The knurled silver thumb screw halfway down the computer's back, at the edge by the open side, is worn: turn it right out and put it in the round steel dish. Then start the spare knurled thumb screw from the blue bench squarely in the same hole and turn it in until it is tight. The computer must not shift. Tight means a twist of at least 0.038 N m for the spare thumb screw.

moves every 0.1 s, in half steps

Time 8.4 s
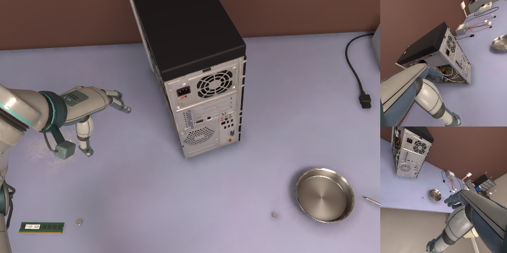C560 R513621232500600500556500583093t515490622i521603619m504605623r487605619l472601598e516607132 L443630327500600499445499417093t515510622i521397619m504395623r487394619l472398598e373647297

hold
Lm500501500
Li498500500m500515501r500508502l500502501
Li496500500m500539494r500536501l501519507
Li495500500m501558477r501558485l504543503
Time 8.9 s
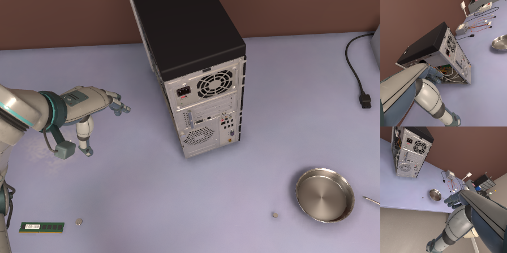C560 R513621232500600500556500583093t515490622i521603619m504605623r487605619l472601598e516607132 L443630327500600499445499417087t515510622i519397619m504420622r487415622l472408603e373647297

Lm502553465r503562465l509561482
Lm502532470r504541461l509550468
Li499500500r503518471l507528469
Lm501503493r501505486
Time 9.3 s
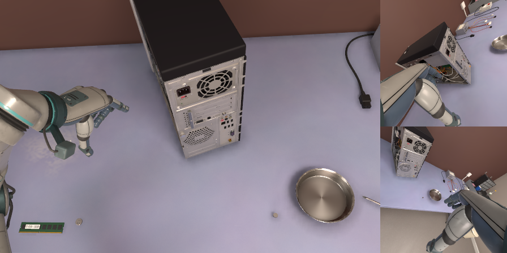C560 R513621232500600500556500583093t515490622i521603619m504605623r487605619l472601598e516607132 L443630327500600499445499417065t515510622i516397619m506463589r491468583l481466575e373647297

Lt500499500i500501500
L502502499501502502500t500488500i499511503r500501497l501501497
L504506500502504504500
L509512500505506509500t500489500l501500499
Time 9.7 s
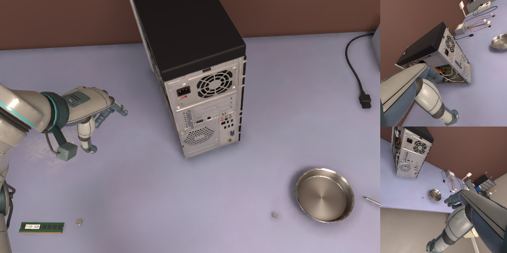C560 R513621232500600500556500583093t515490622i521603619m504605623r487605619l472601598e516607132 L444631327498600501443499418050t515500622i515406621m506463587r491469579l481468571e373647297

L514518497508510514500t500492496i500507500
L520526496510516519500t500489488i500510491
L523532497513520525500t500490487i501513484
L525534496514520526500t501490488i502510484
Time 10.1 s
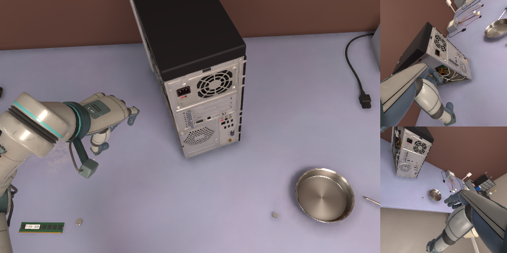C560 R513621232500600500556500583093t515490622i521603619m504605623r487605619l472601598e516607132 L447636326484598509435496424033t515488613i515417615m506463587r491469579l482468570e375646298

L526532493513520525500t502488491i502509490
L526534493513520525500t502488495i502510497
L525534496513520525500t501489497i501511499
L525536496514520526500t500498499i500503499r500500499
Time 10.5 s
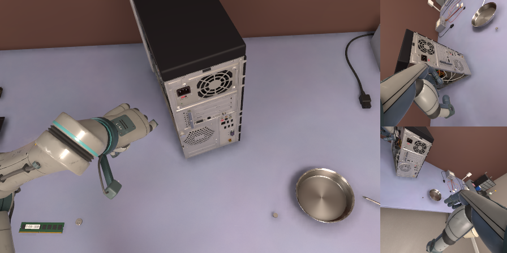C560 R513621232500600500556500583093t515490622i521603619m504605623r487605619l472601598e516607132 L453644326466591524424489435012t517474605i518431605m506463587r491469579l482468570e377644299

L524534494513520525500t500494498i501507497m500501497r500501497l501501498
L524536494514522526500t500499500i500504500m499500500r500500499l501500500
L522534495513522525500t500498500i500504501
L522536495513520525500t500498500m500500502
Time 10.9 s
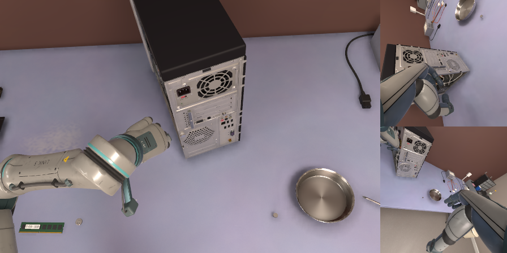C560 R513621232500600500556500583093t515490622i521603619m504605623r487605619l472601598e516607132 L457652325454580539418479447008t517472604i518434605m506464586r491469578l482468570e380642300

L524536494516520526500t500497499i500504499m501500500
L524536494513520525500t501492497i502510495m501502496r500501496l501500497
L524536494513520525500t500499500i500502499m500500499r500500499l500500501
L522536495514520526500t500501501i499496501m499499501r500500501
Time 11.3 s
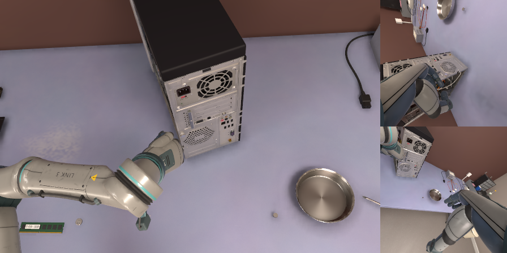C560 R513621232500600500556500583093t515490622i521603619m504605623r487605619l472601598e516607132 L461658325448567552416470455000t518467602i519441602m507465584r491469576l482468568e384640301

L522536495514522526500r500499502
L522536495513522525500
L521538493513520525500m500500501
L520536496515520524500
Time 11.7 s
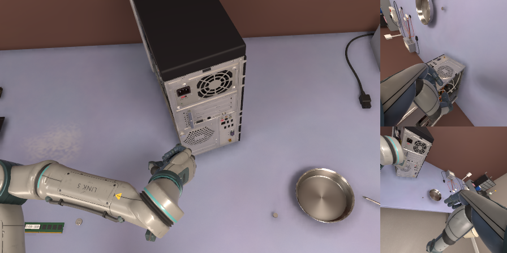C560 R513621232500600500556500583093t515490622i521603619m504605623r487605619l472601598e516607132 L467666324446548569417455466006t517470604i518435605m506463587r491468579l482468571e389638303

L521534498513522525500
L524530503513520525500
L523528508514520526500
L524520515513520525500
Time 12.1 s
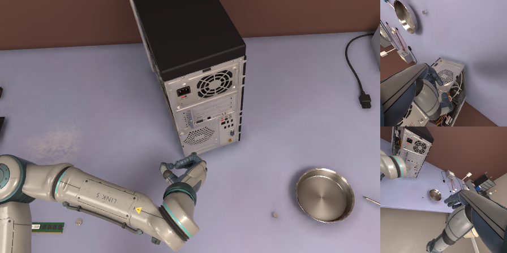C560 R513621232500600500556500583093t515490622i521603619m504605623r487605619l472601598e516607132 L472672325450530581423443473006t517470604i518434605m506463587r491468579l482468571e395637304

L525516521514522526500
L526516523514522526500
L525516525513520525500
L524514528513520525500
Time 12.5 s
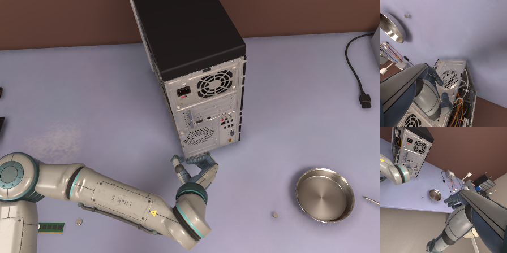C560 R513621232500600500556500583093t515490622i521603619m504605623r487605619l472601598e516607132 L478675331459512590431431478006t517470604i518434605m506463587r491468579l482468571e400636304

L519512531512520523500e508514502
L512512535510516519500
L503508539508512514500
L498504535506508506500
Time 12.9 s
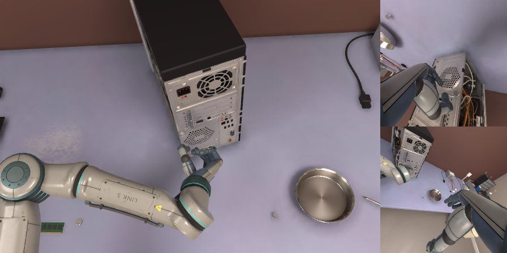C560 R513621232500600500556500583093t515490622i521603619m504605623r487605619l472601598e516607132 L480677339468501595439424480006t517470604i518434605m506463587r491468579l482468571e401639305

L494502528
L495500516501502502500
hold
hold
L500500500
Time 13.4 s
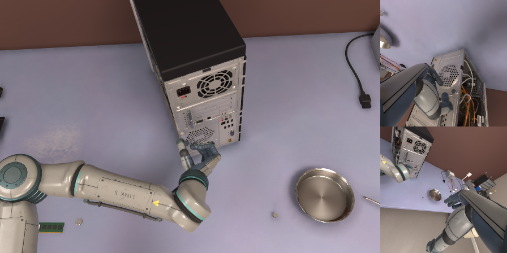C560 R513621232500600500556500583093t515490622i521603619m504605623r487605619l472601598e516607132 L480677342469500595439423480006t517470604i518434605m506463587r491468579l482468571e399640305

L496502502
L491502500
L490504498
L490504498
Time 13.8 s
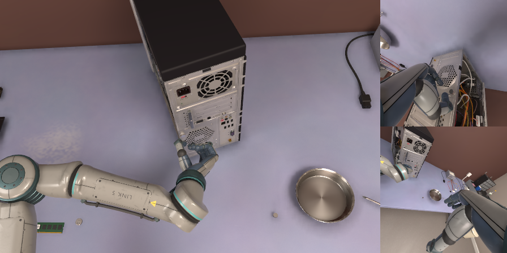C560 R513621232500600500556500583093t515490622i521603619m504605623r487605619l472601598e516607132 L478677342469500595439423480006t517470604i518434605m506463587r491468579l482468571e397640304

L490504498
L492502502500498500500
L493502508
L495500512
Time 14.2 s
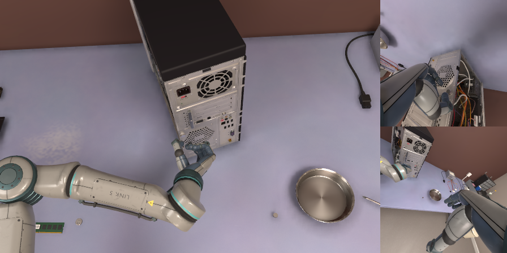C560 R513621232500600500556500583093t515490622i521603619m504605623r487605619l472601598e516607132 L476678343468500595439423480006t517470604i518434605m506463587r491468579l482468571e396641304

L497500511
L497500511
L497500511
L497500511
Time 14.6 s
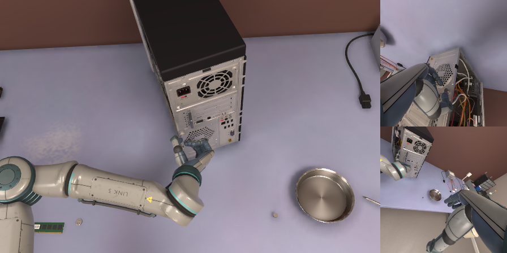C560 R513621232500600500556500583093t515490622i521603619m504605623r487605619l472601598e516607132 L475678345468500595439423479006t517470604i518434605m506463587r491468579l482468571e395641304

L497500511
L497500511
L497500511
L496500509
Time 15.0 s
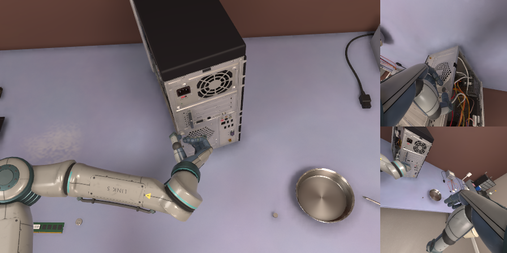C560 R513621232500600500556500583093t515490622i521603619m504605623r487605619l472601598e516607132 L475678348468500595439423479006t517470604i518434605m506463587r491468579l482468571e394642304

L498500508
L498500508
L498500505
L499500503
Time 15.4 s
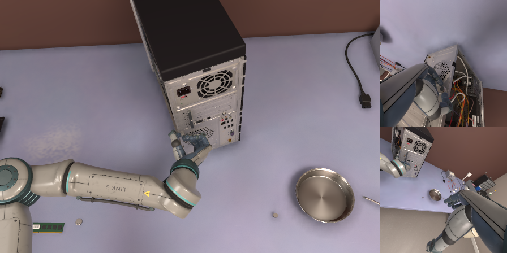C560 R513621232500600500556500583093t515490622i521603619m504605623r487605619l472601598e516607132 L474678349468500595439423480006t517470604i518434605m506463587r491468579l482468571e393642304

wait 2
Lt500496500i501504500
Lt500495500
Li501505499
Li500505499
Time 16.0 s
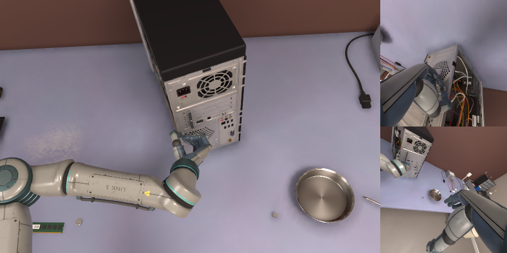C560 R513621232500600500556500583093t515490622i521603619m504605623r487605619l472601598e516607132 L474678349468500595439423480000t517465604i519439604m506463587r491468579l482468571e393642304

Li500505499
Lt500499500i499500500
Lt500501500i500501499
Lt500496497i501506496m500501498r500501498l501500499
Lt501490494i502513493m500502496r500501496l502501497
Lt502485491i504516489l502501496
Lm500502496r500501496l502501496
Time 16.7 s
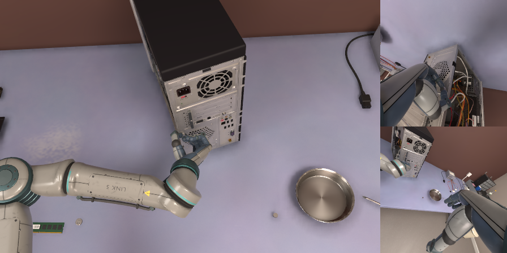C560 R513621232500600500556500583093t515490622i521603619m504605623r487605619l472601598e516607132 L474678349468500595439423479000t517464603i519442604m506465584r492469576l483469568e393642304

Lt502484491i503516489m500502496r500501496l502501496
Lm500502496r500501496l501501496
Lm501501496r500501496l501501496
Lm501501496r500501496l501500496
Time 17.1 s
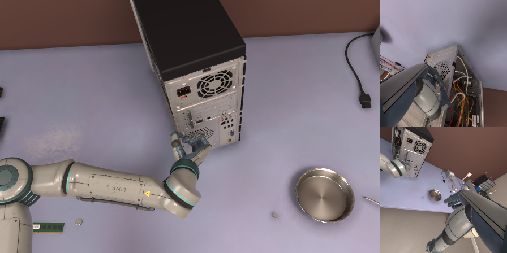C560 R513621232500600500556500583093t515490622i521603619m504605623r487605619l472601598e516607132 L474678349468499595439423479000t517463603i520442604m507467579r492470572l484470562e393642304

Lt502489493i502512492m501501496r500501496
L500498500499500498500t501493496i500508495m500501496r500501496l501500497
L500498500502500490500t501494497i501508496m500501496r500501496l500500498
L498498501506500481500t501494496m500501496r500501496
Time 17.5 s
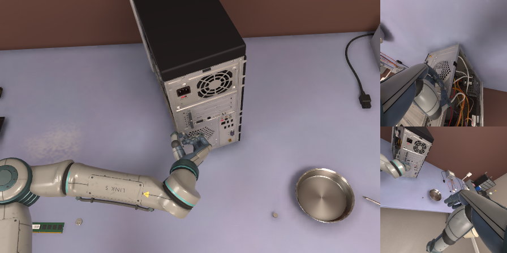C560 R513621232500600500556500583093t515490622i521603619m504605623r487605619l472601598e516607132 L474678349468500595435427478000t518463604i519441604m507468574r492472568l484470558e392642304

L497498499511502469500t501493496i502509495m500500497r500500496l500499499
L497498499514502458500i502510494m500500497
L497498499514500454500t502491495i502511493m500499498r500500497l500499499
L497498499514500454500t502489494i502513492m500499498r500500497
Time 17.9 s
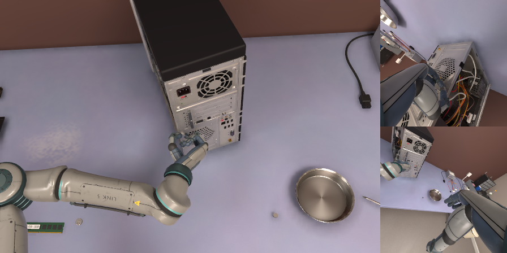C560 R513621232500600500556500583093t515490622i521603619m504605623r487605619l472601598e516607132 L474678349468500595417452472000t516463603i519442604m507468571r492472565l483469557e387646303

L497498499515502451500t503488493i503514491
L497498499516502453500t504487492i503514490
L497498499516500453500t504485491i502516489
L497498499516500453500
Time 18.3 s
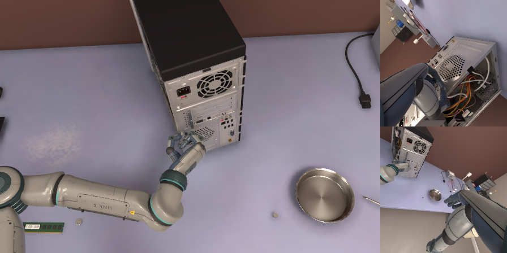C560 R513621232500600500556500583093t515490622i521603619m504605623r487605619l472601598e516607132 L474678349468501595406488469000t516463603i519442604m507467570r492472564l483469556e383649302

L497498499513500461500
L499498498511500469500t504485490
Re500500500 L499498498508502473500e511482503
L497498499510502472500e520462503
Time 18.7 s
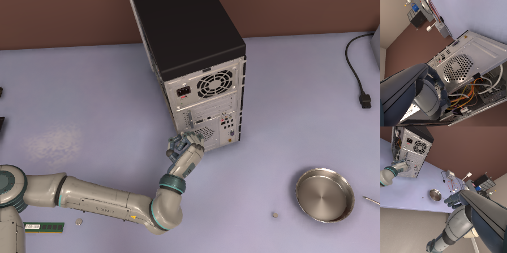C560 R513621232500600500556500583093t515490622i521603619m504605623r487605619l472601598e516607132 L474678349469501595406512469000t518463604i519442604m507467570r492472564l483469556e385648302

L497498499512500464500e531460506
L497498499515500460500e538472507
L497500499512500467500e532482505
L497500499507500476500
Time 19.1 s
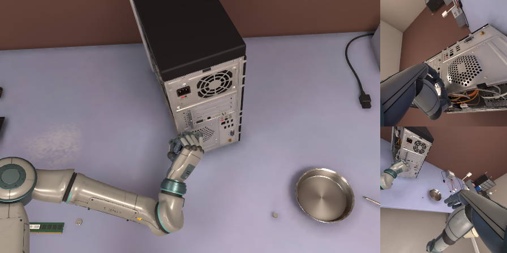C560 R513621232500600500556500583093t515490622i521603619m504605623r487605619l472601598e516607132 L474678349469500595413539471000t518463604i519442604m507467570r492472564l483469556e392641304

L497498499502500487500
hold
hold
Lt501494497i501506497m500500501r500500501l500500501
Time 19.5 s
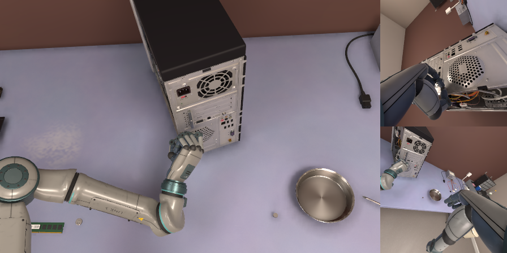C560 R513621232500600500556500583093t515490622i521603619m504605623r487605619l472601598e516607132 L473678349468500595414542471000t518463604i519442604m507467570r492472564l483469556e393641304

Lt500500499i500497500m500500503r500500503l500500502
Lt500502500i501495500m500499504r500500504l500500503
Lt497502500i503497500m500499505r500499504l500500504
Lt494501500i506500500r500499504
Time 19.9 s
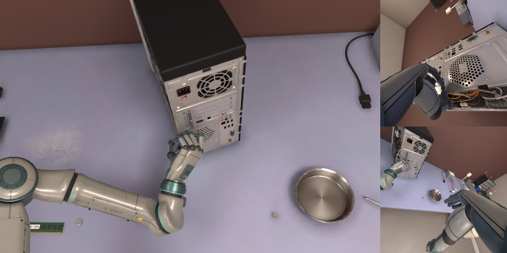C560 R512621232500600500556500583093t515490622i521603619m504605623r487605619l472601598e516607132 L473677349468500595414542471000t517465604i521438604m507467574r492471568l483469560e392641304

L502502499t491499500i508503500m500499503l500500503
Lt492498500m500499503r500500503
Lt497496500i502505499l500499502
Lt503493498i497508497
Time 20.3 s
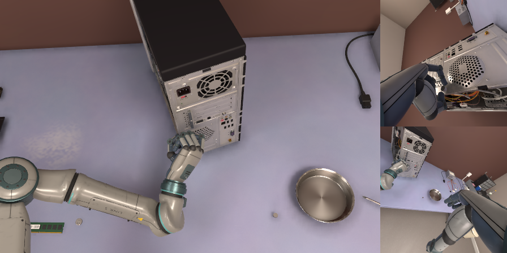C560 R513621232500600500556500583093t515490622i521603619m504605623r487605619l472601598e516607132 L473678349469500595414542471000t509463604i528441604m507466577r492471571l483469562e393641304

Lt507490497i494510496m500500501r500499501l500499502
Lt507493498i494509496m500500501r500499501l500500501
Lt507493497
Li496508495m500500501r500500501
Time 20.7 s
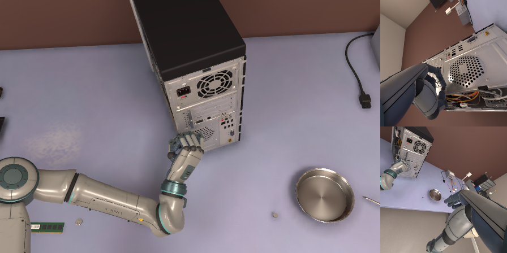C560 R513621232500600500556500583093t515490622i521603619m504605623r487605619l472601598e516607132 L474677348469500595414542471000t512461605i523442605m507466578r492470573l482469563e393641304

Lt507493495l500500501
Lt507492495
Lt507492494
Lt506491494m500499501
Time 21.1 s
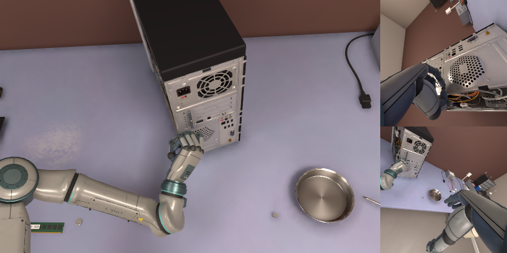C560 R513621232500600500556500583093t515490622i521603619m504605623r487605619l472601598e516607132 L474677349469500595414542471000t516463605i522442605m507466579r492470573l482469564e393641304

Lt506491494i499509494
hold
Lt502500499i497500499
Lt502501499i498497499r500500501
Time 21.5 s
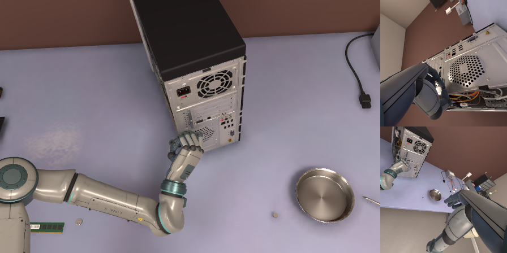C560 R513621232500600500556500583093t515490622i521603619m504605623r487605619l472601598e516607132 L473677349469500595414542471000t519463604i519441605m507465580r492470573l482469564e393641304

Lt502502499i499496499
Lt500502499
Lt495501500i505499500
Lt490499500i508502500
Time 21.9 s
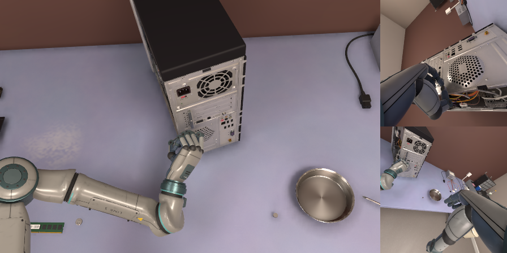C560 R513621232500600500556500583093t515490622i521603619m504605623r487605619l472601598e516607132 L473678349469500595414542471000t518465603i521437604m507465580r492470574l482469564e393641304

Lt489498501i509504500
Lt493497500i505505499
Lt500494499i500507498
Lt505491497i495509496
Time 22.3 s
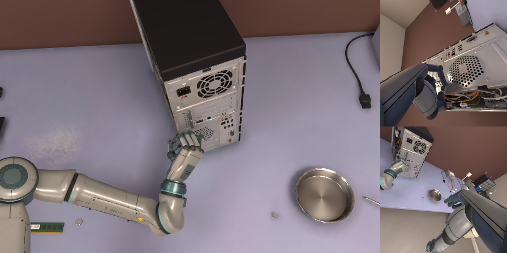C560 R513621232500600500556500583093t515490622i521603619m504605623r487605619l472601598e516607132 L473678349469500595414542471000t510461603i527443604m507465580r492470574l482469564e393641304

Lt507490497i494510496
Lt507493498i495508496
hold
Lt507493496
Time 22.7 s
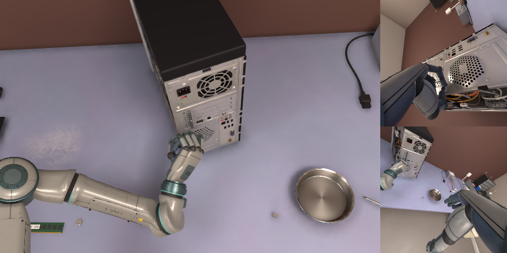C560 R513621232500600500556500583093t515490622i521603619m504605623r487605619l472601598e516607132 L473677348469500595414542471000t512461605i526443605m507465580r492470574l482469564e393641304

Lt507493495i495508494
Lt507493495
Lt507492494
Lt506491494i498509494
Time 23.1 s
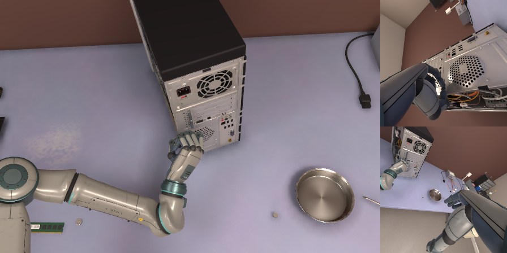C560 R513621232500600500556500583093t515490622i521603619m504605623r487605619l472601598e516607132 L473677349469500595414542471000t516462604i521442605m507465580r492470574l482469564e393641304

Lt505491494
Lt505491494
Lt502501499i500499499
Lt502502499i500496499
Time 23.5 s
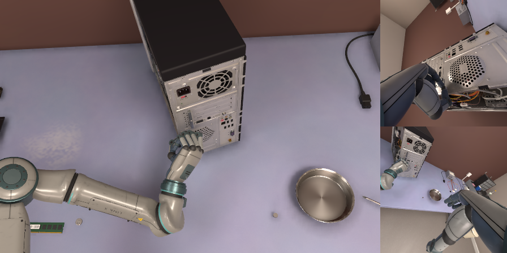C560 R513621232500600500556500583093t515490622i521603619m504605623r487605619l472601598e516607132 L473677349469500595414542471000t520463604i519441605m507465580r492470574l482469564e393641304

Lt500502499
Lt497501500i503498500
Lt492500500i507501500
Lt489498500i509503500
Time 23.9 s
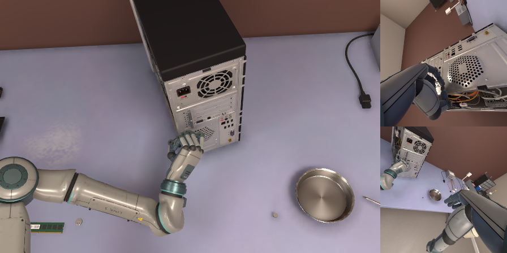C560 R513621232500600500556500583093t515490622i521603619m504605623r487605619l472601598e516607132 L473678349469500595414542471000t515465603i523438604m507465580r492470574l482469564e393641304

Lt491497500i506504500
Lt497495500i501506499
Lt504492498i497508497
Lt507490497i495510496
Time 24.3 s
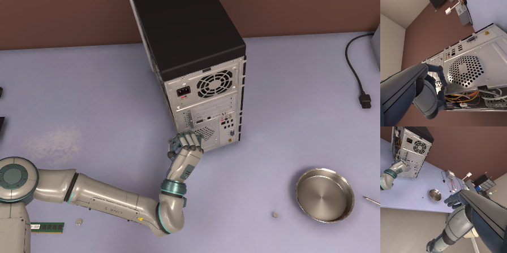C560 R513621232500600500556500583093t515490622i521603619m504605623r487605619l472601598e516607132 L473677349469500595414542471000t510460603i527444604m507465580r492470574l482469564e393641304

Lt507493498
Lt507494497i495508495
Lt507494496
Lt507494495i494508494
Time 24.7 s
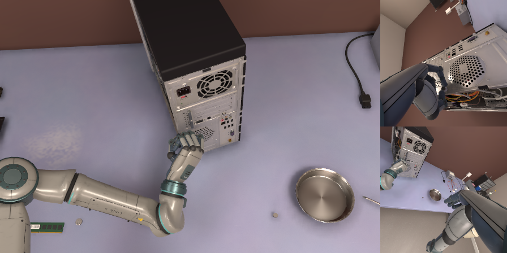C560 R513621232500600500556500583093t515490622i521603619m504605623r487605619l472601598e516607132 L473677349469500595414542471000t512461604i526444605m507465580r492470574l482469564e393641304

Lt508493495
Lt508492495
Li498509494
Lt506491494
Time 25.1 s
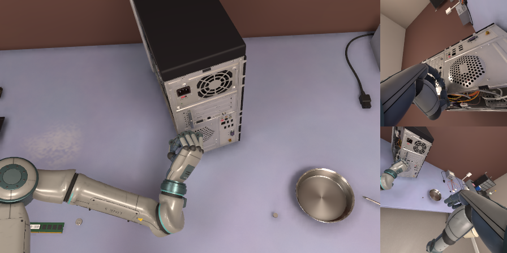C560 R513621232500600500556500583093t515490622i521603619m504605623r487605619l472601598e516607132 L473677349469500595414542471000t516462604i521442605m507465580r492470574l482469564e393641304

hold
Lt503500499i500500499
Lt503501499i500497499
Lt502502499i500496499
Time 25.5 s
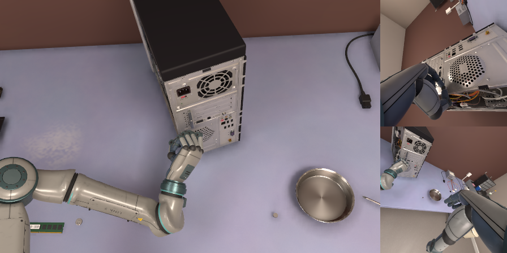C560 R513621232500600500556500583093t515490622i521603619m504605623r487605619l472601598e516607132 L473677349469500595414542471000t520464604i519439605m507465580r492470574l482469564e393641304

Lt499502499i501497499
Lt493501500i505500500
Lt490499500i509502500
Lt489498500i508504500
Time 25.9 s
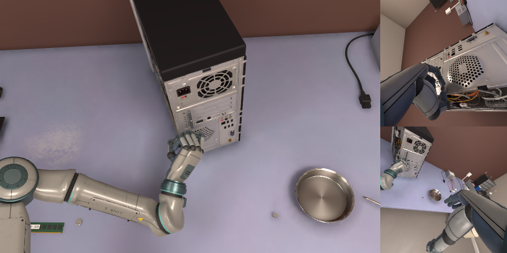C560 R513621232500600500556500583093t515490622i521603619m504605623r487605619l472601598e516607132 L473678349469500595414542471000t513465603i525439604m507465580r492470574l482469564e393641304

Lt495496500i504505499
Lt501493499i498508498
Lt506490497i495510496
Lt508492498i495509496
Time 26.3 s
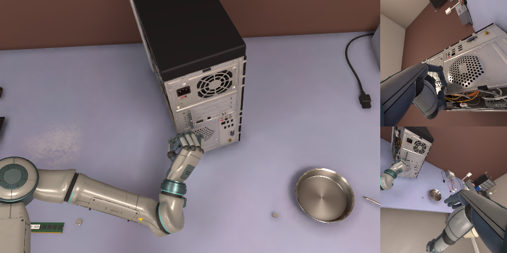C560 R513621232500600500556500583093t515490622i521603619m504605623r487605619l472601598e516607132 L473677349469500595414542471000t510460604i527444604m507465580r492470574l482469564e393641304

Li495508496
Lt507494497
Lt507494496
Lt507493495i495508494
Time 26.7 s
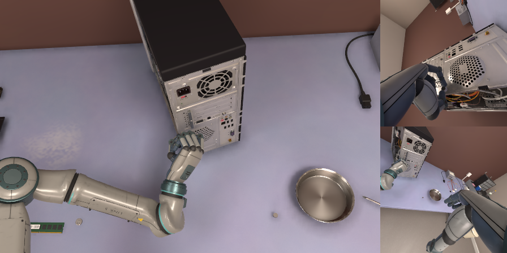C560 R513621232500600500556500583093t515490622i521603619m504605623r487605619l472601598e516607132 L474677348469500595414542471000t512461604i525443605m507465580r492470574l482469564e393641304

Lt508492495
hold
Lt507491494
hold
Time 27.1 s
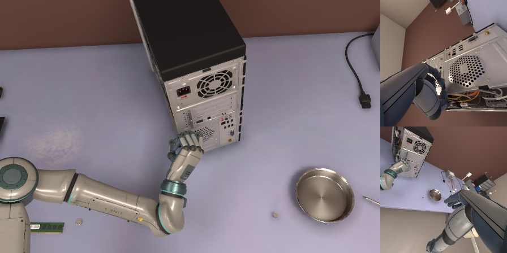C560 R513621231500600500556500583093t515490622i521603619m504605623r487605619l472601598e516607132 L473677349469500595414542471000t517463604i521442605m507465580r492470574l482469564e393641304

Lt503500499i498501499
Lt503501499i498498499
Lt503502499i498496499
Lt501502499
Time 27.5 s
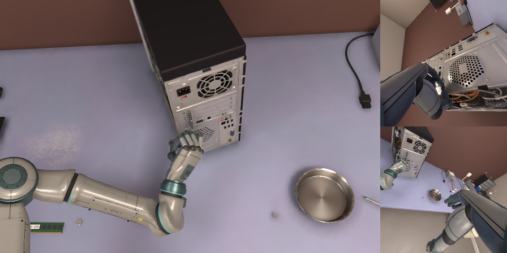C560 R513621232500600500556500583093t515490622i521603619m504605623r487605619l472601598e516607132 L473677349469501595414542471000t520464603i519438604m507465580r492470574l482469564e393641304

Lt496501499i503499499
Lt491499500i507501500
Lt489498501i509503500
Lt492497501i506504500
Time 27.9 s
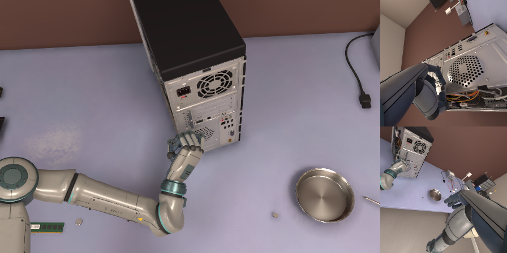C560 R513621232500600500556500583093t515490622i521603619m504605623r487605619l472601598e516607132 L473678349469500595414542471000t510464604i526439604m507465580r492470574l482469564e393641304

Lt499495499i501507498
Lt505492498i496509497
Lt507490496i494510495
Lt507493498i495508496
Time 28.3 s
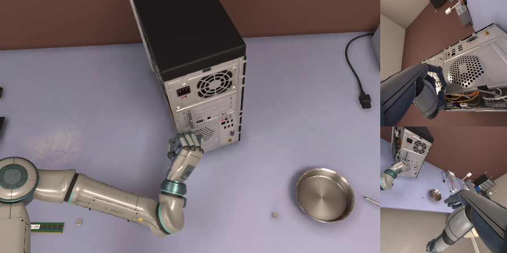C560 R513621232500600500556500583093t515490622i521603619m504605623r487605619l472601598e516607132 L473678349469500595414542471000t510460604i526443604m507465580r492470574l482469564e393641304

Lt507494497
Lt507493496i497508495
Lt507493495
Lt507492495
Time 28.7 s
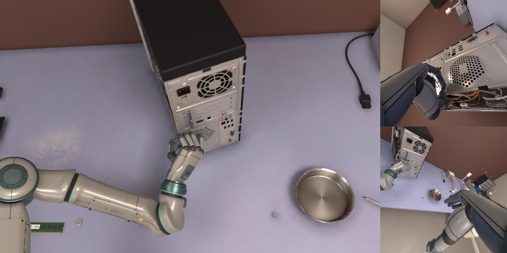C560 R513621232500600500556500583093t515490622i521603619m504605623r487605619l472601598e516607132 L473677349469500595414542471000t513462604i523442605m507465580r492470574l482469564e393641304

Lt507492494
Lt507491494i498509494
hold
hold
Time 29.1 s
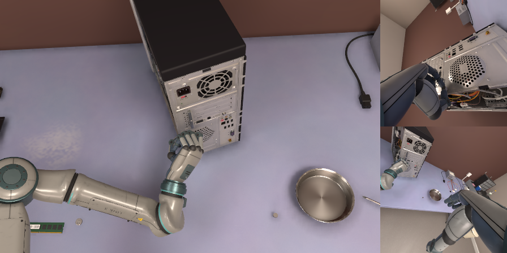C560 R513621232500600500556500583093t515490622i521603619m504605623r487605619l472601598e516607132 L473677349469500595414542471000t518463604i520442605m507465580r492470574l482469564e393641304

Lt503500499i499499499
Lt503502499i499496499
Lt502502499
Lt498502499i502498499
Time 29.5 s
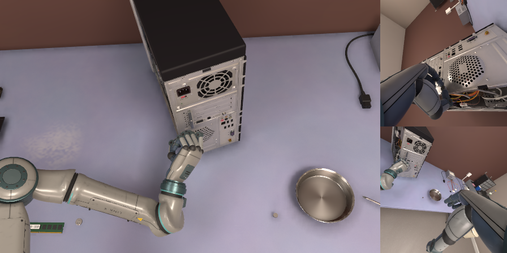C560 R513621232500600500556500583093t515490622i521603619m504605623r487605619l472601598e516607132 L473677349469501595414542471000t521464603i519438604m507465580r492470574l482469564e392641304

Lt493500500i506500500
Lt489499500i509503500
Lt490498501
Lt496496500i503505499
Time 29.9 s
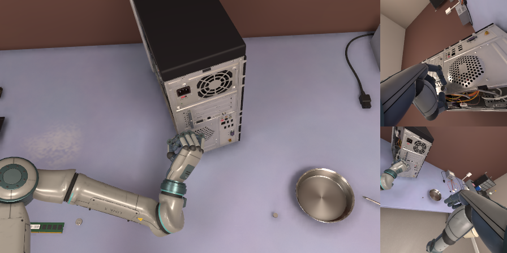C560 R513621232500600500556500583093t515490622i521603619m504605623r487605619l472601598e516607132 L473677349469500595414542471000t509464603i527440604m507465580r492470574l482469564e393641304

Lt502493499i497508498
Lt506490497i494510496
Lt507493497i495509496
Li496508496
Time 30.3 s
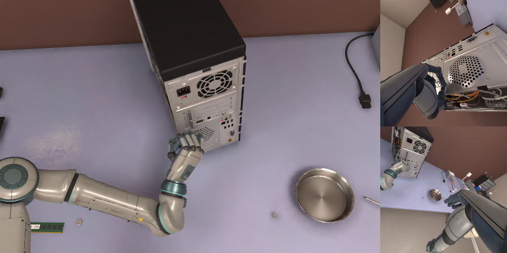C560 R513621232500600500556500583093t515490622i521603619m504605623r487605619l472601598e516607132 L473678349469500595414542471000t511461604i525443605m507465580r492470574l482469564e393641304

Lt507493496
Lt507493496i496508495
Lt507492495
Lt507492495i496508494
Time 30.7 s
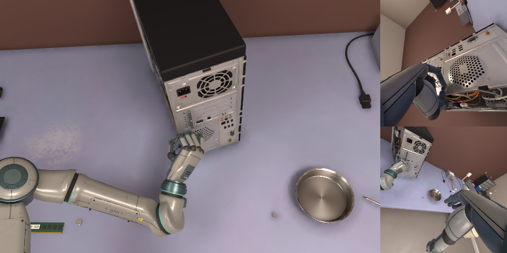C560 R513621232500600500556500583093t515490622i521603619m504605623r487605619l472601598e516607132 L474677349469500595414542471000t514462604i524443605m507465580r492470574l482469564e393641304

Lt507491494
Lt507491494
Li500509495
Lt503500499i500500499
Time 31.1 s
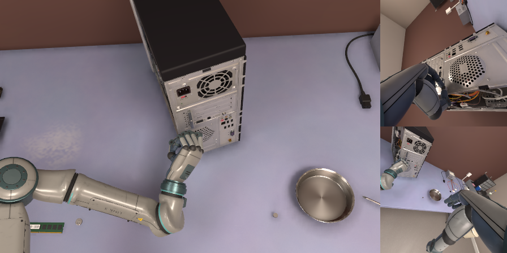C560 R513621232500600500556500583093t515490622i521603619m504605623r487605619l472601598e516607132 L473677349469500595414542471000t519463604i519442605m507465580r492470574l482469564e393641304

Lt503501499i500497500
Lt502502499i499496499
Lt500502499i501497499
Lt494501500i504499500
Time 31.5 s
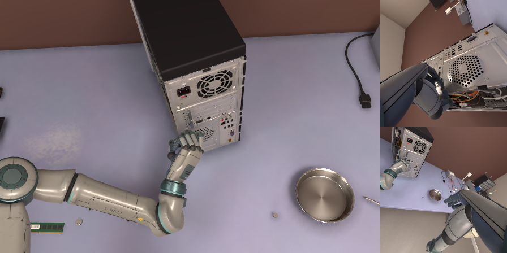C560 R513621232500600500556500583093t515490622i521603619m504605623r487605619l472601598e516607132 L473678349469501595414542471000t520465603i519437604m507465580r492470574l482469564e393641304

Lt490499500i508502500
Lt489498500i508504500
Lt494497500i505505499
Lt500494499i500507498
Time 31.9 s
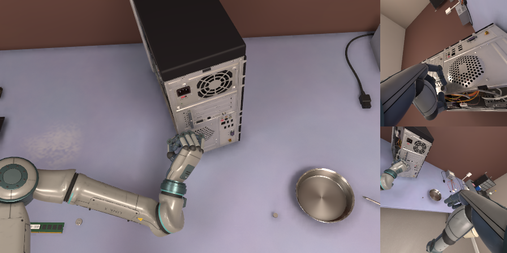C560 R513621232500600500556500583093t515490622i521603619m504605623r487605619l472601598e516607132 L473678349469500595414542471000t509463603i527441604m507465580r492470574l482469564e393641304

Lt505491498i495509497
Lt507490497i494510496
Lt507493498i495508496
hold
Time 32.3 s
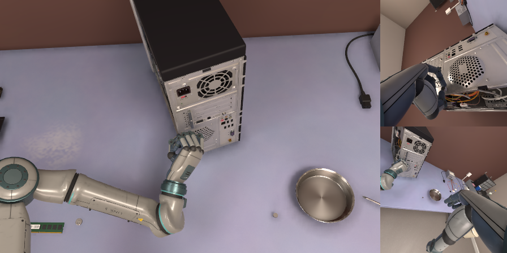C560 R513621232500600500556500583093t515490622i521603619m504605623r487605619l472601598e516607132 L474677348469500595414542471000t511461604i524442605m507465580r492470574l482469564e393641304

Lt507493496i497508495
Lt507493495
Lt508492494i498509494
Li498509494
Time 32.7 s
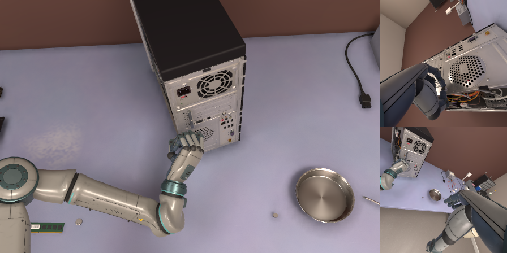C560 R513621232500600500556500583093t515490622i521603619m504605623r487605619l472601598e516607132 L474677348469500595414542471000t515462604i522442605m507465580r492470574l482469564e393641304

Lt506491494
Lt506491494
hold
Lt502501499i500499499
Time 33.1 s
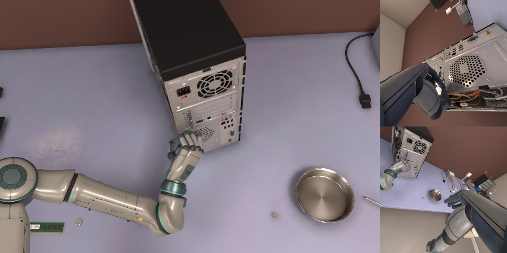C560 R513621232500600500556500583093t515490622i521603619m504605623r487605619l472601598e516607132 L473677349469500595414542471000t519463604i519442605m507465580r492470574l482469564e393641304

Lt502502499i500496499
Lt501502499
Lt497501500i503498500
Lt492500500i507500500
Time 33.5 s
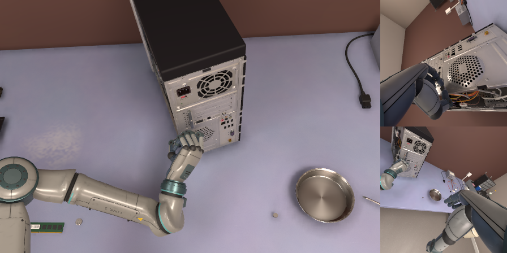C560 R513621232500600500556500583093t515490622i521603619m504605623r487605619l472601598e516607132 L473678349469501595414542471000t519465603i520438604m507465580r492470574l482469564e393641304

Lt489498501i509503500
Lt491497500i506504500
Lt497495500i502506499
Lt503492498i496509497
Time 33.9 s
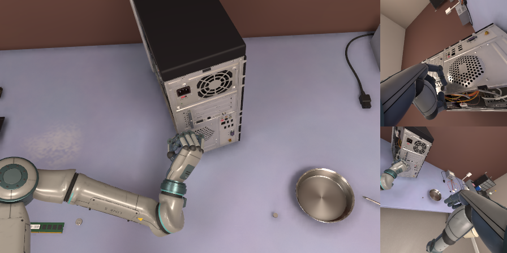C560 R513621232500600500556500583093t515490622i521603619m504605623r487605619l472601598e516607132 L473678349469500595414542471000t509462603i528442604m507465580r492470574l482469564e393641304

Lt507490497i495510496
Lt507493498i495508496
Lt507494497
Lt507494496i494508494
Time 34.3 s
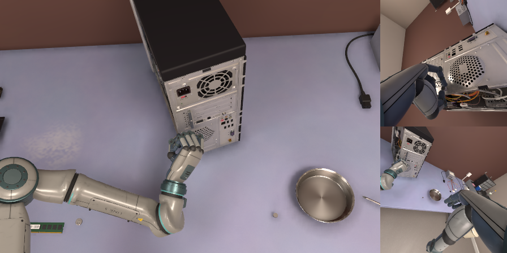C560 R513621232500600500556500583093t515490622i521603619m504605623r487605619l472601598e516607132 L473677349469500595414542471000t511460604i526443605m507465580r492470574l482469564e393641304

Lt508494495
Lt508493495i496508494
Lt507492494
Lt506491494
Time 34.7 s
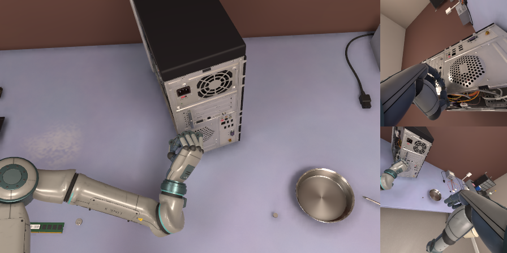C560 R513621232500600500556500583093t515490622i521603619m504605623r487605619l472601598e516607132 L473677349469500595414542471000t516462604i520441605m507465580r492470574l482469564e393641304

Lt505491494
Lt505490495
Lt503500499i499500499
Lt503501499i498497499
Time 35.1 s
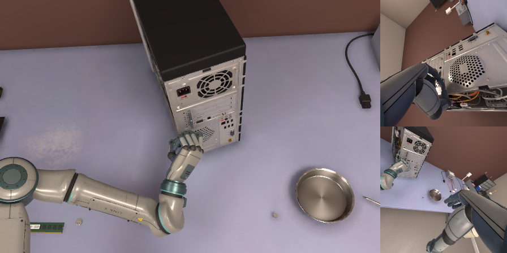C560 R513621232500600500556500583093t515490622i521603619m504605623r487605619l472601598e516607132 L473677349469500595414542471000t519463604i520441605m507465580r492470574l482469564e393641304

Lt502502499i498496499
Lt499502499i501497499
Lt493501500i505500500
Lt490499500i509502500
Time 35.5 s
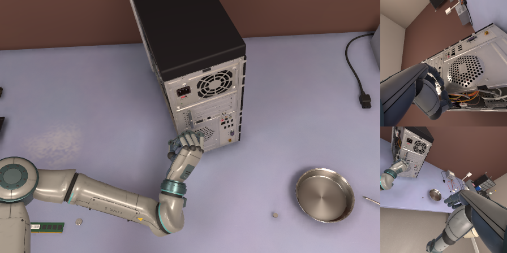C560 R513621232500600500556500583093t515490622i521603619m504605623r487605619l472601598e516607132 L473678349469500595414542471000t516465603i522438604m507465580r492470574l482469564e393641304

Lt490498500i508504500
Lt495496500i504505499
Lt501493499i498508498
Lt506490497i495510496
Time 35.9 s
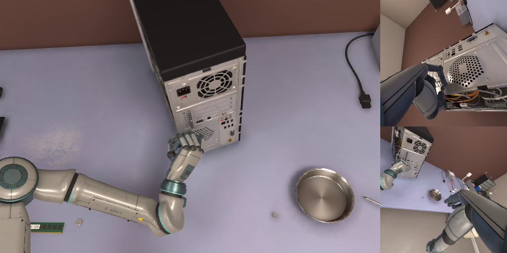C560 R513621232500600500556500583093t515490622i521603619m504605623r487605619l472601598e516607132 L473678349469500595414542471000t510461603i527443604m507465580r492470574l482469564e393641304

Lt507492498i494509496
hold
Lt507494497
Lt507493496i497508495
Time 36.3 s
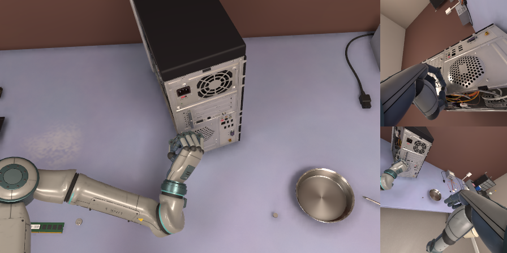C560 R513621232500600500556500583093t515490622i521603619m504605623r487605619l472601598e516607132 L474677348469500595414542471000t512461605i523442605m507465580r492470574l482469564e393641304

Lt507492495
Lt507492494i498509494
Lt507491494
hold
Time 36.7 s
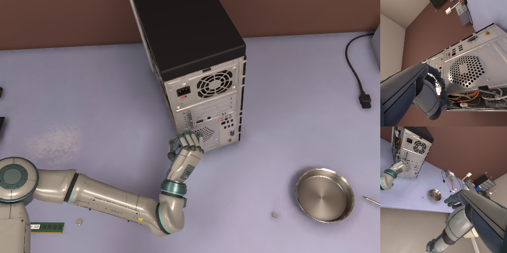C560 R513621232500600500556500583093t515490622i521603619m504605623r487605619l472601598e516607132 L474677349469500595414542471000t516463604i521442605m507465580r492470574l482469564e393641304

Lt506490494
Lt502500499i498500499
Lt502501499i498498499
Lt502502499i498496499
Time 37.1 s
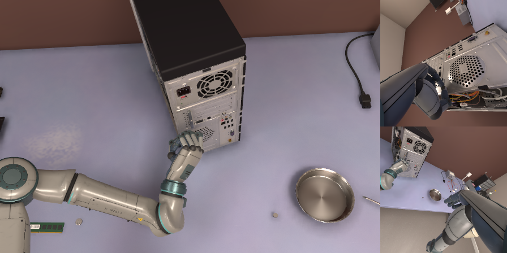C560 R513621232500600500556500583093t515490622i521603619m504605623r487605619l472601598e516607132 L473677349469500595414542471000t519464604i519439605m507465580r492470574l482469564e393641304

Lt501502499
Lt496501500i503499500
Lt491499500i508501500
Lt489498500i510503500
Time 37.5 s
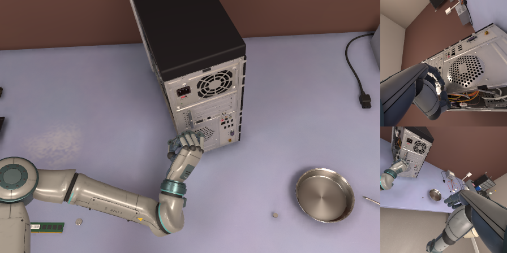C560 R513621232500600500556500583093t515490622i521603619m504605623r487605619l472601598e516607132 L473678349469500595414542471000t516465603i522438604m507465580r492470574l482469564e393641304

Lt492497500i506504500
Lt499495499i501507498
Lt504492498i495509497
Lt507490497i494510495
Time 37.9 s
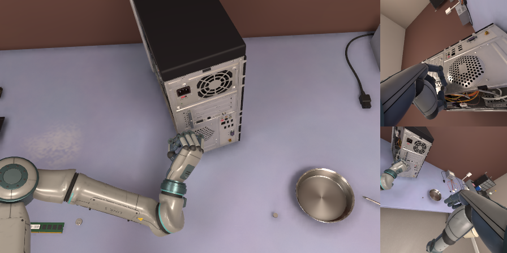C560 R513621232500600500556500583093t515490622i521603619m504605623r487605619l472601598e516607132 L473678349469500595414542471000t510461603i526443604m507465580r492470574l482469564e393641304

Lt507493498i495508496
hold
Lt507494496
Lt507493495i495508494
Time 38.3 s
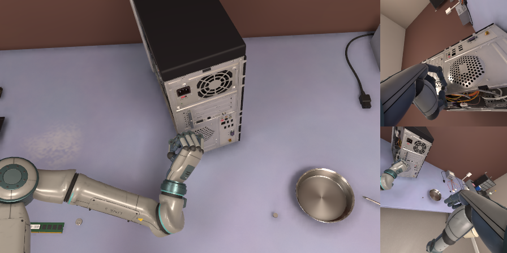C560 R513621232500600500556500583093t515490622i521603619m504605623r487605619l472601598e516607132 L473677349469500595414542471000t512461604i526443605m507465580r492470574l482469564e393641304

Lt508493495
Lt508492495
hold
Lt506491494
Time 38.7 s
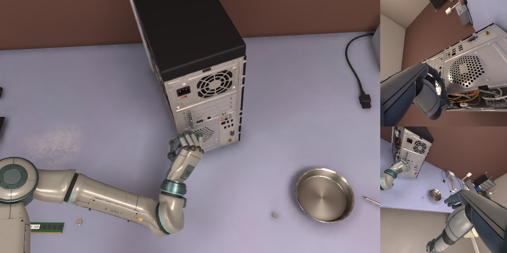C560 R513621232500600500556500583093t515490622i521603619m504605623r487605619l472601598e516607132 L473677349469500595414542471000t518463604i520441605m507465580r492470574l482469564e393641304

Li501510495
Lt502501499i499500499
Lt502502499i498496499
hold
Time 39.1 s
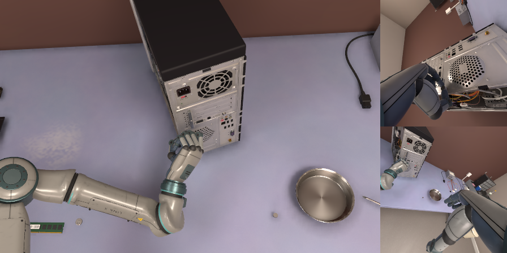C560 R513621232500600500556500583093t515490622i521603619m504605623r487605619l472601598e516607132 L473677349469501595414542471000t520464603i519439604m507465580r492470574l482469564e393641304

Lt498501500i501498500
Lt493500500i506500500
Lt489499501i509503500
Lt490498501i508503500
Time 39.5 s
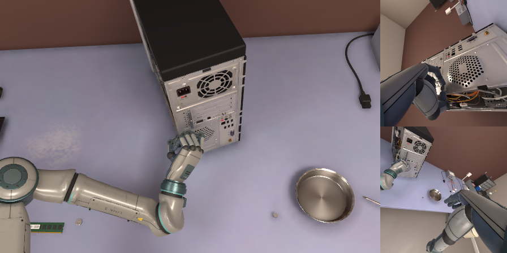C560 R513621232500600500556500583093t515490622i521603619m504605623r487605619l472601598e516607132 L473678349469500595414542471000t512464603i526439604m507465580r492470574l482469564e393641304

Lt496496500i503505499
Lt503493498i498508497
Lt507490497i495511496
Lt507493498i494509496
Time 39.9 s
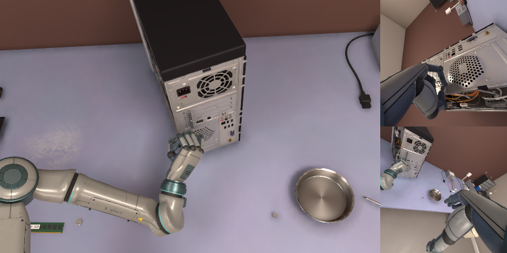C560 R513621232500600500556500583093t515490622i521603619m504605623r487605619l472601598e516607132 L473677349469500595414542471000t511460604i527444604m507465580r492470574l482469564e393641304

Lt507493497
hold
Lt507493495i498508494
Li499508494
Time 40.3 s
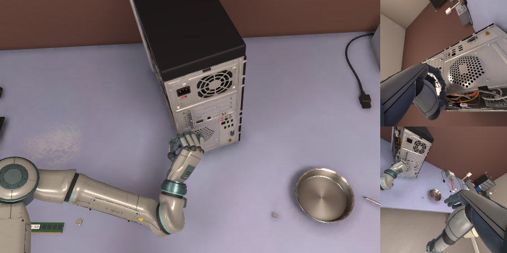C560 R513621232500600500556500583093t515490622i521603619m504605623r487605619l472601598e516607132 L474677349469500595414542471000t514462605i523442605m507465580r492470574l482469564e393641304

Lt507491494
Li497509494
Lt506491495
hold
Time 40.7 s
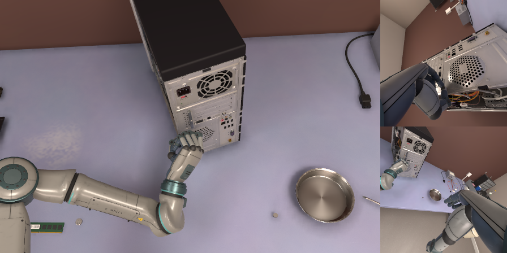C560 R513621232500600500556500583093t515490622i521603619m504605623r487605619l472601598e516607132 L473677349469500595414542471000t518463604i519442605m507465580r492470574l482469564e393641304

Lt502500500i500501500
Lt502501499i500497500
Lt502502499i500496500
Lt500501499i501497499
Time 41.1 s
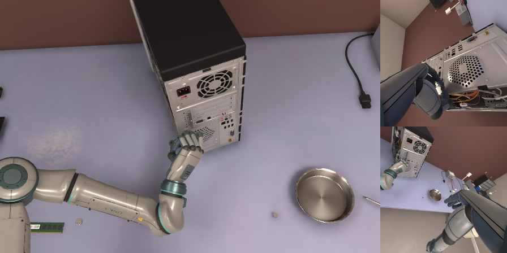C560 R513621232500600500556500583093t515490622i521603619m504605623r487605619l472601598e516607132 L473678349469501595414542471000t520464604i519439605m507465580r492470574l482469564e393641304

Lt494501499i504499499
Lt490499500i508502499
Lt489498500i509504500
Lt494497500i505505500
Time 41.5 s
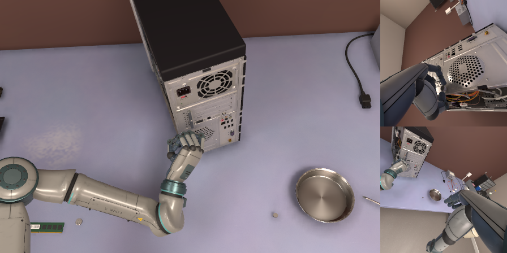C560 R513621232500600500556500583093t515490622i521603619m504605623r487605619l472601598e516607132 L473678349469500595414542471000t510464603i527440604m507465580r492470574l482469564e393641304

Lt500494499i499507498
Lt505491497i495509496
Lt506490497i494510495
Lt507493498i495508496
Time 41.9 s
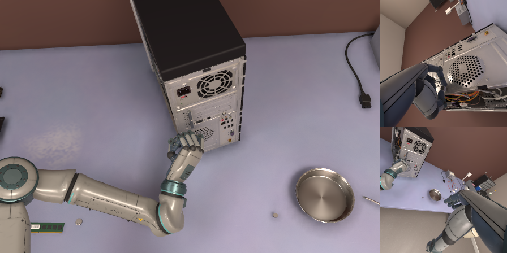C560 R513621232500600500556500583093t515490622i521603619m504605623r487605619l472601598e516607132 L473678349469500595414542471000t510460604i526443605m507465580r492470574l482469564e393641304

hold
Lt508494496
Lt507493495
Lt507492495
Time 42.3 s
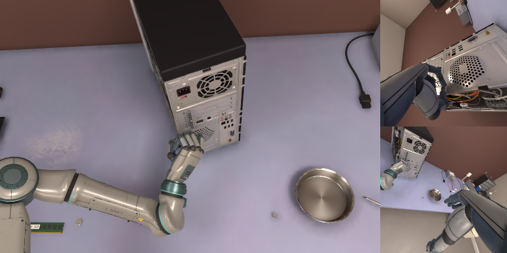C560 R513621232500600500556500583093t515490622i521603619m504605623r487605619l472601598e516607132 L473677349469500595414542471000t515462604i524443605m507465580r492470574l482469564e393641304

Lt506491494i496509494
Lt506491494
Lt506491494
Li502509495
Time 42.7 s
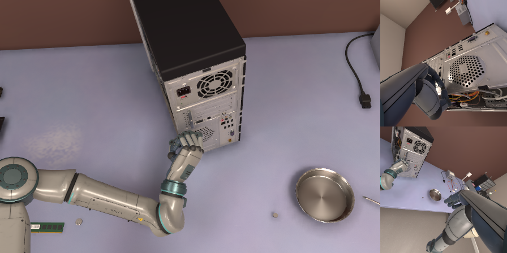C560 R513621232500600500556500583093t515490622i521603619m504605623r487605619l472601598e516607132 L473677349469500595414542471000t519463604i519442605m507465580r492470574l482469564e393641304

Lt502494496i502507496
Lt501498498i500500498
Lt501502499i498496499
hold
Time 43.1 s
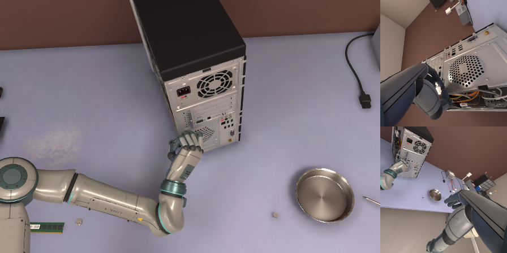C560 R513621232500600500556500583093t515490622i521603619m504605623r487605619l472601598e516607132 L473677349469501595414542471000t520464603i518439604m507465580r492470574l482469564e392641304

Lt500502500
Lt499501500i501499500
Lt498500500
Lt501500500i499500500
Lt499501500i499500500m499500503r500499501l500500501
Lt498502501i499499500m499499506r499498504l500499506
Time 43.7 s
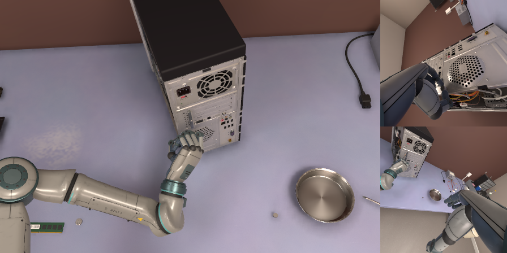C560 R513621232500600500556500583093t515490622i521603619m504605623r487605619l472601598e516607132 L473678349469500595414542471000t520466603i518437604m507465580r492470574l482469564e393641304

hold
L500500500498500508500m500499504l500499505e504486498
L502500499493500524500t500501500e504464495
L504500498488500545500t500501500e517430489
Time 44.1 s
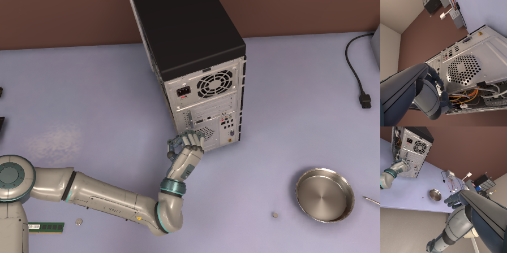C560 R513621232500600500556500583093t515490622i521603619m504605623r487605619l472601598e516607132 L474678349469500595409530470002t517467604i518436604m507464586r491468579l482468570e393637303

L504500498480500565500e530390475
L501498502474498579500
L499498503474498582500
L501500502473498580500
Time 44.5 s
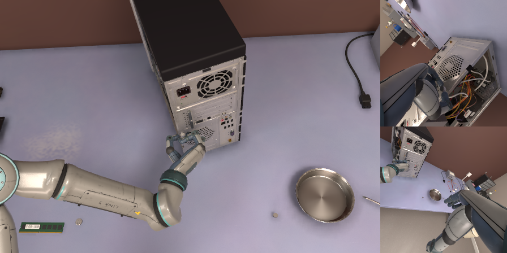C560 R513621232500600500556500583093t515490622i521603619m504605623r487605619l472601598e516607132 L474678349469498595410470470003t518468604i518436604m507464586r491468579l482468570e400615297

L503500501471498581500e544430459
L504500500473498573500
L504500500480500556500
L502500499486500537500
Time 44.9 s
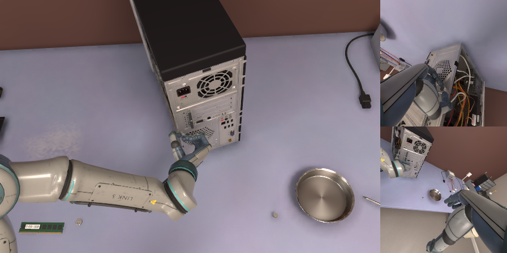C560 R513621232500600500556500583093t515490622i521603619m504605623r487605619l472601598e516607132 L474678349469499595436426478003t518468604i518436604m507464586r491468579l482468570e410603289

L500500500493500517500
hold
hold
hold
Lt500495500i501504500
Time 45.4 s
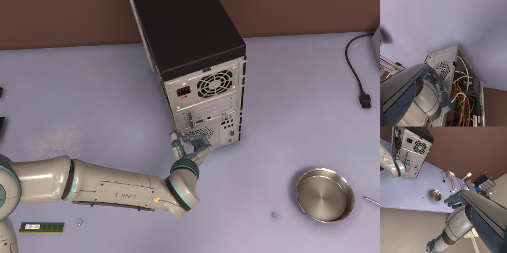C560 R513621232500600500556500583093t515490622i521603619m504605623r487605619l472601598e516607132 L474678349469500595439423480003t518468604i518436604m507464586r491468579l482468570e411602288

hold
Li501504499
Li500505499
Lt500501499i500502499r500501499
Lt501498497i501505497m500501497r500501496l500501498
Lt501495496i501507496m500502496l501501496
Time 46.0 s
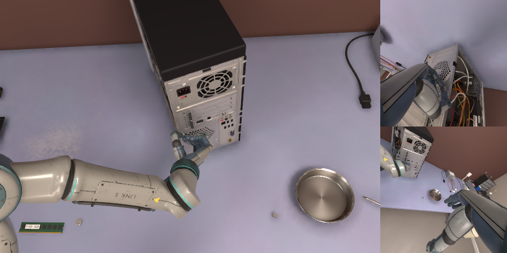C560 R513621232500600500556500583093t515490622i521603619m504605623r487605619l472601598e516607132 L474678349469500595439423480000t518465604i519440604m507464586r491469578l482468570e411602288

Li501506496m500502496r500501496
Lt500493497i501507496m500502496r500501496l502500496
Lm500502496r500501496l502500496
Lm500501496r500501496
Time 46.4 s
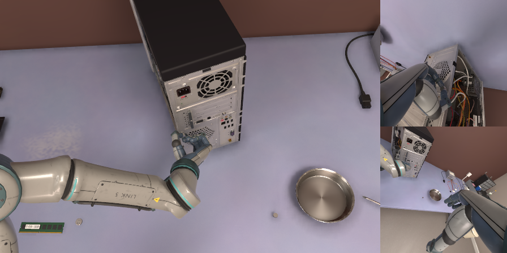C560 R513621232500600500556500583093t515490622i521603619m504605623r487605619l472601598e516607132 L474678349469500595439423480000t518463603i519441604m507466581r492470574l483469565e411602288

Lm500501496r500501496l501501496
Lm500501496r500501496l500501496
Lm500501496r500501496
Li502508496m500501496r500501496l500500497
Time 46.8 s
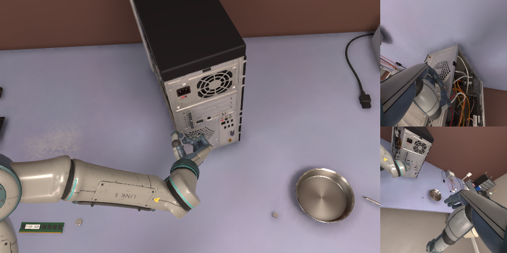C560 R513621232500600500556500583093t515490622i521603619m504605623r487605619l472601598e516607132 L474678349469500595439423480000t518463603i519441604m507468577r492471570l484470560e411602288

Lm500501496r500501496
hold
Lm500500497r500500496l500499499
hold
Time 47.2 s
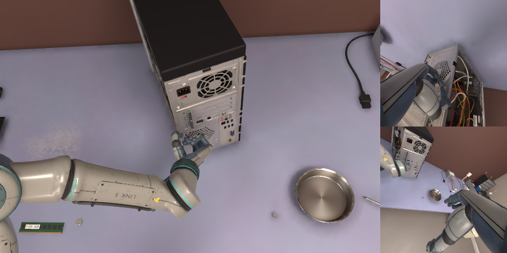C560 R513621232500600500556500583093t515490622i521603619m504605623r487605619l472601598e516607132 L474678349469500595439423480000t517463603i520441604m507468572r492472566l483469557e411602288

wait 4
Lt501495497i501504497m500500502r500500502l500500501
Lt500501499i500496500m500499503r500500503l500500503
Lt499502500i501495500m500499504r500499504l500500504
Lt497502500i503497500m500499504r500499504
Lt494500500i506500500m500499504r500499504l500500503
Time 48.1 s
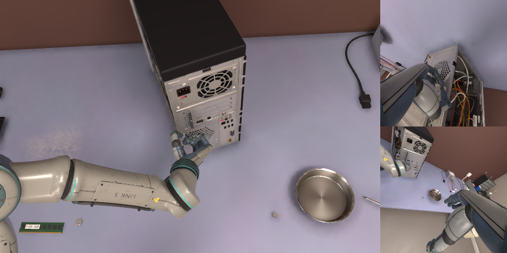C560 R513621232500600500556500583093t515490622i521603619m504605623r487605619l472601598e516607132 L474678349469500595439423480000t517465603i521437604m507467575r492471569l483469559e411602288

Lt492499500i507503500m500499504
Lt494498500i505504500r500500502l500500502
Lt498496500i501506499m500500502r500500502l500499502
Lt503492498i496508497m500500502
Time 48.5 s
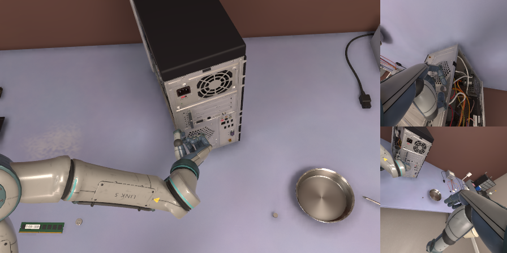C560 R513621232500600500556500583093t515490622i521603619m504605623r487605619l472601598e516607132 L474678349469500595439423480000t509463603i528441604m507467578r492471572l483469562e411602288

Lt506490497i494510496
Lt507493497r500499501l500500501
Li496507496
Lt507494496m500499501
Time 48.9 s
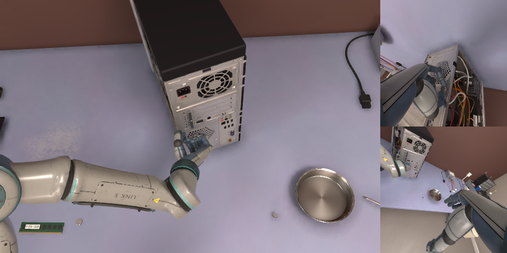C560 R513621232500600500556500583093t515490622i521603619m504605623r487605619l472601598e516607132 L474678349469500595439423480000t511461604i525443605m507467580r492470573l483468563e411602288

Lt507493496r500500501l500500501
Lt508492495i497507495
hold
Lt508492495i497508495
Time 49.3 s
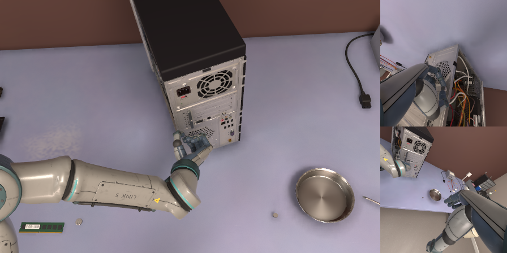C560 R513621232500600500556500583093t515490622i521603619m504605623r487605619l472601598e516607132 L475677349469499595439423480000t514462604i524442605m507466581r492470574l483468564e411602288

Li497508495
hold
Lt502501499i497499499
Lt502502499i499496500
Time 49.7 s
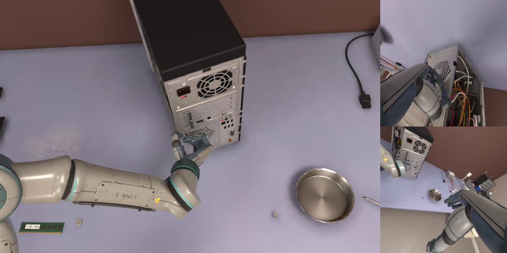C560 R513621232500600500556500583093t515490622i521603619m504605623r487605619l472601598e516607132 L475678349469499595439423480000t519463604i519441605m507466581r492470575l483468564e411602288

Lt501502499i500495500
Lt498502499i502497499
Lt494500500i506499500
Lt491499500i509502500
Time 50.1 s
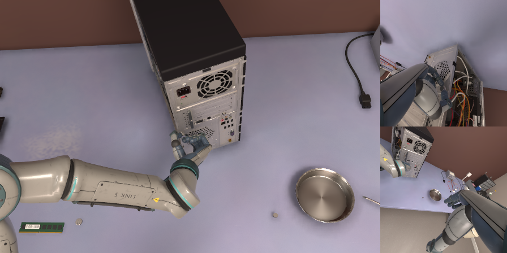C560 R513621232500600500556500583093t515490622i521603619m504605623r487605619l472601598e516607132 L474678349469500595439423480000t517465603i521437604m507466581r492470575l483468564e411602288

Lt491498500i508504500
Lt495497500i504505499
Lt501494499i498508498
Lt505490497i494510496
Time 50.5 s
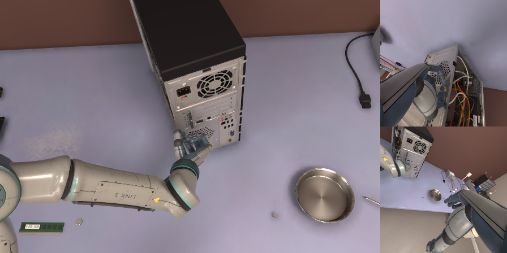C560 R513621232500600500556500583093t515490622i521603619m504605623r487605619l472601598e516607132 L474678349469500595439423480000t510462603i528442604m507466581r492470575l483468564e411602288

Lt507492498i494509496
hold
Lt507493497i497507496
Lt507493496
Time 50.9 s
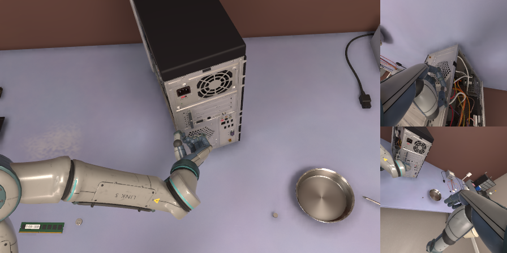C560 R513621232500600500556500583093t515490622i521603619m504605623r487605619l472601598e516607132 L474678349469499595439423480000t512461604i524443605m507466581r492470575l483468564e411602288

Lt507493495i497508495
Lt507493495
Lt507492495
Lt506491495i498508495
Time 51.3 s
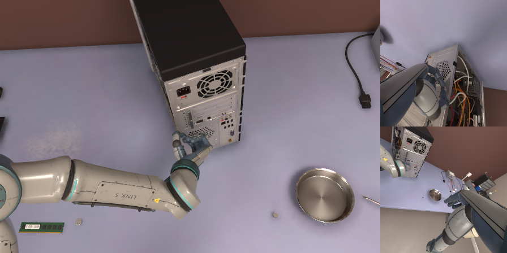C560 R513621232500600500556500583093t515490622i521603619m504605623r487605619l472601598e516607132 L474678349469499595439423480000t516462604i522442605m507466581r492470575l483468564e411602288

hold
Lt503500499i498500499
Lt502501499i499497499
Lt502502499i499495499
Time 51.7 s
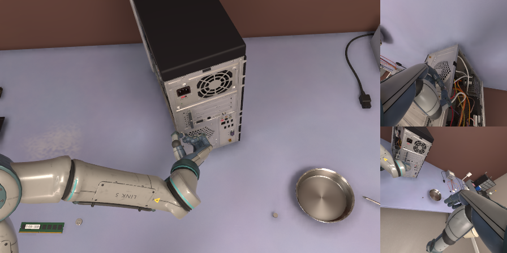C560 R513621232500600500556500583093t515490622i521603619m504605623r487605619l472601598e516607132 L474677349469499595439423480000t519463604i519440605m507466581r492470575l483468564e411602288

Lt500502499i501497499
Lt496501500i504499500
Lt492500500i508501500
Lt490498500i509503500
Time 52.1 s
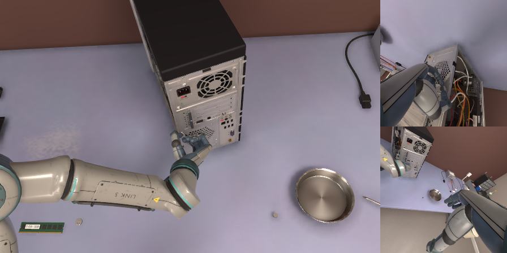C560 R513621232500600500556500583093t515490622i521603619m504605623r487605619l472601598e516607132 L474678349469500595439423480000t517465603i521437604m507466581r492470575l483468564e411602288

Lt493497500i506504500
Lt498495499i500506499
Lt504492498i495509497
Lt507490497i494510496
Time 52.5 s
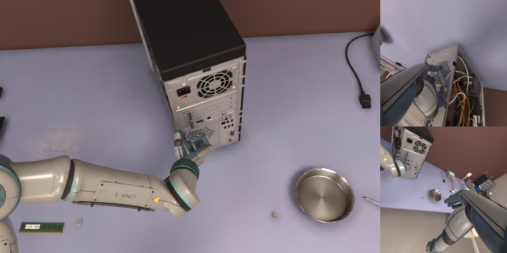C560 R513621232500600500556500583093t515490622i521603619m504605623r487605619l472601598e516607132 L474678349469500595439423480000t510461603i527442604m507466581r492470575l483468564e411602288

Lt507493498
Li496507496
Lt507494496
Lt507493495
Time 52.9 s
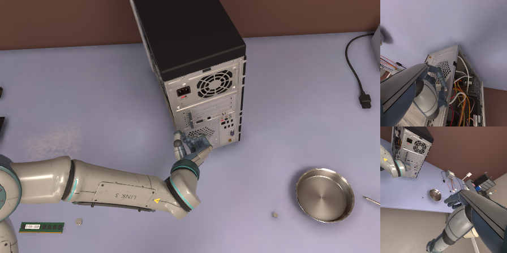C560 R513621232500600500556500583093t515490622i521603619m504605623r487605619l472601598e516607132 L474678349469499595439423480000t512461604i524443605m507466581r492470575l483468564e411602288

Lt508493495
Li497508495
Lt507492495
hold
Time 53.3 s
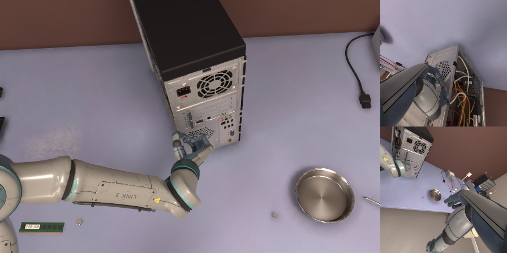C560 R513621232500600500556500583093t515490622i521603619m504605623r487605619l472601598e516607132 L475677349469499595439423480000t517463604i521442605m507466581r492470575l483468564e411602288

hold
Lt502501499i499499499
Lt502502499i498496499
Lt501502499i499495499
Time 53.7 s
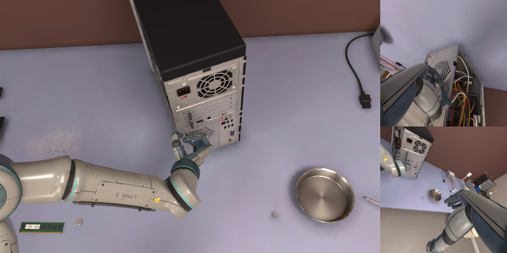C560 R513621232500600500556500583093t515490622i521603619m504605623r487605619l472601598e516607132 L475678349469499595439423480000t519464604i520441605m507466581r492470575l483468564e411602288

Lt498501499i502497499
Lt493500500i506500500
Lt490499500i509503500
Lt491498500
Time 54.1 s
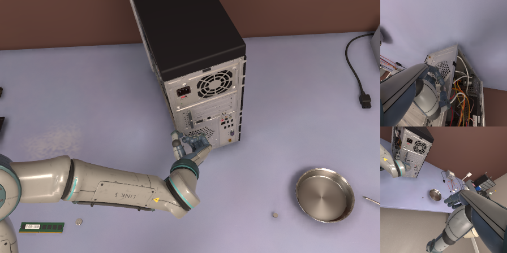C560 R513621232500600500556500583093t515490622i521603619m504605623r487605619l472601598e516607132 L474678349469500595439423480000t515465603i523437604m507466581r492470575l483468564e411602288

Lt496496500i503505500
Lt502493499i497508498
Lt506490497i494510496
Lt507493498i495508496
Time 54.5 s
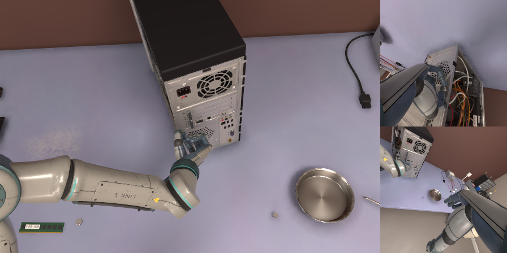C560 R513621232500600500556500583093t515490622i521603619m504605623r487605619l472601598e516607132 L474678349469500595439423480000t510461603i526443604m507466581r492470575l483468564e411602288

Lt507493497
hold
Lt507493496
Lt507493495i496508495
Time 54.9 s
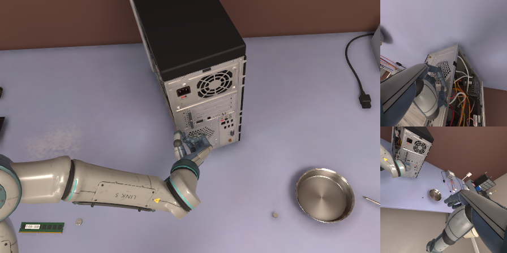C560 R513621232500600500556500583093t515490622i521603619m504605623r487605619l472601598e516607132 L474677349469499595439423480000t512461604i525443605m507466581r492470575l483468564e411602288

Lt508493495
Lt508492495
Li498508495
Lt505491494
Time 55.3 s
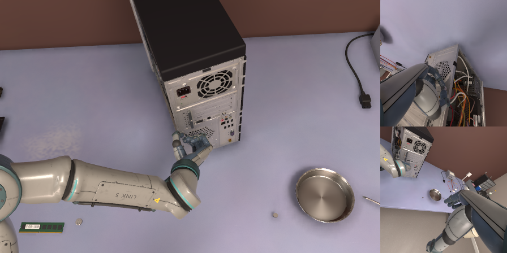C560 R513621232500600500556500583093t515490622i521603619m504605623r487605619l472601598e516607132 L475677349469499595439423480000t517463604i521441605m507466581r492470575l483468564e411602288

Lt502501499i498500499
Lt502501499i500497499
Lt502502499i500495499
Lt499502499i501497499
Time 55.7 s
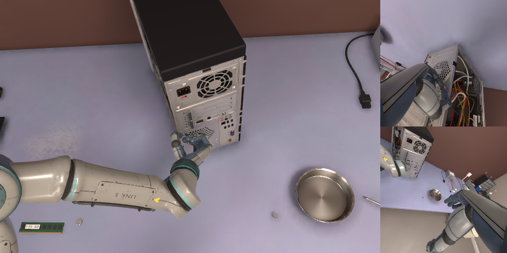C560 R513621232500600500556500583093t515490622i521603619m504605623r487605619l472601598e516607132 L474678349469500595439423480000t519464603i519438604m507466581r492470575l483468564e411602288

Lt495501500i505499500
Lt491499500i508502500
Lt490498500i509503500
Lt494497500i505504500
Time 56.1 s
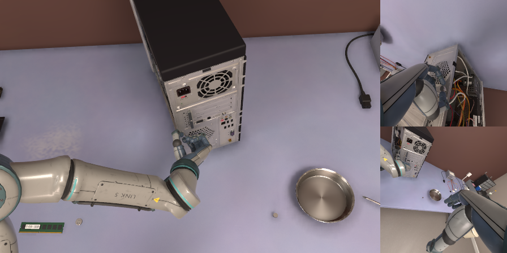C560 R513621232500600500556500583093t515490622i521603619m504605623r487605619l472601598e516607132 L474678349469500595439423480000t513465603i525438604m507466581r492470575l483468564e411602288

Lt500494499i500507498
Lt505491498i495510497
Lt507490497i494510496
Lt507493498
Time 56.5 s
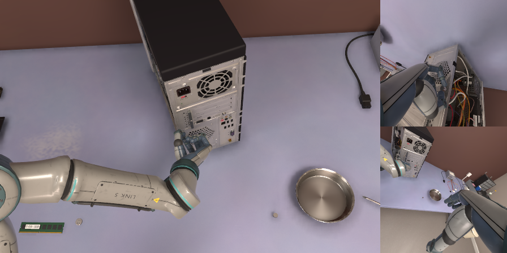C560 R513621232500600500556500583093t515490622i521603619m504605623r487605619l472601598e516607132 L474678349469500595439423480000t510460604i526444604m507466581r492470575l483468564e411602288

Lt507494497
Lt507494496
Lt507493495i495507494
Lt507493495
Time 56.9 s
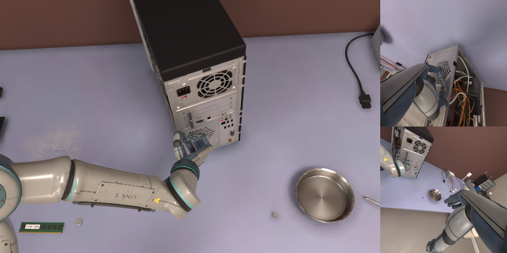C560 R513621232500600500556500583093t515490622i521603619m504605623r487605619l472601598e516607132 L474678349469499595439423480000t513462604i525443605m507466581r492470575l483468564e411602288

Lt507492495
Lt506492495i498508495
Lt505491494
hold
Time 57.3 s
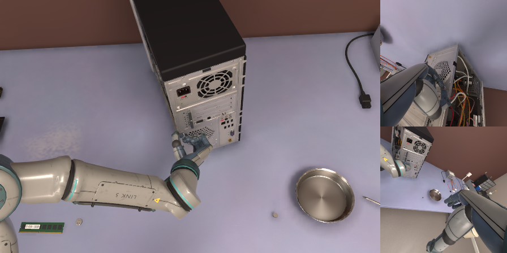C560 R513621232500600500556500583093t515490622i521603619m504605623r487605619l472601598e516607132 L474678349469499595439423480000t518463604i519441604m507466581r492470575l483468564e411602288

Lt502501499i500498500
Lt502502499i500495500
Lt500502499
Lt497501500i504498500
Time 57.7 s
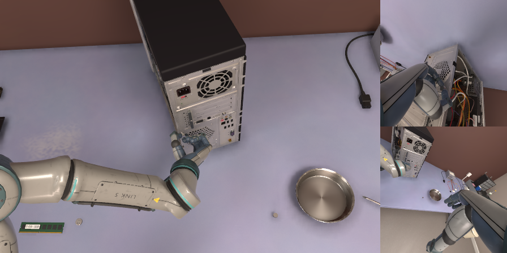C560 R513621232500600500556500583093t515490622i521603619m504605623r487605619l472601598e516607132 L474678349469500595439423480000t520465603i519437604m507466581r492470575l483468564e411602288

Lt492500500i507501500
Lt490499501i509503500
Lt492498500i506504499
Lt497496500i501506499
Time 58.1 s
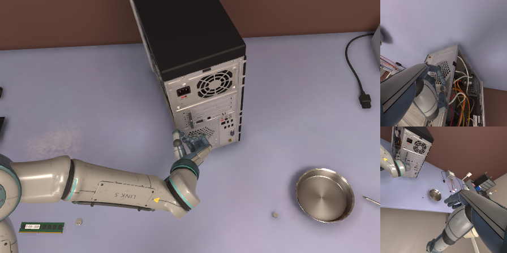C560 R513621232500600500556500583093t515490622i521603619m504605623r487605619l472601598e516607132 L474678349469500595439423480000t510464603i528439604m507466581r492470575l483468564e411602288

Lt503492498i496509497
Lt506490497i494510496
Lt507493497
hold
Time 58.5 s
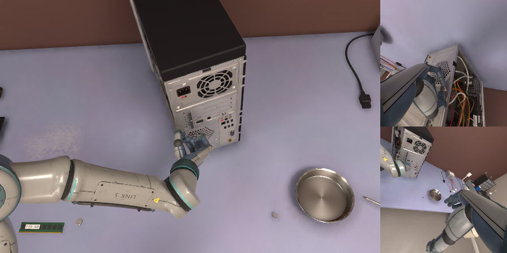C560 R513621232500600500556500583093t515490622i521603619m504605623r487605619l472601598e516607132 L474678349469500595439423480000t510461604i525443605m507466581r492470575l483468564e411602288

Lt507493496i497507495
Lt507493495
hold
Lt506492495i497508495
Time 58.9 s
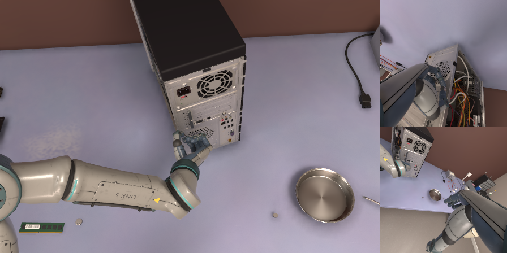C560 R513621232500600500556500583093t515490622i521603619m504605623r487605619l472601598e516607132 L474678349469499595439423480000t514462604i523442605m507466581r492470575l483468564e411602288

Lt506492495
Lt506491495
hold
Lt502501499i499499499
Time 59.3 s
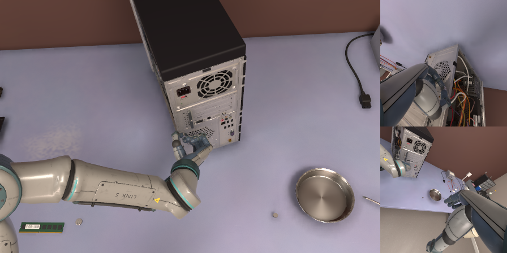C560 R513621232500600500556500583093t515490622i521603619m504605623r487605619l472601598e516607132 L475678349469499595439423480000t518463604i519442605m507466581r492470575l483468564e411602288

Lt502502499i499496500
Li499495500
Lt499501499i502497500
Lt494500500i506499500
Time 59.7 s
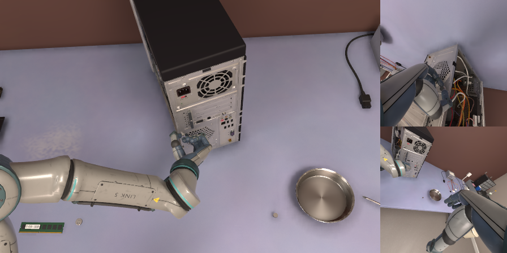C560 R513621232500600500556500583093t515490622i521603619m504605623r487605619l472601598e516607132 L474678349469500595439423480000t520465603i519437605m507466581r492470575l483468564e411602288

Lt490499500i509502499
Lt490498500i508503499
Lt495497500i504505499
Lt501494499i498508498
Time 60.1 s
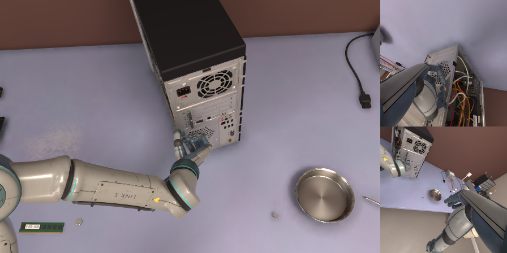C560 R513621232500600500556500583093t515490622i521603619m504605623r487605619l472601598e516607132 L474678349469500595439423480000t510464603i528439604m507466581r492470575l483468564e411602288

Lt506491497i495510496
Lt508492497i495509496
hold
Li495507496
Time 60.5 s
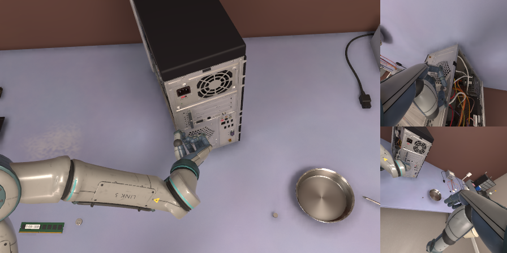C560 R513621232500600500556500583093t515490622i521603619m504605623r487605619l472601598e516607132 L474677349469499595439423480000t512461604i527444604m507466581r492470575l483468564e411602288

Lt507493496
hold
Lt507492495
Li497508495
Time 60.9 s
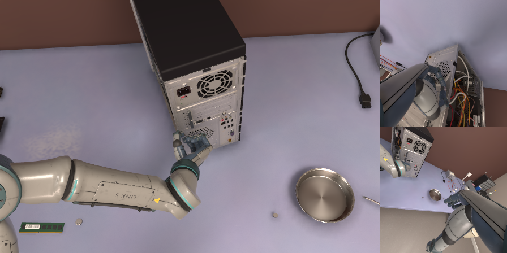C560 R513621232500600500556500583093t515490622i521603619m504605623r487605619l472601598e516607132 L474678349469499595439423480000t514462604i524443605m507466581r492470575l483468564e411602288

Lt507492494
Lt506491494
Lt503500499i498500499
Lt502501499i498497500
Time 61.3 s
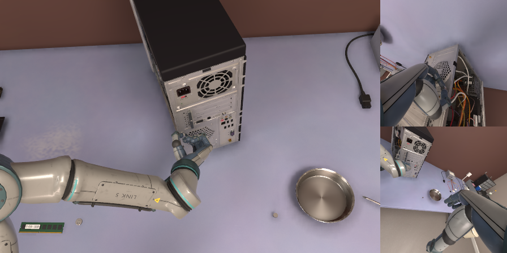C560 R513621232500600500556500583093t515490622i521603619m504605623r487605619l472601598e516607132 L475677349469499595439423480000t519463604i520441605m507466581r492470575l483468564e411602288

Lt501502499i498495500
Lt500502499i500496499
Lt495501499i504498499
Lt492500500i508501500
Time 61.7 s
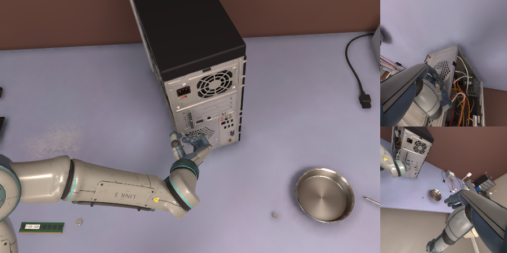C560 R513621232500600500556500583093t515490622i521603619m504605623r487605619l472601598e516607132 L474678349469500595439423480000t518465603i519436604m507466581r492470575l483468564e411602288

Lt490498500i509504500
Lt493497500i506505500
Lt499495499i501507498
Lt504492498i496509497
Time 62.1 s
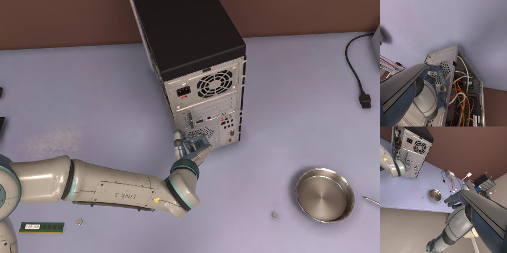C560 R513621232500600500556500583093t515490622i521603619m504605623r487605619l472601598e516607132 L474678349469500595439423480000t509462603i528441604m507466581r492470575l483468564e411602288

Lt507490497i494510496
Lt507493498
hold
Lt507494496i496507495
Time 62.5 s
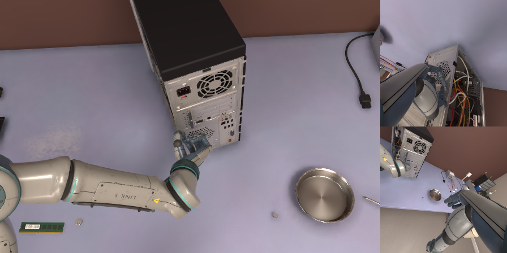C560 R513621231500600500556500583093t515490622i521603619m504605623r487605619l472601598e516607132 L474677349469499595439423480000t511461604i526444605m507466581r492470575l483468564e411602288

Lt507493495
Li496507494
Lt507492495i496507495
Lt507492495i496508495
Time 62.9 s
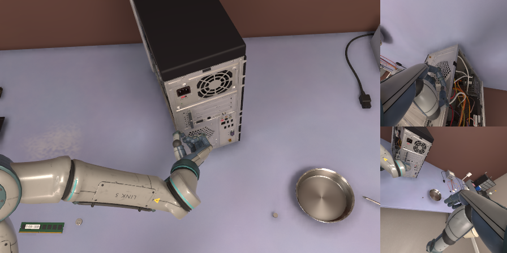C560 R513621232500600500556500583093t515490622i521603619m504605623r487605619l472601598e516607132 L474677349469499595439423480000t515462604i524442605m507466581r492470575l483468564e411602288

Li497508495
hold
Lt502501499i498499499
Lt502502499i498496499
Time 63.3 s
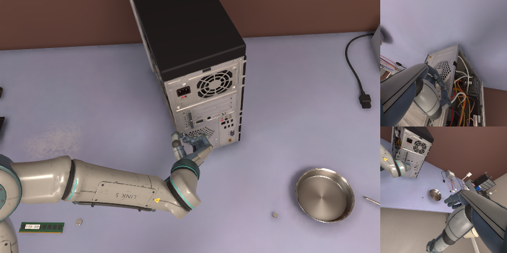C560 R513621232500600500556500583093t515490622i521603619m504605623r487605619l472601598e516607132 L475677349469499595439423480000t518463604i520441605m507466581r492470575l483468564e411602288

Lt501503499i499495499
Lt498502500i502497500
Lt493500500i506500500
Lt490498500i509503500
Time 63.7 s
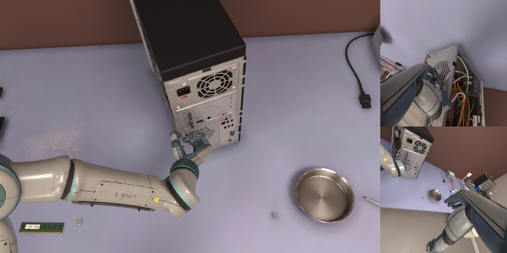C560 R513621232500600500556500583093t515490622i521603619m504605623r487605619l472601598e516607132 L474678349469500595439423480000t517465603i521437604m507466581r492470575l483468564e411602288

Lt491497500i508504500
Lt496496499i503505499
Lt502493499i497508498
Lt506490497i494510496
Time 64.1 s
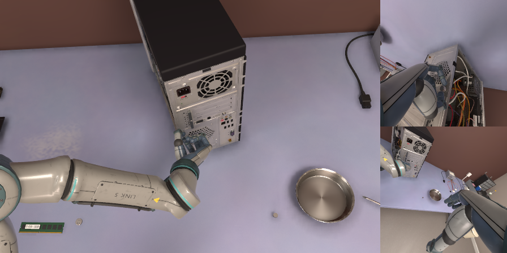C560 R513621232500600500556500583093t515490622i521603619m504605623r487605619l472601598e516607132 L474678349469500595439423480000t509461603i527443603m507466581r492470575l483468564e411602288

Lt507493498
Lt507493497
Lt507494496
Lt507493496
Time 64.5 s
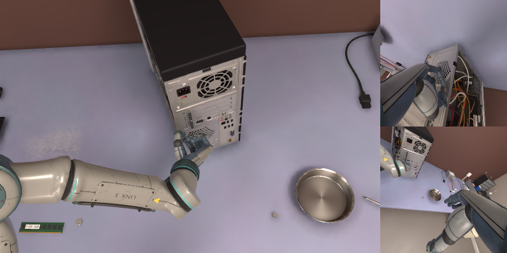C560 R513621232500600500556500583093t515490622i521603619m504605623r487605619l472601598e516607132 L474677349469499595439423480000t511461604i525443605m507466581r492470575l483468564e411602288

Lt508493496i496508495
Lt508493495
Lt507492495i496508495
Lt506492495
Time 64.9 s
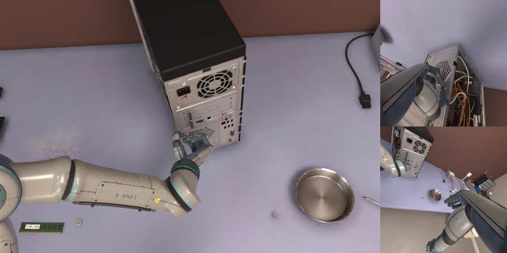C560 R513621232500600500556500583093t515490622i521603619m504605623r487605619l472601598e516607132 L475677349469499595439423480000t515462604i523442605m507466581r492470575l483468564e411602288

Lt506491494
Lt503501499i498500499
Lt502501499i498497499
Lt501502499i498495499
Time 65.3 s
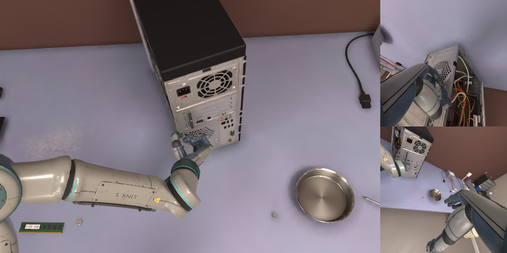C560 R513621232500600500556500583093t515490622i521603619m504605623r487605619l472601598e516607132 L475677349469499595439423480000t519463604i520441605m507466581r492470575l483468564e411602288

Lt499502499i501496499
Lt495501500i505499500
Lt491499500i508502500
Lt490498500i508504500
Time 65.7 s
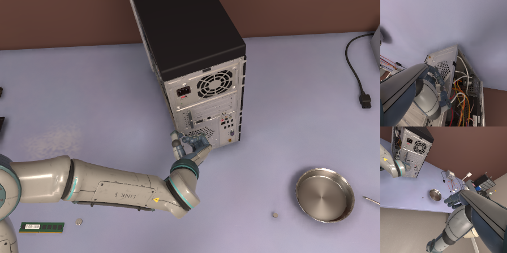C560 R513621232500600500556500583093t515490622i521603619m504605623r487605619l472601598e516607132 L474678349469500595439423480000t515465603i523437604m507466581r492470575l483468564e411602288

Lt494497500i505504500
Lt500494499i499507498
Lt505491498i495509497
Lt507490497i494510496
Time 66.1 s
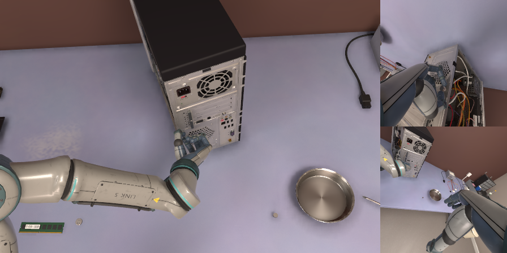C560 R513621232500600500556500583093t515490622i521603619m504605623r487605619l472601598e516607132 L474678349469500595439423480000t510461603i527443603m507466581r492470575l483468564e411602288

Lt507493498i496507497
Lt507494497
Lt508494496
Lt507493495i496508494
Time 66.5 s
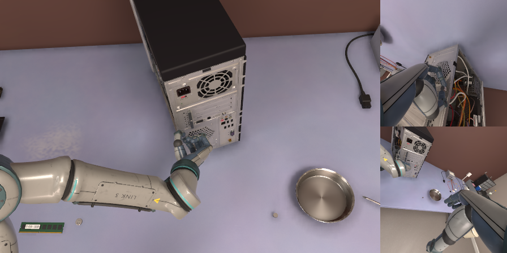C560 R513621232500600500556500583093t515490622i521603619m504605623r487605619l472601598e516607132 L474678349469499595439423480000t512461604i525443605m507466581r492470575l483468564e411602288

Lt508493495
hold
Lt506492495i497508495
Lt506491495
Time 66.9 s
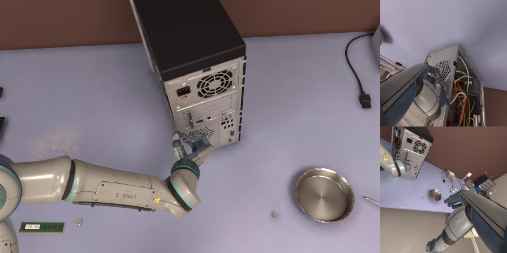C560 R513621232500600500556500583093t515490622i521603619m504605623r487605619l472601598e516607132 L475677349469499595439423480000t516462604i522442605m507466581r492470575l483468564e411602288

Lt505491494
Lt502501499i500498500
Lt501502499i499495500
Lt500502499i500495499
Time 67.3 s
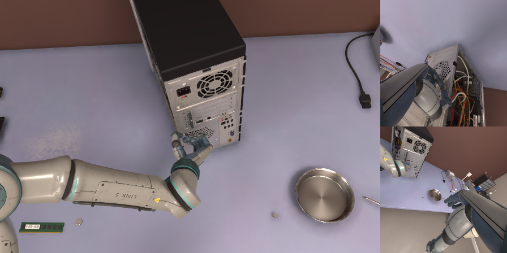C560 R513621232500600500556500583093t515490622i521603619m504605623r487605619l472601598e516607132 L474678349469500595439423480000t519464604i519439605m507466581r492470575l483468564e411602288

Lt497501499i504497499
Lt493500500i508501500
Lt490499500i509503500
Lt492498500i506504500
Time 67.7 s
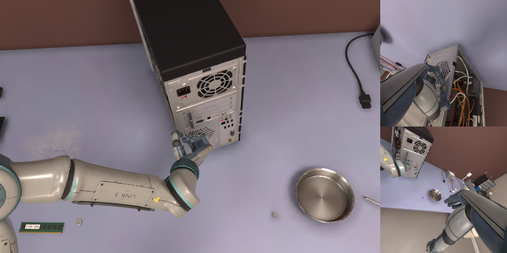C560 R513621232500600500556500583093t515490622i521603619m504605623r487605619l472601598e516607132 L474678349469500595439423480000t513465603i526438604m507466581r492470575l483468564e411602288

Lt497496500i501506499
Lt503492498i496509497
Lt506490497i494510496
Lt507493498
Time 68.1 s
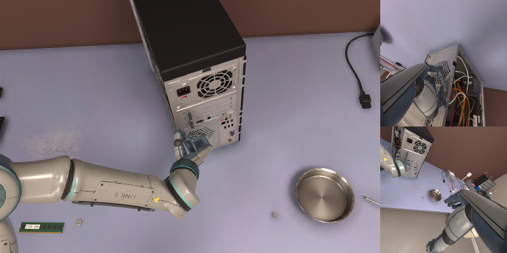C560 R513621232500600500556500583093t515490622i521603619m504605623r487605619l472601598e516607132 L474678349469500595439423480000t510461603i526444604m507466581r492470575l483468564e411602288

Lt507493497
Lt507493496
Lt506493495
Lt506492495i497507495
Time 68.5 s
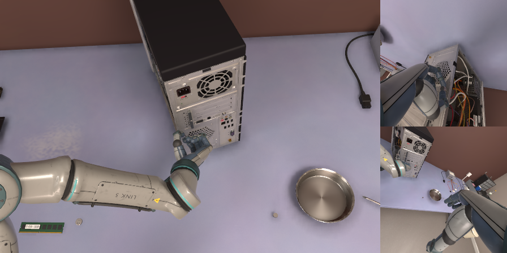C560 R513621232500600500556500583093t515490622i521603619m504605623r487605619l472601598e516607132 L474678349469500595439423480000t513462604i524443604m507466581r492470575l483468564e411602288

Lt506492495
Lt506492495
Li499508495
Lt504491494
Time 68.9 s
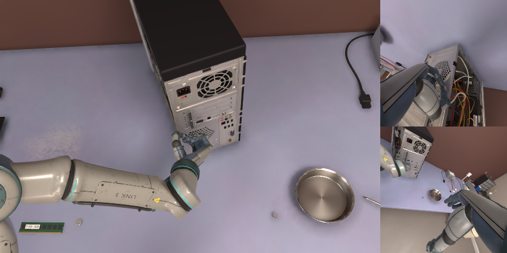C560 R513621232500600500556500583093t515490622i521603619m504605623r487605619l472601598e516607132 L474678349469499595439423480000t517463604i521442605m507466581r492470575l483468564e411602288

Lt502501499i498499499
Lt502502499i498496500
Lt501503499i498495499
Lt498502500i501497500
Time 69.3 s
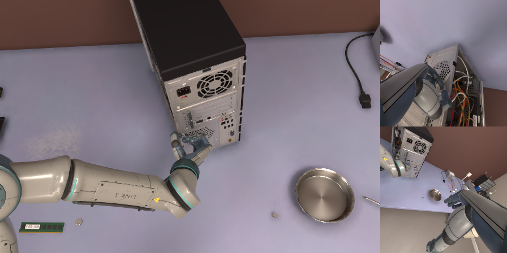C560 R513621232500600500556500583093t515490622i521603619m504605623r487605619l472601598e516607132 L474678349469500595439423480000t520465603i519438604m507466581r492470575l483468564e411602288

Lt494500500i506499500
Lt490498500i509502500
Lt490498500i508504500
Lt495497500i504505499
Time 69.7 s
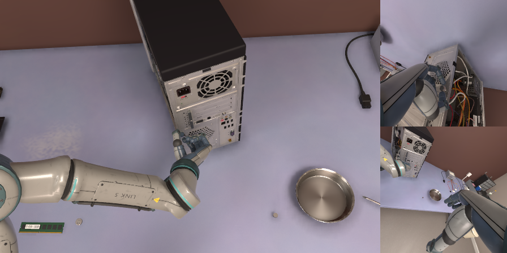C560 R513621232500600500556500583093t515490622i521603619m504605623r487605619l472601598e516607132 L474678349469500595439423480000t512464603i526438604m507466581r492470575l483468564e411602288

Lt501494499i498508498
Lt507490497i495510496
Lt508492498i495509497
Li496507497
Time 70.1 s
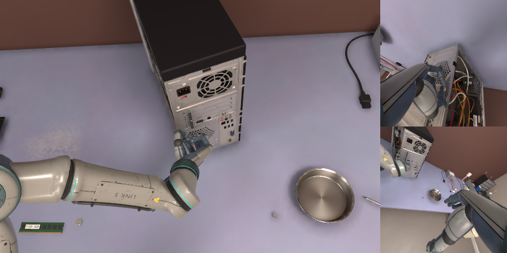C560 R513621232500600500556500583093t515490622i521603619m504605623r487605619l472601598e516607132 L474678349469500595439423480000t511461603i526444603m507466581r492470575l483468564e411602288

Lt507493496
Li495507495
Lt506493495
Lt506492495i496507495
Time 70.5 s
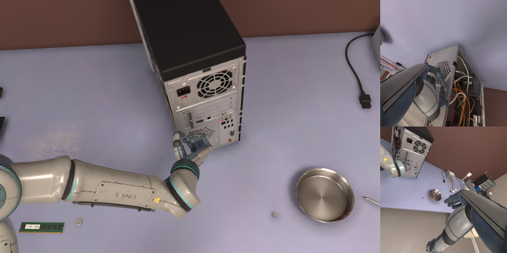C560 R513621232500600500556500583093t515490622i521603619m504605623r487605619l472601598e516607132 L474678349469500595439423480000t514462604i523443605m507466581r492470575l483468564e411602288

Lt507492494
hold
Li499508495
Lt502492495
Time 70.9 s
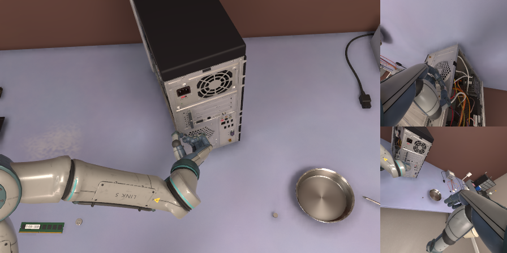C560 R513621232500600500556500583093t515490622i521603619m504605623r487605619l472601598e516607132 L474677349469499595439423480000t518463604i521441605m507466581r492470575l483468564e411602288

Lt502495496i499505496
Lt501500498i499499498
Lt502503499i499495499
Li500496500
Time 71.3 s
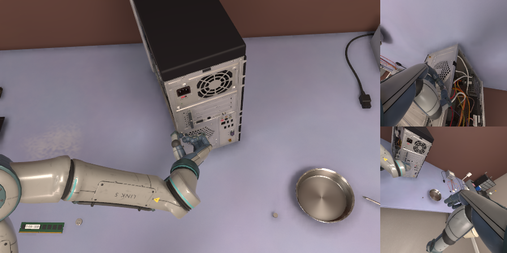C560 R513621232500600500556500583093t515490622i521603619m504605623r487605619l472601598e516607132 L474678349469500595439423480000t519463603i519440604m507466581r492470575l483468564e411602288

Lt500502500
Lt499500500i502499500
Lt498500500
Lt500501500i499500500
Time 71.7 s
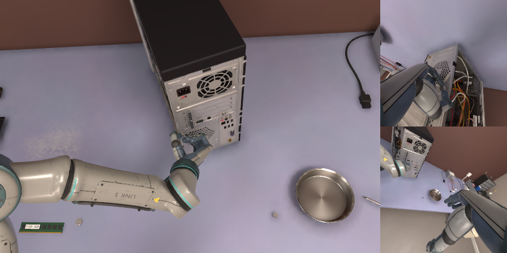C560 R513621232500600500556500583093t515490622i521603619m504605623r487605619l472601598e516607132 L474678349469500595439423480000t519465603i520436604m507466581r492470575l483468564e411602288

Lt499502501i498500501m500499504r500499502l500500502
Lt499503501m499498506r499499503l499499506
Lt499501501l499499506
Lt500495500i501505499
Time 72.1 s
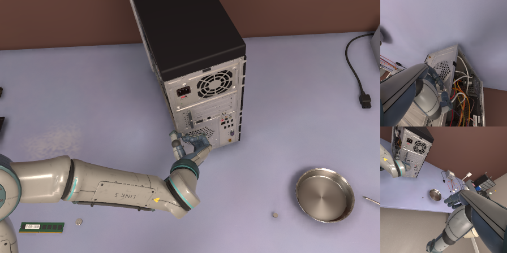C560 R513621232500600500556500583093t515490622i521603619m504605623r487605619l472601598e516607132 L474678349469500595439423480003t518468604i518436605m506464586r491469577l482468569e411602288

L498500501500498500500t500495500l500500502
Li501505499
Lt500501500i500501500
Lt501496497i501506496m500501498r500500498l501500499
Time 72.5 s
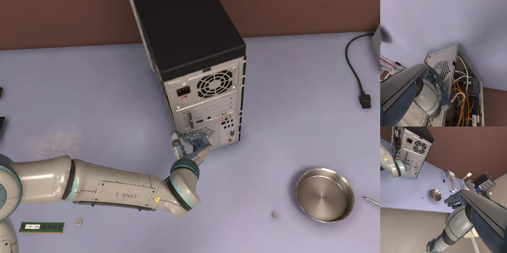C560 R513621232500600500556500583093t515490622i521603619m504605623r487605619l472601598e516607132 L474678349468500595439423479000t518464604i519440605m506464587r491469578l482468570e411602288

Lt501489493i502512492m501502496r501501496l501501496
L499500498503500489500t502485491i503515489l502501496e486508508
L499500498508500473500i503514491m500502496r500501496l502501496
L499500498515500451500t502486492i503515491m500502496r500501496l501500496
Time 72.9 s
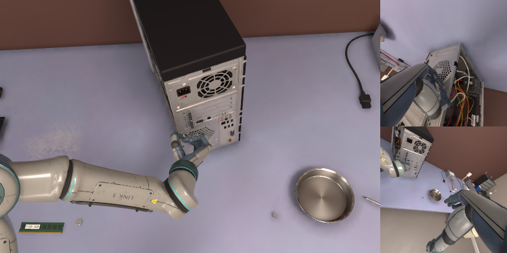C560 R513621232500600500556500583093t515490622i521603619m504605623r487605619l472601598e516607132 L474678349468500595432430477000t518462602i519442603m507466583r492470575l483469566e409603289

L498500496522500431500m500502496r500501496l501501496e459538529
L498500496527502422500t502486492m500501496r500501496l501501496
L499500498529502419500m500501496r500501496l501500496e464572542
L499502498528502417500m500501496r500501496l500500497
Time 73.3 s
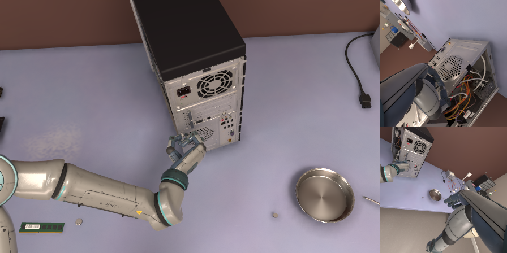C560 R513621232500600500556500583093t515490622i521603619m504605623r487605619l472601598e516607132 L474677348468500595407481469000t517462603i520442604m507468578r492471571l484470561e401614296

L498502496528500417500m500501496r500501496l500500498e491584539
L498500496525500428500m500501496r500501496l500500498e518558525
L498502496521500446500e530532514
L501502497514500467500m500500497r500500497e524516507
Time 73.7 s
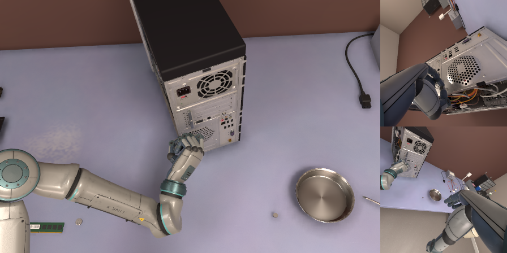C560 R513621232500600500556500583093t515490622i521603619m504605623r487605619l472601598e516607132 L474678348468501595410532470000t517462603i520442604m507469574r492472567l484469558e402627302

hold
L500500500501500497500
Lm500499498r500499497
hold
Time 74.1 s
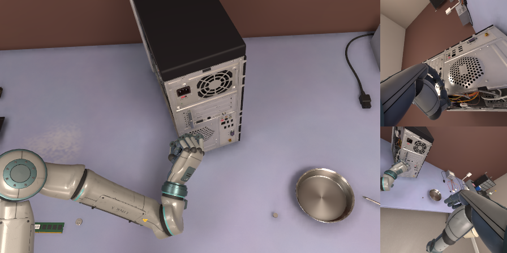C560 R513621232500600500556500583093t515490622i521603619m504605623r487605619l472601598e516607132 L474678348468500595414542471000t517462603i520442604m507468570r492471565l483469557e403628302

hold
L502500495
L504500486
L508500480
L516500471496502500500
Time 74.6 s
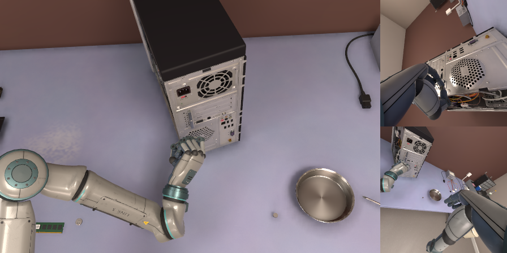C560 R513621232500600500556500583093t515490622i521603619m504605623r487605619l472601598e516607132 L475678345468500595414542471000t517462603i520442604m507468570r492471565l483469557e404629303

L528496460488502499500
L541492449481504499500
L553488442474506498500
L560488443469506496500
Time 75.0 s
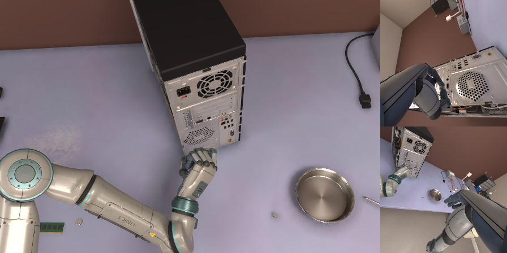C560 R513621232500600500556500583093t515490622i521603619m504605623r487605619l472601598e516607132 L483677335471514595414539468000t517462603i520442604m507468570r492471565l483469557e409627302

L564492445466508496500
L566496453464508496500
L565502465464508496500
L566510474464508496500
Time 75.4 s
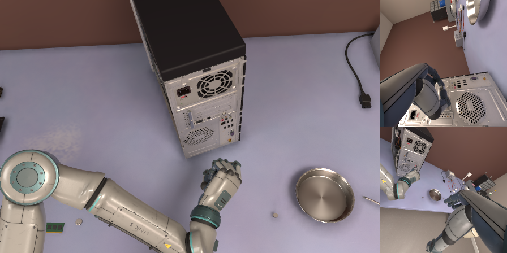C560 R513621232500600500556500583093t515490622i521603619m504605623r487605619l472601598e516607132 L498677325477538589413533463000t517462603i520442604m507468570r492471565l483469557e416621299

L565514481464510496500
L566516483463510495500
L564516484463510495500e521506498
L562516485464508496500
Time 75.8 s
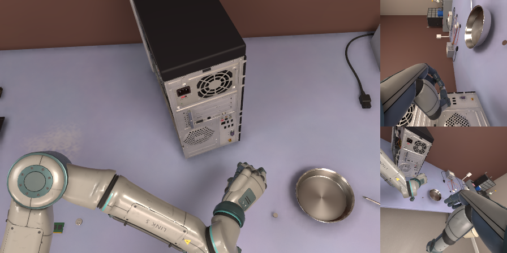C560 R513621232500600500556500583093t515490622i521603619m504605623r487605619l472601598e516607132 L512681320483562577411525461000t517462603i520442604m507468570r492471565l483469557e422620298

L563516487466508496500
L565518486466510496500
L563518487464510496500t504486492
L564518488463508495500
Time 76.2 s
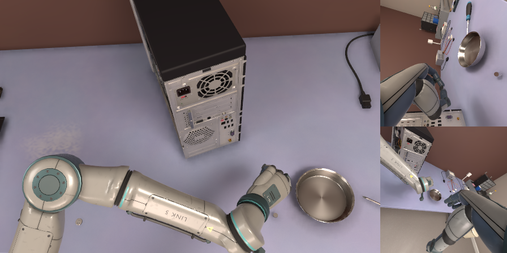C560 R513621232500600500556500583093t515490622i521603619m504605623r487605619l472601598e516607132 L525685316488578561410517460000t517462603i520442604m507468570r492471565l483469557e429621296

L562518489465508494500
L564518488466508496500e532524496
L562518489466508496500
L565522490463508495500
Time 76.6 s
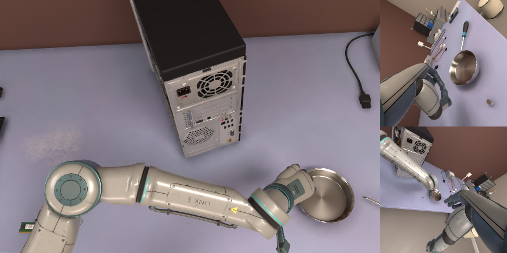C560 R513621232500600500556500583093t515490622i521603619m504605623r487605619l472601598e516607132 L541690312494593536408509462000t519463603i520442604m507468570r492471565l483469557e437626295

L563522491464508496500
L563522491466508496500
L561524490468508495500
L554530496473506496500
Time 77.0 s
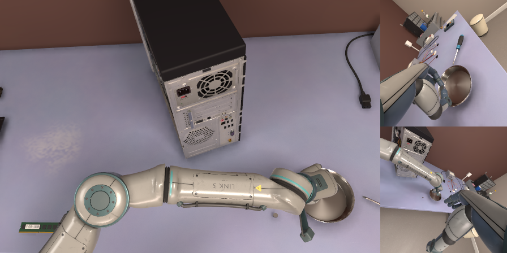C560 R513621232500600500556500583093t515490622i521603619m504605623r487605619l472601598e516607132 L554694309498599514406503465000t519463603i520442604m507468570r492471565l483469557e447634291

L549538503480504497500
L540544508487502498500
L529544512
L519534510
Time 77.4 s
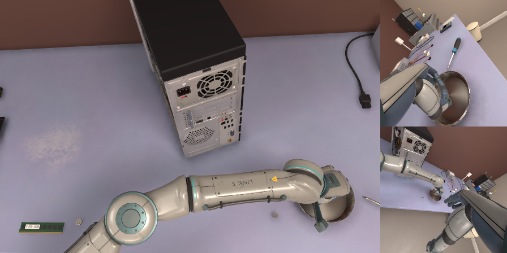C560 R513621232500600500556500583093t515490622i521603619m504605623r487605619l472601598e516607132 L564703309499600500405499468000t519463603i520442604m507468570r492471564l483469557e457644285

L511522508
L505512504
hold
hold
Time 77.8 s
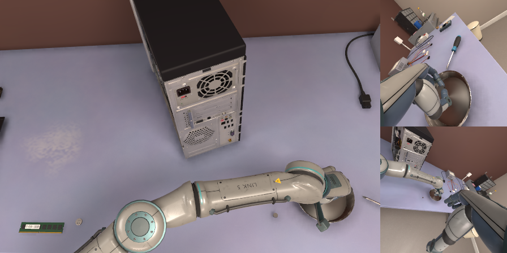C560 R513621232500600500556500583093t515490622i521603619m504605623r487605619l472601598e516607132 L566707310500600500405500468000t519463603i520442604m507468570r492471564l483469557e460647283

hold
hold
L498506501
L498510501
L496512502
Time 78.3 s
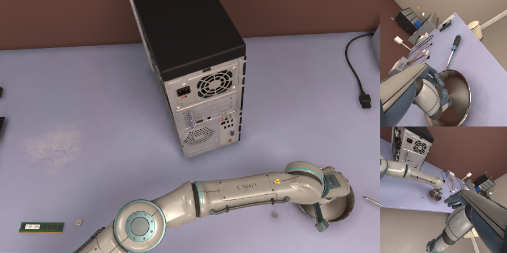C560 R513621232500600500556500583093t515490622i521603619m504605623r487605619l472601598e516607132 L566708310500600500405500468000t519463603i520442604m507468570r492471564l483469557e460647283

L496510500
L496512500
L497510499
L497510499
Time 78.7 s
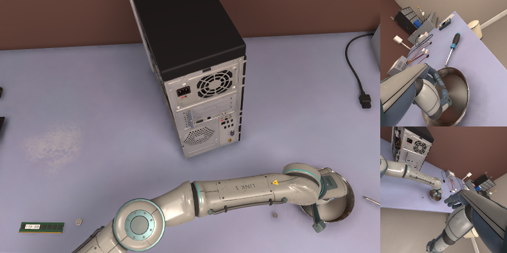C560 R513621232500600500556500583093t515490622i521603619m504605623r487605619l472601598e516607132 L565710310500600500405500468000t519463603i520442604m507468570r492471564l483469557e459647284

L497510499e494510506
L496512500
L496512502
L500510500
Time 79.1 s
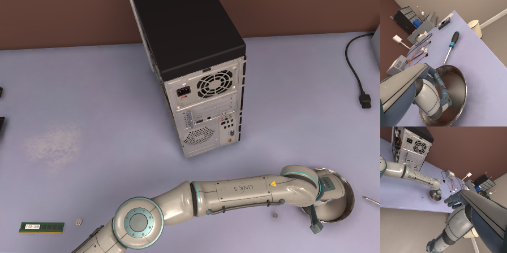C560 R513621232500600500556500583093t515490622i521603619m504605623r487605619l472601598e516607132 L564713310500600500405500468000t519463603i520442604m507468570r492471564l483469557e458649285

L502512499
L500512500
L500512500
L500510500
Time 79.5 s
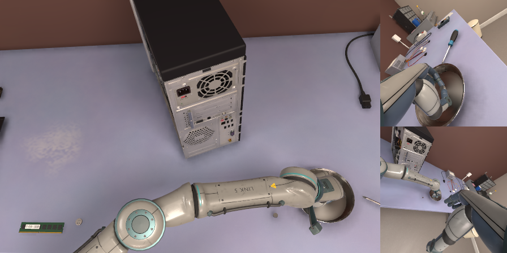C560 R513621232500600500556500583093t515490622i521603619m504605623r487605619l472601598e516607132 L565715310500600500405500468000t519463603i520442604m507468570r492471565l483469557e459650284

L500510500
L500508500
L500506500
L500504500t501485491
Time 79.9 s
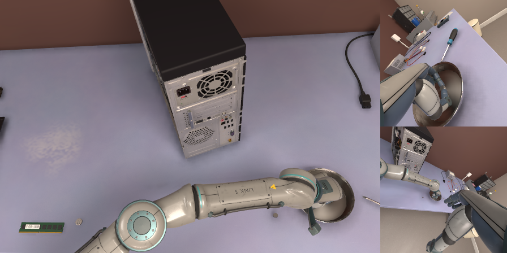C560 R513621232500600500556500583093t515490622i521603619m504605623r487605619l472601598e516607132 L565717310500600500405500468000t519463603i520442604m507468570r492471564l483469557e459651284

L500504500
L500506500
L500506500
L500506500
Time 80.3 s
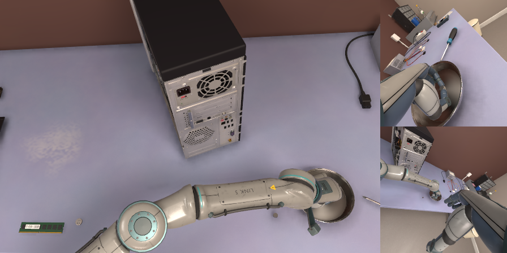C560 R513621232500600500556500583093t515490622i521603619m504605623r487605619l472601598e516607132 L565718310500600500405500468000t518462603i520442604m507468570r492471564l483469557e459652284

L500506500
L500506500
L500500500
hold
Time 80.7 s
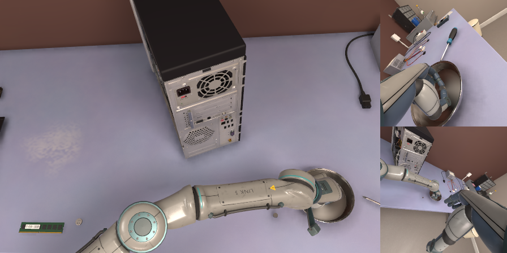C560 R513621232500600500556500583093t515490622i521603619m504605623r487605619l472601598e516607132 L565718310500600500405500468000t518462603i519442604m507468570r492471564l483469557e459652284

hold
hold
hold
hold
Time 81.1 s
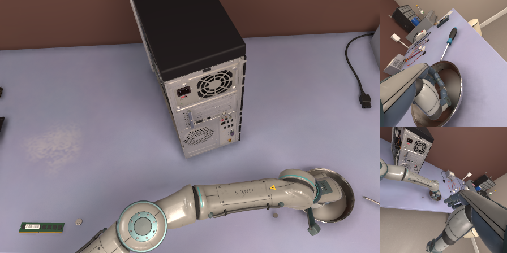C560 R513621232500600500556500583093t515490622i521603619m504605623r487605619l472601598e516607132 L565718310500600500405500468000t518462603i520442604m507468570r492471564l483469557e459652284

Lt502487493i502513491
Lt501495498i501506497r500500499
Lt500501500i500499500r500500499l499500500
Lt500503500i499497501r499500500l499500500
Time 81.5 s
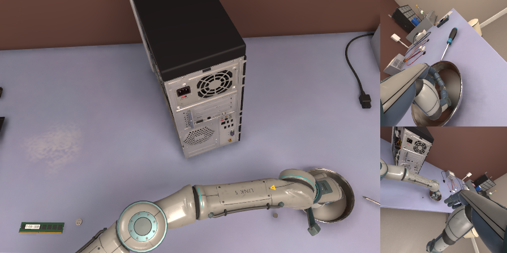C560 R513621232500600500556500583093t515490622i521603619m504605623r487605619l472601598e516607132 L565718310500600500405500468000t518463603i520441604m507468570r492471565l483469557e459652284

Lt500505500i499496500r499500500l501500500
Lt500505501r500500501l501500500
Lt500503500i500498500r501500500
Lt500501500i500498500m500499508r500499506l500499504
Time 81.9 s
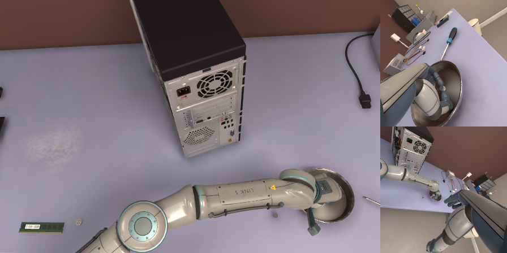C560 R513621232500600500556500583093t515490622i521603619m504605623r487605619l472601598e516607132 L565718310500600500405500468000t518468604i519437604m507468570r492471565l483469556e459652284

Lm500498509r499499507l500500505
Li499499500m500498509r499499505l499499510
Lm500497509r499498507l499499507
L500496500m500498508r500499503l500500504
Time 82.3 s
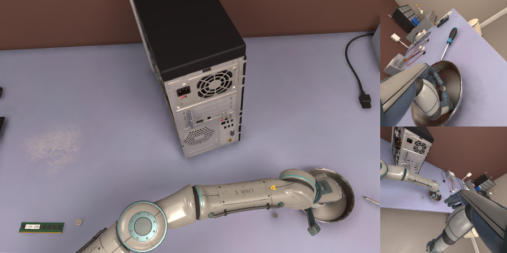C560 R513621232500600500556500583093t515490622i521603619m504605623r487605619l472601598e516607132 L565718310500600500405500468002t518468603i518436605m507466580r491470573l482469564e459652284

L500488500m500499506r500499503l500499502
L500476500m499499503r500499503l500499502
L497464499m499499502
L487452498l500500504
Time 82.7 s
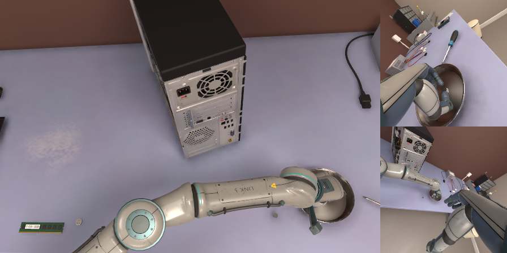C560 R513621232500600500556500583093t515490622i521603619m504605623r487605619l472601598e516607132 L565715310500600500405500468003t518468603i518436605m506464586r491469576l482468567e458649284

L471450497r500500501l500500504
L450456495500502500500
L427470491e422462553
L414486487
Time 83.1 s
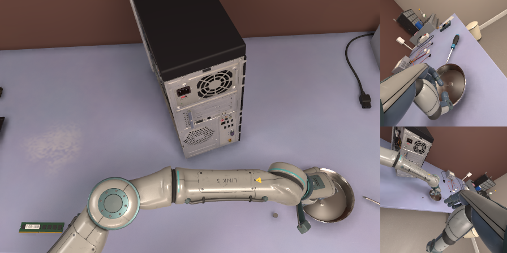C560 R513621232500600500556500583093t515490622i521603619m504605623r487605619l472601598e516607132 L554704309500600501405500468003t518468603i518436605m506464587r491468578l482468570e446639294

L411502486
L424520489498502501500
L441532491
L460538494
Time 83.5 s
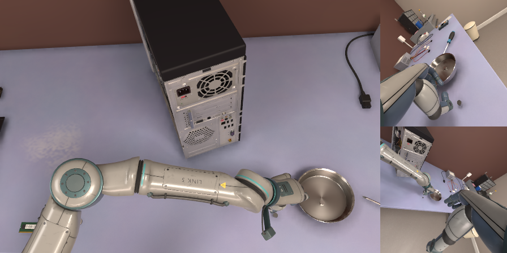C560 R512621232500600500556500583093t515490622i521603619m504605623r487605619l472601598e516607132 L537708306501600500405501469003t518468603i518436605m506464587r491468578l482468570e430636301

L478540496e484518508
L487534498
L491522500
L496508500
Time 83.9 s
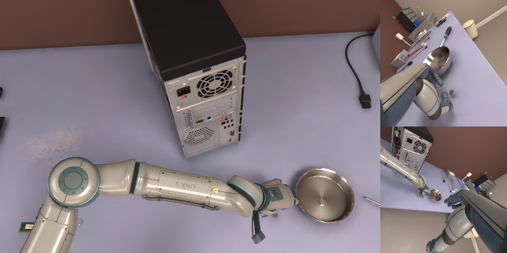C560 R513621232500600500556500583093t515490622i521603619m504605623r487605619l472601598e516607132 L534714306500600500405500469003t518468603i518436605m506464587r491468578l482468570e428639302

hold
hold
L499500498t499505501i499495501
L500502496
L499506494
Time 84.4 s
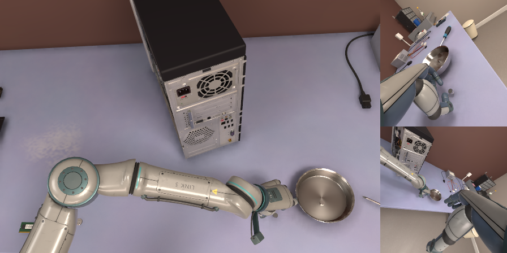C560 R513621232500600500556500583093t515490622i521603619m504605623r487605619l472601598e516607132 L533715305500600500405500469009t517472604i518432605m506464587r491468578l482468570e428639302

L498508492t500502500i500499500
L499510494
L501510497
L500510500
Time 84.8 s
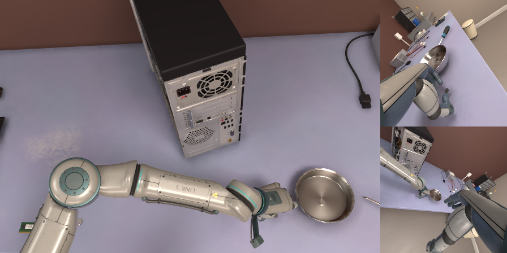C560 R513621232500600500556500583093t515490622i521603619m504605623r487605619l472601598e516607132 L533717304500600500405500469011t517474604i518431605m506464587r491468578l482468570e428639302

L500512500
L500512500
L500512500
L500512500
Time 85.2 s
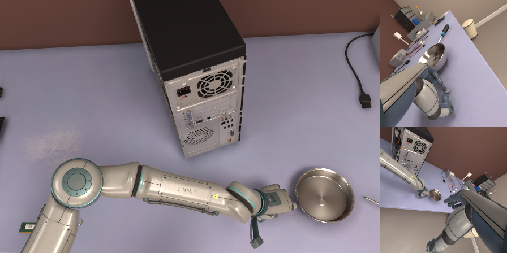C560 R513621232500600500556500583093t515490622i521603619m504605623r487605619l472601598e516607132 L533719304500600500405500469011t517474604i518431605m506464587r491468578l482468570e429640302

L500510500
L500508500
L500508500
L500506500
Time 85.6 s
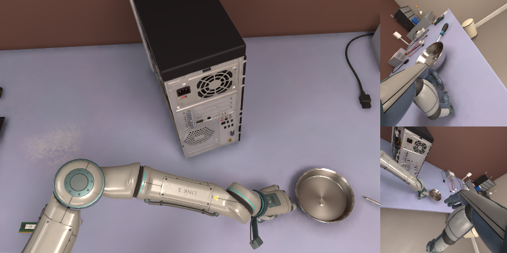C560 R513621232500600500556500583093t515490622i521603619m504605623r487605619l472601598e516607132 L533721304500600500405500469011t517474604i518431605m506464587r491468578l482468570e429641302

L500506500
hold
L500504500
L499506498
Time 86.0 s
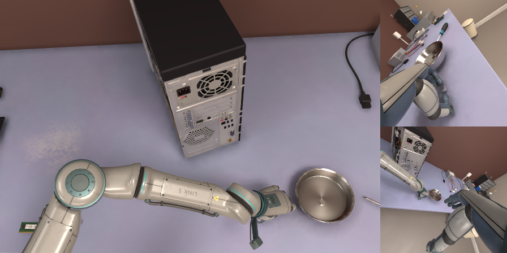C560 R513621232500600500556500583093t515490622i521603619m504605623r487605619l472601598e516607132 L533722304500600500405500469011t517474604i518432605m506464587r491468578l482468570e429641302

L499508498
L500500500
Li499499501
hold
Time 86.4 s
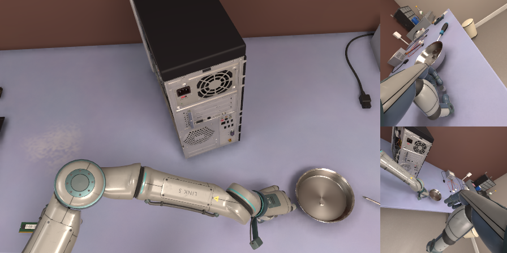C560 R513621232500600500556500583093t515490622i521603619m504605623r487605619l472601598e516607132 L533722304500600500405500469011t517474604i517432605m506464587r491468578l482468570e429641302

hold
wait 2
L499500498t500495500i500504500
L499496498t500496499i501504499m500501499r500500499l501500500
Lt501490496i502510495m501502496r500501496l501500497
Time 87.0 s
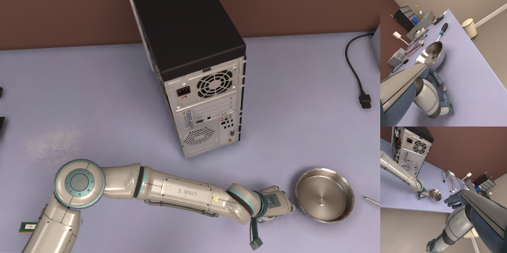C560 R513621232500600500556500583093t515490622i521603619m504605623r487605619l472601598e516607132 L533722304500600500405500469007t517471604i518434605m506464587r491468578l482468570e429641302

Lt501486494i503515492m501502496l502501496
Lt501487495m500502496r500501496
Lt500505503i499495504m500499503r500500502l500499502
Lt499506503i498492505m500499503l500499502
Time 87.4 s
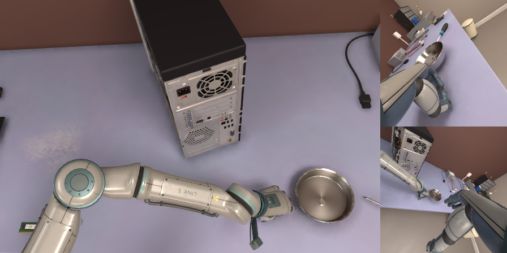C560 R513621232500600500556500583093t515490622i521603619m504605623r487605619l472601598e516607132 L533721304500600500405500469000t518465603i519440603m507465584r492469576l483468568e429640302

Lt499507503i498491505
Lt500499501i500498501m500499502l500500502
Lt500496500i500501499
Lt500495499i500501499
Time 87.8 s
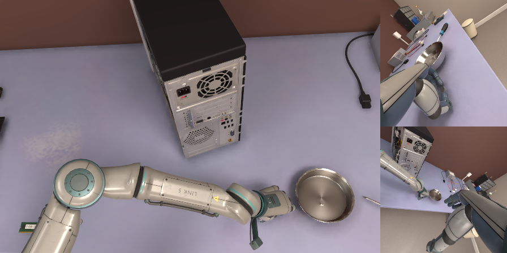C560 R513621232500600500556500583093t515490622i521603619m504605623r487605619l472601598e516607132 L533721304500600500405500469002t517466604i518435605m507464587r491469578l482468570e429640302

Lt500495499
Lt500498500
hold
hold
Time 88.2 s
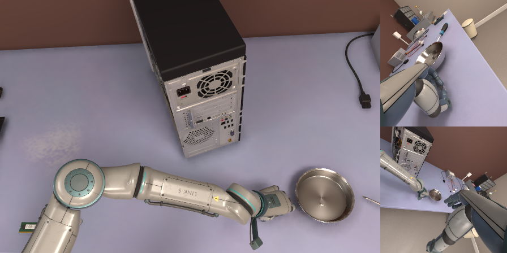C560 R513621232500600500556500583093t515490622i521603619m504605623r487605619l472601598e516607132 L533721304500600500405500469000t517464604i518435605m507464587r492469578l482468570e429640302

Lt500499500
Lt500498500
hold
hold
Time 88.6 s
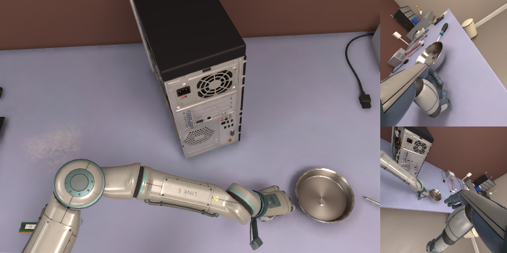C560 R513621232500600500556500583093t515490622i521603619m504605623r487605619l472601598e516607132 L533721304500600500405500469000t517462604i518435605m507464587r492469578l482468570e429640302

Lt500499500
Lt500501500i500501500
Lt501500498i501504498m500500498r500500498
Lt500499500i501505499m500499500r500500499
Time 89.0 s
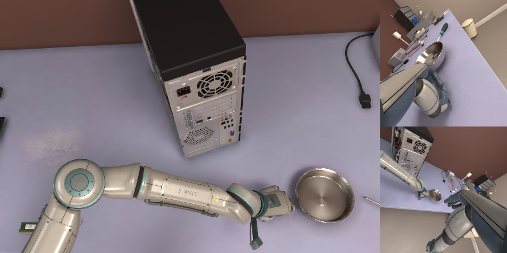C560 R513621232500600500556500583093t515490622i521603619m504605623r487605619l472601598e516607132 L533721304500600500405500469000t518462604i518437604m507464586r492469578l482468570e429640302

Li501505499
Lt500501500i500501500
Lt500498497i500503498m500501498r500500498l500500499
Lt501494495i501505497m500502496r500501496l501501496
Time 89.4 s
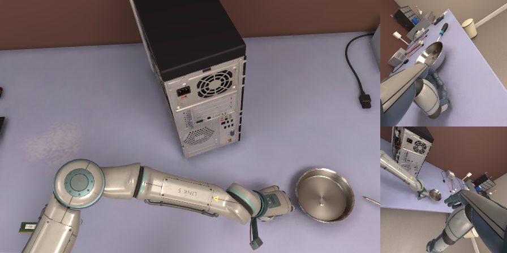C560 R513621232500600500556500583093t515490622i521603619m504605623r487605619l472601598e516607132 L533721304500600500405500469000t518463604i518438604m507463586r492469578l482468570e429640302

Li501506497l502501496
Lt501493497i501507497m500502496r500501496l502500496
Lt501493497m500502496r500501496l502500496
Lm500502496r500501496l501501496
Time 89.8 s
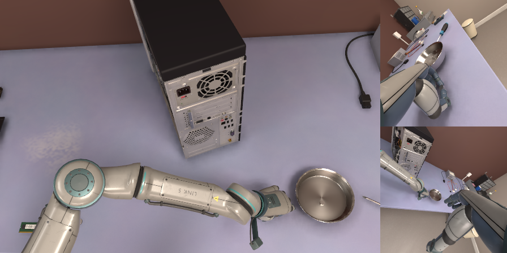C560 R513621232500600500556500583093t515490622i521603619m504605623r487605619l472601598e516607132 L533721304500600500405500469000t518462603i519440604m507466581r492470573l484469564e429640302

Lt501492496m500501496r500501496l501501496
Lm500501496r500501496l500501496
Lm500501496r500501496
L500498500m500501496r500501496l500500498
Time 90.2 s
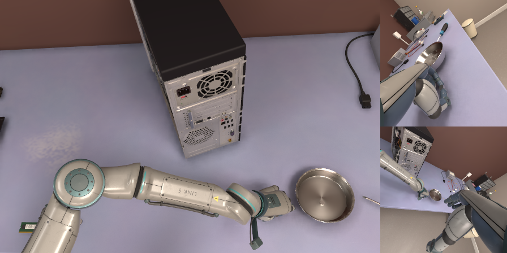C560 R513621232500600500556500583093t515490622i521603619m504605623r487605619l472601598e516607132 L533721304500600500405500469000t518461603i519440604m507468576r492471569l484470559e429640302

L498494501m500501496r500501496
L498486501
L496478502503498501500m500500497r500500497l500499499
L488464504510498502500
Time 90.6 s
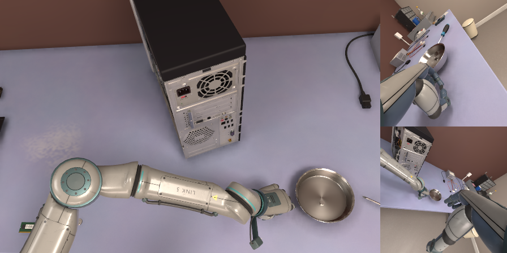C560 R513621232500600500556500583093t515490622i521603619m504605623r487605619l472601598e516607132 L532718304500600502405500468000t518461603i519440604m507468572r492472566l483470557e428639302

L480450509517496502500
L469442514526494502500m500499498r500499497
L463446515531492504500e470476503
L459456517534492504500
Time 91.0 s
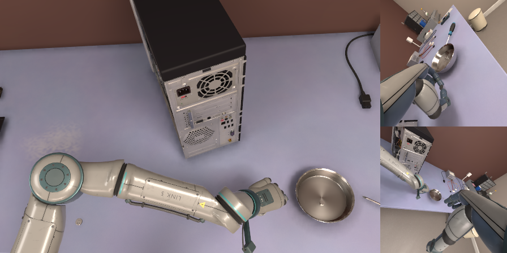C560 R513621232500600500556500583093t515490622i521603619m504605623r487605619l472601598e516607132 L526707307498598519406505465000t518461603i519440604m507467570r492471564l483469557e422633302

L458466520536492504500
L458472520536492504500
L458476520537492505500
L457478521537492505500
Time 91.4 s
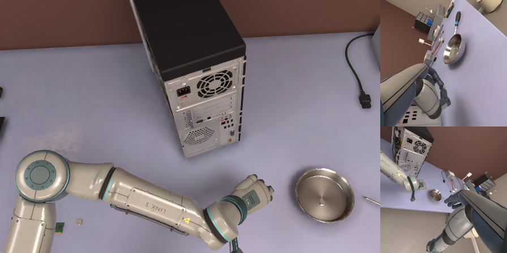C560 R513621232500600500556500583093t515490622i521603619m504605623r487605619l472601598e516607132 L517700312494590544408512462000t518461603i519440604m507467570r492471564l483469557e417630302

L458478520536492504500
L457478521537490505500
L457478521537490505500e492506502
L458480520537492505500e490508503
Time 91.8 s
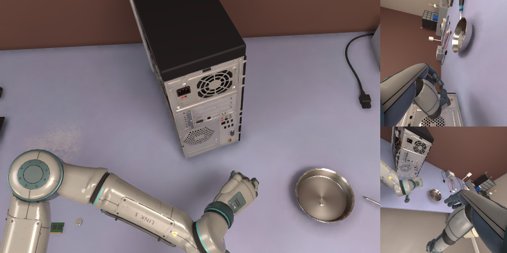C560 R513621232500600500556500583093t515490622i521603619m504605623r487605619l472601598e516607132 L506694318487572568410521461000t518461603i519440604m507467570r492471564l483469557e414630303

L457482521537492505500
L457480521537490505500
L458480523536490504500
L458480523536492504500
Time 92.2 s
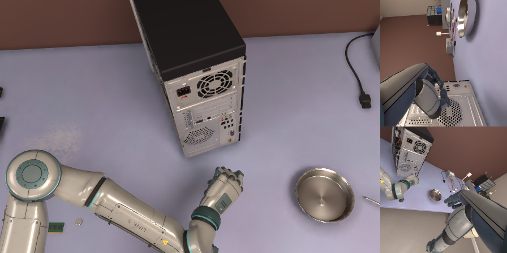C560 R513621232500600500556500583093t515490622i521603619m504605623r487605619l472601598e516607132 L497689323481551584412529462000t518461603i519440604m507467570r492471564l483469557e411631303

L458480523537492505500
L458480523537490505500
L457480525539490504500
L459480524536492504500
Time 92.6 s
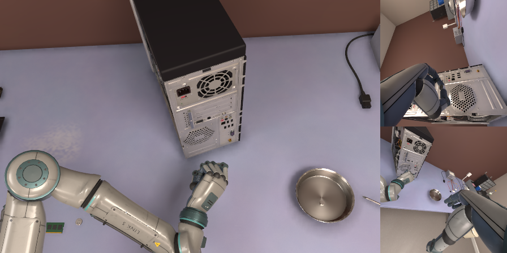C560 R513621232500600500556500583093t515490622i521603619m504605623r487605619l472601598e516607132 L487683329474525593413536466000t518461603i519440604m507467570r492471564l483469557e409633304

L457482525536492504500
L459484529533492503500
L463486533527492504500
L471490538520494503500
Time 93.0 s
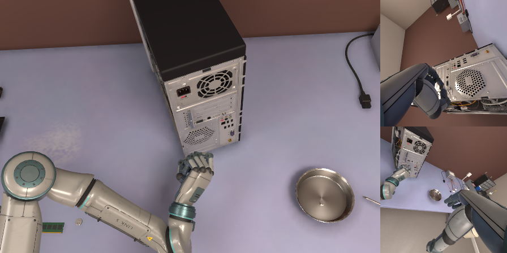C560 R513621232500600500556500583093t515490622i521603619m504605623r487605619l472601598e516607132 L478679335469504595414541470000t518461603i519440604m507467570r492471564l483469557e404636304

L476494544512496501500
L481496544e488480495
L485500540e499468494
L492500527e506474494
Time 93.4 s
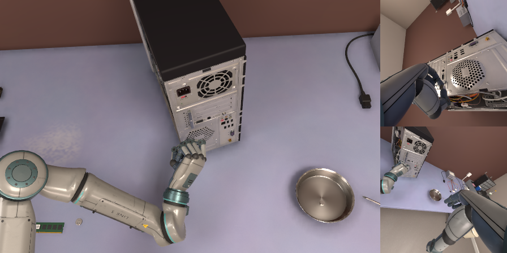C560 R513621232500600500556500583093t515490622i521603619m504605623r487605619l472601598e516607132 L475678344468500595414542471000t518461603i519440604m507467570r492471564l483469557e402633304

L495500516e503482496
L498500505
hold
L500500500
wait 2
L499500503
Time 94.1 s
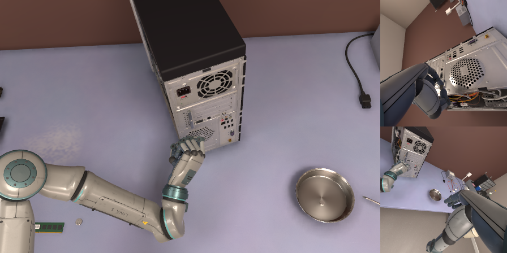C560 R513621232500600500556500583093t515490622i521603619m504605623r487605619l472601598e516607132 L474678346468500595414542471000t518461603i519440604m507467570r492471564l483469557e402631303

L497500506e507486496
L496500509e509480495
L497498511e507484496
L497500511e507486496
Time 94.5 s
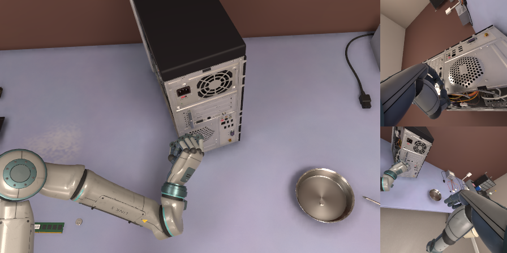C560 R513621232500600500556500583093t515490622i521603619m504605623r487605619l472601598e516606132 L473678347468500595414542471000t518461603i519440604m507467570r492471564l483469557e403628302

L498500508e509486495
Le513486495
L499500503
L499500503t502493497
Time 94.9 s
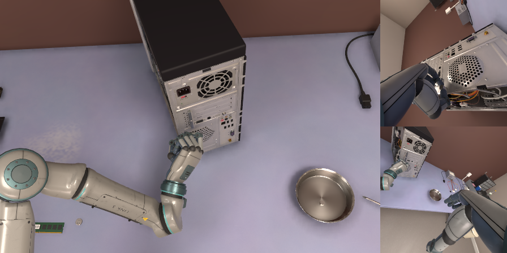C560 R513621232500600500556500583093t515490622i521603619m504605623r487605619l472601598e516607132 L473678349468500595414542471000t518461603i519440604m507467570r492471564l483469557e405625301

L497500504
L497500504
L498502505
hold
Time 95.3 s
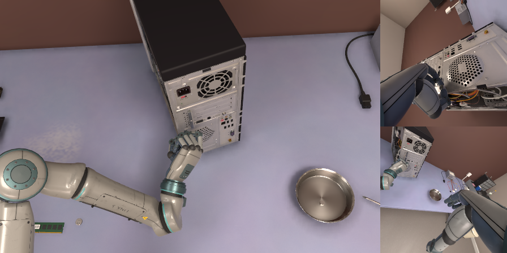C560 R513621232500600500556500583093t515490622i521603619m504605623r487605619l472601598e516607132 L473678349468500595414542471000t518461603i519439604m507467570r492471564l483469557e405625301

L500500500
hold
hold
hold
hold
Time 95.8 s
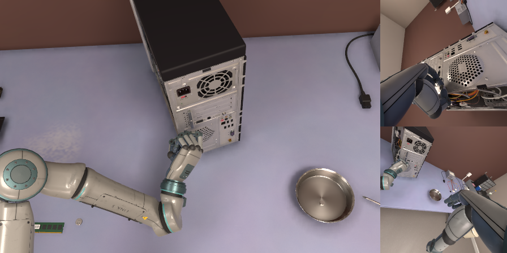C560 R513621232500600500556500583093t515490622i521603619m504605623r487605619l472601598e516607132 L473678349468500595414542471000t518461603i519439604m507467570r492471564l483469557e405625301

hold
L499502503497502515500
L501502502492502532500
L501500502486500546500
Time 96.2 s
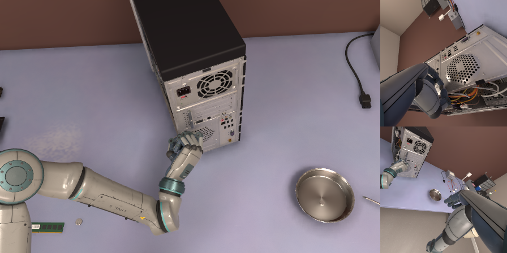C560 R513621232500600500556500583093t515490622i521603619m504605623r487605619l472601598e516607132 L473678349469499595408527470000t518461603i519439604m507467570r492471564l483469557e407620299

L502500504480498560500
L502500504479498566500
L502500504478500564500
L502502504476500565500e524440447
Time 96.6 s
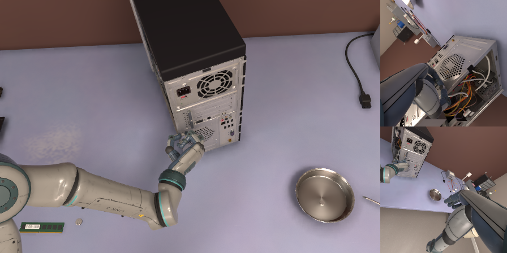C560 R513621231500600500556500583093t515490622i521603619m504605623r487605619l472601598e516607132 L473677350469499595406483469000t518461603i519440604m507467570r492471564l483469557e413603288

L502502504477498567500
L500502504479498566500
L500504504479500563500e538472457
L500504504482500551500
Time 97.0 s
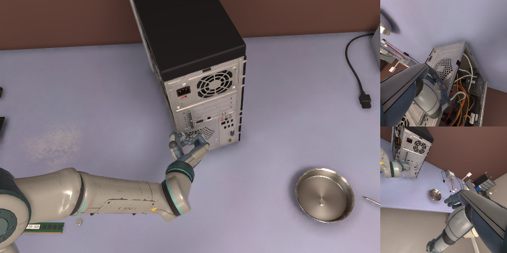C560 R513621231500600500556500583093t515490622i521603619m504605623r487605619l472601598e516607132 L474677350469499595430433476000t518461603i519440604m507467570r492471564l483469557e421594278

L499504503486500537500
L502504499492500520500
L502504495
L501502493
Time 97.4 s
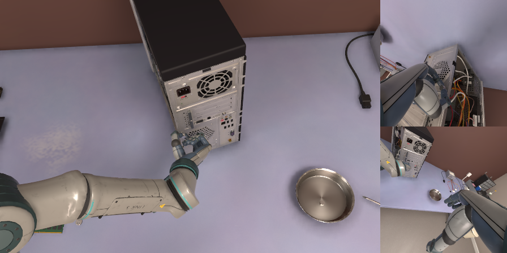C560 R513621232500600500556500583093t515490622i521603619m504605623r487605619l472601598e516607132 L474677350469500595439423480000t518461604i519440604m507467570r492471564l483469557e425592274

L502502495500500500500
Lt501492495i502508495
hold
L502502495500500500500
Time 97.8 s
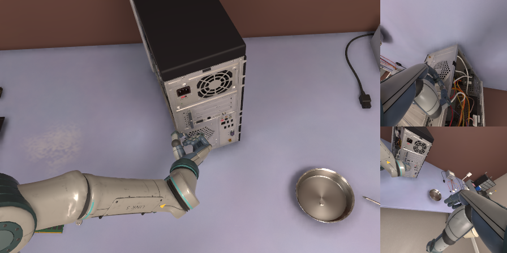C560 R513621232500600500556500583093t515490622i521603619m504605623r487605619l472601598e516607132 L474677349469500595439423480000t518461604i519440604m507467570r492471564l483469557e425592274

hold
hold
L499502498
L497502504
hold
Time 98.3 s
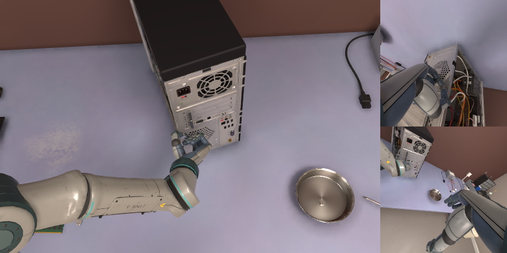C560 R513621232500600500556500583093t515490622i521603619m504605623r487605619l472601598e516607132 L474677350469500595439423480000t518461603i519440604m507467570r492471564l483469557e425592274

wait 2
Lt501492496i501507496m500500501r500500501l500500501
Lt500500499i500499499m500500503r500500503l500500502
Lt500503500i500495500m500499504r500500504l500500503
Lt501503500m500499504r500499504l500500504
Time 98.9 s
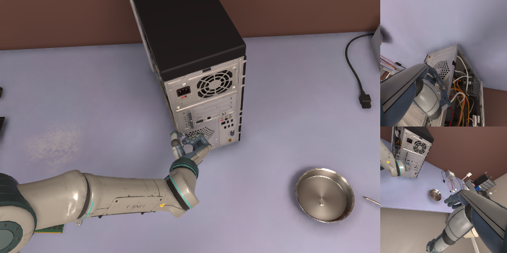C560 R513621232500600500556500583093t515490622i521603619m504605623r487605619l472601598e516607132 L474677350469500595439423480000t518463603i519438604m507467572r492471567l483469558e425592274

Lt502502500i499497500m500499504r500499503
Lr500499503l500500503
Lt502500500m500499503
Lt501498500i500502500r500500502l500499502
Lt501494498i501507498m500499502r500500502
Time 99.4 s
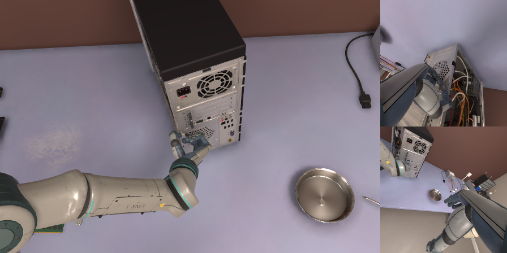C560 R513621232500600500556500583093t515490622i521603619m504605623r487605619l472601598e516607132 L474678350469500595439423480000t520464603i518435604m507466577r492470571l483469562e425592274

Lt500490497i502512497m500500502l500499502
Lt498490496i502512496
Lr500500501
Lt498491496
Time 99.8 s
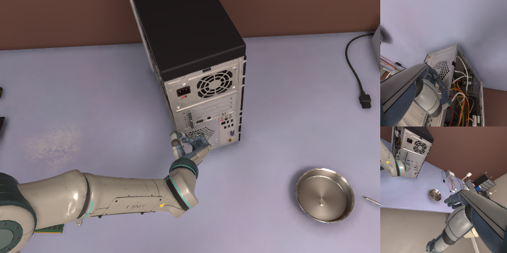C560 R513621232500600500556500583093t515490622i521603619m504605623r487605619l472601598e516607132 L474678350469500595439423480000t519461604i519440604m507466579r492470572l482468564e424592274

Lt498490495i502509495m500499501
hold
Lt498489495i502509495r500499501
Li502510495
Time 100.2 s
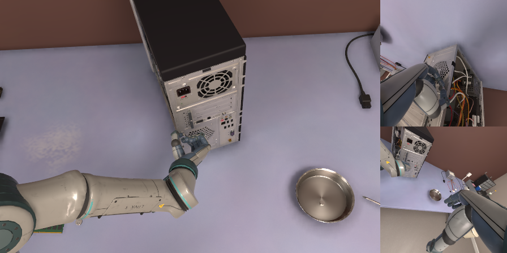C560 R512621232500600500556500583093t515490622i521603619m504605623r487605619l472601598e516607132 L473678350469500595439423480000t516461604i521441604m507465580r492470573l482468564e424592274

Lt499489495l500500501
Lt501488495
Lt497498499i501500500
Lt496500500i502498501
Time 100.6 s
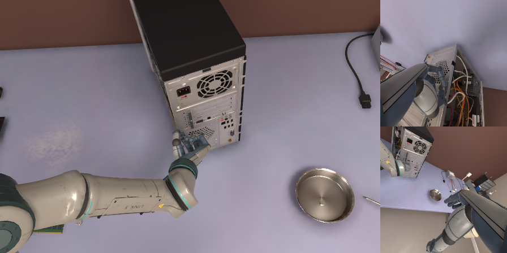C560 R512621232500600500556500583093t515490622i521603619m504605623r487605619l472601598e516607132 L473677350469500595439423480000t512459604i526444603m507465580r492469574l482468565e424592274

Lt495502499i503496500
Lt497502499i502496500
Lt503503499i498495500
Lt509504500i493495500
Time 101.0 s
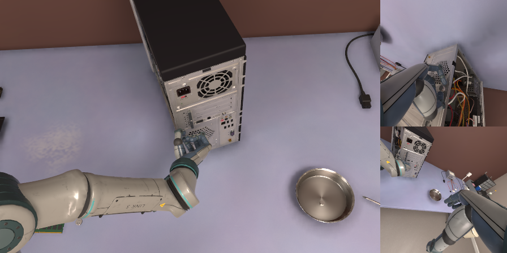C560 R513621232500600500556500583093t515490622i521603619m504605623r487605619l472601598e516607132 L474678350469500595439423480000t508461603i528439604m507465580r492469574l482468565e425592274

Lt512504500i490496500
Lt509501500i492499500
Lt505497499i497504499
Lt502491497i501510497
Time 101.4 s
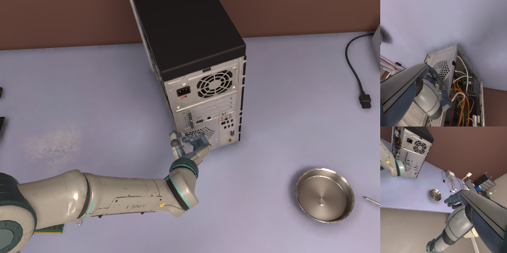C560 R513621232500600500556500583093t515490622i521603619m504605623r487605619l472601598e516607132 L474678350469500595439423480000t520464603i518436604m507465580r492469574l482468565e425592274

Lt501489496i502512496
Lt498490496
Li501509496
hold
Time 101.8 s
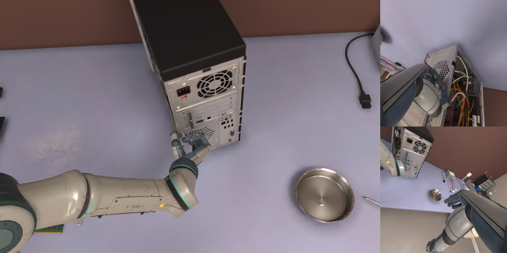C560 R513621232500600500556500583093t515490622i521603619m504605623r487605619l472601598e516607132 L473678350469500595439423480000t518461604i519440604m507465580r492469574l482468565e424592274

Lt498490495i502509495
hold
Lt498489495i502510495
Lt499489495i501510495
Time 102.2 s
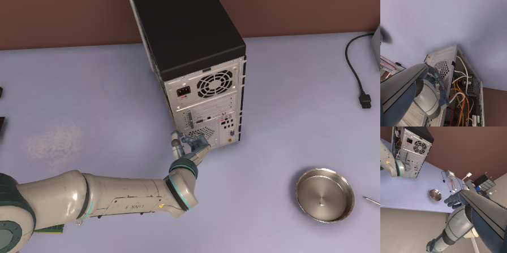C560 R512621232500600500556500583093t515490622i521603619m504605623r487605619l472601598e516607132 L473678350469500595439423480000t515461604i521441604m507465580r492469574l482468565e424592274

Lt500488495
hold
Lt497498499i504500500
Lt495501499i505498500
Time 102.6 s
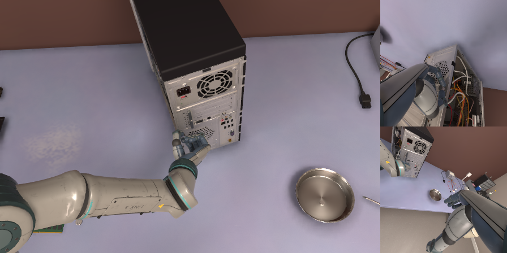C560 R512621232500600500556500583093t515490622i521603619m504605623r487605619l472601598e516607132 L473677349469500595439423480000t511459604i524442604m507465580r492469574l482468565e424592274

Li505497500
Lt500503499i501496500
Lt507504500i495495500
Lt511504500i490495500
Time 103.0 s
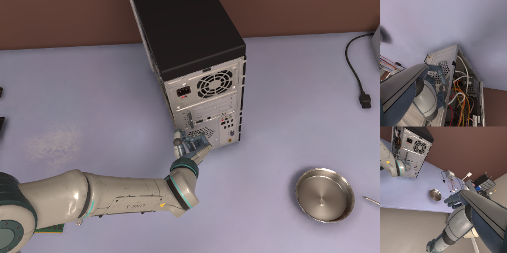C560 R513621232500600500556500583093t515490622i521603619m504605623r487605619l472601598e516607132 L474678350469500595439423480000t510462603i527438604m507465580r492469574l482468565e425592274

Lt511503500i491497500
L500500500t507499499i495502499
Lt502493498i499508498
Lt500489496i501512496
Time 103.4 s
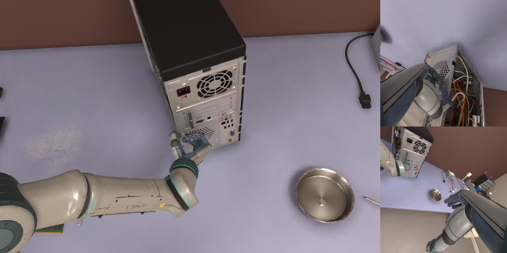C560 R513621232500600500556500583093t515490622i521603619m504605623r487605619l472601598e516607132 L474677350469500595439423480000t520463603i519438603m507465580r492469574l482468565e425592274

Lt498490497i502511496
hold
Lt498491496
hold
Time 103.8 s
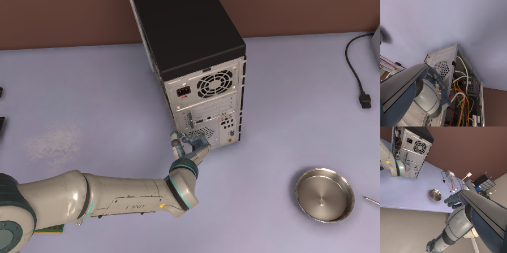C560 R513621232500600500556500583093t515490622i521603619m504605623r487605619l472601598e516607132 L474677350469500595439423480000t518461604i520440604m507465580r492469574l482468565e424592274

Lt499490495i502510495
Lt499489495
Lt499489495
Lt500488495
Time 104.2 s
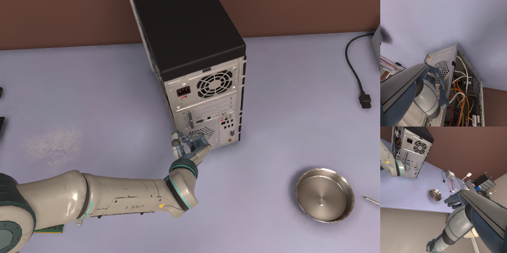C560 R512621232500600500556500583093t515490622i521603619m504605623r487605619l472601598e516607132 L473677350469500595439423480000t514460604i523442604m507465580r492469574l482468565e424592274

Lt501488495i500509495
Lt497497500i504502500
Lt495500499i504499500
Lt495502499i503496500
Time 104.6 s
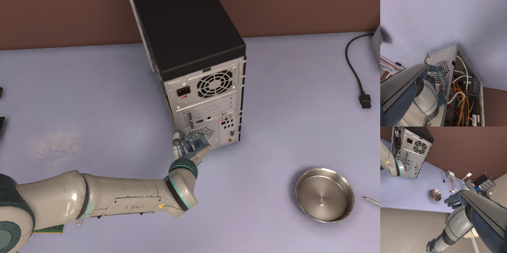C560 R512621232500600500556500583093t515490622i521603619m504605623r487605619l472601598e516607132 L473677350469500595439423480000t511459604i527443604m507465580r492469574l482468565e424592274

Lt498503499i501496500
Lt504504500i497495500
Lt510504500i492495500
Lt512503500i490496500
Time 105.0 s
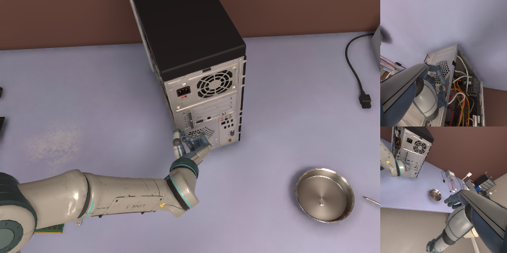C560 R513621232500600500556500583093t515490622i521603619m504605623r487605619l472601598e516607132 L474677350469500595439423480000t512463604i525437604m507465580r492469574l482468565e425592274

Lt508500499i493500499
Lt504496498i497506498
Lt501491497i501511497
Lt500489496i502512496
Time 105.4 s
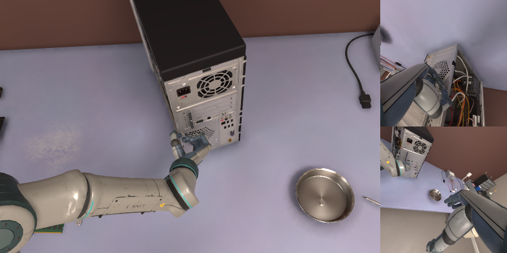C560 R513621232500600500556500583093t515490622i521603619m504605623r487605619l472601598e516607132 L474677350469500595439423480000t520463603i519438603m507465580r492469574l482468565e425592274

Lt499490497
Lt498491496
Lt498490495i502509495
Lt498490495
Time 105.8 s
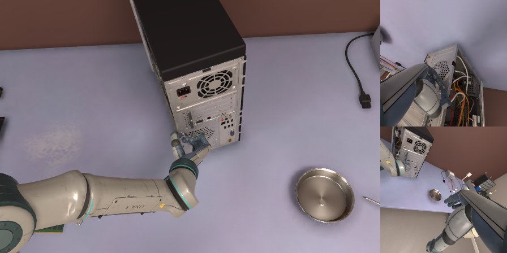C560 R513621232500600500556500583093t515490622i521603619m504605623r487605619l472601598e516607132 L474677350469500595439423480000t518461604i519440604m507465580r492469574l482468565e425592274

Li503510495
Lt499489495
Lt499488495
Li500510495
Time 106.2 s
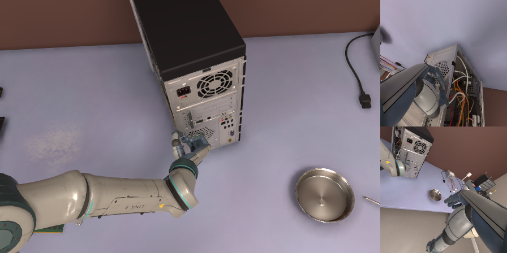C560 R513621232500600500556500583093t515490622i521603619m504605623r487605619l472601598e516607132 L473677350469500595439423480000t514460604i523442604m507465580r492469574l482468565e424592274

hold
Lt496499499i504500500
Lt495502499i503496500
Li503496500
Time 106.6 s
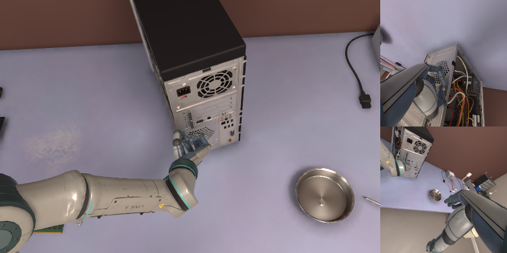C560 R512621232500600500556500583093t515490622i521603619m504605623r487605619l472601598e516607132 L473677350469500595439423480000t510459604i527443604m507465580r492469574l482468565e424592274

Lt501503500i499495500
Lt508504500i494495500
Lt512504500i490496500
Lt511502500
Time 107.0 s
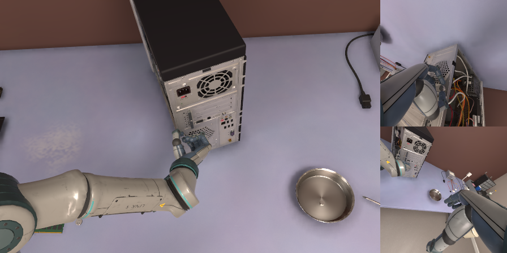C560 R513621232500600500556500583093t515490622i521603619m504605623r487605619l472601598e516607132 L474677350469500595439423480000t515464603i523436604m507465580r492469574l482468565e425592274

Lt506498499i496503499
Lt502492498i500509498
Lt500489496i501512496
Lt498490496
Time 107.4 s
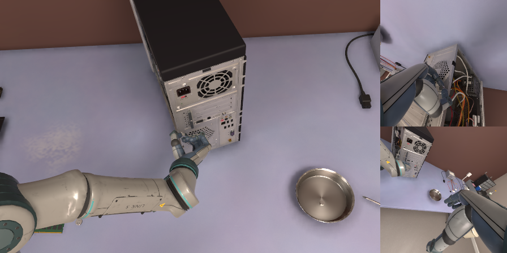C560 R513621232500600500556500583093t515490622i521603619m504605623r487605619l472601598e516607132 L474677350469500595439423480000t520462603i519440603m507465580r492469574l482468565e425592274

hold
Lt498491495i502509495
Lt498491495
Lt498490495i503510495
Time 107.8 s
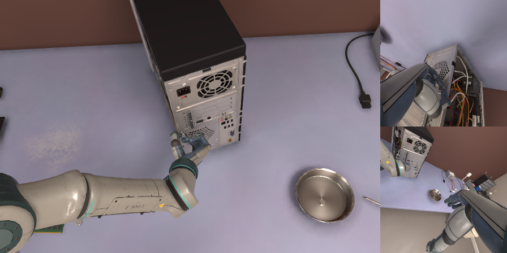C560 R513621232500600500556500583093t515490622i521603619m504605623r487605619l472601598e516607132 L473678350469500595439423480000t518461604i519440604m507465580r492469574l482468565e424592274

Lt498489495
Li502510496
Lt500488495
Lt501488495i499509496
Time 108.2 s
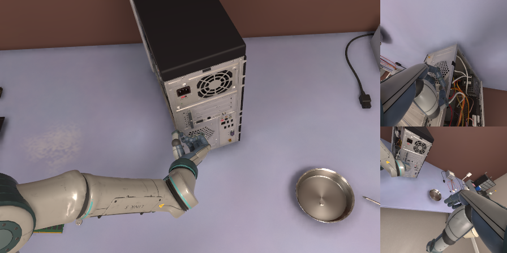C560 R512621232500600500556500583093t515490622i521603619m504605623r487605619l472601598e516607132 L473677350469500595439423480000t514460604i524442604m507465580r492469574l482468565e424592274

Lt497498500i503501500
Lt495500499i504498500
Lt495502499i504497500
Lt499503499i501496500
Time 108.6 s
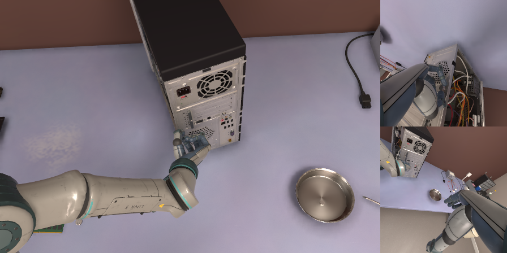C560 R513621232500600500556500583093t515490622i521603619m504605623r487605619l472601598e516607132 L474677350469500595439423480000t508460604i528441604m507465580r492469574l482468565e424592274

Lt505504499i496495499
Lt510504500i491495500
Lt511503500i490496500
Lt508500500i494501500
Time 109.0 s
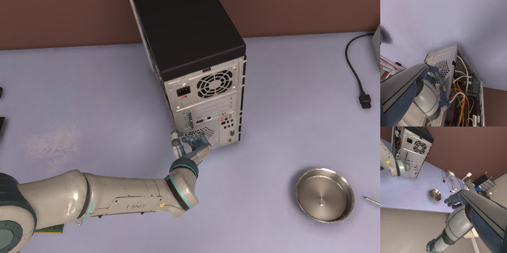C560 R513621232500600500556500583093t515490622i521603619m504605623r487605619l472601598e516607132 L474677350469500595439423480000t517464603i521436604m507465580r492469574l482468565e425592274

Lt503495498i498507498
Lt501489496i501511496
Lt498489496i502511496
hold
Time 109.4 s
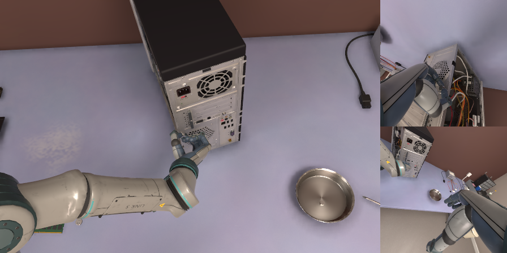C560 R513621232500600500556500583093t515490622i521603619m504605623r487605619l472601598e516607132 L474677350469500595439423480000t520461603i519440603m507465580r492469574l482468565e425592274

Li502509496
Lt499491495
Lt499490495i502510495
Lt498489495
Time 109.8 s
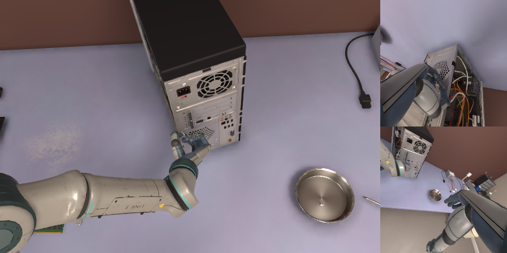C560 R513621232500600500556500583093t515490622i521603619m504605623r487605619l472601598e516607132 L473678350469500595439423480000t518461604i520440604m507465580r492469574l482468565e424592274

Li502510495
Lt499488495
hold
Lt498498500i502501500
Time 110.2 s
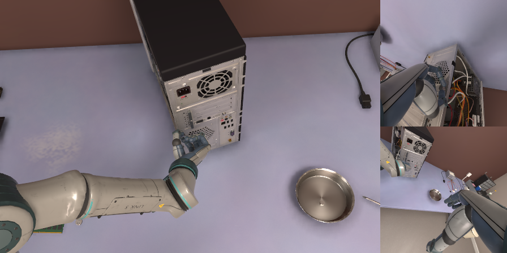C560 R512621232500600500556500583093t515490622i521603619m504605623r487605619l472601598e516607132 L473677350469500595439423480000t512459604i525443604m507465580r492469574l482468565e424592274

Lt497500499i503499500
Lt495502499i503497500
Lt497502499i502496500
Lt503503500i498495500
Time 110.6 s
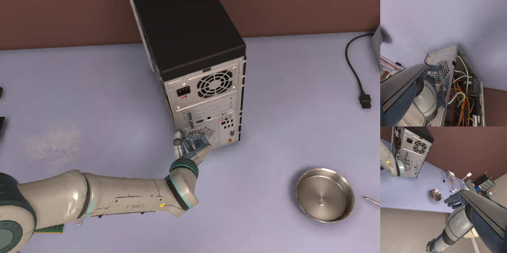C560 R513621232500600500556500583093t515490622i521603619m504605623r487605619l472601598e516607132 L474677350469500595439423480000t508460603i528441604m507465580r492469574l482468565e424592274

Lt509504500i493495500
Lt512504500i490496500
Lt509501500i492499500
Lt505497499i497504499
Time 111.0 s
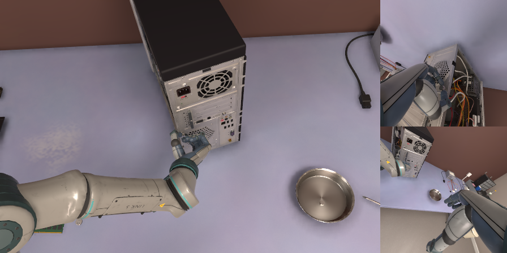C560 R513621232500600500556500583093t515490622i521603619m504605623r487605619l472601598e516607132 L474677350469500595439423480000t517464603i521436604m507465580r492469574l482468565e425592274

Lt501491497i500510497
Lt501489496i502512496
Lt499490496
Lt499491496i502509496
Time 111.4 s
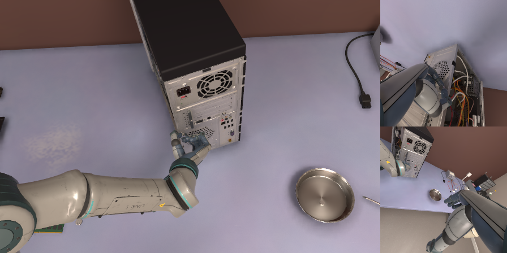C560 R513621232500600500556500583093t515490622i521603619m504605623r487605619l472601598e516607132 L474677350469500595439423480000t520461604i519440604m507465580r492469574l482468565e425592274

Lt498491495i502509495
Lt498490495
Lt498490495i502510495
Lt498489495
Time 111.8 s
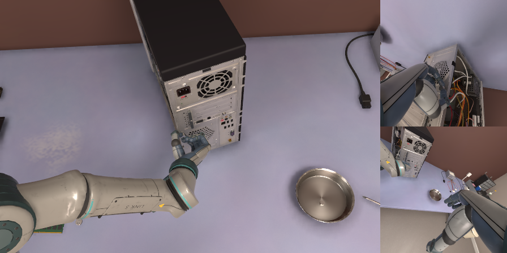C560 R512621232500600500556500583093t515490622i521603619m504605623r487605619l472601598e516607132 L473677350469500595439423480000t516461604i521441604m507465580r492469574l482468565e424592274

hold
Lt500488495i499509495
Li499509495
Lt497498500i504501500
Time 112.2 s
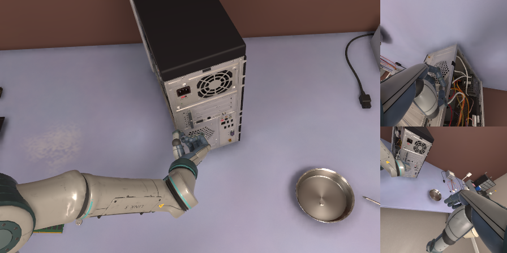C560 R512621232500600500556500583093t515490622i521603619m504605623r487605619l472601598e516607132 L473677350469500595439423480000t512459604i524443604m507465580r492469574l482468565e424592274

Lt495501499i504497500
Lt496502499i503496500
Lt501503499i500495500
Lt507504500i495495500
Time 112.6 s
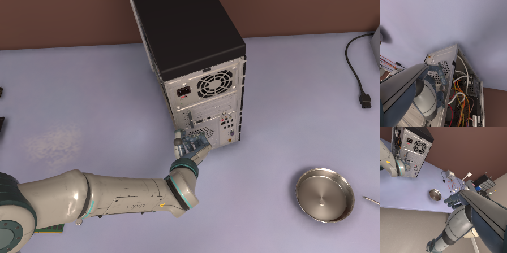C560 R513621232500600500556500583093t515490622i521603619m504605623r487605619l472601598e516607132 L474678350469500595439423480000t508460603i529440604m507465580r492469574l482468565e425592274

Lt511504500i490495500
Lt511503500i491497500
Lt507499499i495502499
Lt503494498i500508498
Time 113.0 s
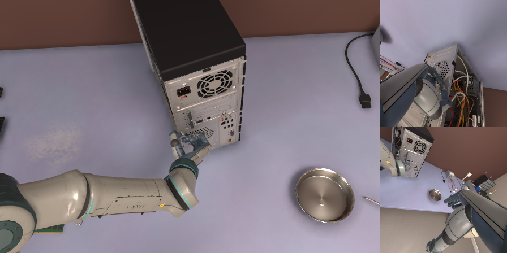C560 R513621232500600500556500583093t515490622i521603619m504605623r487605619l472601598e516607132 L474677350469500595439423480000t520464603i519435604m507465580r492469574l482468565e425592274

Lt500489496i501512496
Lt498490496i501511496
Li501509496
Lt498491496i502509496
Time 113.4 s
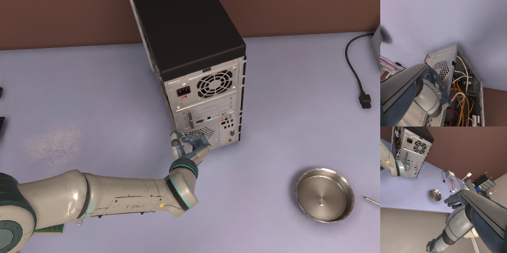C560 R513621232500600500556500583093t515490622i521603619m504605623r487605619l472601598e516607132 L473678350469500595439423480000t519461603i519440604m507465580r492469574l482468565e424592274

Lt498490495
Li503509495
Lt498489495
Lt499489495i502510495
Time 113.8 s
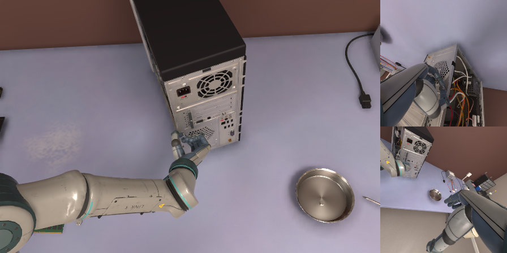C560 R512621232500600500556500583093t515490622i521603619m504605623r487605619l472601598e516607132 L473678350469500595439423480000t516461604i521441604m507465580r492469574l482468565e424592274

Lt500489495
Lt501488495
Lt497498499i502501500
Lt495500499i503498500
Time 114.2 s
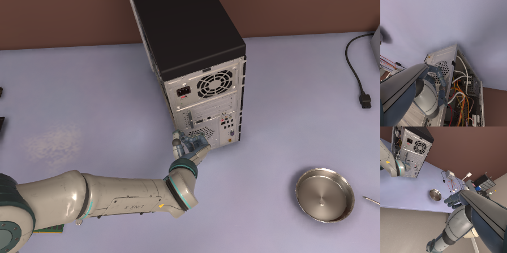C560 R512621232500600500556500583093t515490622i521603619m504605623r487605619l472601598e516607132 L473677350469500595439423480000t512459604i526443604m507465580r492469574l482468565e424592274

Lt495502499i504497500
Lt498503500i502496500
Lt504504500i497495500
Lt510504500i492495500
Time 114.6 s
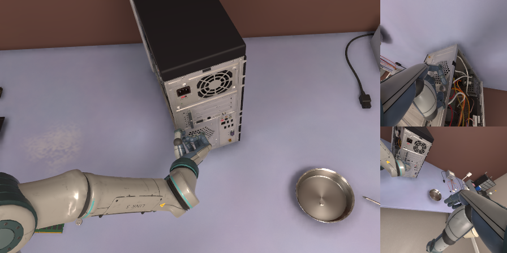C560 R513621232500600500556500583093t515490622i521603619m504605623r487605619l472601598e516607132 L474678350469500595439423480000t508461603i529440604m507465580r492469574l482468565e425592274

Lt512503500i490496500
Lt509500500i493500500
Lt504496498i497506498
Lt501490497i501511497
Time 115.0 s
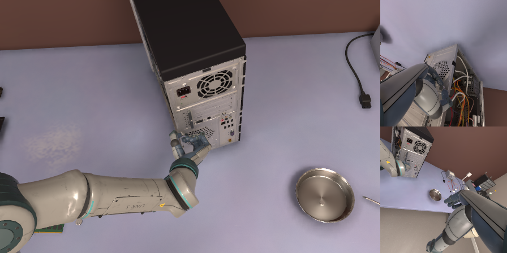C560 R513621232500600500556500583093t515490622i521603619m504605623r487605619l472601598e516607132 L474677350469500595439423480000t520464604i519436604m507465580r492469574l482468565e425592274

Lt500489496i502512496
Lt498490496
hold
Lt498491495i502509495
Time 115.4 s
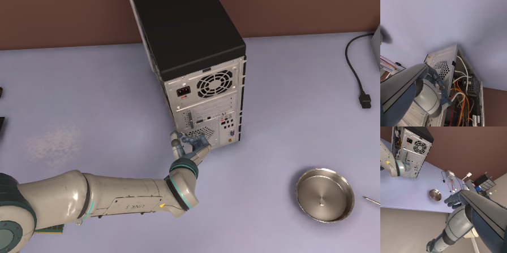C560 R513621232500600500556500583093t515490622i521603619m504605623r487605619l472601598e516607132 L474678350469500595439423480000t519461604i519440604m507465580r492469574l482468565e425592274

Lt498490495
Lt498489495i502510495
hold
Lt499488495i501510496
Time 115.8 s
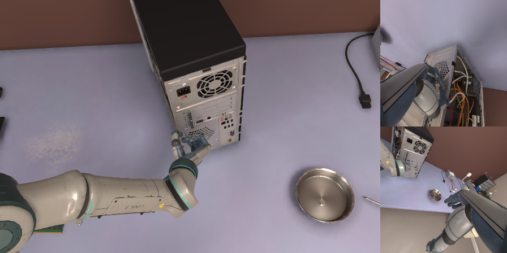C560 R512621232500600500556500583093t515490622i521603619m504605623r487605619l472601598e516607132 L473678350469500595439423480000t515461604i522441604m507465580r492469574l482468565e424592274

hold
Li500509495
Lt497499499i504500499
Lt495501499i504497500
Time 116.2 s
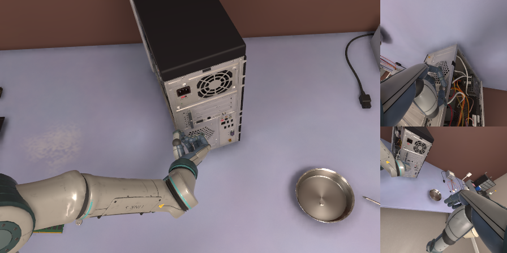C560 R512621232500600500556500583093t515490622i521603619m504605623r487605619l472601598e516607132 L473677350469500595439423480000t511459604i526444604m507465580r492469574l482468565e424592274

Lt496503499i503496500
Lt501504499i499495500
Lt508504500i494495500
Lt512504500i490495500
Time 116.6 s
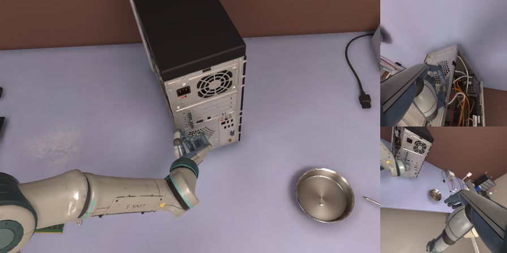C560 R513621232500600500556500583093t515490622i521603619m504605623r487605619l472601598e516607132 L474678350469500595439423480000t510463603i527438604m507465580r492469574l482468565e425592274

Lt510502500i491498500
Lt506498499i496503499
Lt502492497i500509497
Lt501489496i502512496
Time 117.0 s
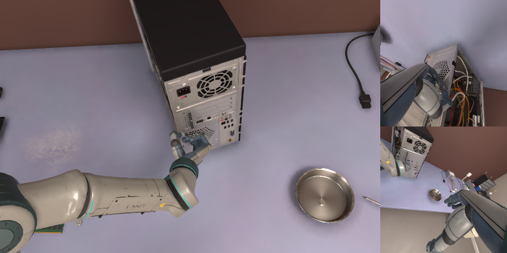C560 R513621232500600500556500583093t515490622i521603619m504605623r487605619l472601598e516607132 L474677350469500595439423480000t520463603i519439603m507465580r492469574l482468565e425592274

Lt498490496
Li501509496
Li502509495
Lt498490495
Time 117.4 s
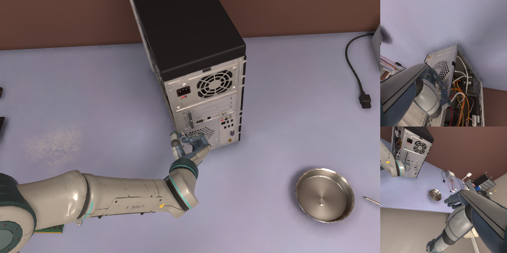C560 R513621232500600500556500583093t515490622i521603619m504605623r487605619l472601598e516607132 L473678350469500595439423480000t518462604i519440604m507465580r492469574l482468565e425592274

Lt498489495i503510495
hold
Lt499488495
Li499509495
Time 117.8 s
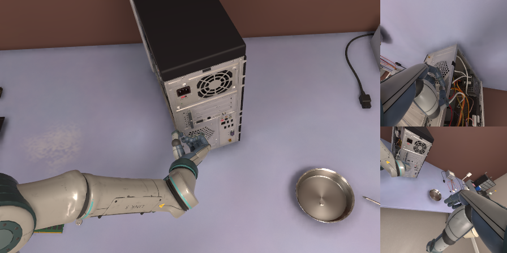C560 R512621232500600500556500583093t515490622i521603619m504605623r487605619l472601598e516607132 L473678350469500595439423480000t514461604i523442604m507465580r492469574l482468565e424592274

Lt501488495i499509496
Lt497498499i503501500
Lt495500499i504498500
Lt495502499i504497500
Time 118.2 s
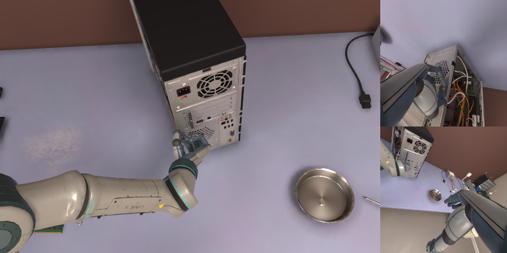C560 R512621232500600500556500583093t515490622i521603619m504605623r487605619l472601598e516607132 L473677350469500595439423480000t510460604i526442604m507465580r492469574l482468565e424592274

Lt499503500i501496500
Lt505504500i496495500
Lt511504500i492495500
Lt512503500i491497500
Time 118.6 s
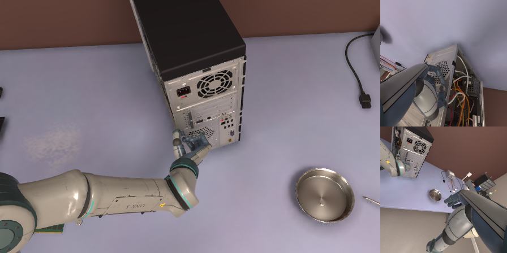C560 R513621232500600500556500583093t515490622i521603619m504605623r487605619l472601598e516607132 L474677350469500595439423480000t513463604i524436604m507465580r492469574l482468565e425592274

Lt508500499i494501499
Lt503495498i498507498
Lt500490496i501511496
Lt498489496i502511496
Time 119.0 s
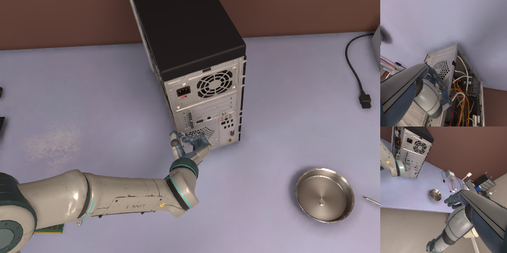C560 R513621232500600500556500583093t515490622i521603619m504605623r487605619l472601598e516607132 L474677350469500595439423480000t520463603i519439603m507465580r492469574l482468565e425592274

hold
Li502509496
Lt499490495
Lt498490495i502510495
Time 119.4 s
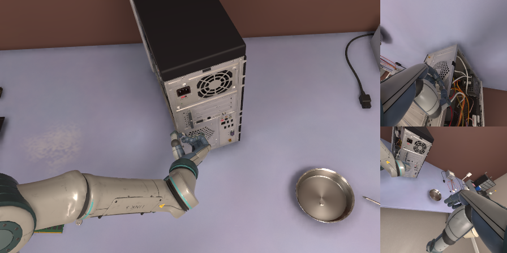C560 R513621232500600500556500583093t515490622i521603619m504605623r487605619l472601598e516607132 L473677350469500595439423480000t518462604i520440604m507465580r492469574l482468565e425592274

Lt498489495i502510495
Lt499488495
Lt500488495
Li499509495
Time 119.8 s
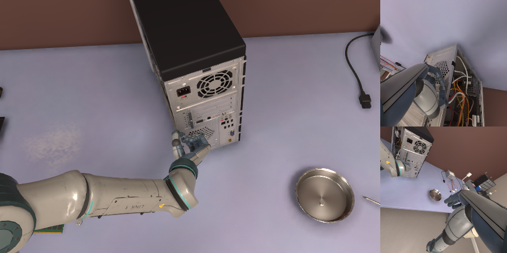C560 R512621232500600500556500583093t515490622i521603619m504605623r487605619l472601598e516607132 L473677350469500595439423480000t513460604i523442604m507465580r492469574l482468565e424592274

Lt497497499i503501500
Lt496500499i504500500
Lt495501499i504497500
Lt497502499
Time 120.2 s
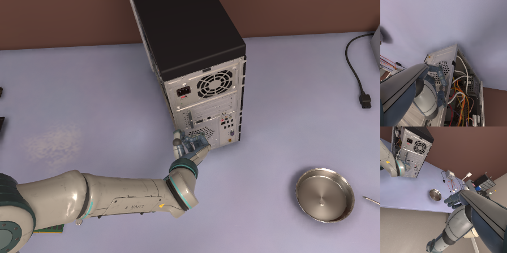C560 R513621232500600500556500583093t515490622i521603619m504605623r487605619l472601598e516607132 L474677350469500595439423480000t509460604i528442604m507465580r492469574l482468565e424592274

Lt503503500i498495500
Lt509504500i493495500
Lt512504500i490496500
Lt509501500i492499500
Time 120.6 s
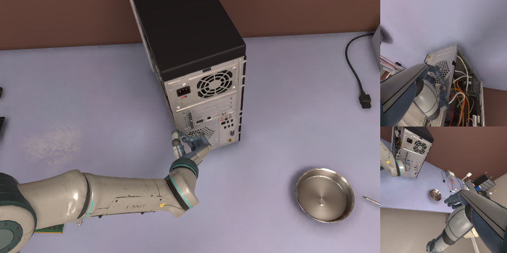C560 R513621232500600500556500583093t515490622i521603619m504605623r487605619l472601598e516607132 L474677350469500595439423480000t515464603i522436604m507465580r492469574l482468565e425592274

Lt505497499i497504499
Lt501491497i500510497
Lt501489496i502512496
Lt498490496
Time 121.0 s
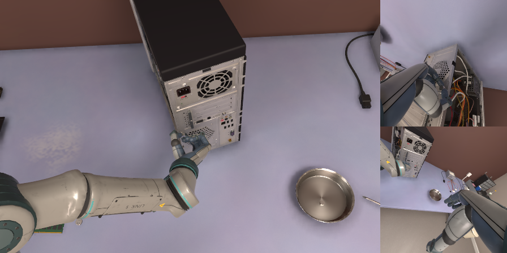C560 R513621232500600500556500583093t515490622i521603619m504605623r487605619l472601598e516607132 L474677350469500595439423480000t520462603i519440604m507465580r492469574l482468565e424592274

Li502509496
hold
Lt499490495i502509495
Lt499490495i502510495
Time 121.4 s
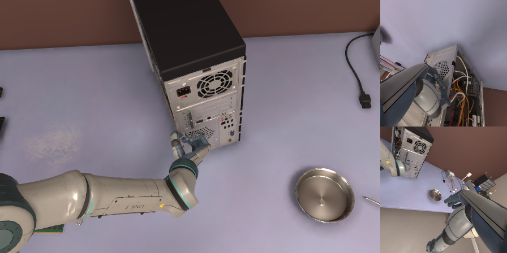C560 R513621232500600500556500583093t515490622i521603619m504605623r487605619l472601598e516607132 L473677350469500595439423480000t517461604i520440604m507465580r492469574l482468565e424592274

Lt498489495
Lt499489495i500510495
Lt500488495
hold
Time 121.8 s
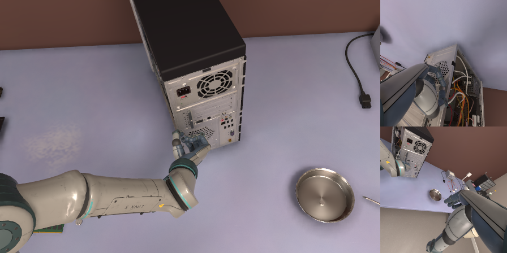C560 R512621232500600500556500583093t515490622i521603619m504605623r487605619l472601598e516607132 L473677350469500595439423480000t512460604i525443604m507465580r492469574l482468565e424592274

Lt502492497i499506497
Lt499497498i502501499
Lt496501499i504497500
Lt496502499i503496500
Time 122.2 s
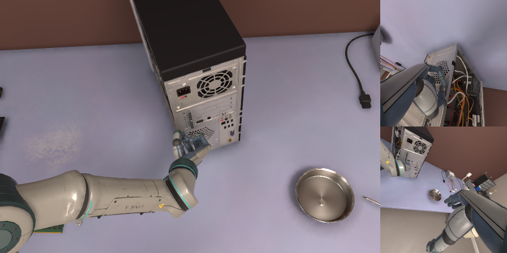C560 R512621232500600500556500583093t515490622i521603619m504605623r487605619l472601598e516607132 L473677350469500595439423480000t510459604i527443604m507465580r492469574l482468565e424592274

Lt500504499i500495500
Lt505504500i495495500
Lt509504500i492495500
Lt499500500i501500500
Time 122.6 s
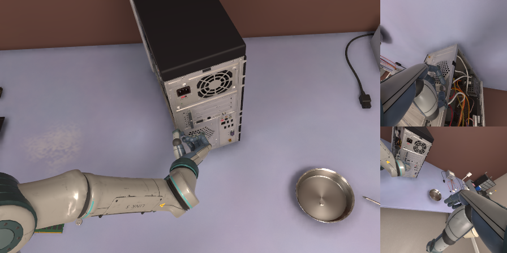C560 R513621232500600500556500583093t515490622i521603619m504605623r487605619l472601598e516607132 L474677350469500595439423480000t511463603i526437604m507465580r492469574l482468565e425592274

Lt500501500i499501500m500500502r500500501
Lt503504501i495501500m499499506r499499504l500500505
Li493500501l500499505
L500500500502500495500m499499505l500499505
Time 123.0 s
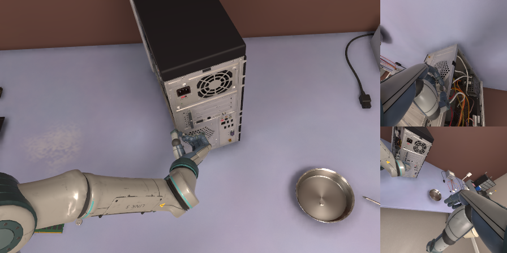C560 R513621232500600500556500583093t515490622i521603619m504605623r487605619l472601598e516607132 L474678350469500595439423480001t516466604i520437604m506464585r492469577l482468568e425592274

L501500497507500478500t502501500
L499500498512500459500m500500501e474510523
L498500501518500440500l500500501
L498500501522500431500e461534550
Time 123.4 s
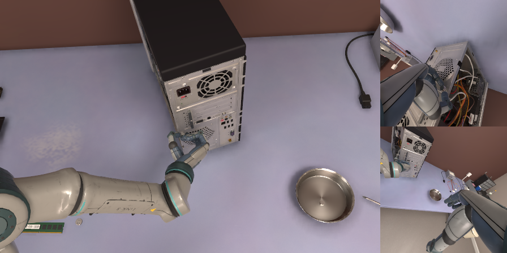C560 R513621232500600500556500583093t515490622i521603619m504605623r487605619l472601598e516607132 L474677350468500595420446473002t518467604i519437605m506464587r491468579l482468570e420594279

L497502499520500440500
L499502498514502458500
L500500500508502480500
L500500500
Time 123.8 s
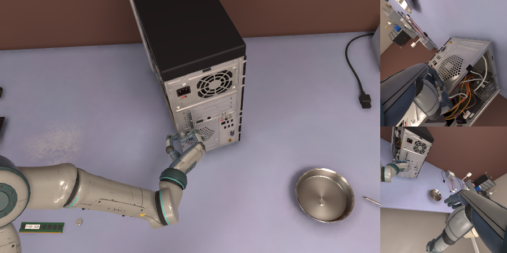C560 R513621232500600500556500583093t515490622i521603619m504605623r487605619l472601598e516607132 L474677350469501595407477470002t518467604i519437605m506464587r491468579l482468570e415600286

hold
hold
Lt500495500i500505499
hold
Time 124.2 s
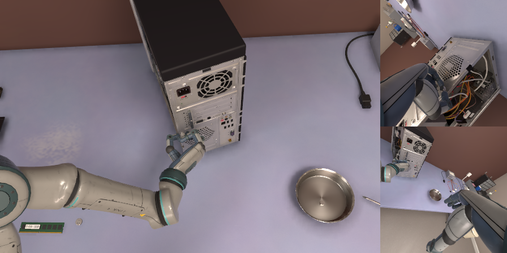C560 R513621232500600500556500583093t515490622i521603619m504605623r487605619l472601598e516607132 L473678350469500595407477470000t518465604i519439605m506464587r491468579l482468570e415600286

Li500505499
Lt500499500i500501499
Lt500500498i501503498m500500499r500501498
Lt500497497i501506496m500502496r500501496l501501497
Lt501495496i502508495l501501496
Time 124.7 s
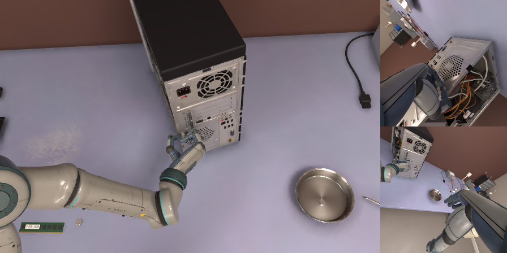C560 R513621232500600500556500583093t515490622i521603619m504605623r487605619l472601598e516607132 L474678350469500595407477470000t518464603i519440604m506464586r491469578l482468570e415600286

Li501507496m500502496r500501496l502501496
Lt501494497i502508496m500502496r500501496l502501496
Lm500502496r500501496l501500496
Lm500501496r500501496l501501496
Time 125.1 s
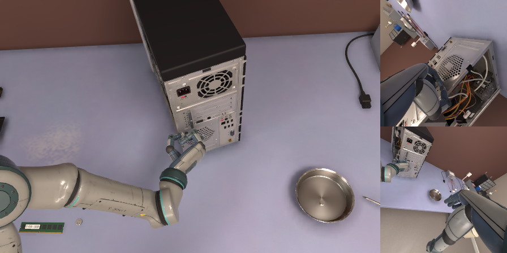C560 R513621232500600500556500583093t515490622i521603619m504605623r487605619l472601598e516607132 L474677350469500595408477470000t518463603i520441604m506467580r492470573l484469564e415600286

Lm501501496r500501496l501501496
Lm501501496r500501496l501500496
Lm501501496r500501496
Lt501494497m500501496r500501496
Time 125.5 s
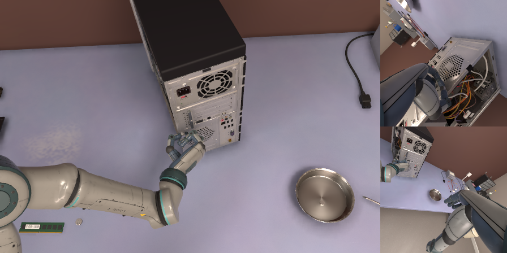C560 R513621232500600500556500583093t515490622i521603619m504605623r487605619l472601598e516607132 L474677350469500595407477470000t518463603i520441604m507468576r492471570l484470559e415600286

Lm500500496r500500496l500500498
hold
Lm500499498r500500496
Lm500499498
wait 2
Li501506497m500500502r500500501l500500501
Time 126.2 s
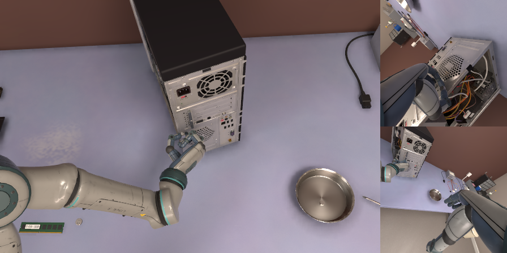C560 R513621232500600500556500583093t515490622i521603619m504605623r487605619l472601598e516607132 L474677350469500595407477470000t518463603i520441604m507467570r492471565l483470556e415600286

Lt500500499i500497499m500500504r500500503l500500503
Lt500502500i500495500m500499505r500499504
Lt501502500m500499504r500499504l500500504
Li499498500m500499504r500499504
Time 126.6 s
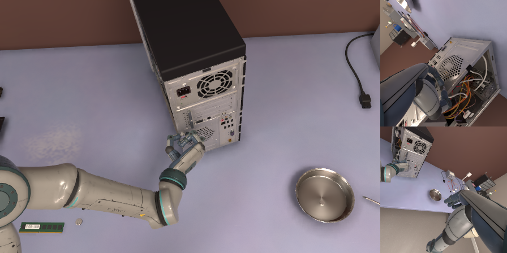C560 R513621232500600500556500583093t515490622i521603619m504605623r487605619l472601598e516607132 L473678349469500595407477470000t518465603i520437604m507467575r492471570l483470560e415600286

Lt502501500i498499500l500500503
Lt502501500m500499503r500500503
Lt501498499i499503499l500499502
Lt501494498i501508498m500499502
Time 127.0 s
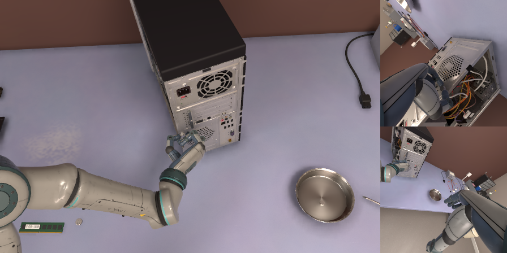C560 R513621232500600500556500583093t515490622i521603619m504605623r487605619l472601598e516607132 L473678349469500595407477470000t520465603i518437604m507466579r492471573l483469562e415600286

Lt500490496i502512496r500499501l500499502
Lt498491497i502511496
Lm499500501r500499501
Lt498491496i502510495
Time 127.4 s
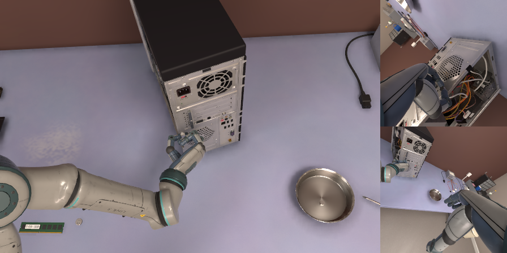C560 R513621232500600500556500583093t515490622i521603619m504605623r487605619l472601598e516607132 L473678349469500595408477470000t519463604i519441604m507465580r492470574l483469564e415600286

hold
Lt498490495m500500501
Li501510495r500500501
Lt499489495
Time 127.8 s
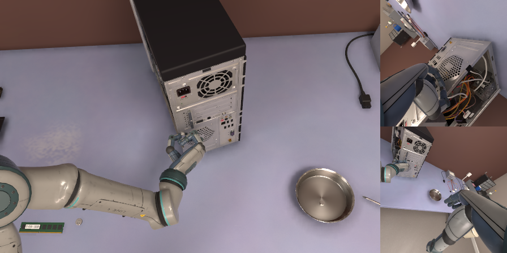C560 R513621232500600500556500583093t515490622i521603619m504605623r487605619l472601598e516607132 L473678349469500595408477470000t516462604i522442604m506465581r492470574l483469564e415600286

Lt499489495l500500501
Li499510495
Lt497498500i503501500
Lt496501500i504499500
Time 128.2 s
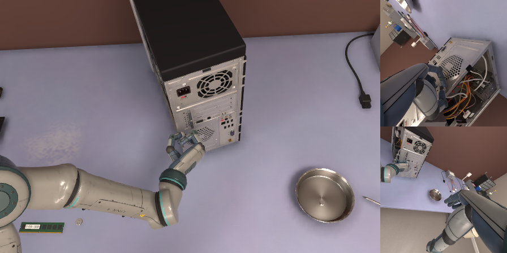C560 R513621232500600500556500583093t515490622i521603619m504605623r487605619l472601598e516607132 L473678349469500595407477470000t512461604i526444604m506465581r492470575l483469565e415600286

Lt496502500i503496500
Lt498502499i501496499
Lt503502500i497495500
Lt508503500i492496500
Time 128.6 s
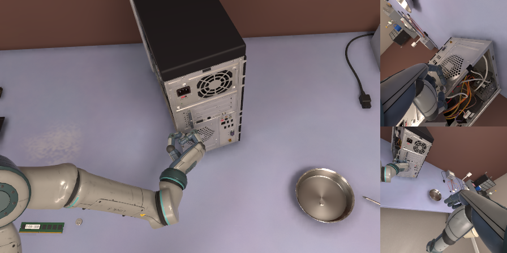C560 R513621232500600500556500583093t515490622i521603619m504605623r487605619l472601598e516607132 L474677350469500595407477470000t511463603i527438604m506465581r492470575l483469565e415600286

Lt510503500i491497500
Lt508501499i494501499
Lt504496498i498506498
Lt501491497i501511497
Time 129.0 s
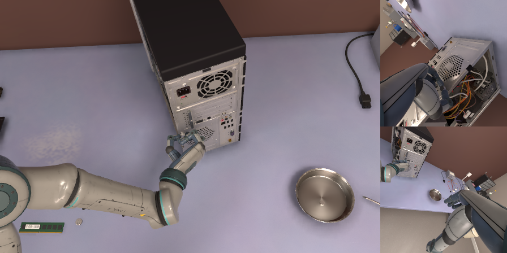C560 R513621232500600500556500583093t515490622i521603619m504605623r487605619l472601598e516607132 L474677350469500595407477470000t520464602i519439603m506465581r492470575l483469565e415600286

Lt500490497i501512496
Lt498491497
Lt498491496i502510495
hold
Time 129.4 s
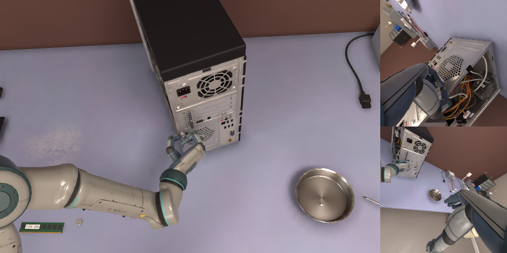C560 R513621232500600500556500583093t515490622i521603619m504605623r487605619l472601598e516607132 L474678349469500595408477470000t518463604i519441605m507465581r492470575l483469565e415600286

Lt498490495
hold
Lt498489496i501510495
hold
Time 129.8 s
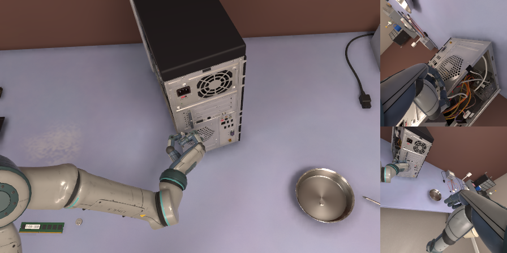C560 R513621232500600500556500583093t515490622i521603619m504605623r487605619l472601598e516607132 L473678349469500595408477470000t515462604i522442605m507465581r492470575l483469565e415600286

Li501510495
Lt501489495i500510495
Lt497500500i504500500
Lt496502500i504497500
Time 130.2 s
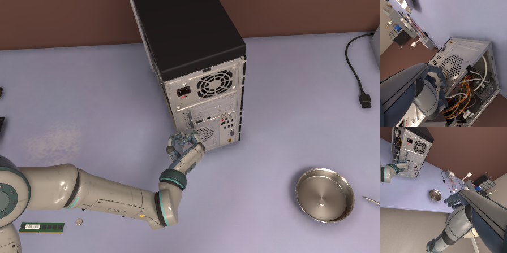C560 R513621232500600500556500583093t515490622i521603619m504605623r487605619l472601598e516607132 L473678349469500595408477470000t512461604i526444604m507465581r492470575l483469565e415600286

Li503496500
Lt501503499i499495499
Lt507503499i495496499
Lt510503500i491496500
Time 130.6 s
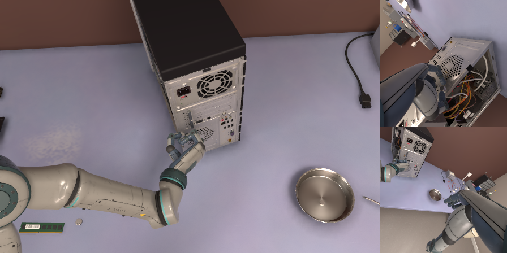C560 R513621232500600500556500583093t515490622i521603619m504605623r487605619l472601598e516607132 L474677350469500595407477470000t513464603i525438604m507465581r492470575l483469565e415600286

Lt509501500i492499500
Lt505498499i496503499
Lt502493498i500509498
Lt500490496i501512496
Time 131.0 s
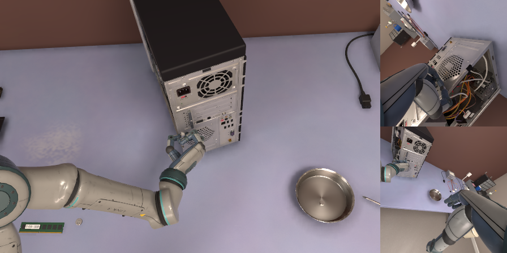C560 R513621232500600500556500583093t515490622i521603619m504605623r487605619l472601598e516607132 L473678350469500595407477470000t520463603i519440604m507465581r492470575l483469565e415600286

Lt498491497i501511496
hold
Lt498491496i502510495
Lt499491495
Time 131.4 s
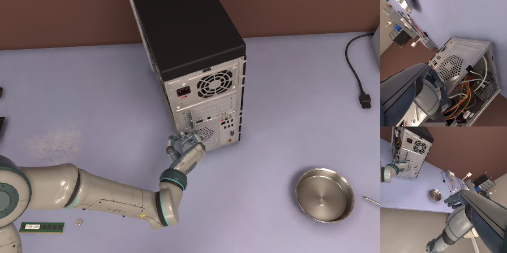C560 R513621232500600500556500583093t515490622i521603619m504605623r487605619l472601598e516607132 L474678349469500595408477470000t518463604i519441605m507465581r492470575l483469565e415600286

Lt499490495i503510495
Lt498490495
Lt498489495
Li499510495
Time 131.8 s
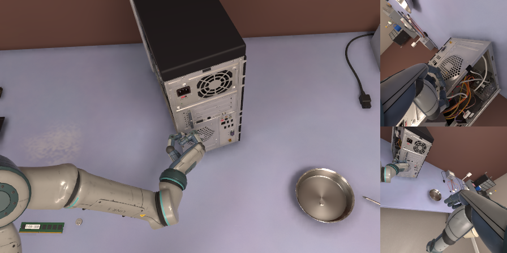C560 R513621232500600500556500583093t515490622i521603619m504605623r487605619l472601598e516607132 L473678349469500595408477470000t514462604i524443604m507465581r492470575l483469565e415600286

Lt501489496
Lt497499500i503501500
Lt496501500i505498500
Lt496502499i505497499
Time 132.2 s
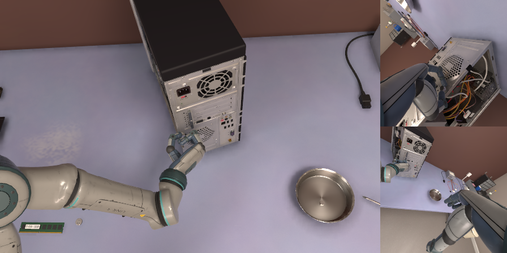C560 R513621232500600500556500583093t515490622i521603619m504605623r487605619l472601598e516607132 L473678349469500595407477470000t511462604i526443605m507465581r492470575l483469565e415600286

Lt499502499i501496499
Lt505503499i496495499
Lt509503500i492496500
Lt510502500i491497500
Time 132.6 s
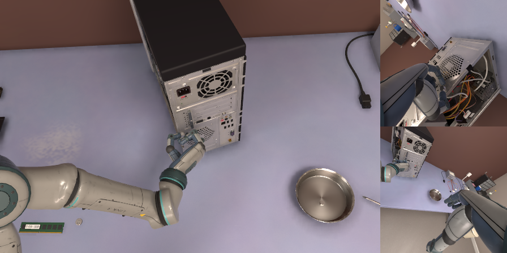C560 R513621232500600500556500583093t515490622i521603619m504605623r487605619l472601598e516607132 L474677350469500595407477470000t516465603i523437604m507465581r492470575l483469565e415600286

Lt506499500i494501500
Lt503495498i498507498
Lt501491497i501512497
Lt499491497i502512496
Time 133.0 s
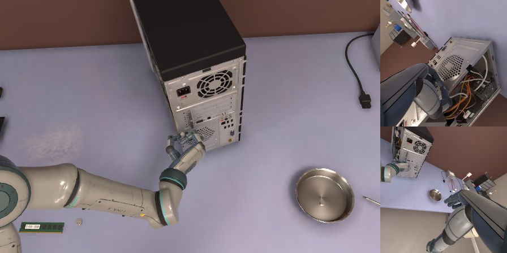C560 R513621232500600500556500583093t515490622i521603619m504605623r487605619l472601598e516607132 L474677349469500595407477470000t520463603i519441604m507465581r492470575l483469565e415600286

Lt498491497
Lt498491496
Lt499490495
Lt499490495
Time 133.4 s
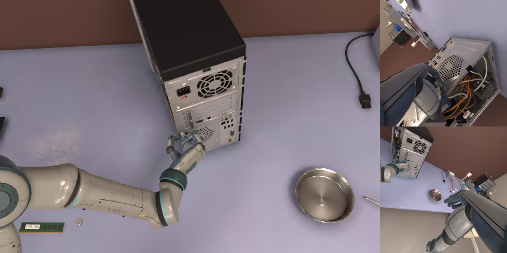C560 R513621232500600500556500583093t515490622i521603619m504605623r487605619l472601598e516607132 L474678349469500595408477470000t517463604i520441605m507465581r492470575l483469565e415600286

Lt499490495i502510494
Lt499489495i502510495
Lt499489495
Li498510495
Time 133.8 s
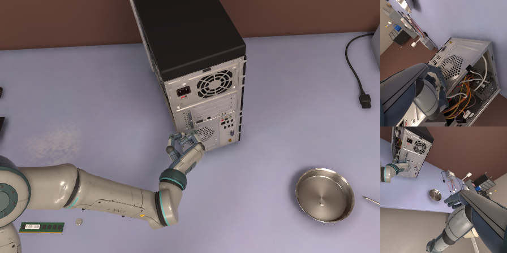C560 R513621232500600500556500583093t515490622i521603619m504605623r487605619l472601598e516607132 L473678349469500595408477470000t513461604i525443604m507465581r492470575l483469565e415600286

Lt498499500i502501500
Lt497501500i502498500
Lt496502500i502495500
Lt498502500
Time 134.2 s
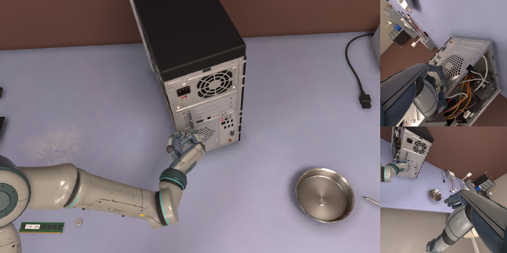C560 R513621232500600500556500583093t515490622i521603619m504605623r487605619l472601598e516607132 L474677350469500595407477470000t509462604i528441604m507465581r492470575l483469565e415600286

Lt503503500i498496500
Lt508503500i494496500
Lt510503500i491497500
Lt508501499i493499499
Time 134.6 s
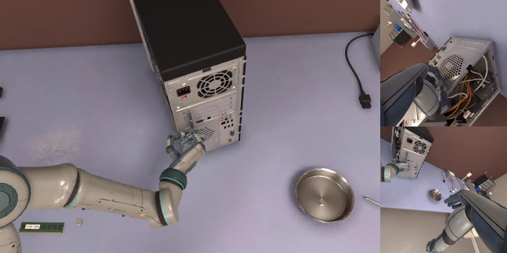C560 R513621232500600500556500583093t515490622i521603619m504605623r487605619l472601598e516607132 L473677350469500595407477470000t518465604i521437604m507465581r492470575l483469565e415600286

Lt504497498i496504498
Lt501492497i500510497
Lt500490496i501512496
Lt498491497
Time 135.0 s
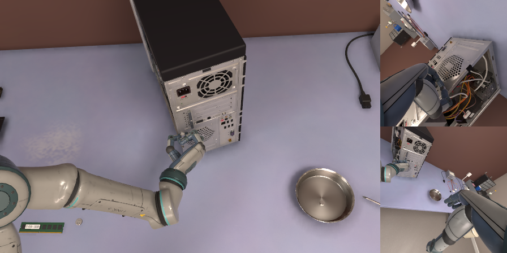C560 R513621232500600500556500583093t515490622i521603619m504605623r487605619l472601598e516607132 L474678349469500595407477470000t520463603i519441604m507465581r492470575l483469565e415600286

Li502510495
Lt498491496
Lt499491495
Lt498490495i502510495
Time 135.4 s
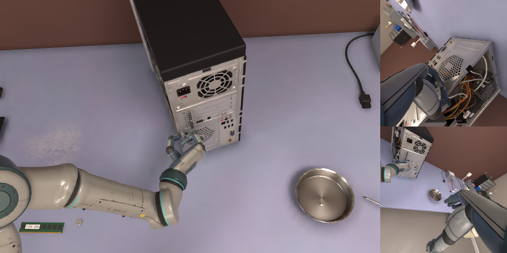C560 R513621232500600500556500583093t515490622i521603619m504605623r487605619l472601598e516607132 L473678349469500595408477470000t518463604i520441604m507465581r492470575l483469565e415600286

Li502510495
Lt498489495
hold
Li499509495
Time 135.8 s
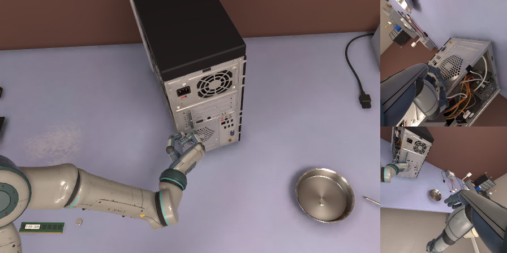C560 R513621232500600500556500583093t515490622i521603619m504605623r487605619l472601598e516607132 L473678349469500595408477470000t514462604i523443604m507465581r492470575l483469565e415600286

Lt497499500i504501500
Lt495501500i505498500
Lt496502500
Lt500502499i500496500
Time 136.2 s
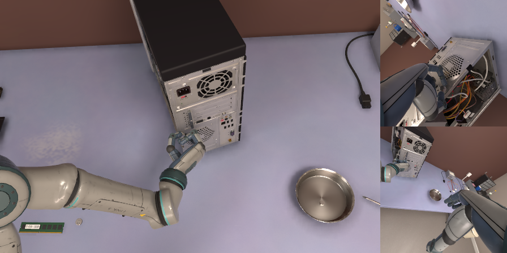C560 R513621232500600500556500583093t515490622i521603619m504605623r487605619l472601598e516607132 L474677350469500595407477470000t510462604i528442604m507465581r492470575l483469565e415600286

Lt506503499i496495500
Lt510503500i492496500
Lt509502500i491497500
Lt506499500i495502499
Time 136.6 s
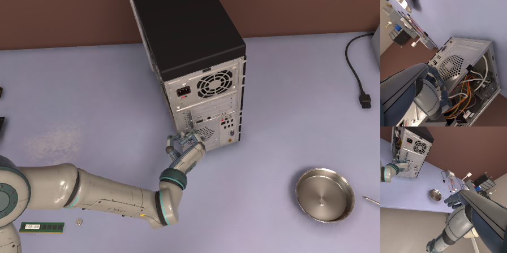C560 R513621232500600500556500583093t515490622i521603619m504605623r487605619l472601598e516607132 L473677350469500595407477470000t518465603i521437604m507465581r492470575l483469565e415600286

Lt502494498i499508497
Lt500490497i501512496
Lt498491497i501511496
Lt498491496i502510496
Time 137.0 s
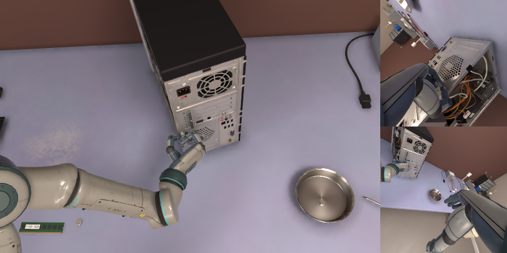C560 R513621232500600500556500583093t515490622i521603619m504605623r487605619l472601598e516607132 L473678349469500595407477470000t519463604i519441604m507465581r492470575l483469565e415600286

hold
Lt499491495
Lt499490495i502510495
Lt499490495
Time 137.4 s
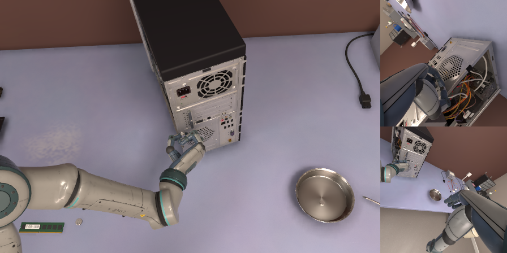C560 R513621232500600500556500583093t515490622i521603619m504605623r487605619l472601598e516607132 L473678349469500595408477470000t517463604i521441605m507465581r492470575l483469565e415600286

Lt498489495
hold
Lt500489495i499510495
Lt497499500i503501500
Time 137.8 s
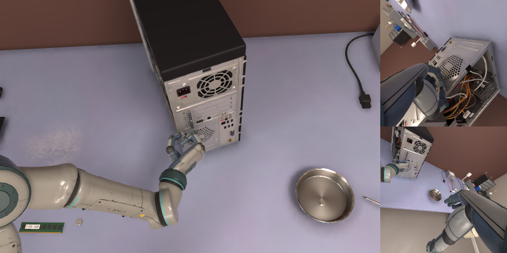C560 R513621232500600500556500583093t515490622i521603619m504605623r487605619l472601598e516607132 L473678349469500595408477470000t513461604i525444604m507465581r492470575l483469565e415600286

Lt496501500i504499500
Lt496502500i503496500
Lt499502499i502496499
Lt504503500i497495500
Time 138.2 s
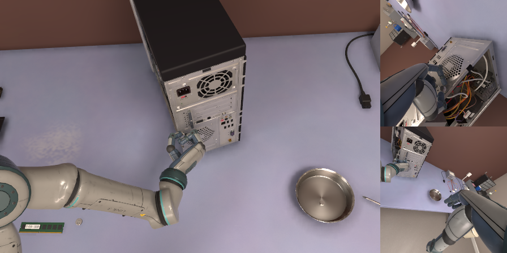C560 R513621232500600500556500583093t515490622i521603619m504605623r487605619l472601598e516607132 L474677350469500595407477470000t509463603i528440604m507465581r492470575l483469565e415600286

Lt509503500i493496500
Lt510503500i491497500
Lt507500499i493501499
Lt503496498i497506498
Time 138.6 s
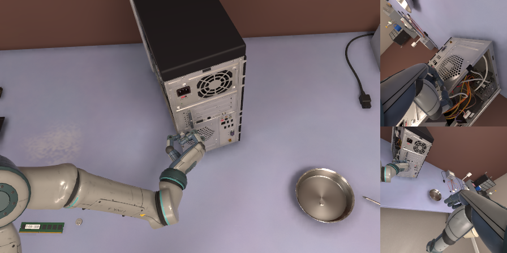C560 R513621232500600500556500583093t515490622i521603619m504605623r487605619l472601598e516607132 L474677350469500595407477470000t520465603i519437604m507465581r492470575l483469565e415600286

Lt501491497i501511497
Lt500490497i502511496
Lt499491497i502510496
Lt498491496
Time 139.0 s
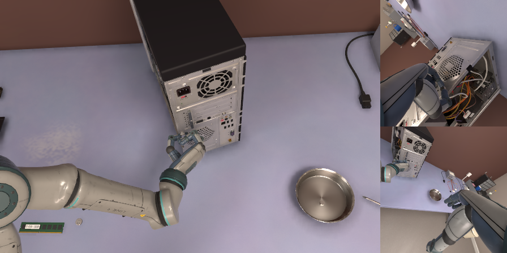C560 R513621232500600500556500583093t515490622i521603619m504605623r487605619l472601598e516607132 L474678349469500595408477470000t519463604i519441604m507465581r492470575l483469565e415600286

hold
Lt499491495
Lt499490495i502510494
Lt498489496i502510495
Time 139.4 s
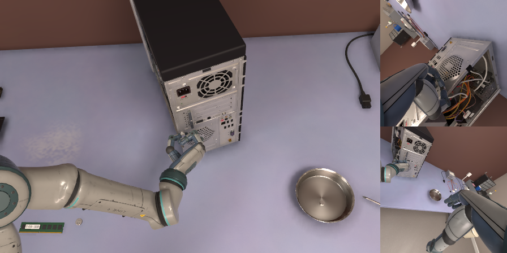C560 R513621232500600500556500583093t515490622i521603619m504605623r487605619l472601598e516607132 L473678349469500595408477470000t517463603i521441605m507465581r492470575l483469565e415600286

hold
Li499510495
Lt501490495
Lt497500500i503500500
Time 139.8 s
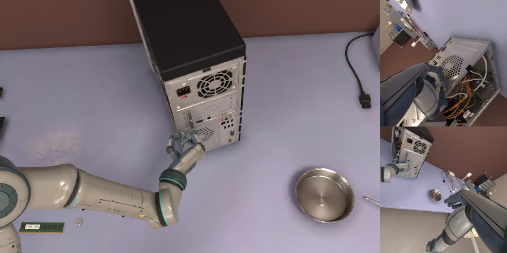C560 R513621232500600500556500583093t515490622i521603619m504605623r487605619l472601598e516607132 L473678349469500595408477470000t512460604i526445604m507465581r492470575l483469565e415600286

Lt496502500i503496500
Lt497503500i502495500
Lt501503500i499495500
Lt506503500i494496500
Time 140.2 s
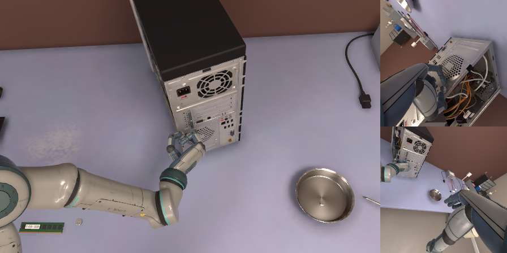C560 R513621232500600500556500583093t515490622i521603619m504605623r487605619l472601598e516607132 L474677350469500595407477470000t510463603i527439604m507465581r492470575l483469565e415600286

Lt510503500i491496500
Lt509501499i492499499
Lt505498499i496503499
Lt502493497i500509497
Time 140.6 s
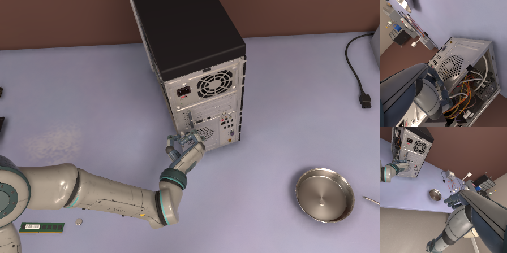C560 R513621232500600500556500583093t515490622i521603619m504605623r487605619l472601598e516607132 L473677350469500595407477470000t520464603i519438604m507465581r492470575l483469565e415600286

Lt500490496i501512496
Lt498491497i501511496
Li502510496
Lt498491496
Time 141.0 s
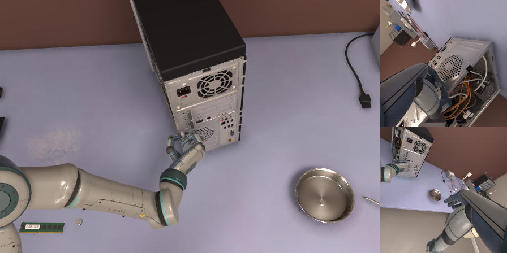C560 R513621232500600500556500583093t515490622i521603619m504605623r487605619l472601598e516607132 L474678349469500595408477470000t518463604i519441605m507465581r492470575l483469565e415600286

Lt499491495
Lt499490495
Lt499490495
Lt499489495
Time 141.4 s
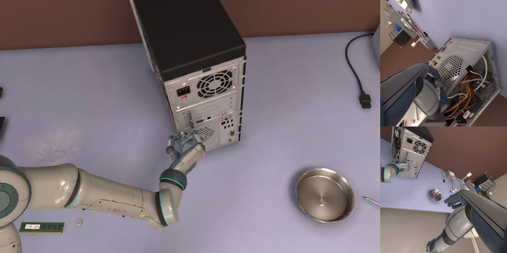C560 R513621232500600500556500583093t515490622i521603619m504605623r487605619l472601598e516607132 L473678349469500595408477470000t516462604i521441605m507465581r492470575l483469565e415600286

Li501510495
Lt500489495
Lt496499500i505502500
Lt495501500i505498500
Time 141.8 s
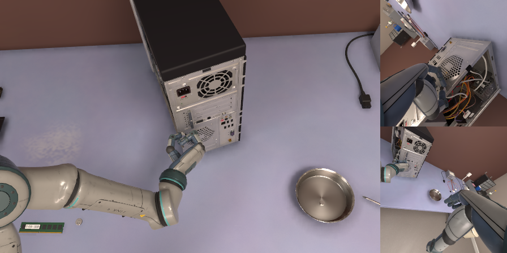C560 R513621232500600500556500583093t515490622i521603619m504605623r487605619l472601598e516607132 L473678349469500595408477470000t513461604i525443605m507465581r492470575l483469565e415600286

Li504497500
Lt499502499i501496499
Lt505503499i496496499
Lt509503500i492496500
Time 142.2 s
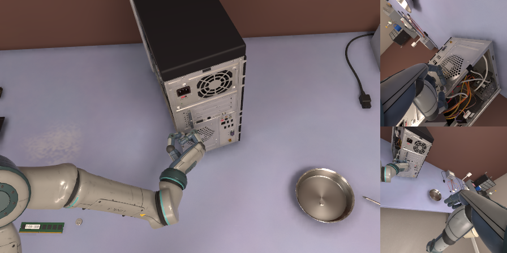C560 R513621232500600500556500583093t515490622i521603619m504605623r487605619l472601598e516607132 L474677350469500595407477470000t512464603i526438604m507465581r492470575l483469565e415600286

Lt510502500i491497500
Lt506499500i494501500
Lt503495498i498507498
Lt500491496i501512496
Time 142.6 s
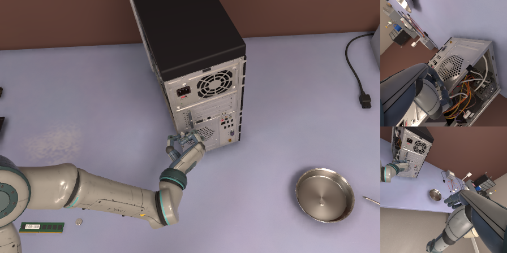C560 R513621232500600500556500583093t515490622i521603619m504605623r487605619l472601598e516607132 L473677350469500595407477470000t520464603i519439604m507465581r492470575l483469565e415600286

Lt499491496i502512495
Lt498491496
hold
Lt499490496
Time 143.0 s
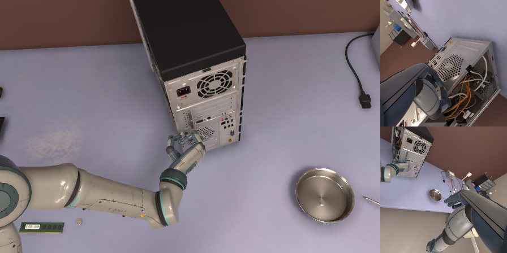C560 R513621232500600500556500583093t515490622i521603619m504605623r487605619l472601598e516607132 L474678349469500595408477470000t518463603i519441604m507465581r492470575l483469565e415600286

Lt499490495i503510495
Lt499490495
Lt498489495
Li499510495
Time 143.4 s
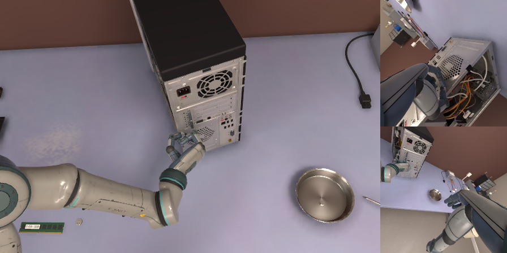C560 R513621232500600500556500583093t515490622i521603619m504605623r487605619l472601598e516607132 L473678349469500595408477470000t514462604i524443604m507465581r492470575l483469565e415600286

hold
Lt498499500i502501500
Lt497501500i502498500
Lt496502500i503496500
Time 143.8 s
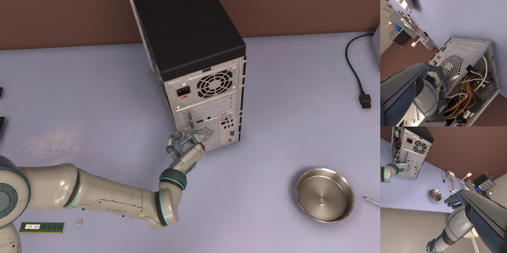C560 R513621232500600500556500583093t515490622i521603619m504605623r487605619l472601598e516607132 L473678349469500595407477470000t511461604i527443605m507465581r492470575l483469565e415600286

Lt498502500i502496500
Lt503502500i498496500
Lt507503500i493496500
Lt510503500i491497500
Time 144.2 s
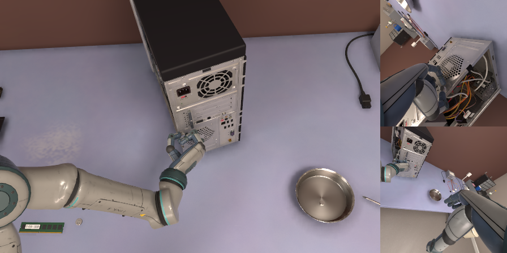C560 R513621232500600500556500583093t515490622i521603619m504605623r487605619l472601598e516607132 L474677350469500595407477470000t514464604i524438605m507465581r492470575l483469565e415600286

Lt508501499i493499499
Lt505497498i497504498
Lt501492497i500510497
Lt500490496i501512496
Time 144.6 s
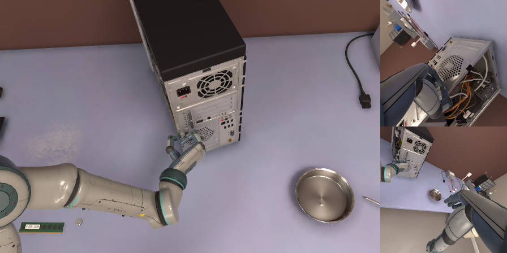C560 R513621232500600500556500583093t515490622i521603619m504605623r487605619l472601598e516607132 L473677350469500595407477470000t520464603i519440603m507465581r492470575l483469565e415600286

Lt498491497
Li502510495
Lt498491496
Lt499491495
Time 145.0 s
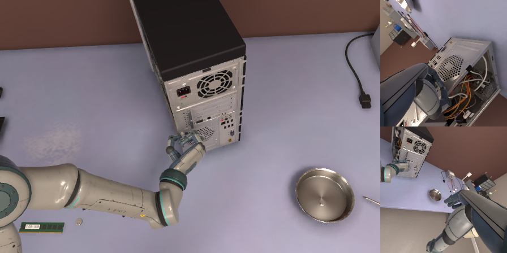C560 R513621232500600500556500583093t515490622i521603619m504605623r487605619l472601598e516607132 L473678349469500595408477470000t518463604i519441604m507465581r492470575l483469565e415600286

Lt498490495i503510495
hold
Lt498489495
Li499510495
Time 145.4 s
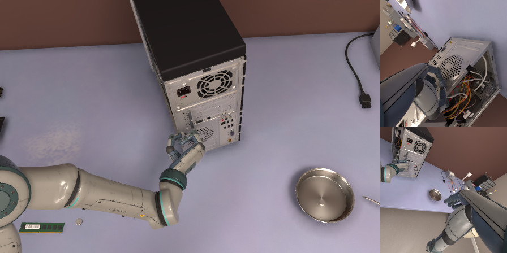C560 R513621232500600500556500583093t515490622i521603619m504605623r487605619l472601598e516607132 L473678349469500595408477470000t514462603i524443604m507465581r492470575l483469565e415600286

hold
Lt497499500i503500500
Lt495501500i503496500
Lt496502500i503496500
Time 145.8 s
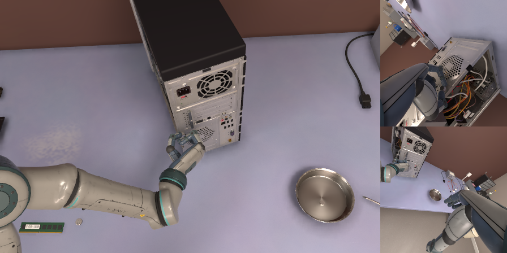C560 R513621232500600500556500583093t515490622i521603619m504605623r487605619l472601598e516607132 L473677349469500595407477470000t510461604i528442604m507465581r492470575l483469565e415600286

Lt500503500i500495500
Lt506503500i495496500
Lt510503500i492496500
Lt509502500i491498500
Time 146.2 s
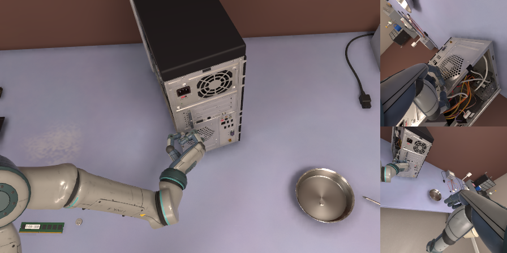C560 R513621232500600500556500583093t515490622i521603619m504605623r487605619l472601598e516607132 L474677350469500595407477470000t516465604i522437604m507465581r492470575l483469565e415600286

Lt506499499i495502499
Lt502494498i498508498
Lt501490496i502512496
Lt499491497i502511496
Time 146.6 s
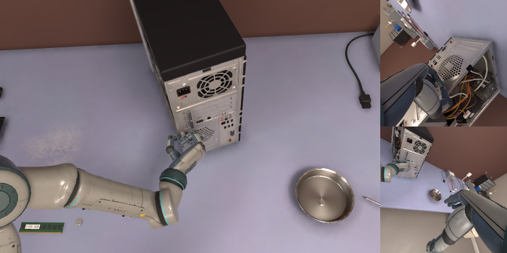C560 R513621232500600500556500583093t515490622i521603619m504605623r487605619l472601598e516607132 L474677349469500595407477470000t520463603i519441604m507465581r492470575l483469565e415600286

Lt498491496
hold
Lt498491495
Lt498490495i502510495
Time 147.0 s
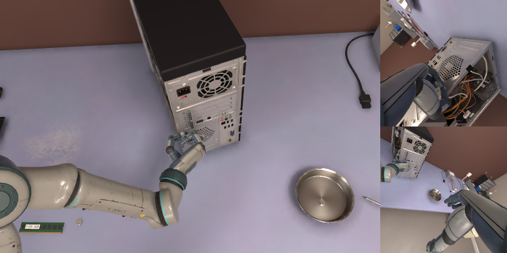C560 R513621232500600500556500583093t515490622i521603619m504605623r487605619l472601598e516607132 L473678349469500595407477470000t518463604i519441605m507465581r492470575l483469565e415600286

hold
Lt498489495
Li500510494
hold
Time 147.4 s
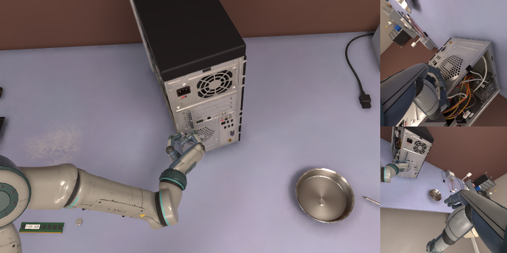C560 R513621232500600500556500583093t515490622i521603619m504605623r487605619l472601598e516607132 L473678349469500595408477470000t516462604i524443604m507465581r492470575l483469565e415600286

Lt495498500i503502500
Lt494501500i504499500
Lt493502499i504497500
Lt498502499i502496500
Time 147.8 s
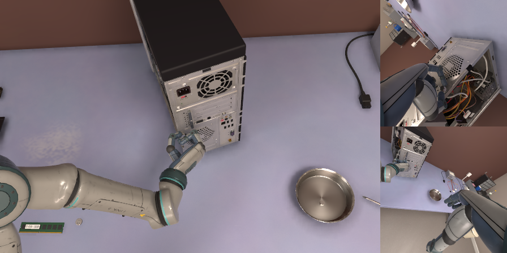C560 R513621232500600500556500583093t515490622i521603619m504605623r487605619l472601598e516607132 L474677350469500595407477470000t509462603i528441604m507465581r492470575l483469565e415600286

Lt504502499i497495500
Lt509503500i493496500
Lt510502500i491497500
Lt507500500i493500499
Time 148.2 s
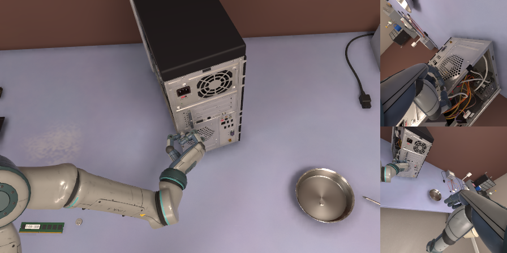C560 R513621232500600500556500583093t515490622i521603619m504605623r487605619l472601598e516607132 L473677350469500595407477470000t518465603i521437604m507465581r492470575l483469565e415600286

Lt503496499i497506498
Lt501492497i501511496
Lt500490496i502512496
Lt499491496
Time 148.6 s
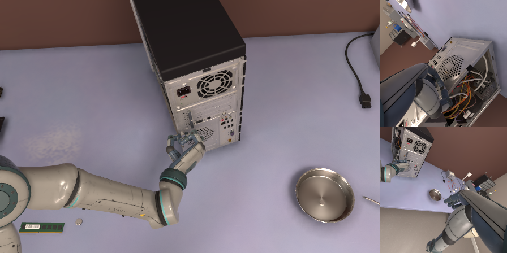C560 R513621232500600500556500583093t515490622i521603619m504605623r487605619l472601598e516607132 L474677350469500595407477470000t520463603i520441604m507465581r492470575l483469565e415600286

Lt498491496
hold
Lt498490495i502510494
Lt497490495
Lt497489495i502510495
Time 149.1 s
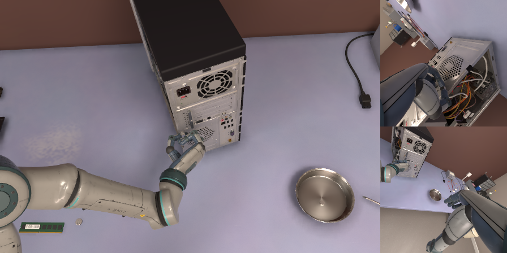C560 R513621232500600500556500583093t515490622i521603619m504605623r487605619l472601598e516607132 L474678349469500595407477470000t519463604i521441605m507465581r492470575l483469565e415600286

hold
Lt498489495i499510495
Lt499489495i498510495
Lt499494497i500506497
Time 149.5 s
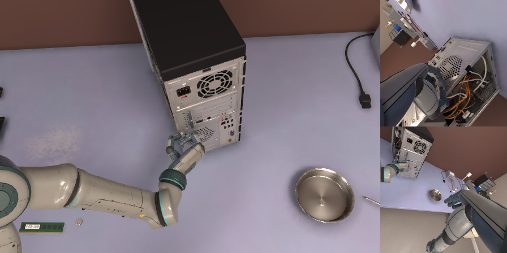C560 R513621232500600500556500583093t515490622i521603619m504605623r487605619l472601598e516607132 L473678349469501595408477470000t515461604i523443605m507465581r492470575l483469565e415600286

L504494503502500499500t496499499i504501499
Lt494502499i505496500
Li503495500
Lt500502499i499495500
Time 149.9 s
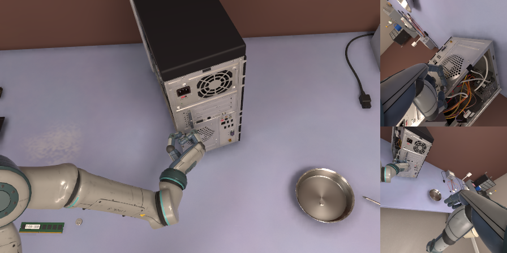C560 R513621232500600500556500583093t515490622i521603619m504605623r487605619l472601598e516606132 L474677350469500595407478470000t510462603i528441604m507465581r492470575l483469565e415600286

Lt505503500i495496500
Lt508503500i493497500
Lt499500500i501500500
Lt501502501i499500501m500499503r500500501l500500501
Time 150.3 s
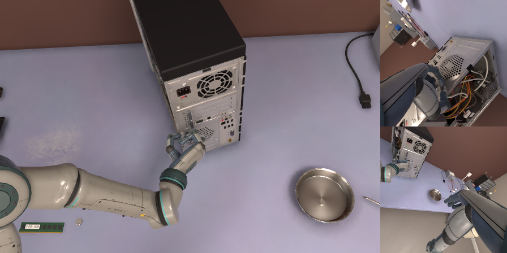C560 R513621232500600500556500583093t515490622i521603619m504605623r487605619l472601598e516607132 L474677350469500595407478469000t515465603i523437604m507465581r492470575l483469565e415600286

Lt502503501i495499500m500498506r499499503l499499505
Ll499499506
Lt503496501i496505499
Lt501495500i499505499
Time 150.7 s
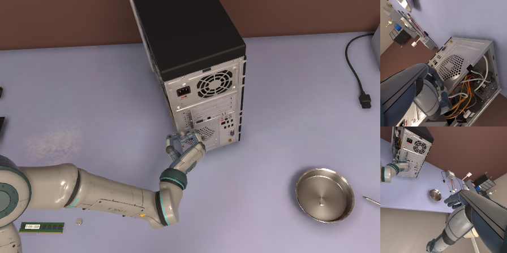C560 R513621232500600500556500583093t515490622i521603619m504605623r487605619l472601598e516607132 L474677350469500595407478469002t517467604i519437604m507464586r491469578l482468570e415600286

hold
Lt500499500i500501500
Lt501499498i501503498m500501499r500501498l501500500
Lt501497497i501506497m500502496r500501496l501501497
Lt501494496i501508496l502501496
Li501507496m500502496r500501496
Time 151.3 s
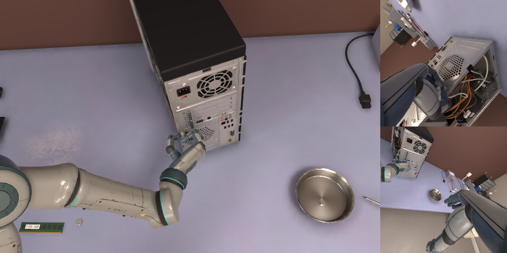C560 R513621232500600500556500583093t515490622i521603619m504605623r487605619l472601598e516607132 L474677350469500595407478469000t518464603i519441604m507465584r491469576l483469568e415600286

Lt501493497i502507496m500502496r500501496l502501496
Lm500502496r500501496l501501496
Lm500501496r500501496
L499502498m500501496r500501496l501501496
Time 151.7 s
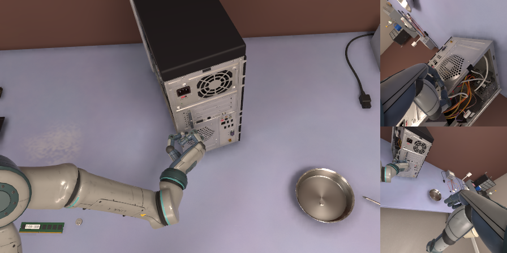C560 R513621232500600500556500583093t515490622i521603619m504605623r487605619l472601598e516607132 L474677350469500595407478469000t518463604i520441604m507467579r491470572l484470563e415600286

Li500508496m500501496r500501496l501500497
Lm500501496r500501496
Lm500501496r500501496l500499498
hold
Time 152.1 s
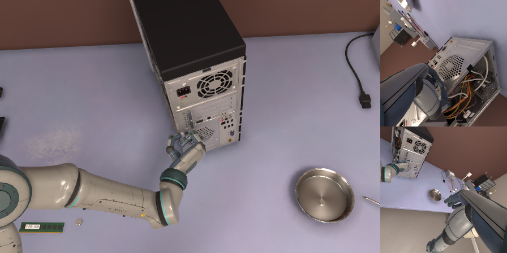C560 R513621232500600500556500583093t515490622i521603619m504605623r487605619l472601598e516607132 L474677350469500595407478469000t518463604i519441604m507468575r492471569l484470559e415600286

Lm500500497r500500496l500499499
hold
hold
Lm500499498r500500497l500500499
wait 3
Lt501495497i501504497m500500502r500500502l500500502
Lt500501499i500496500m500500504r500500504l500500503
Lt500502500i500495500m500499505r500499505l500500504
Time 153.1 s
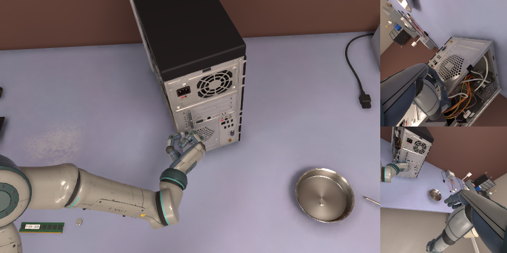C560 R513621232500600500556500583093t515490622i521603619m504605623r487605619l472601598e516607132 L474677350469500595407478469000t517463604i519440604m507467572r492472567l483469557e415600286

Lt501502500m500499504r500499504
Lm500499503r500499503l500500503
Lm500499503r500500503
Lt501500500i500501500l500499502
Lt501497499i500504499m500499502r500500502l500499502
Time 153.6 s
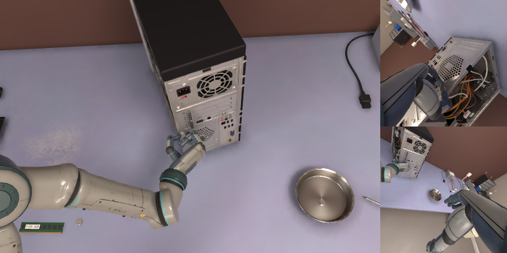C560 R513621232500600500556500583093t515490622i521603619m504605623r487605619l472601598e516607132 L474678349469500595407478469000t518465604i519436604m507466577r492471572l483469561e415600286

Lt500493497i501509497m500500502
Lt500490496i501512496r500499502
Lt499491497i502511496l500500501
Lt499491497m500500501
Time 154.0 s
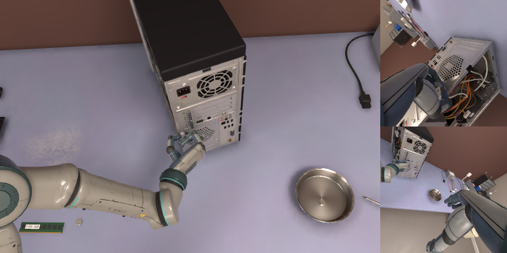C560 R513621232500600500556500583093t515490622i521603619m504605623r487605619l472601598e516607132 L474678349469500595407478469000t519463603i519441604m507466579r492471574l483468563e415600286

Lt498490496l500500501
hold
Lt498490495i502510494
Lt498490495m500499501
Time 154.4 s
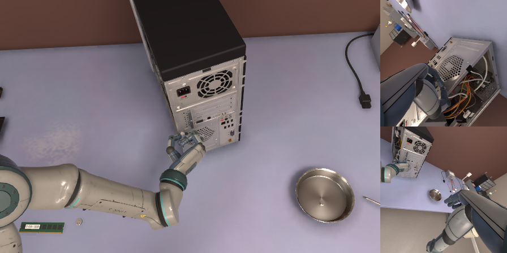C560 R513621232500600500556500583093t515490622i521603619m504605623r487605619l472601598e516607132 L473678349469500595407478469000t517462604i520441605m507466579r492470574l483468564e415600286

Lt497489495i501511495
Lr500500501
Lt498489495
Lt499491496i501508496l500500501
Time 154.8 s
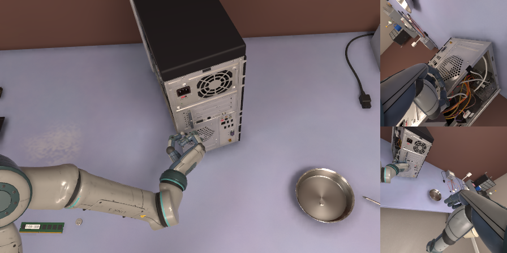C560 R513621232500600500556500583093t515490622i521603619m504605623r487605619l472601598e516607132 L473678349469500595407478469000t515462605i522442605m507465580r492470575l483468564e415600286

Lt496496497i504504497
Lt493500499i506500499
Lt493502499i504497499
Lt497503499i500495500
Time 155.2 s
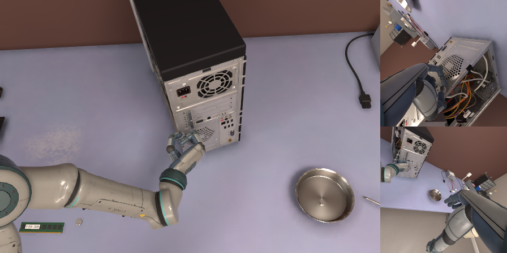C560 R513621232500600500556500583093t515490622i521603619m504605623r487605619l472601598e516606132 L474677349469500595407478469000t509462604i528442604m507465580r492470575l483468565e415600286

Lt504503500i496495500
Lt508503500i493496500
Lt508502500i492497500
Lt500501500i500500501m500500501
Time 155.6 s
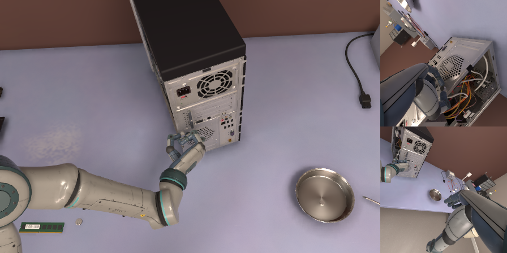C560 R513621232500600500556500583093t515490622i521603619m504605623r487605619l472601598e516607132 L474677349469500595407478469000t515465603i521437604m507465580r492470575l483468565e415600286

Lt502503501i498499501m499499506r499499502l500500504
L500500500i498499501r499499503l499499506
Lt503498501i497505499
Lt501495500m500499502r500499501
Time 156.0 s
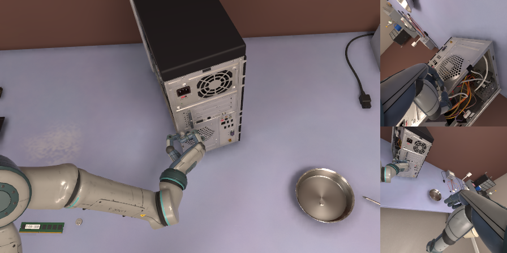C560 R513621232500600500556500583093t515490622i521603619m504605623r487605619l472601598e516607132 L474677349469500595407478469002t517467604i519437605m506464586r491469578l482468569e415600286

L497500499
Li500500499
Lt501499498i501504498r500500499
Lt501493495i502510494m500501496r500501496l501501498
Lt502488491i503516489m500502496l502501496
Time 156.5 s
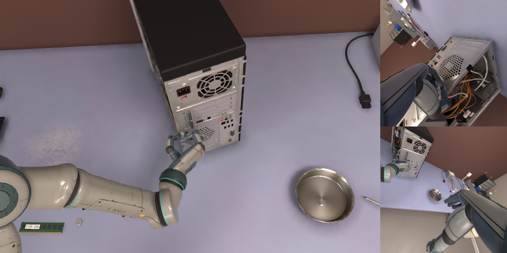C560 R513621232500600500556500583093t515490622i521603619m504605623r487605619l472601598e516607132 L473677349469500595407478469000t518463603i519440604m506464586r491469578l482468570e415600286

Lt502487491i503517488m500502496r500501496
L499500498499498503500t502485491m500502496r500501496l502500496
L499500498496500509500i503516489m500502496r500501496l502501496
L499502498493500517500m501501496r500501496
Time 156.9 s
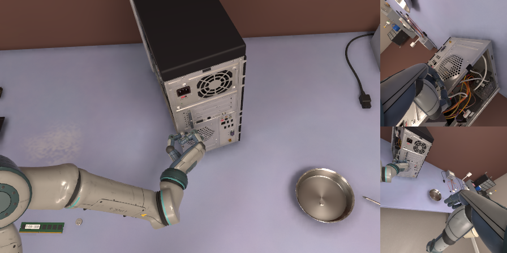C560 R513621232500600500556500583093t515490622i521603619m504605623r487605619l472601598e516607132 L473677350468500595408476469000t518463603i519441604m506466581r491470574l483469565e415600285

L500500500490500528500m501501496r500501496l501501496
L500500500488500538500m500501496r500501496l500501496
L500500500488502541500m500501496r500501496l500500497
L500500500486502542500t501486491m500501496r500501496l500500498e517482473
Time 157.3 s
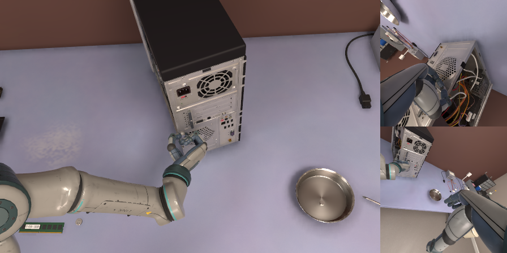C560 R513621232500600500556500583093t515490622i521603619m504605623r487605619l472601598e516607132 L474677350468499595418450472000t519462603i519441604m507467576r492471569l483470560e420595279

L500500500485500540500m500501496r500501496l500499498
L500502500487500539500
L500502500488500533500m500500497r500500496
L500502500492500523500
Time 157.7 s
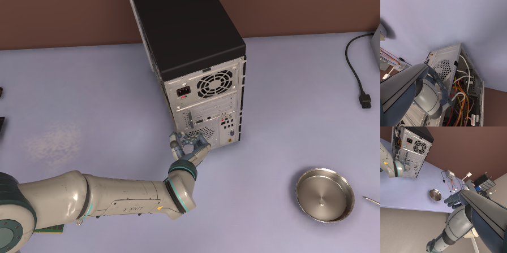C560 R513621232500600500556500583093t515490622i521603619m504605623r487605619l472601598e516607132 L474678350468500595435427478000t520463604i519441604m507468572r492472566l483469557e425592274

L501500502495500512500
Lt499487491i503514491m500499498r500499497l501500500
L501498502t499489493i502512493
Lt499487492i503513491
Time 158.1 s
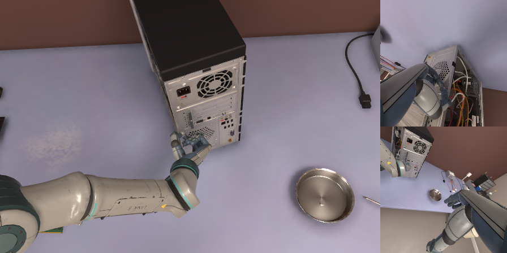C560 R513621232500600500556500583093t515490622i521603619m504605623r487605619l472601598e516607132 L474678350468500595439423479000t519463604i520442604m507467570r492471564l483469556e426592273

Lt500485490i503515489
Li501514490
Ll500500501
Li503514490
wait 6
Lt500487493i502512492
Lt500494497i501505497r500500499
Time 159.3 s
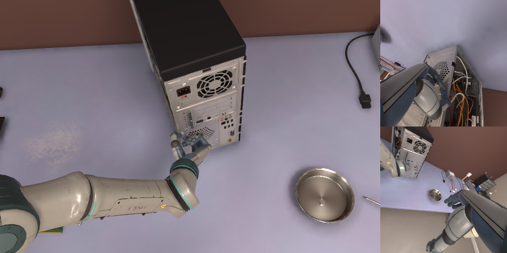C560 R513621232500600500556500583093t515490622i521603619m504605623r487605619l472601598e516607132 L473678349468500595439423479000t518463604i520442603m507467570r492471564l483469556e426592273

Lt500501500i500499500r500500501l501500500
Lt500503501i500497501r499500500l500500499
Lt499505502i499496501r500500499l499500500
Lt499508500i498491501m500499507r500500503l500501504
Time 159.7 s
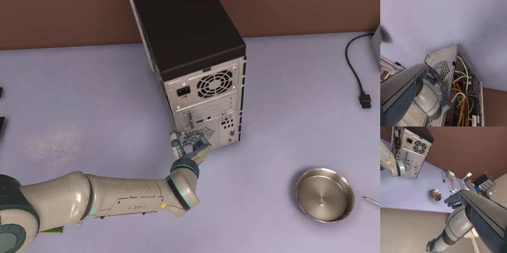C560 R513621232500600500556500583093t515490622i521603619m504605623r487605619l472601598e516607132 L474678350468500595439423479000t518467605i519438605m507467570r492471564l482469556e426592273

Lt500508501i498490501m500499511r500499507l500500509
Lt500505500i499494500m500499511r500499506l500499511
Lt500502499m499497510
Li500501500m499497507r500499503l500499504
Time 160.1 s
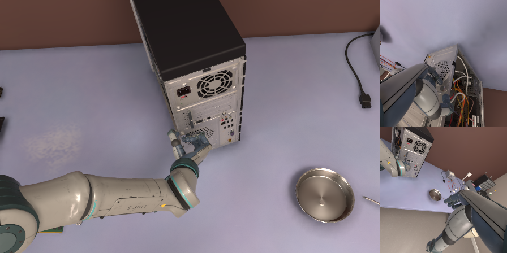C560 R513621232500600500556500583093t515490622i521603619m504605623r487605619l472601598e516607132 L474678350468500595439423480010t518473604i518431605m507465583r492470571l482469566e426592273

Lr499499503l500499502
Lr499499503l501499502
Lm500500501r499499503l501499502
L500500496m500500501r500499503l501499502
L502500490l500499502
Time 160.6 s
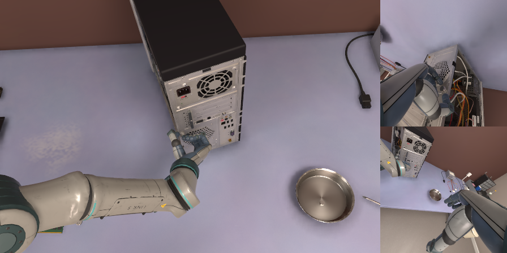C560 R513621232500600500556500583093t515490622i521603619m504605623r487605619l472601598e516607132 L474678350468500595439423480010t518473604i518431605m506464586r491469575l482468568e426592273

L507500476r500500502
L514500458e510494485
L522500436l501500501e516490475
L527500420e526488464
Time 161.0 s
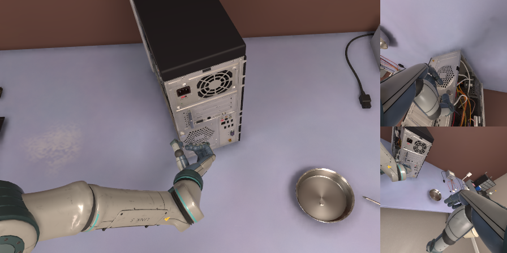C560 R513621232500600500556500583093t515490622i521603619m504605623r487605619l472601598e516607132 L477678341468500595439423480010t518473604i518431605m506464587r491469578l482467570e428590270

L528500412e529488457
L527500415l500500501e529490457
L521500437
L512502462
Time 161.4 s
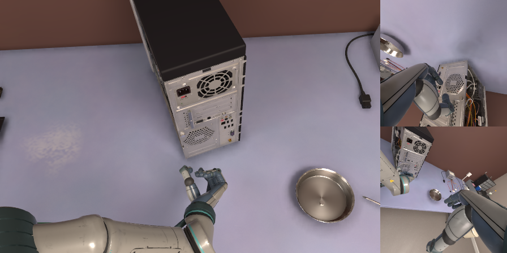C560 R513621232500600500556500583093t515490622i521603619m504605623r487605619l472601598e516607132 L482677323468500595439423480010t518473604i518431605m506464587r491469578l482468570e434588261

L505502484
hold
hold
hold
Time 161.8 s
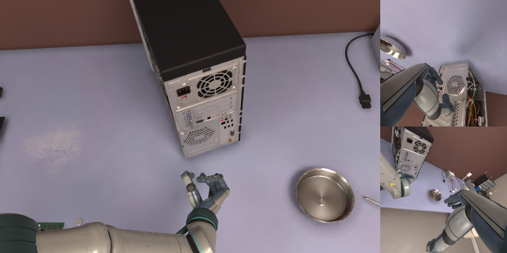C560 R513621232500600500556500583093t515490622i521603619m504605623r487605619l472601598e516607132 L483678321468500595439423479010t518473604i518431605m506464587r491469578l482468570e435588260

hold
hold
L500500500
hold
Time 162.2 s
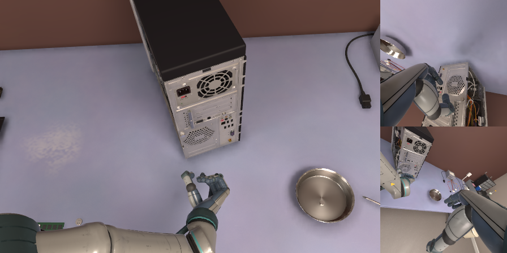C560 R513621232500600500556500583093t515490622i521603619m504605623r487605619l472601598e516607132 L483678321468500595439423479010t518473604i518431605m506464587r491469578l482468570e435588260

hold
hold
hold
hold
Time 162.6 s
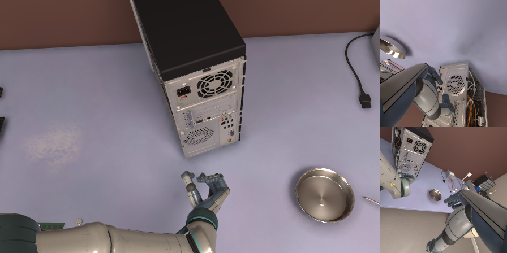C560 R513621232500600500556500583093t515490622i521603619m504605623r487605619l472601598e516607132 L483678321468500595439423479010t518473604i518431605m506464587r491469578l482468570e435588260

done
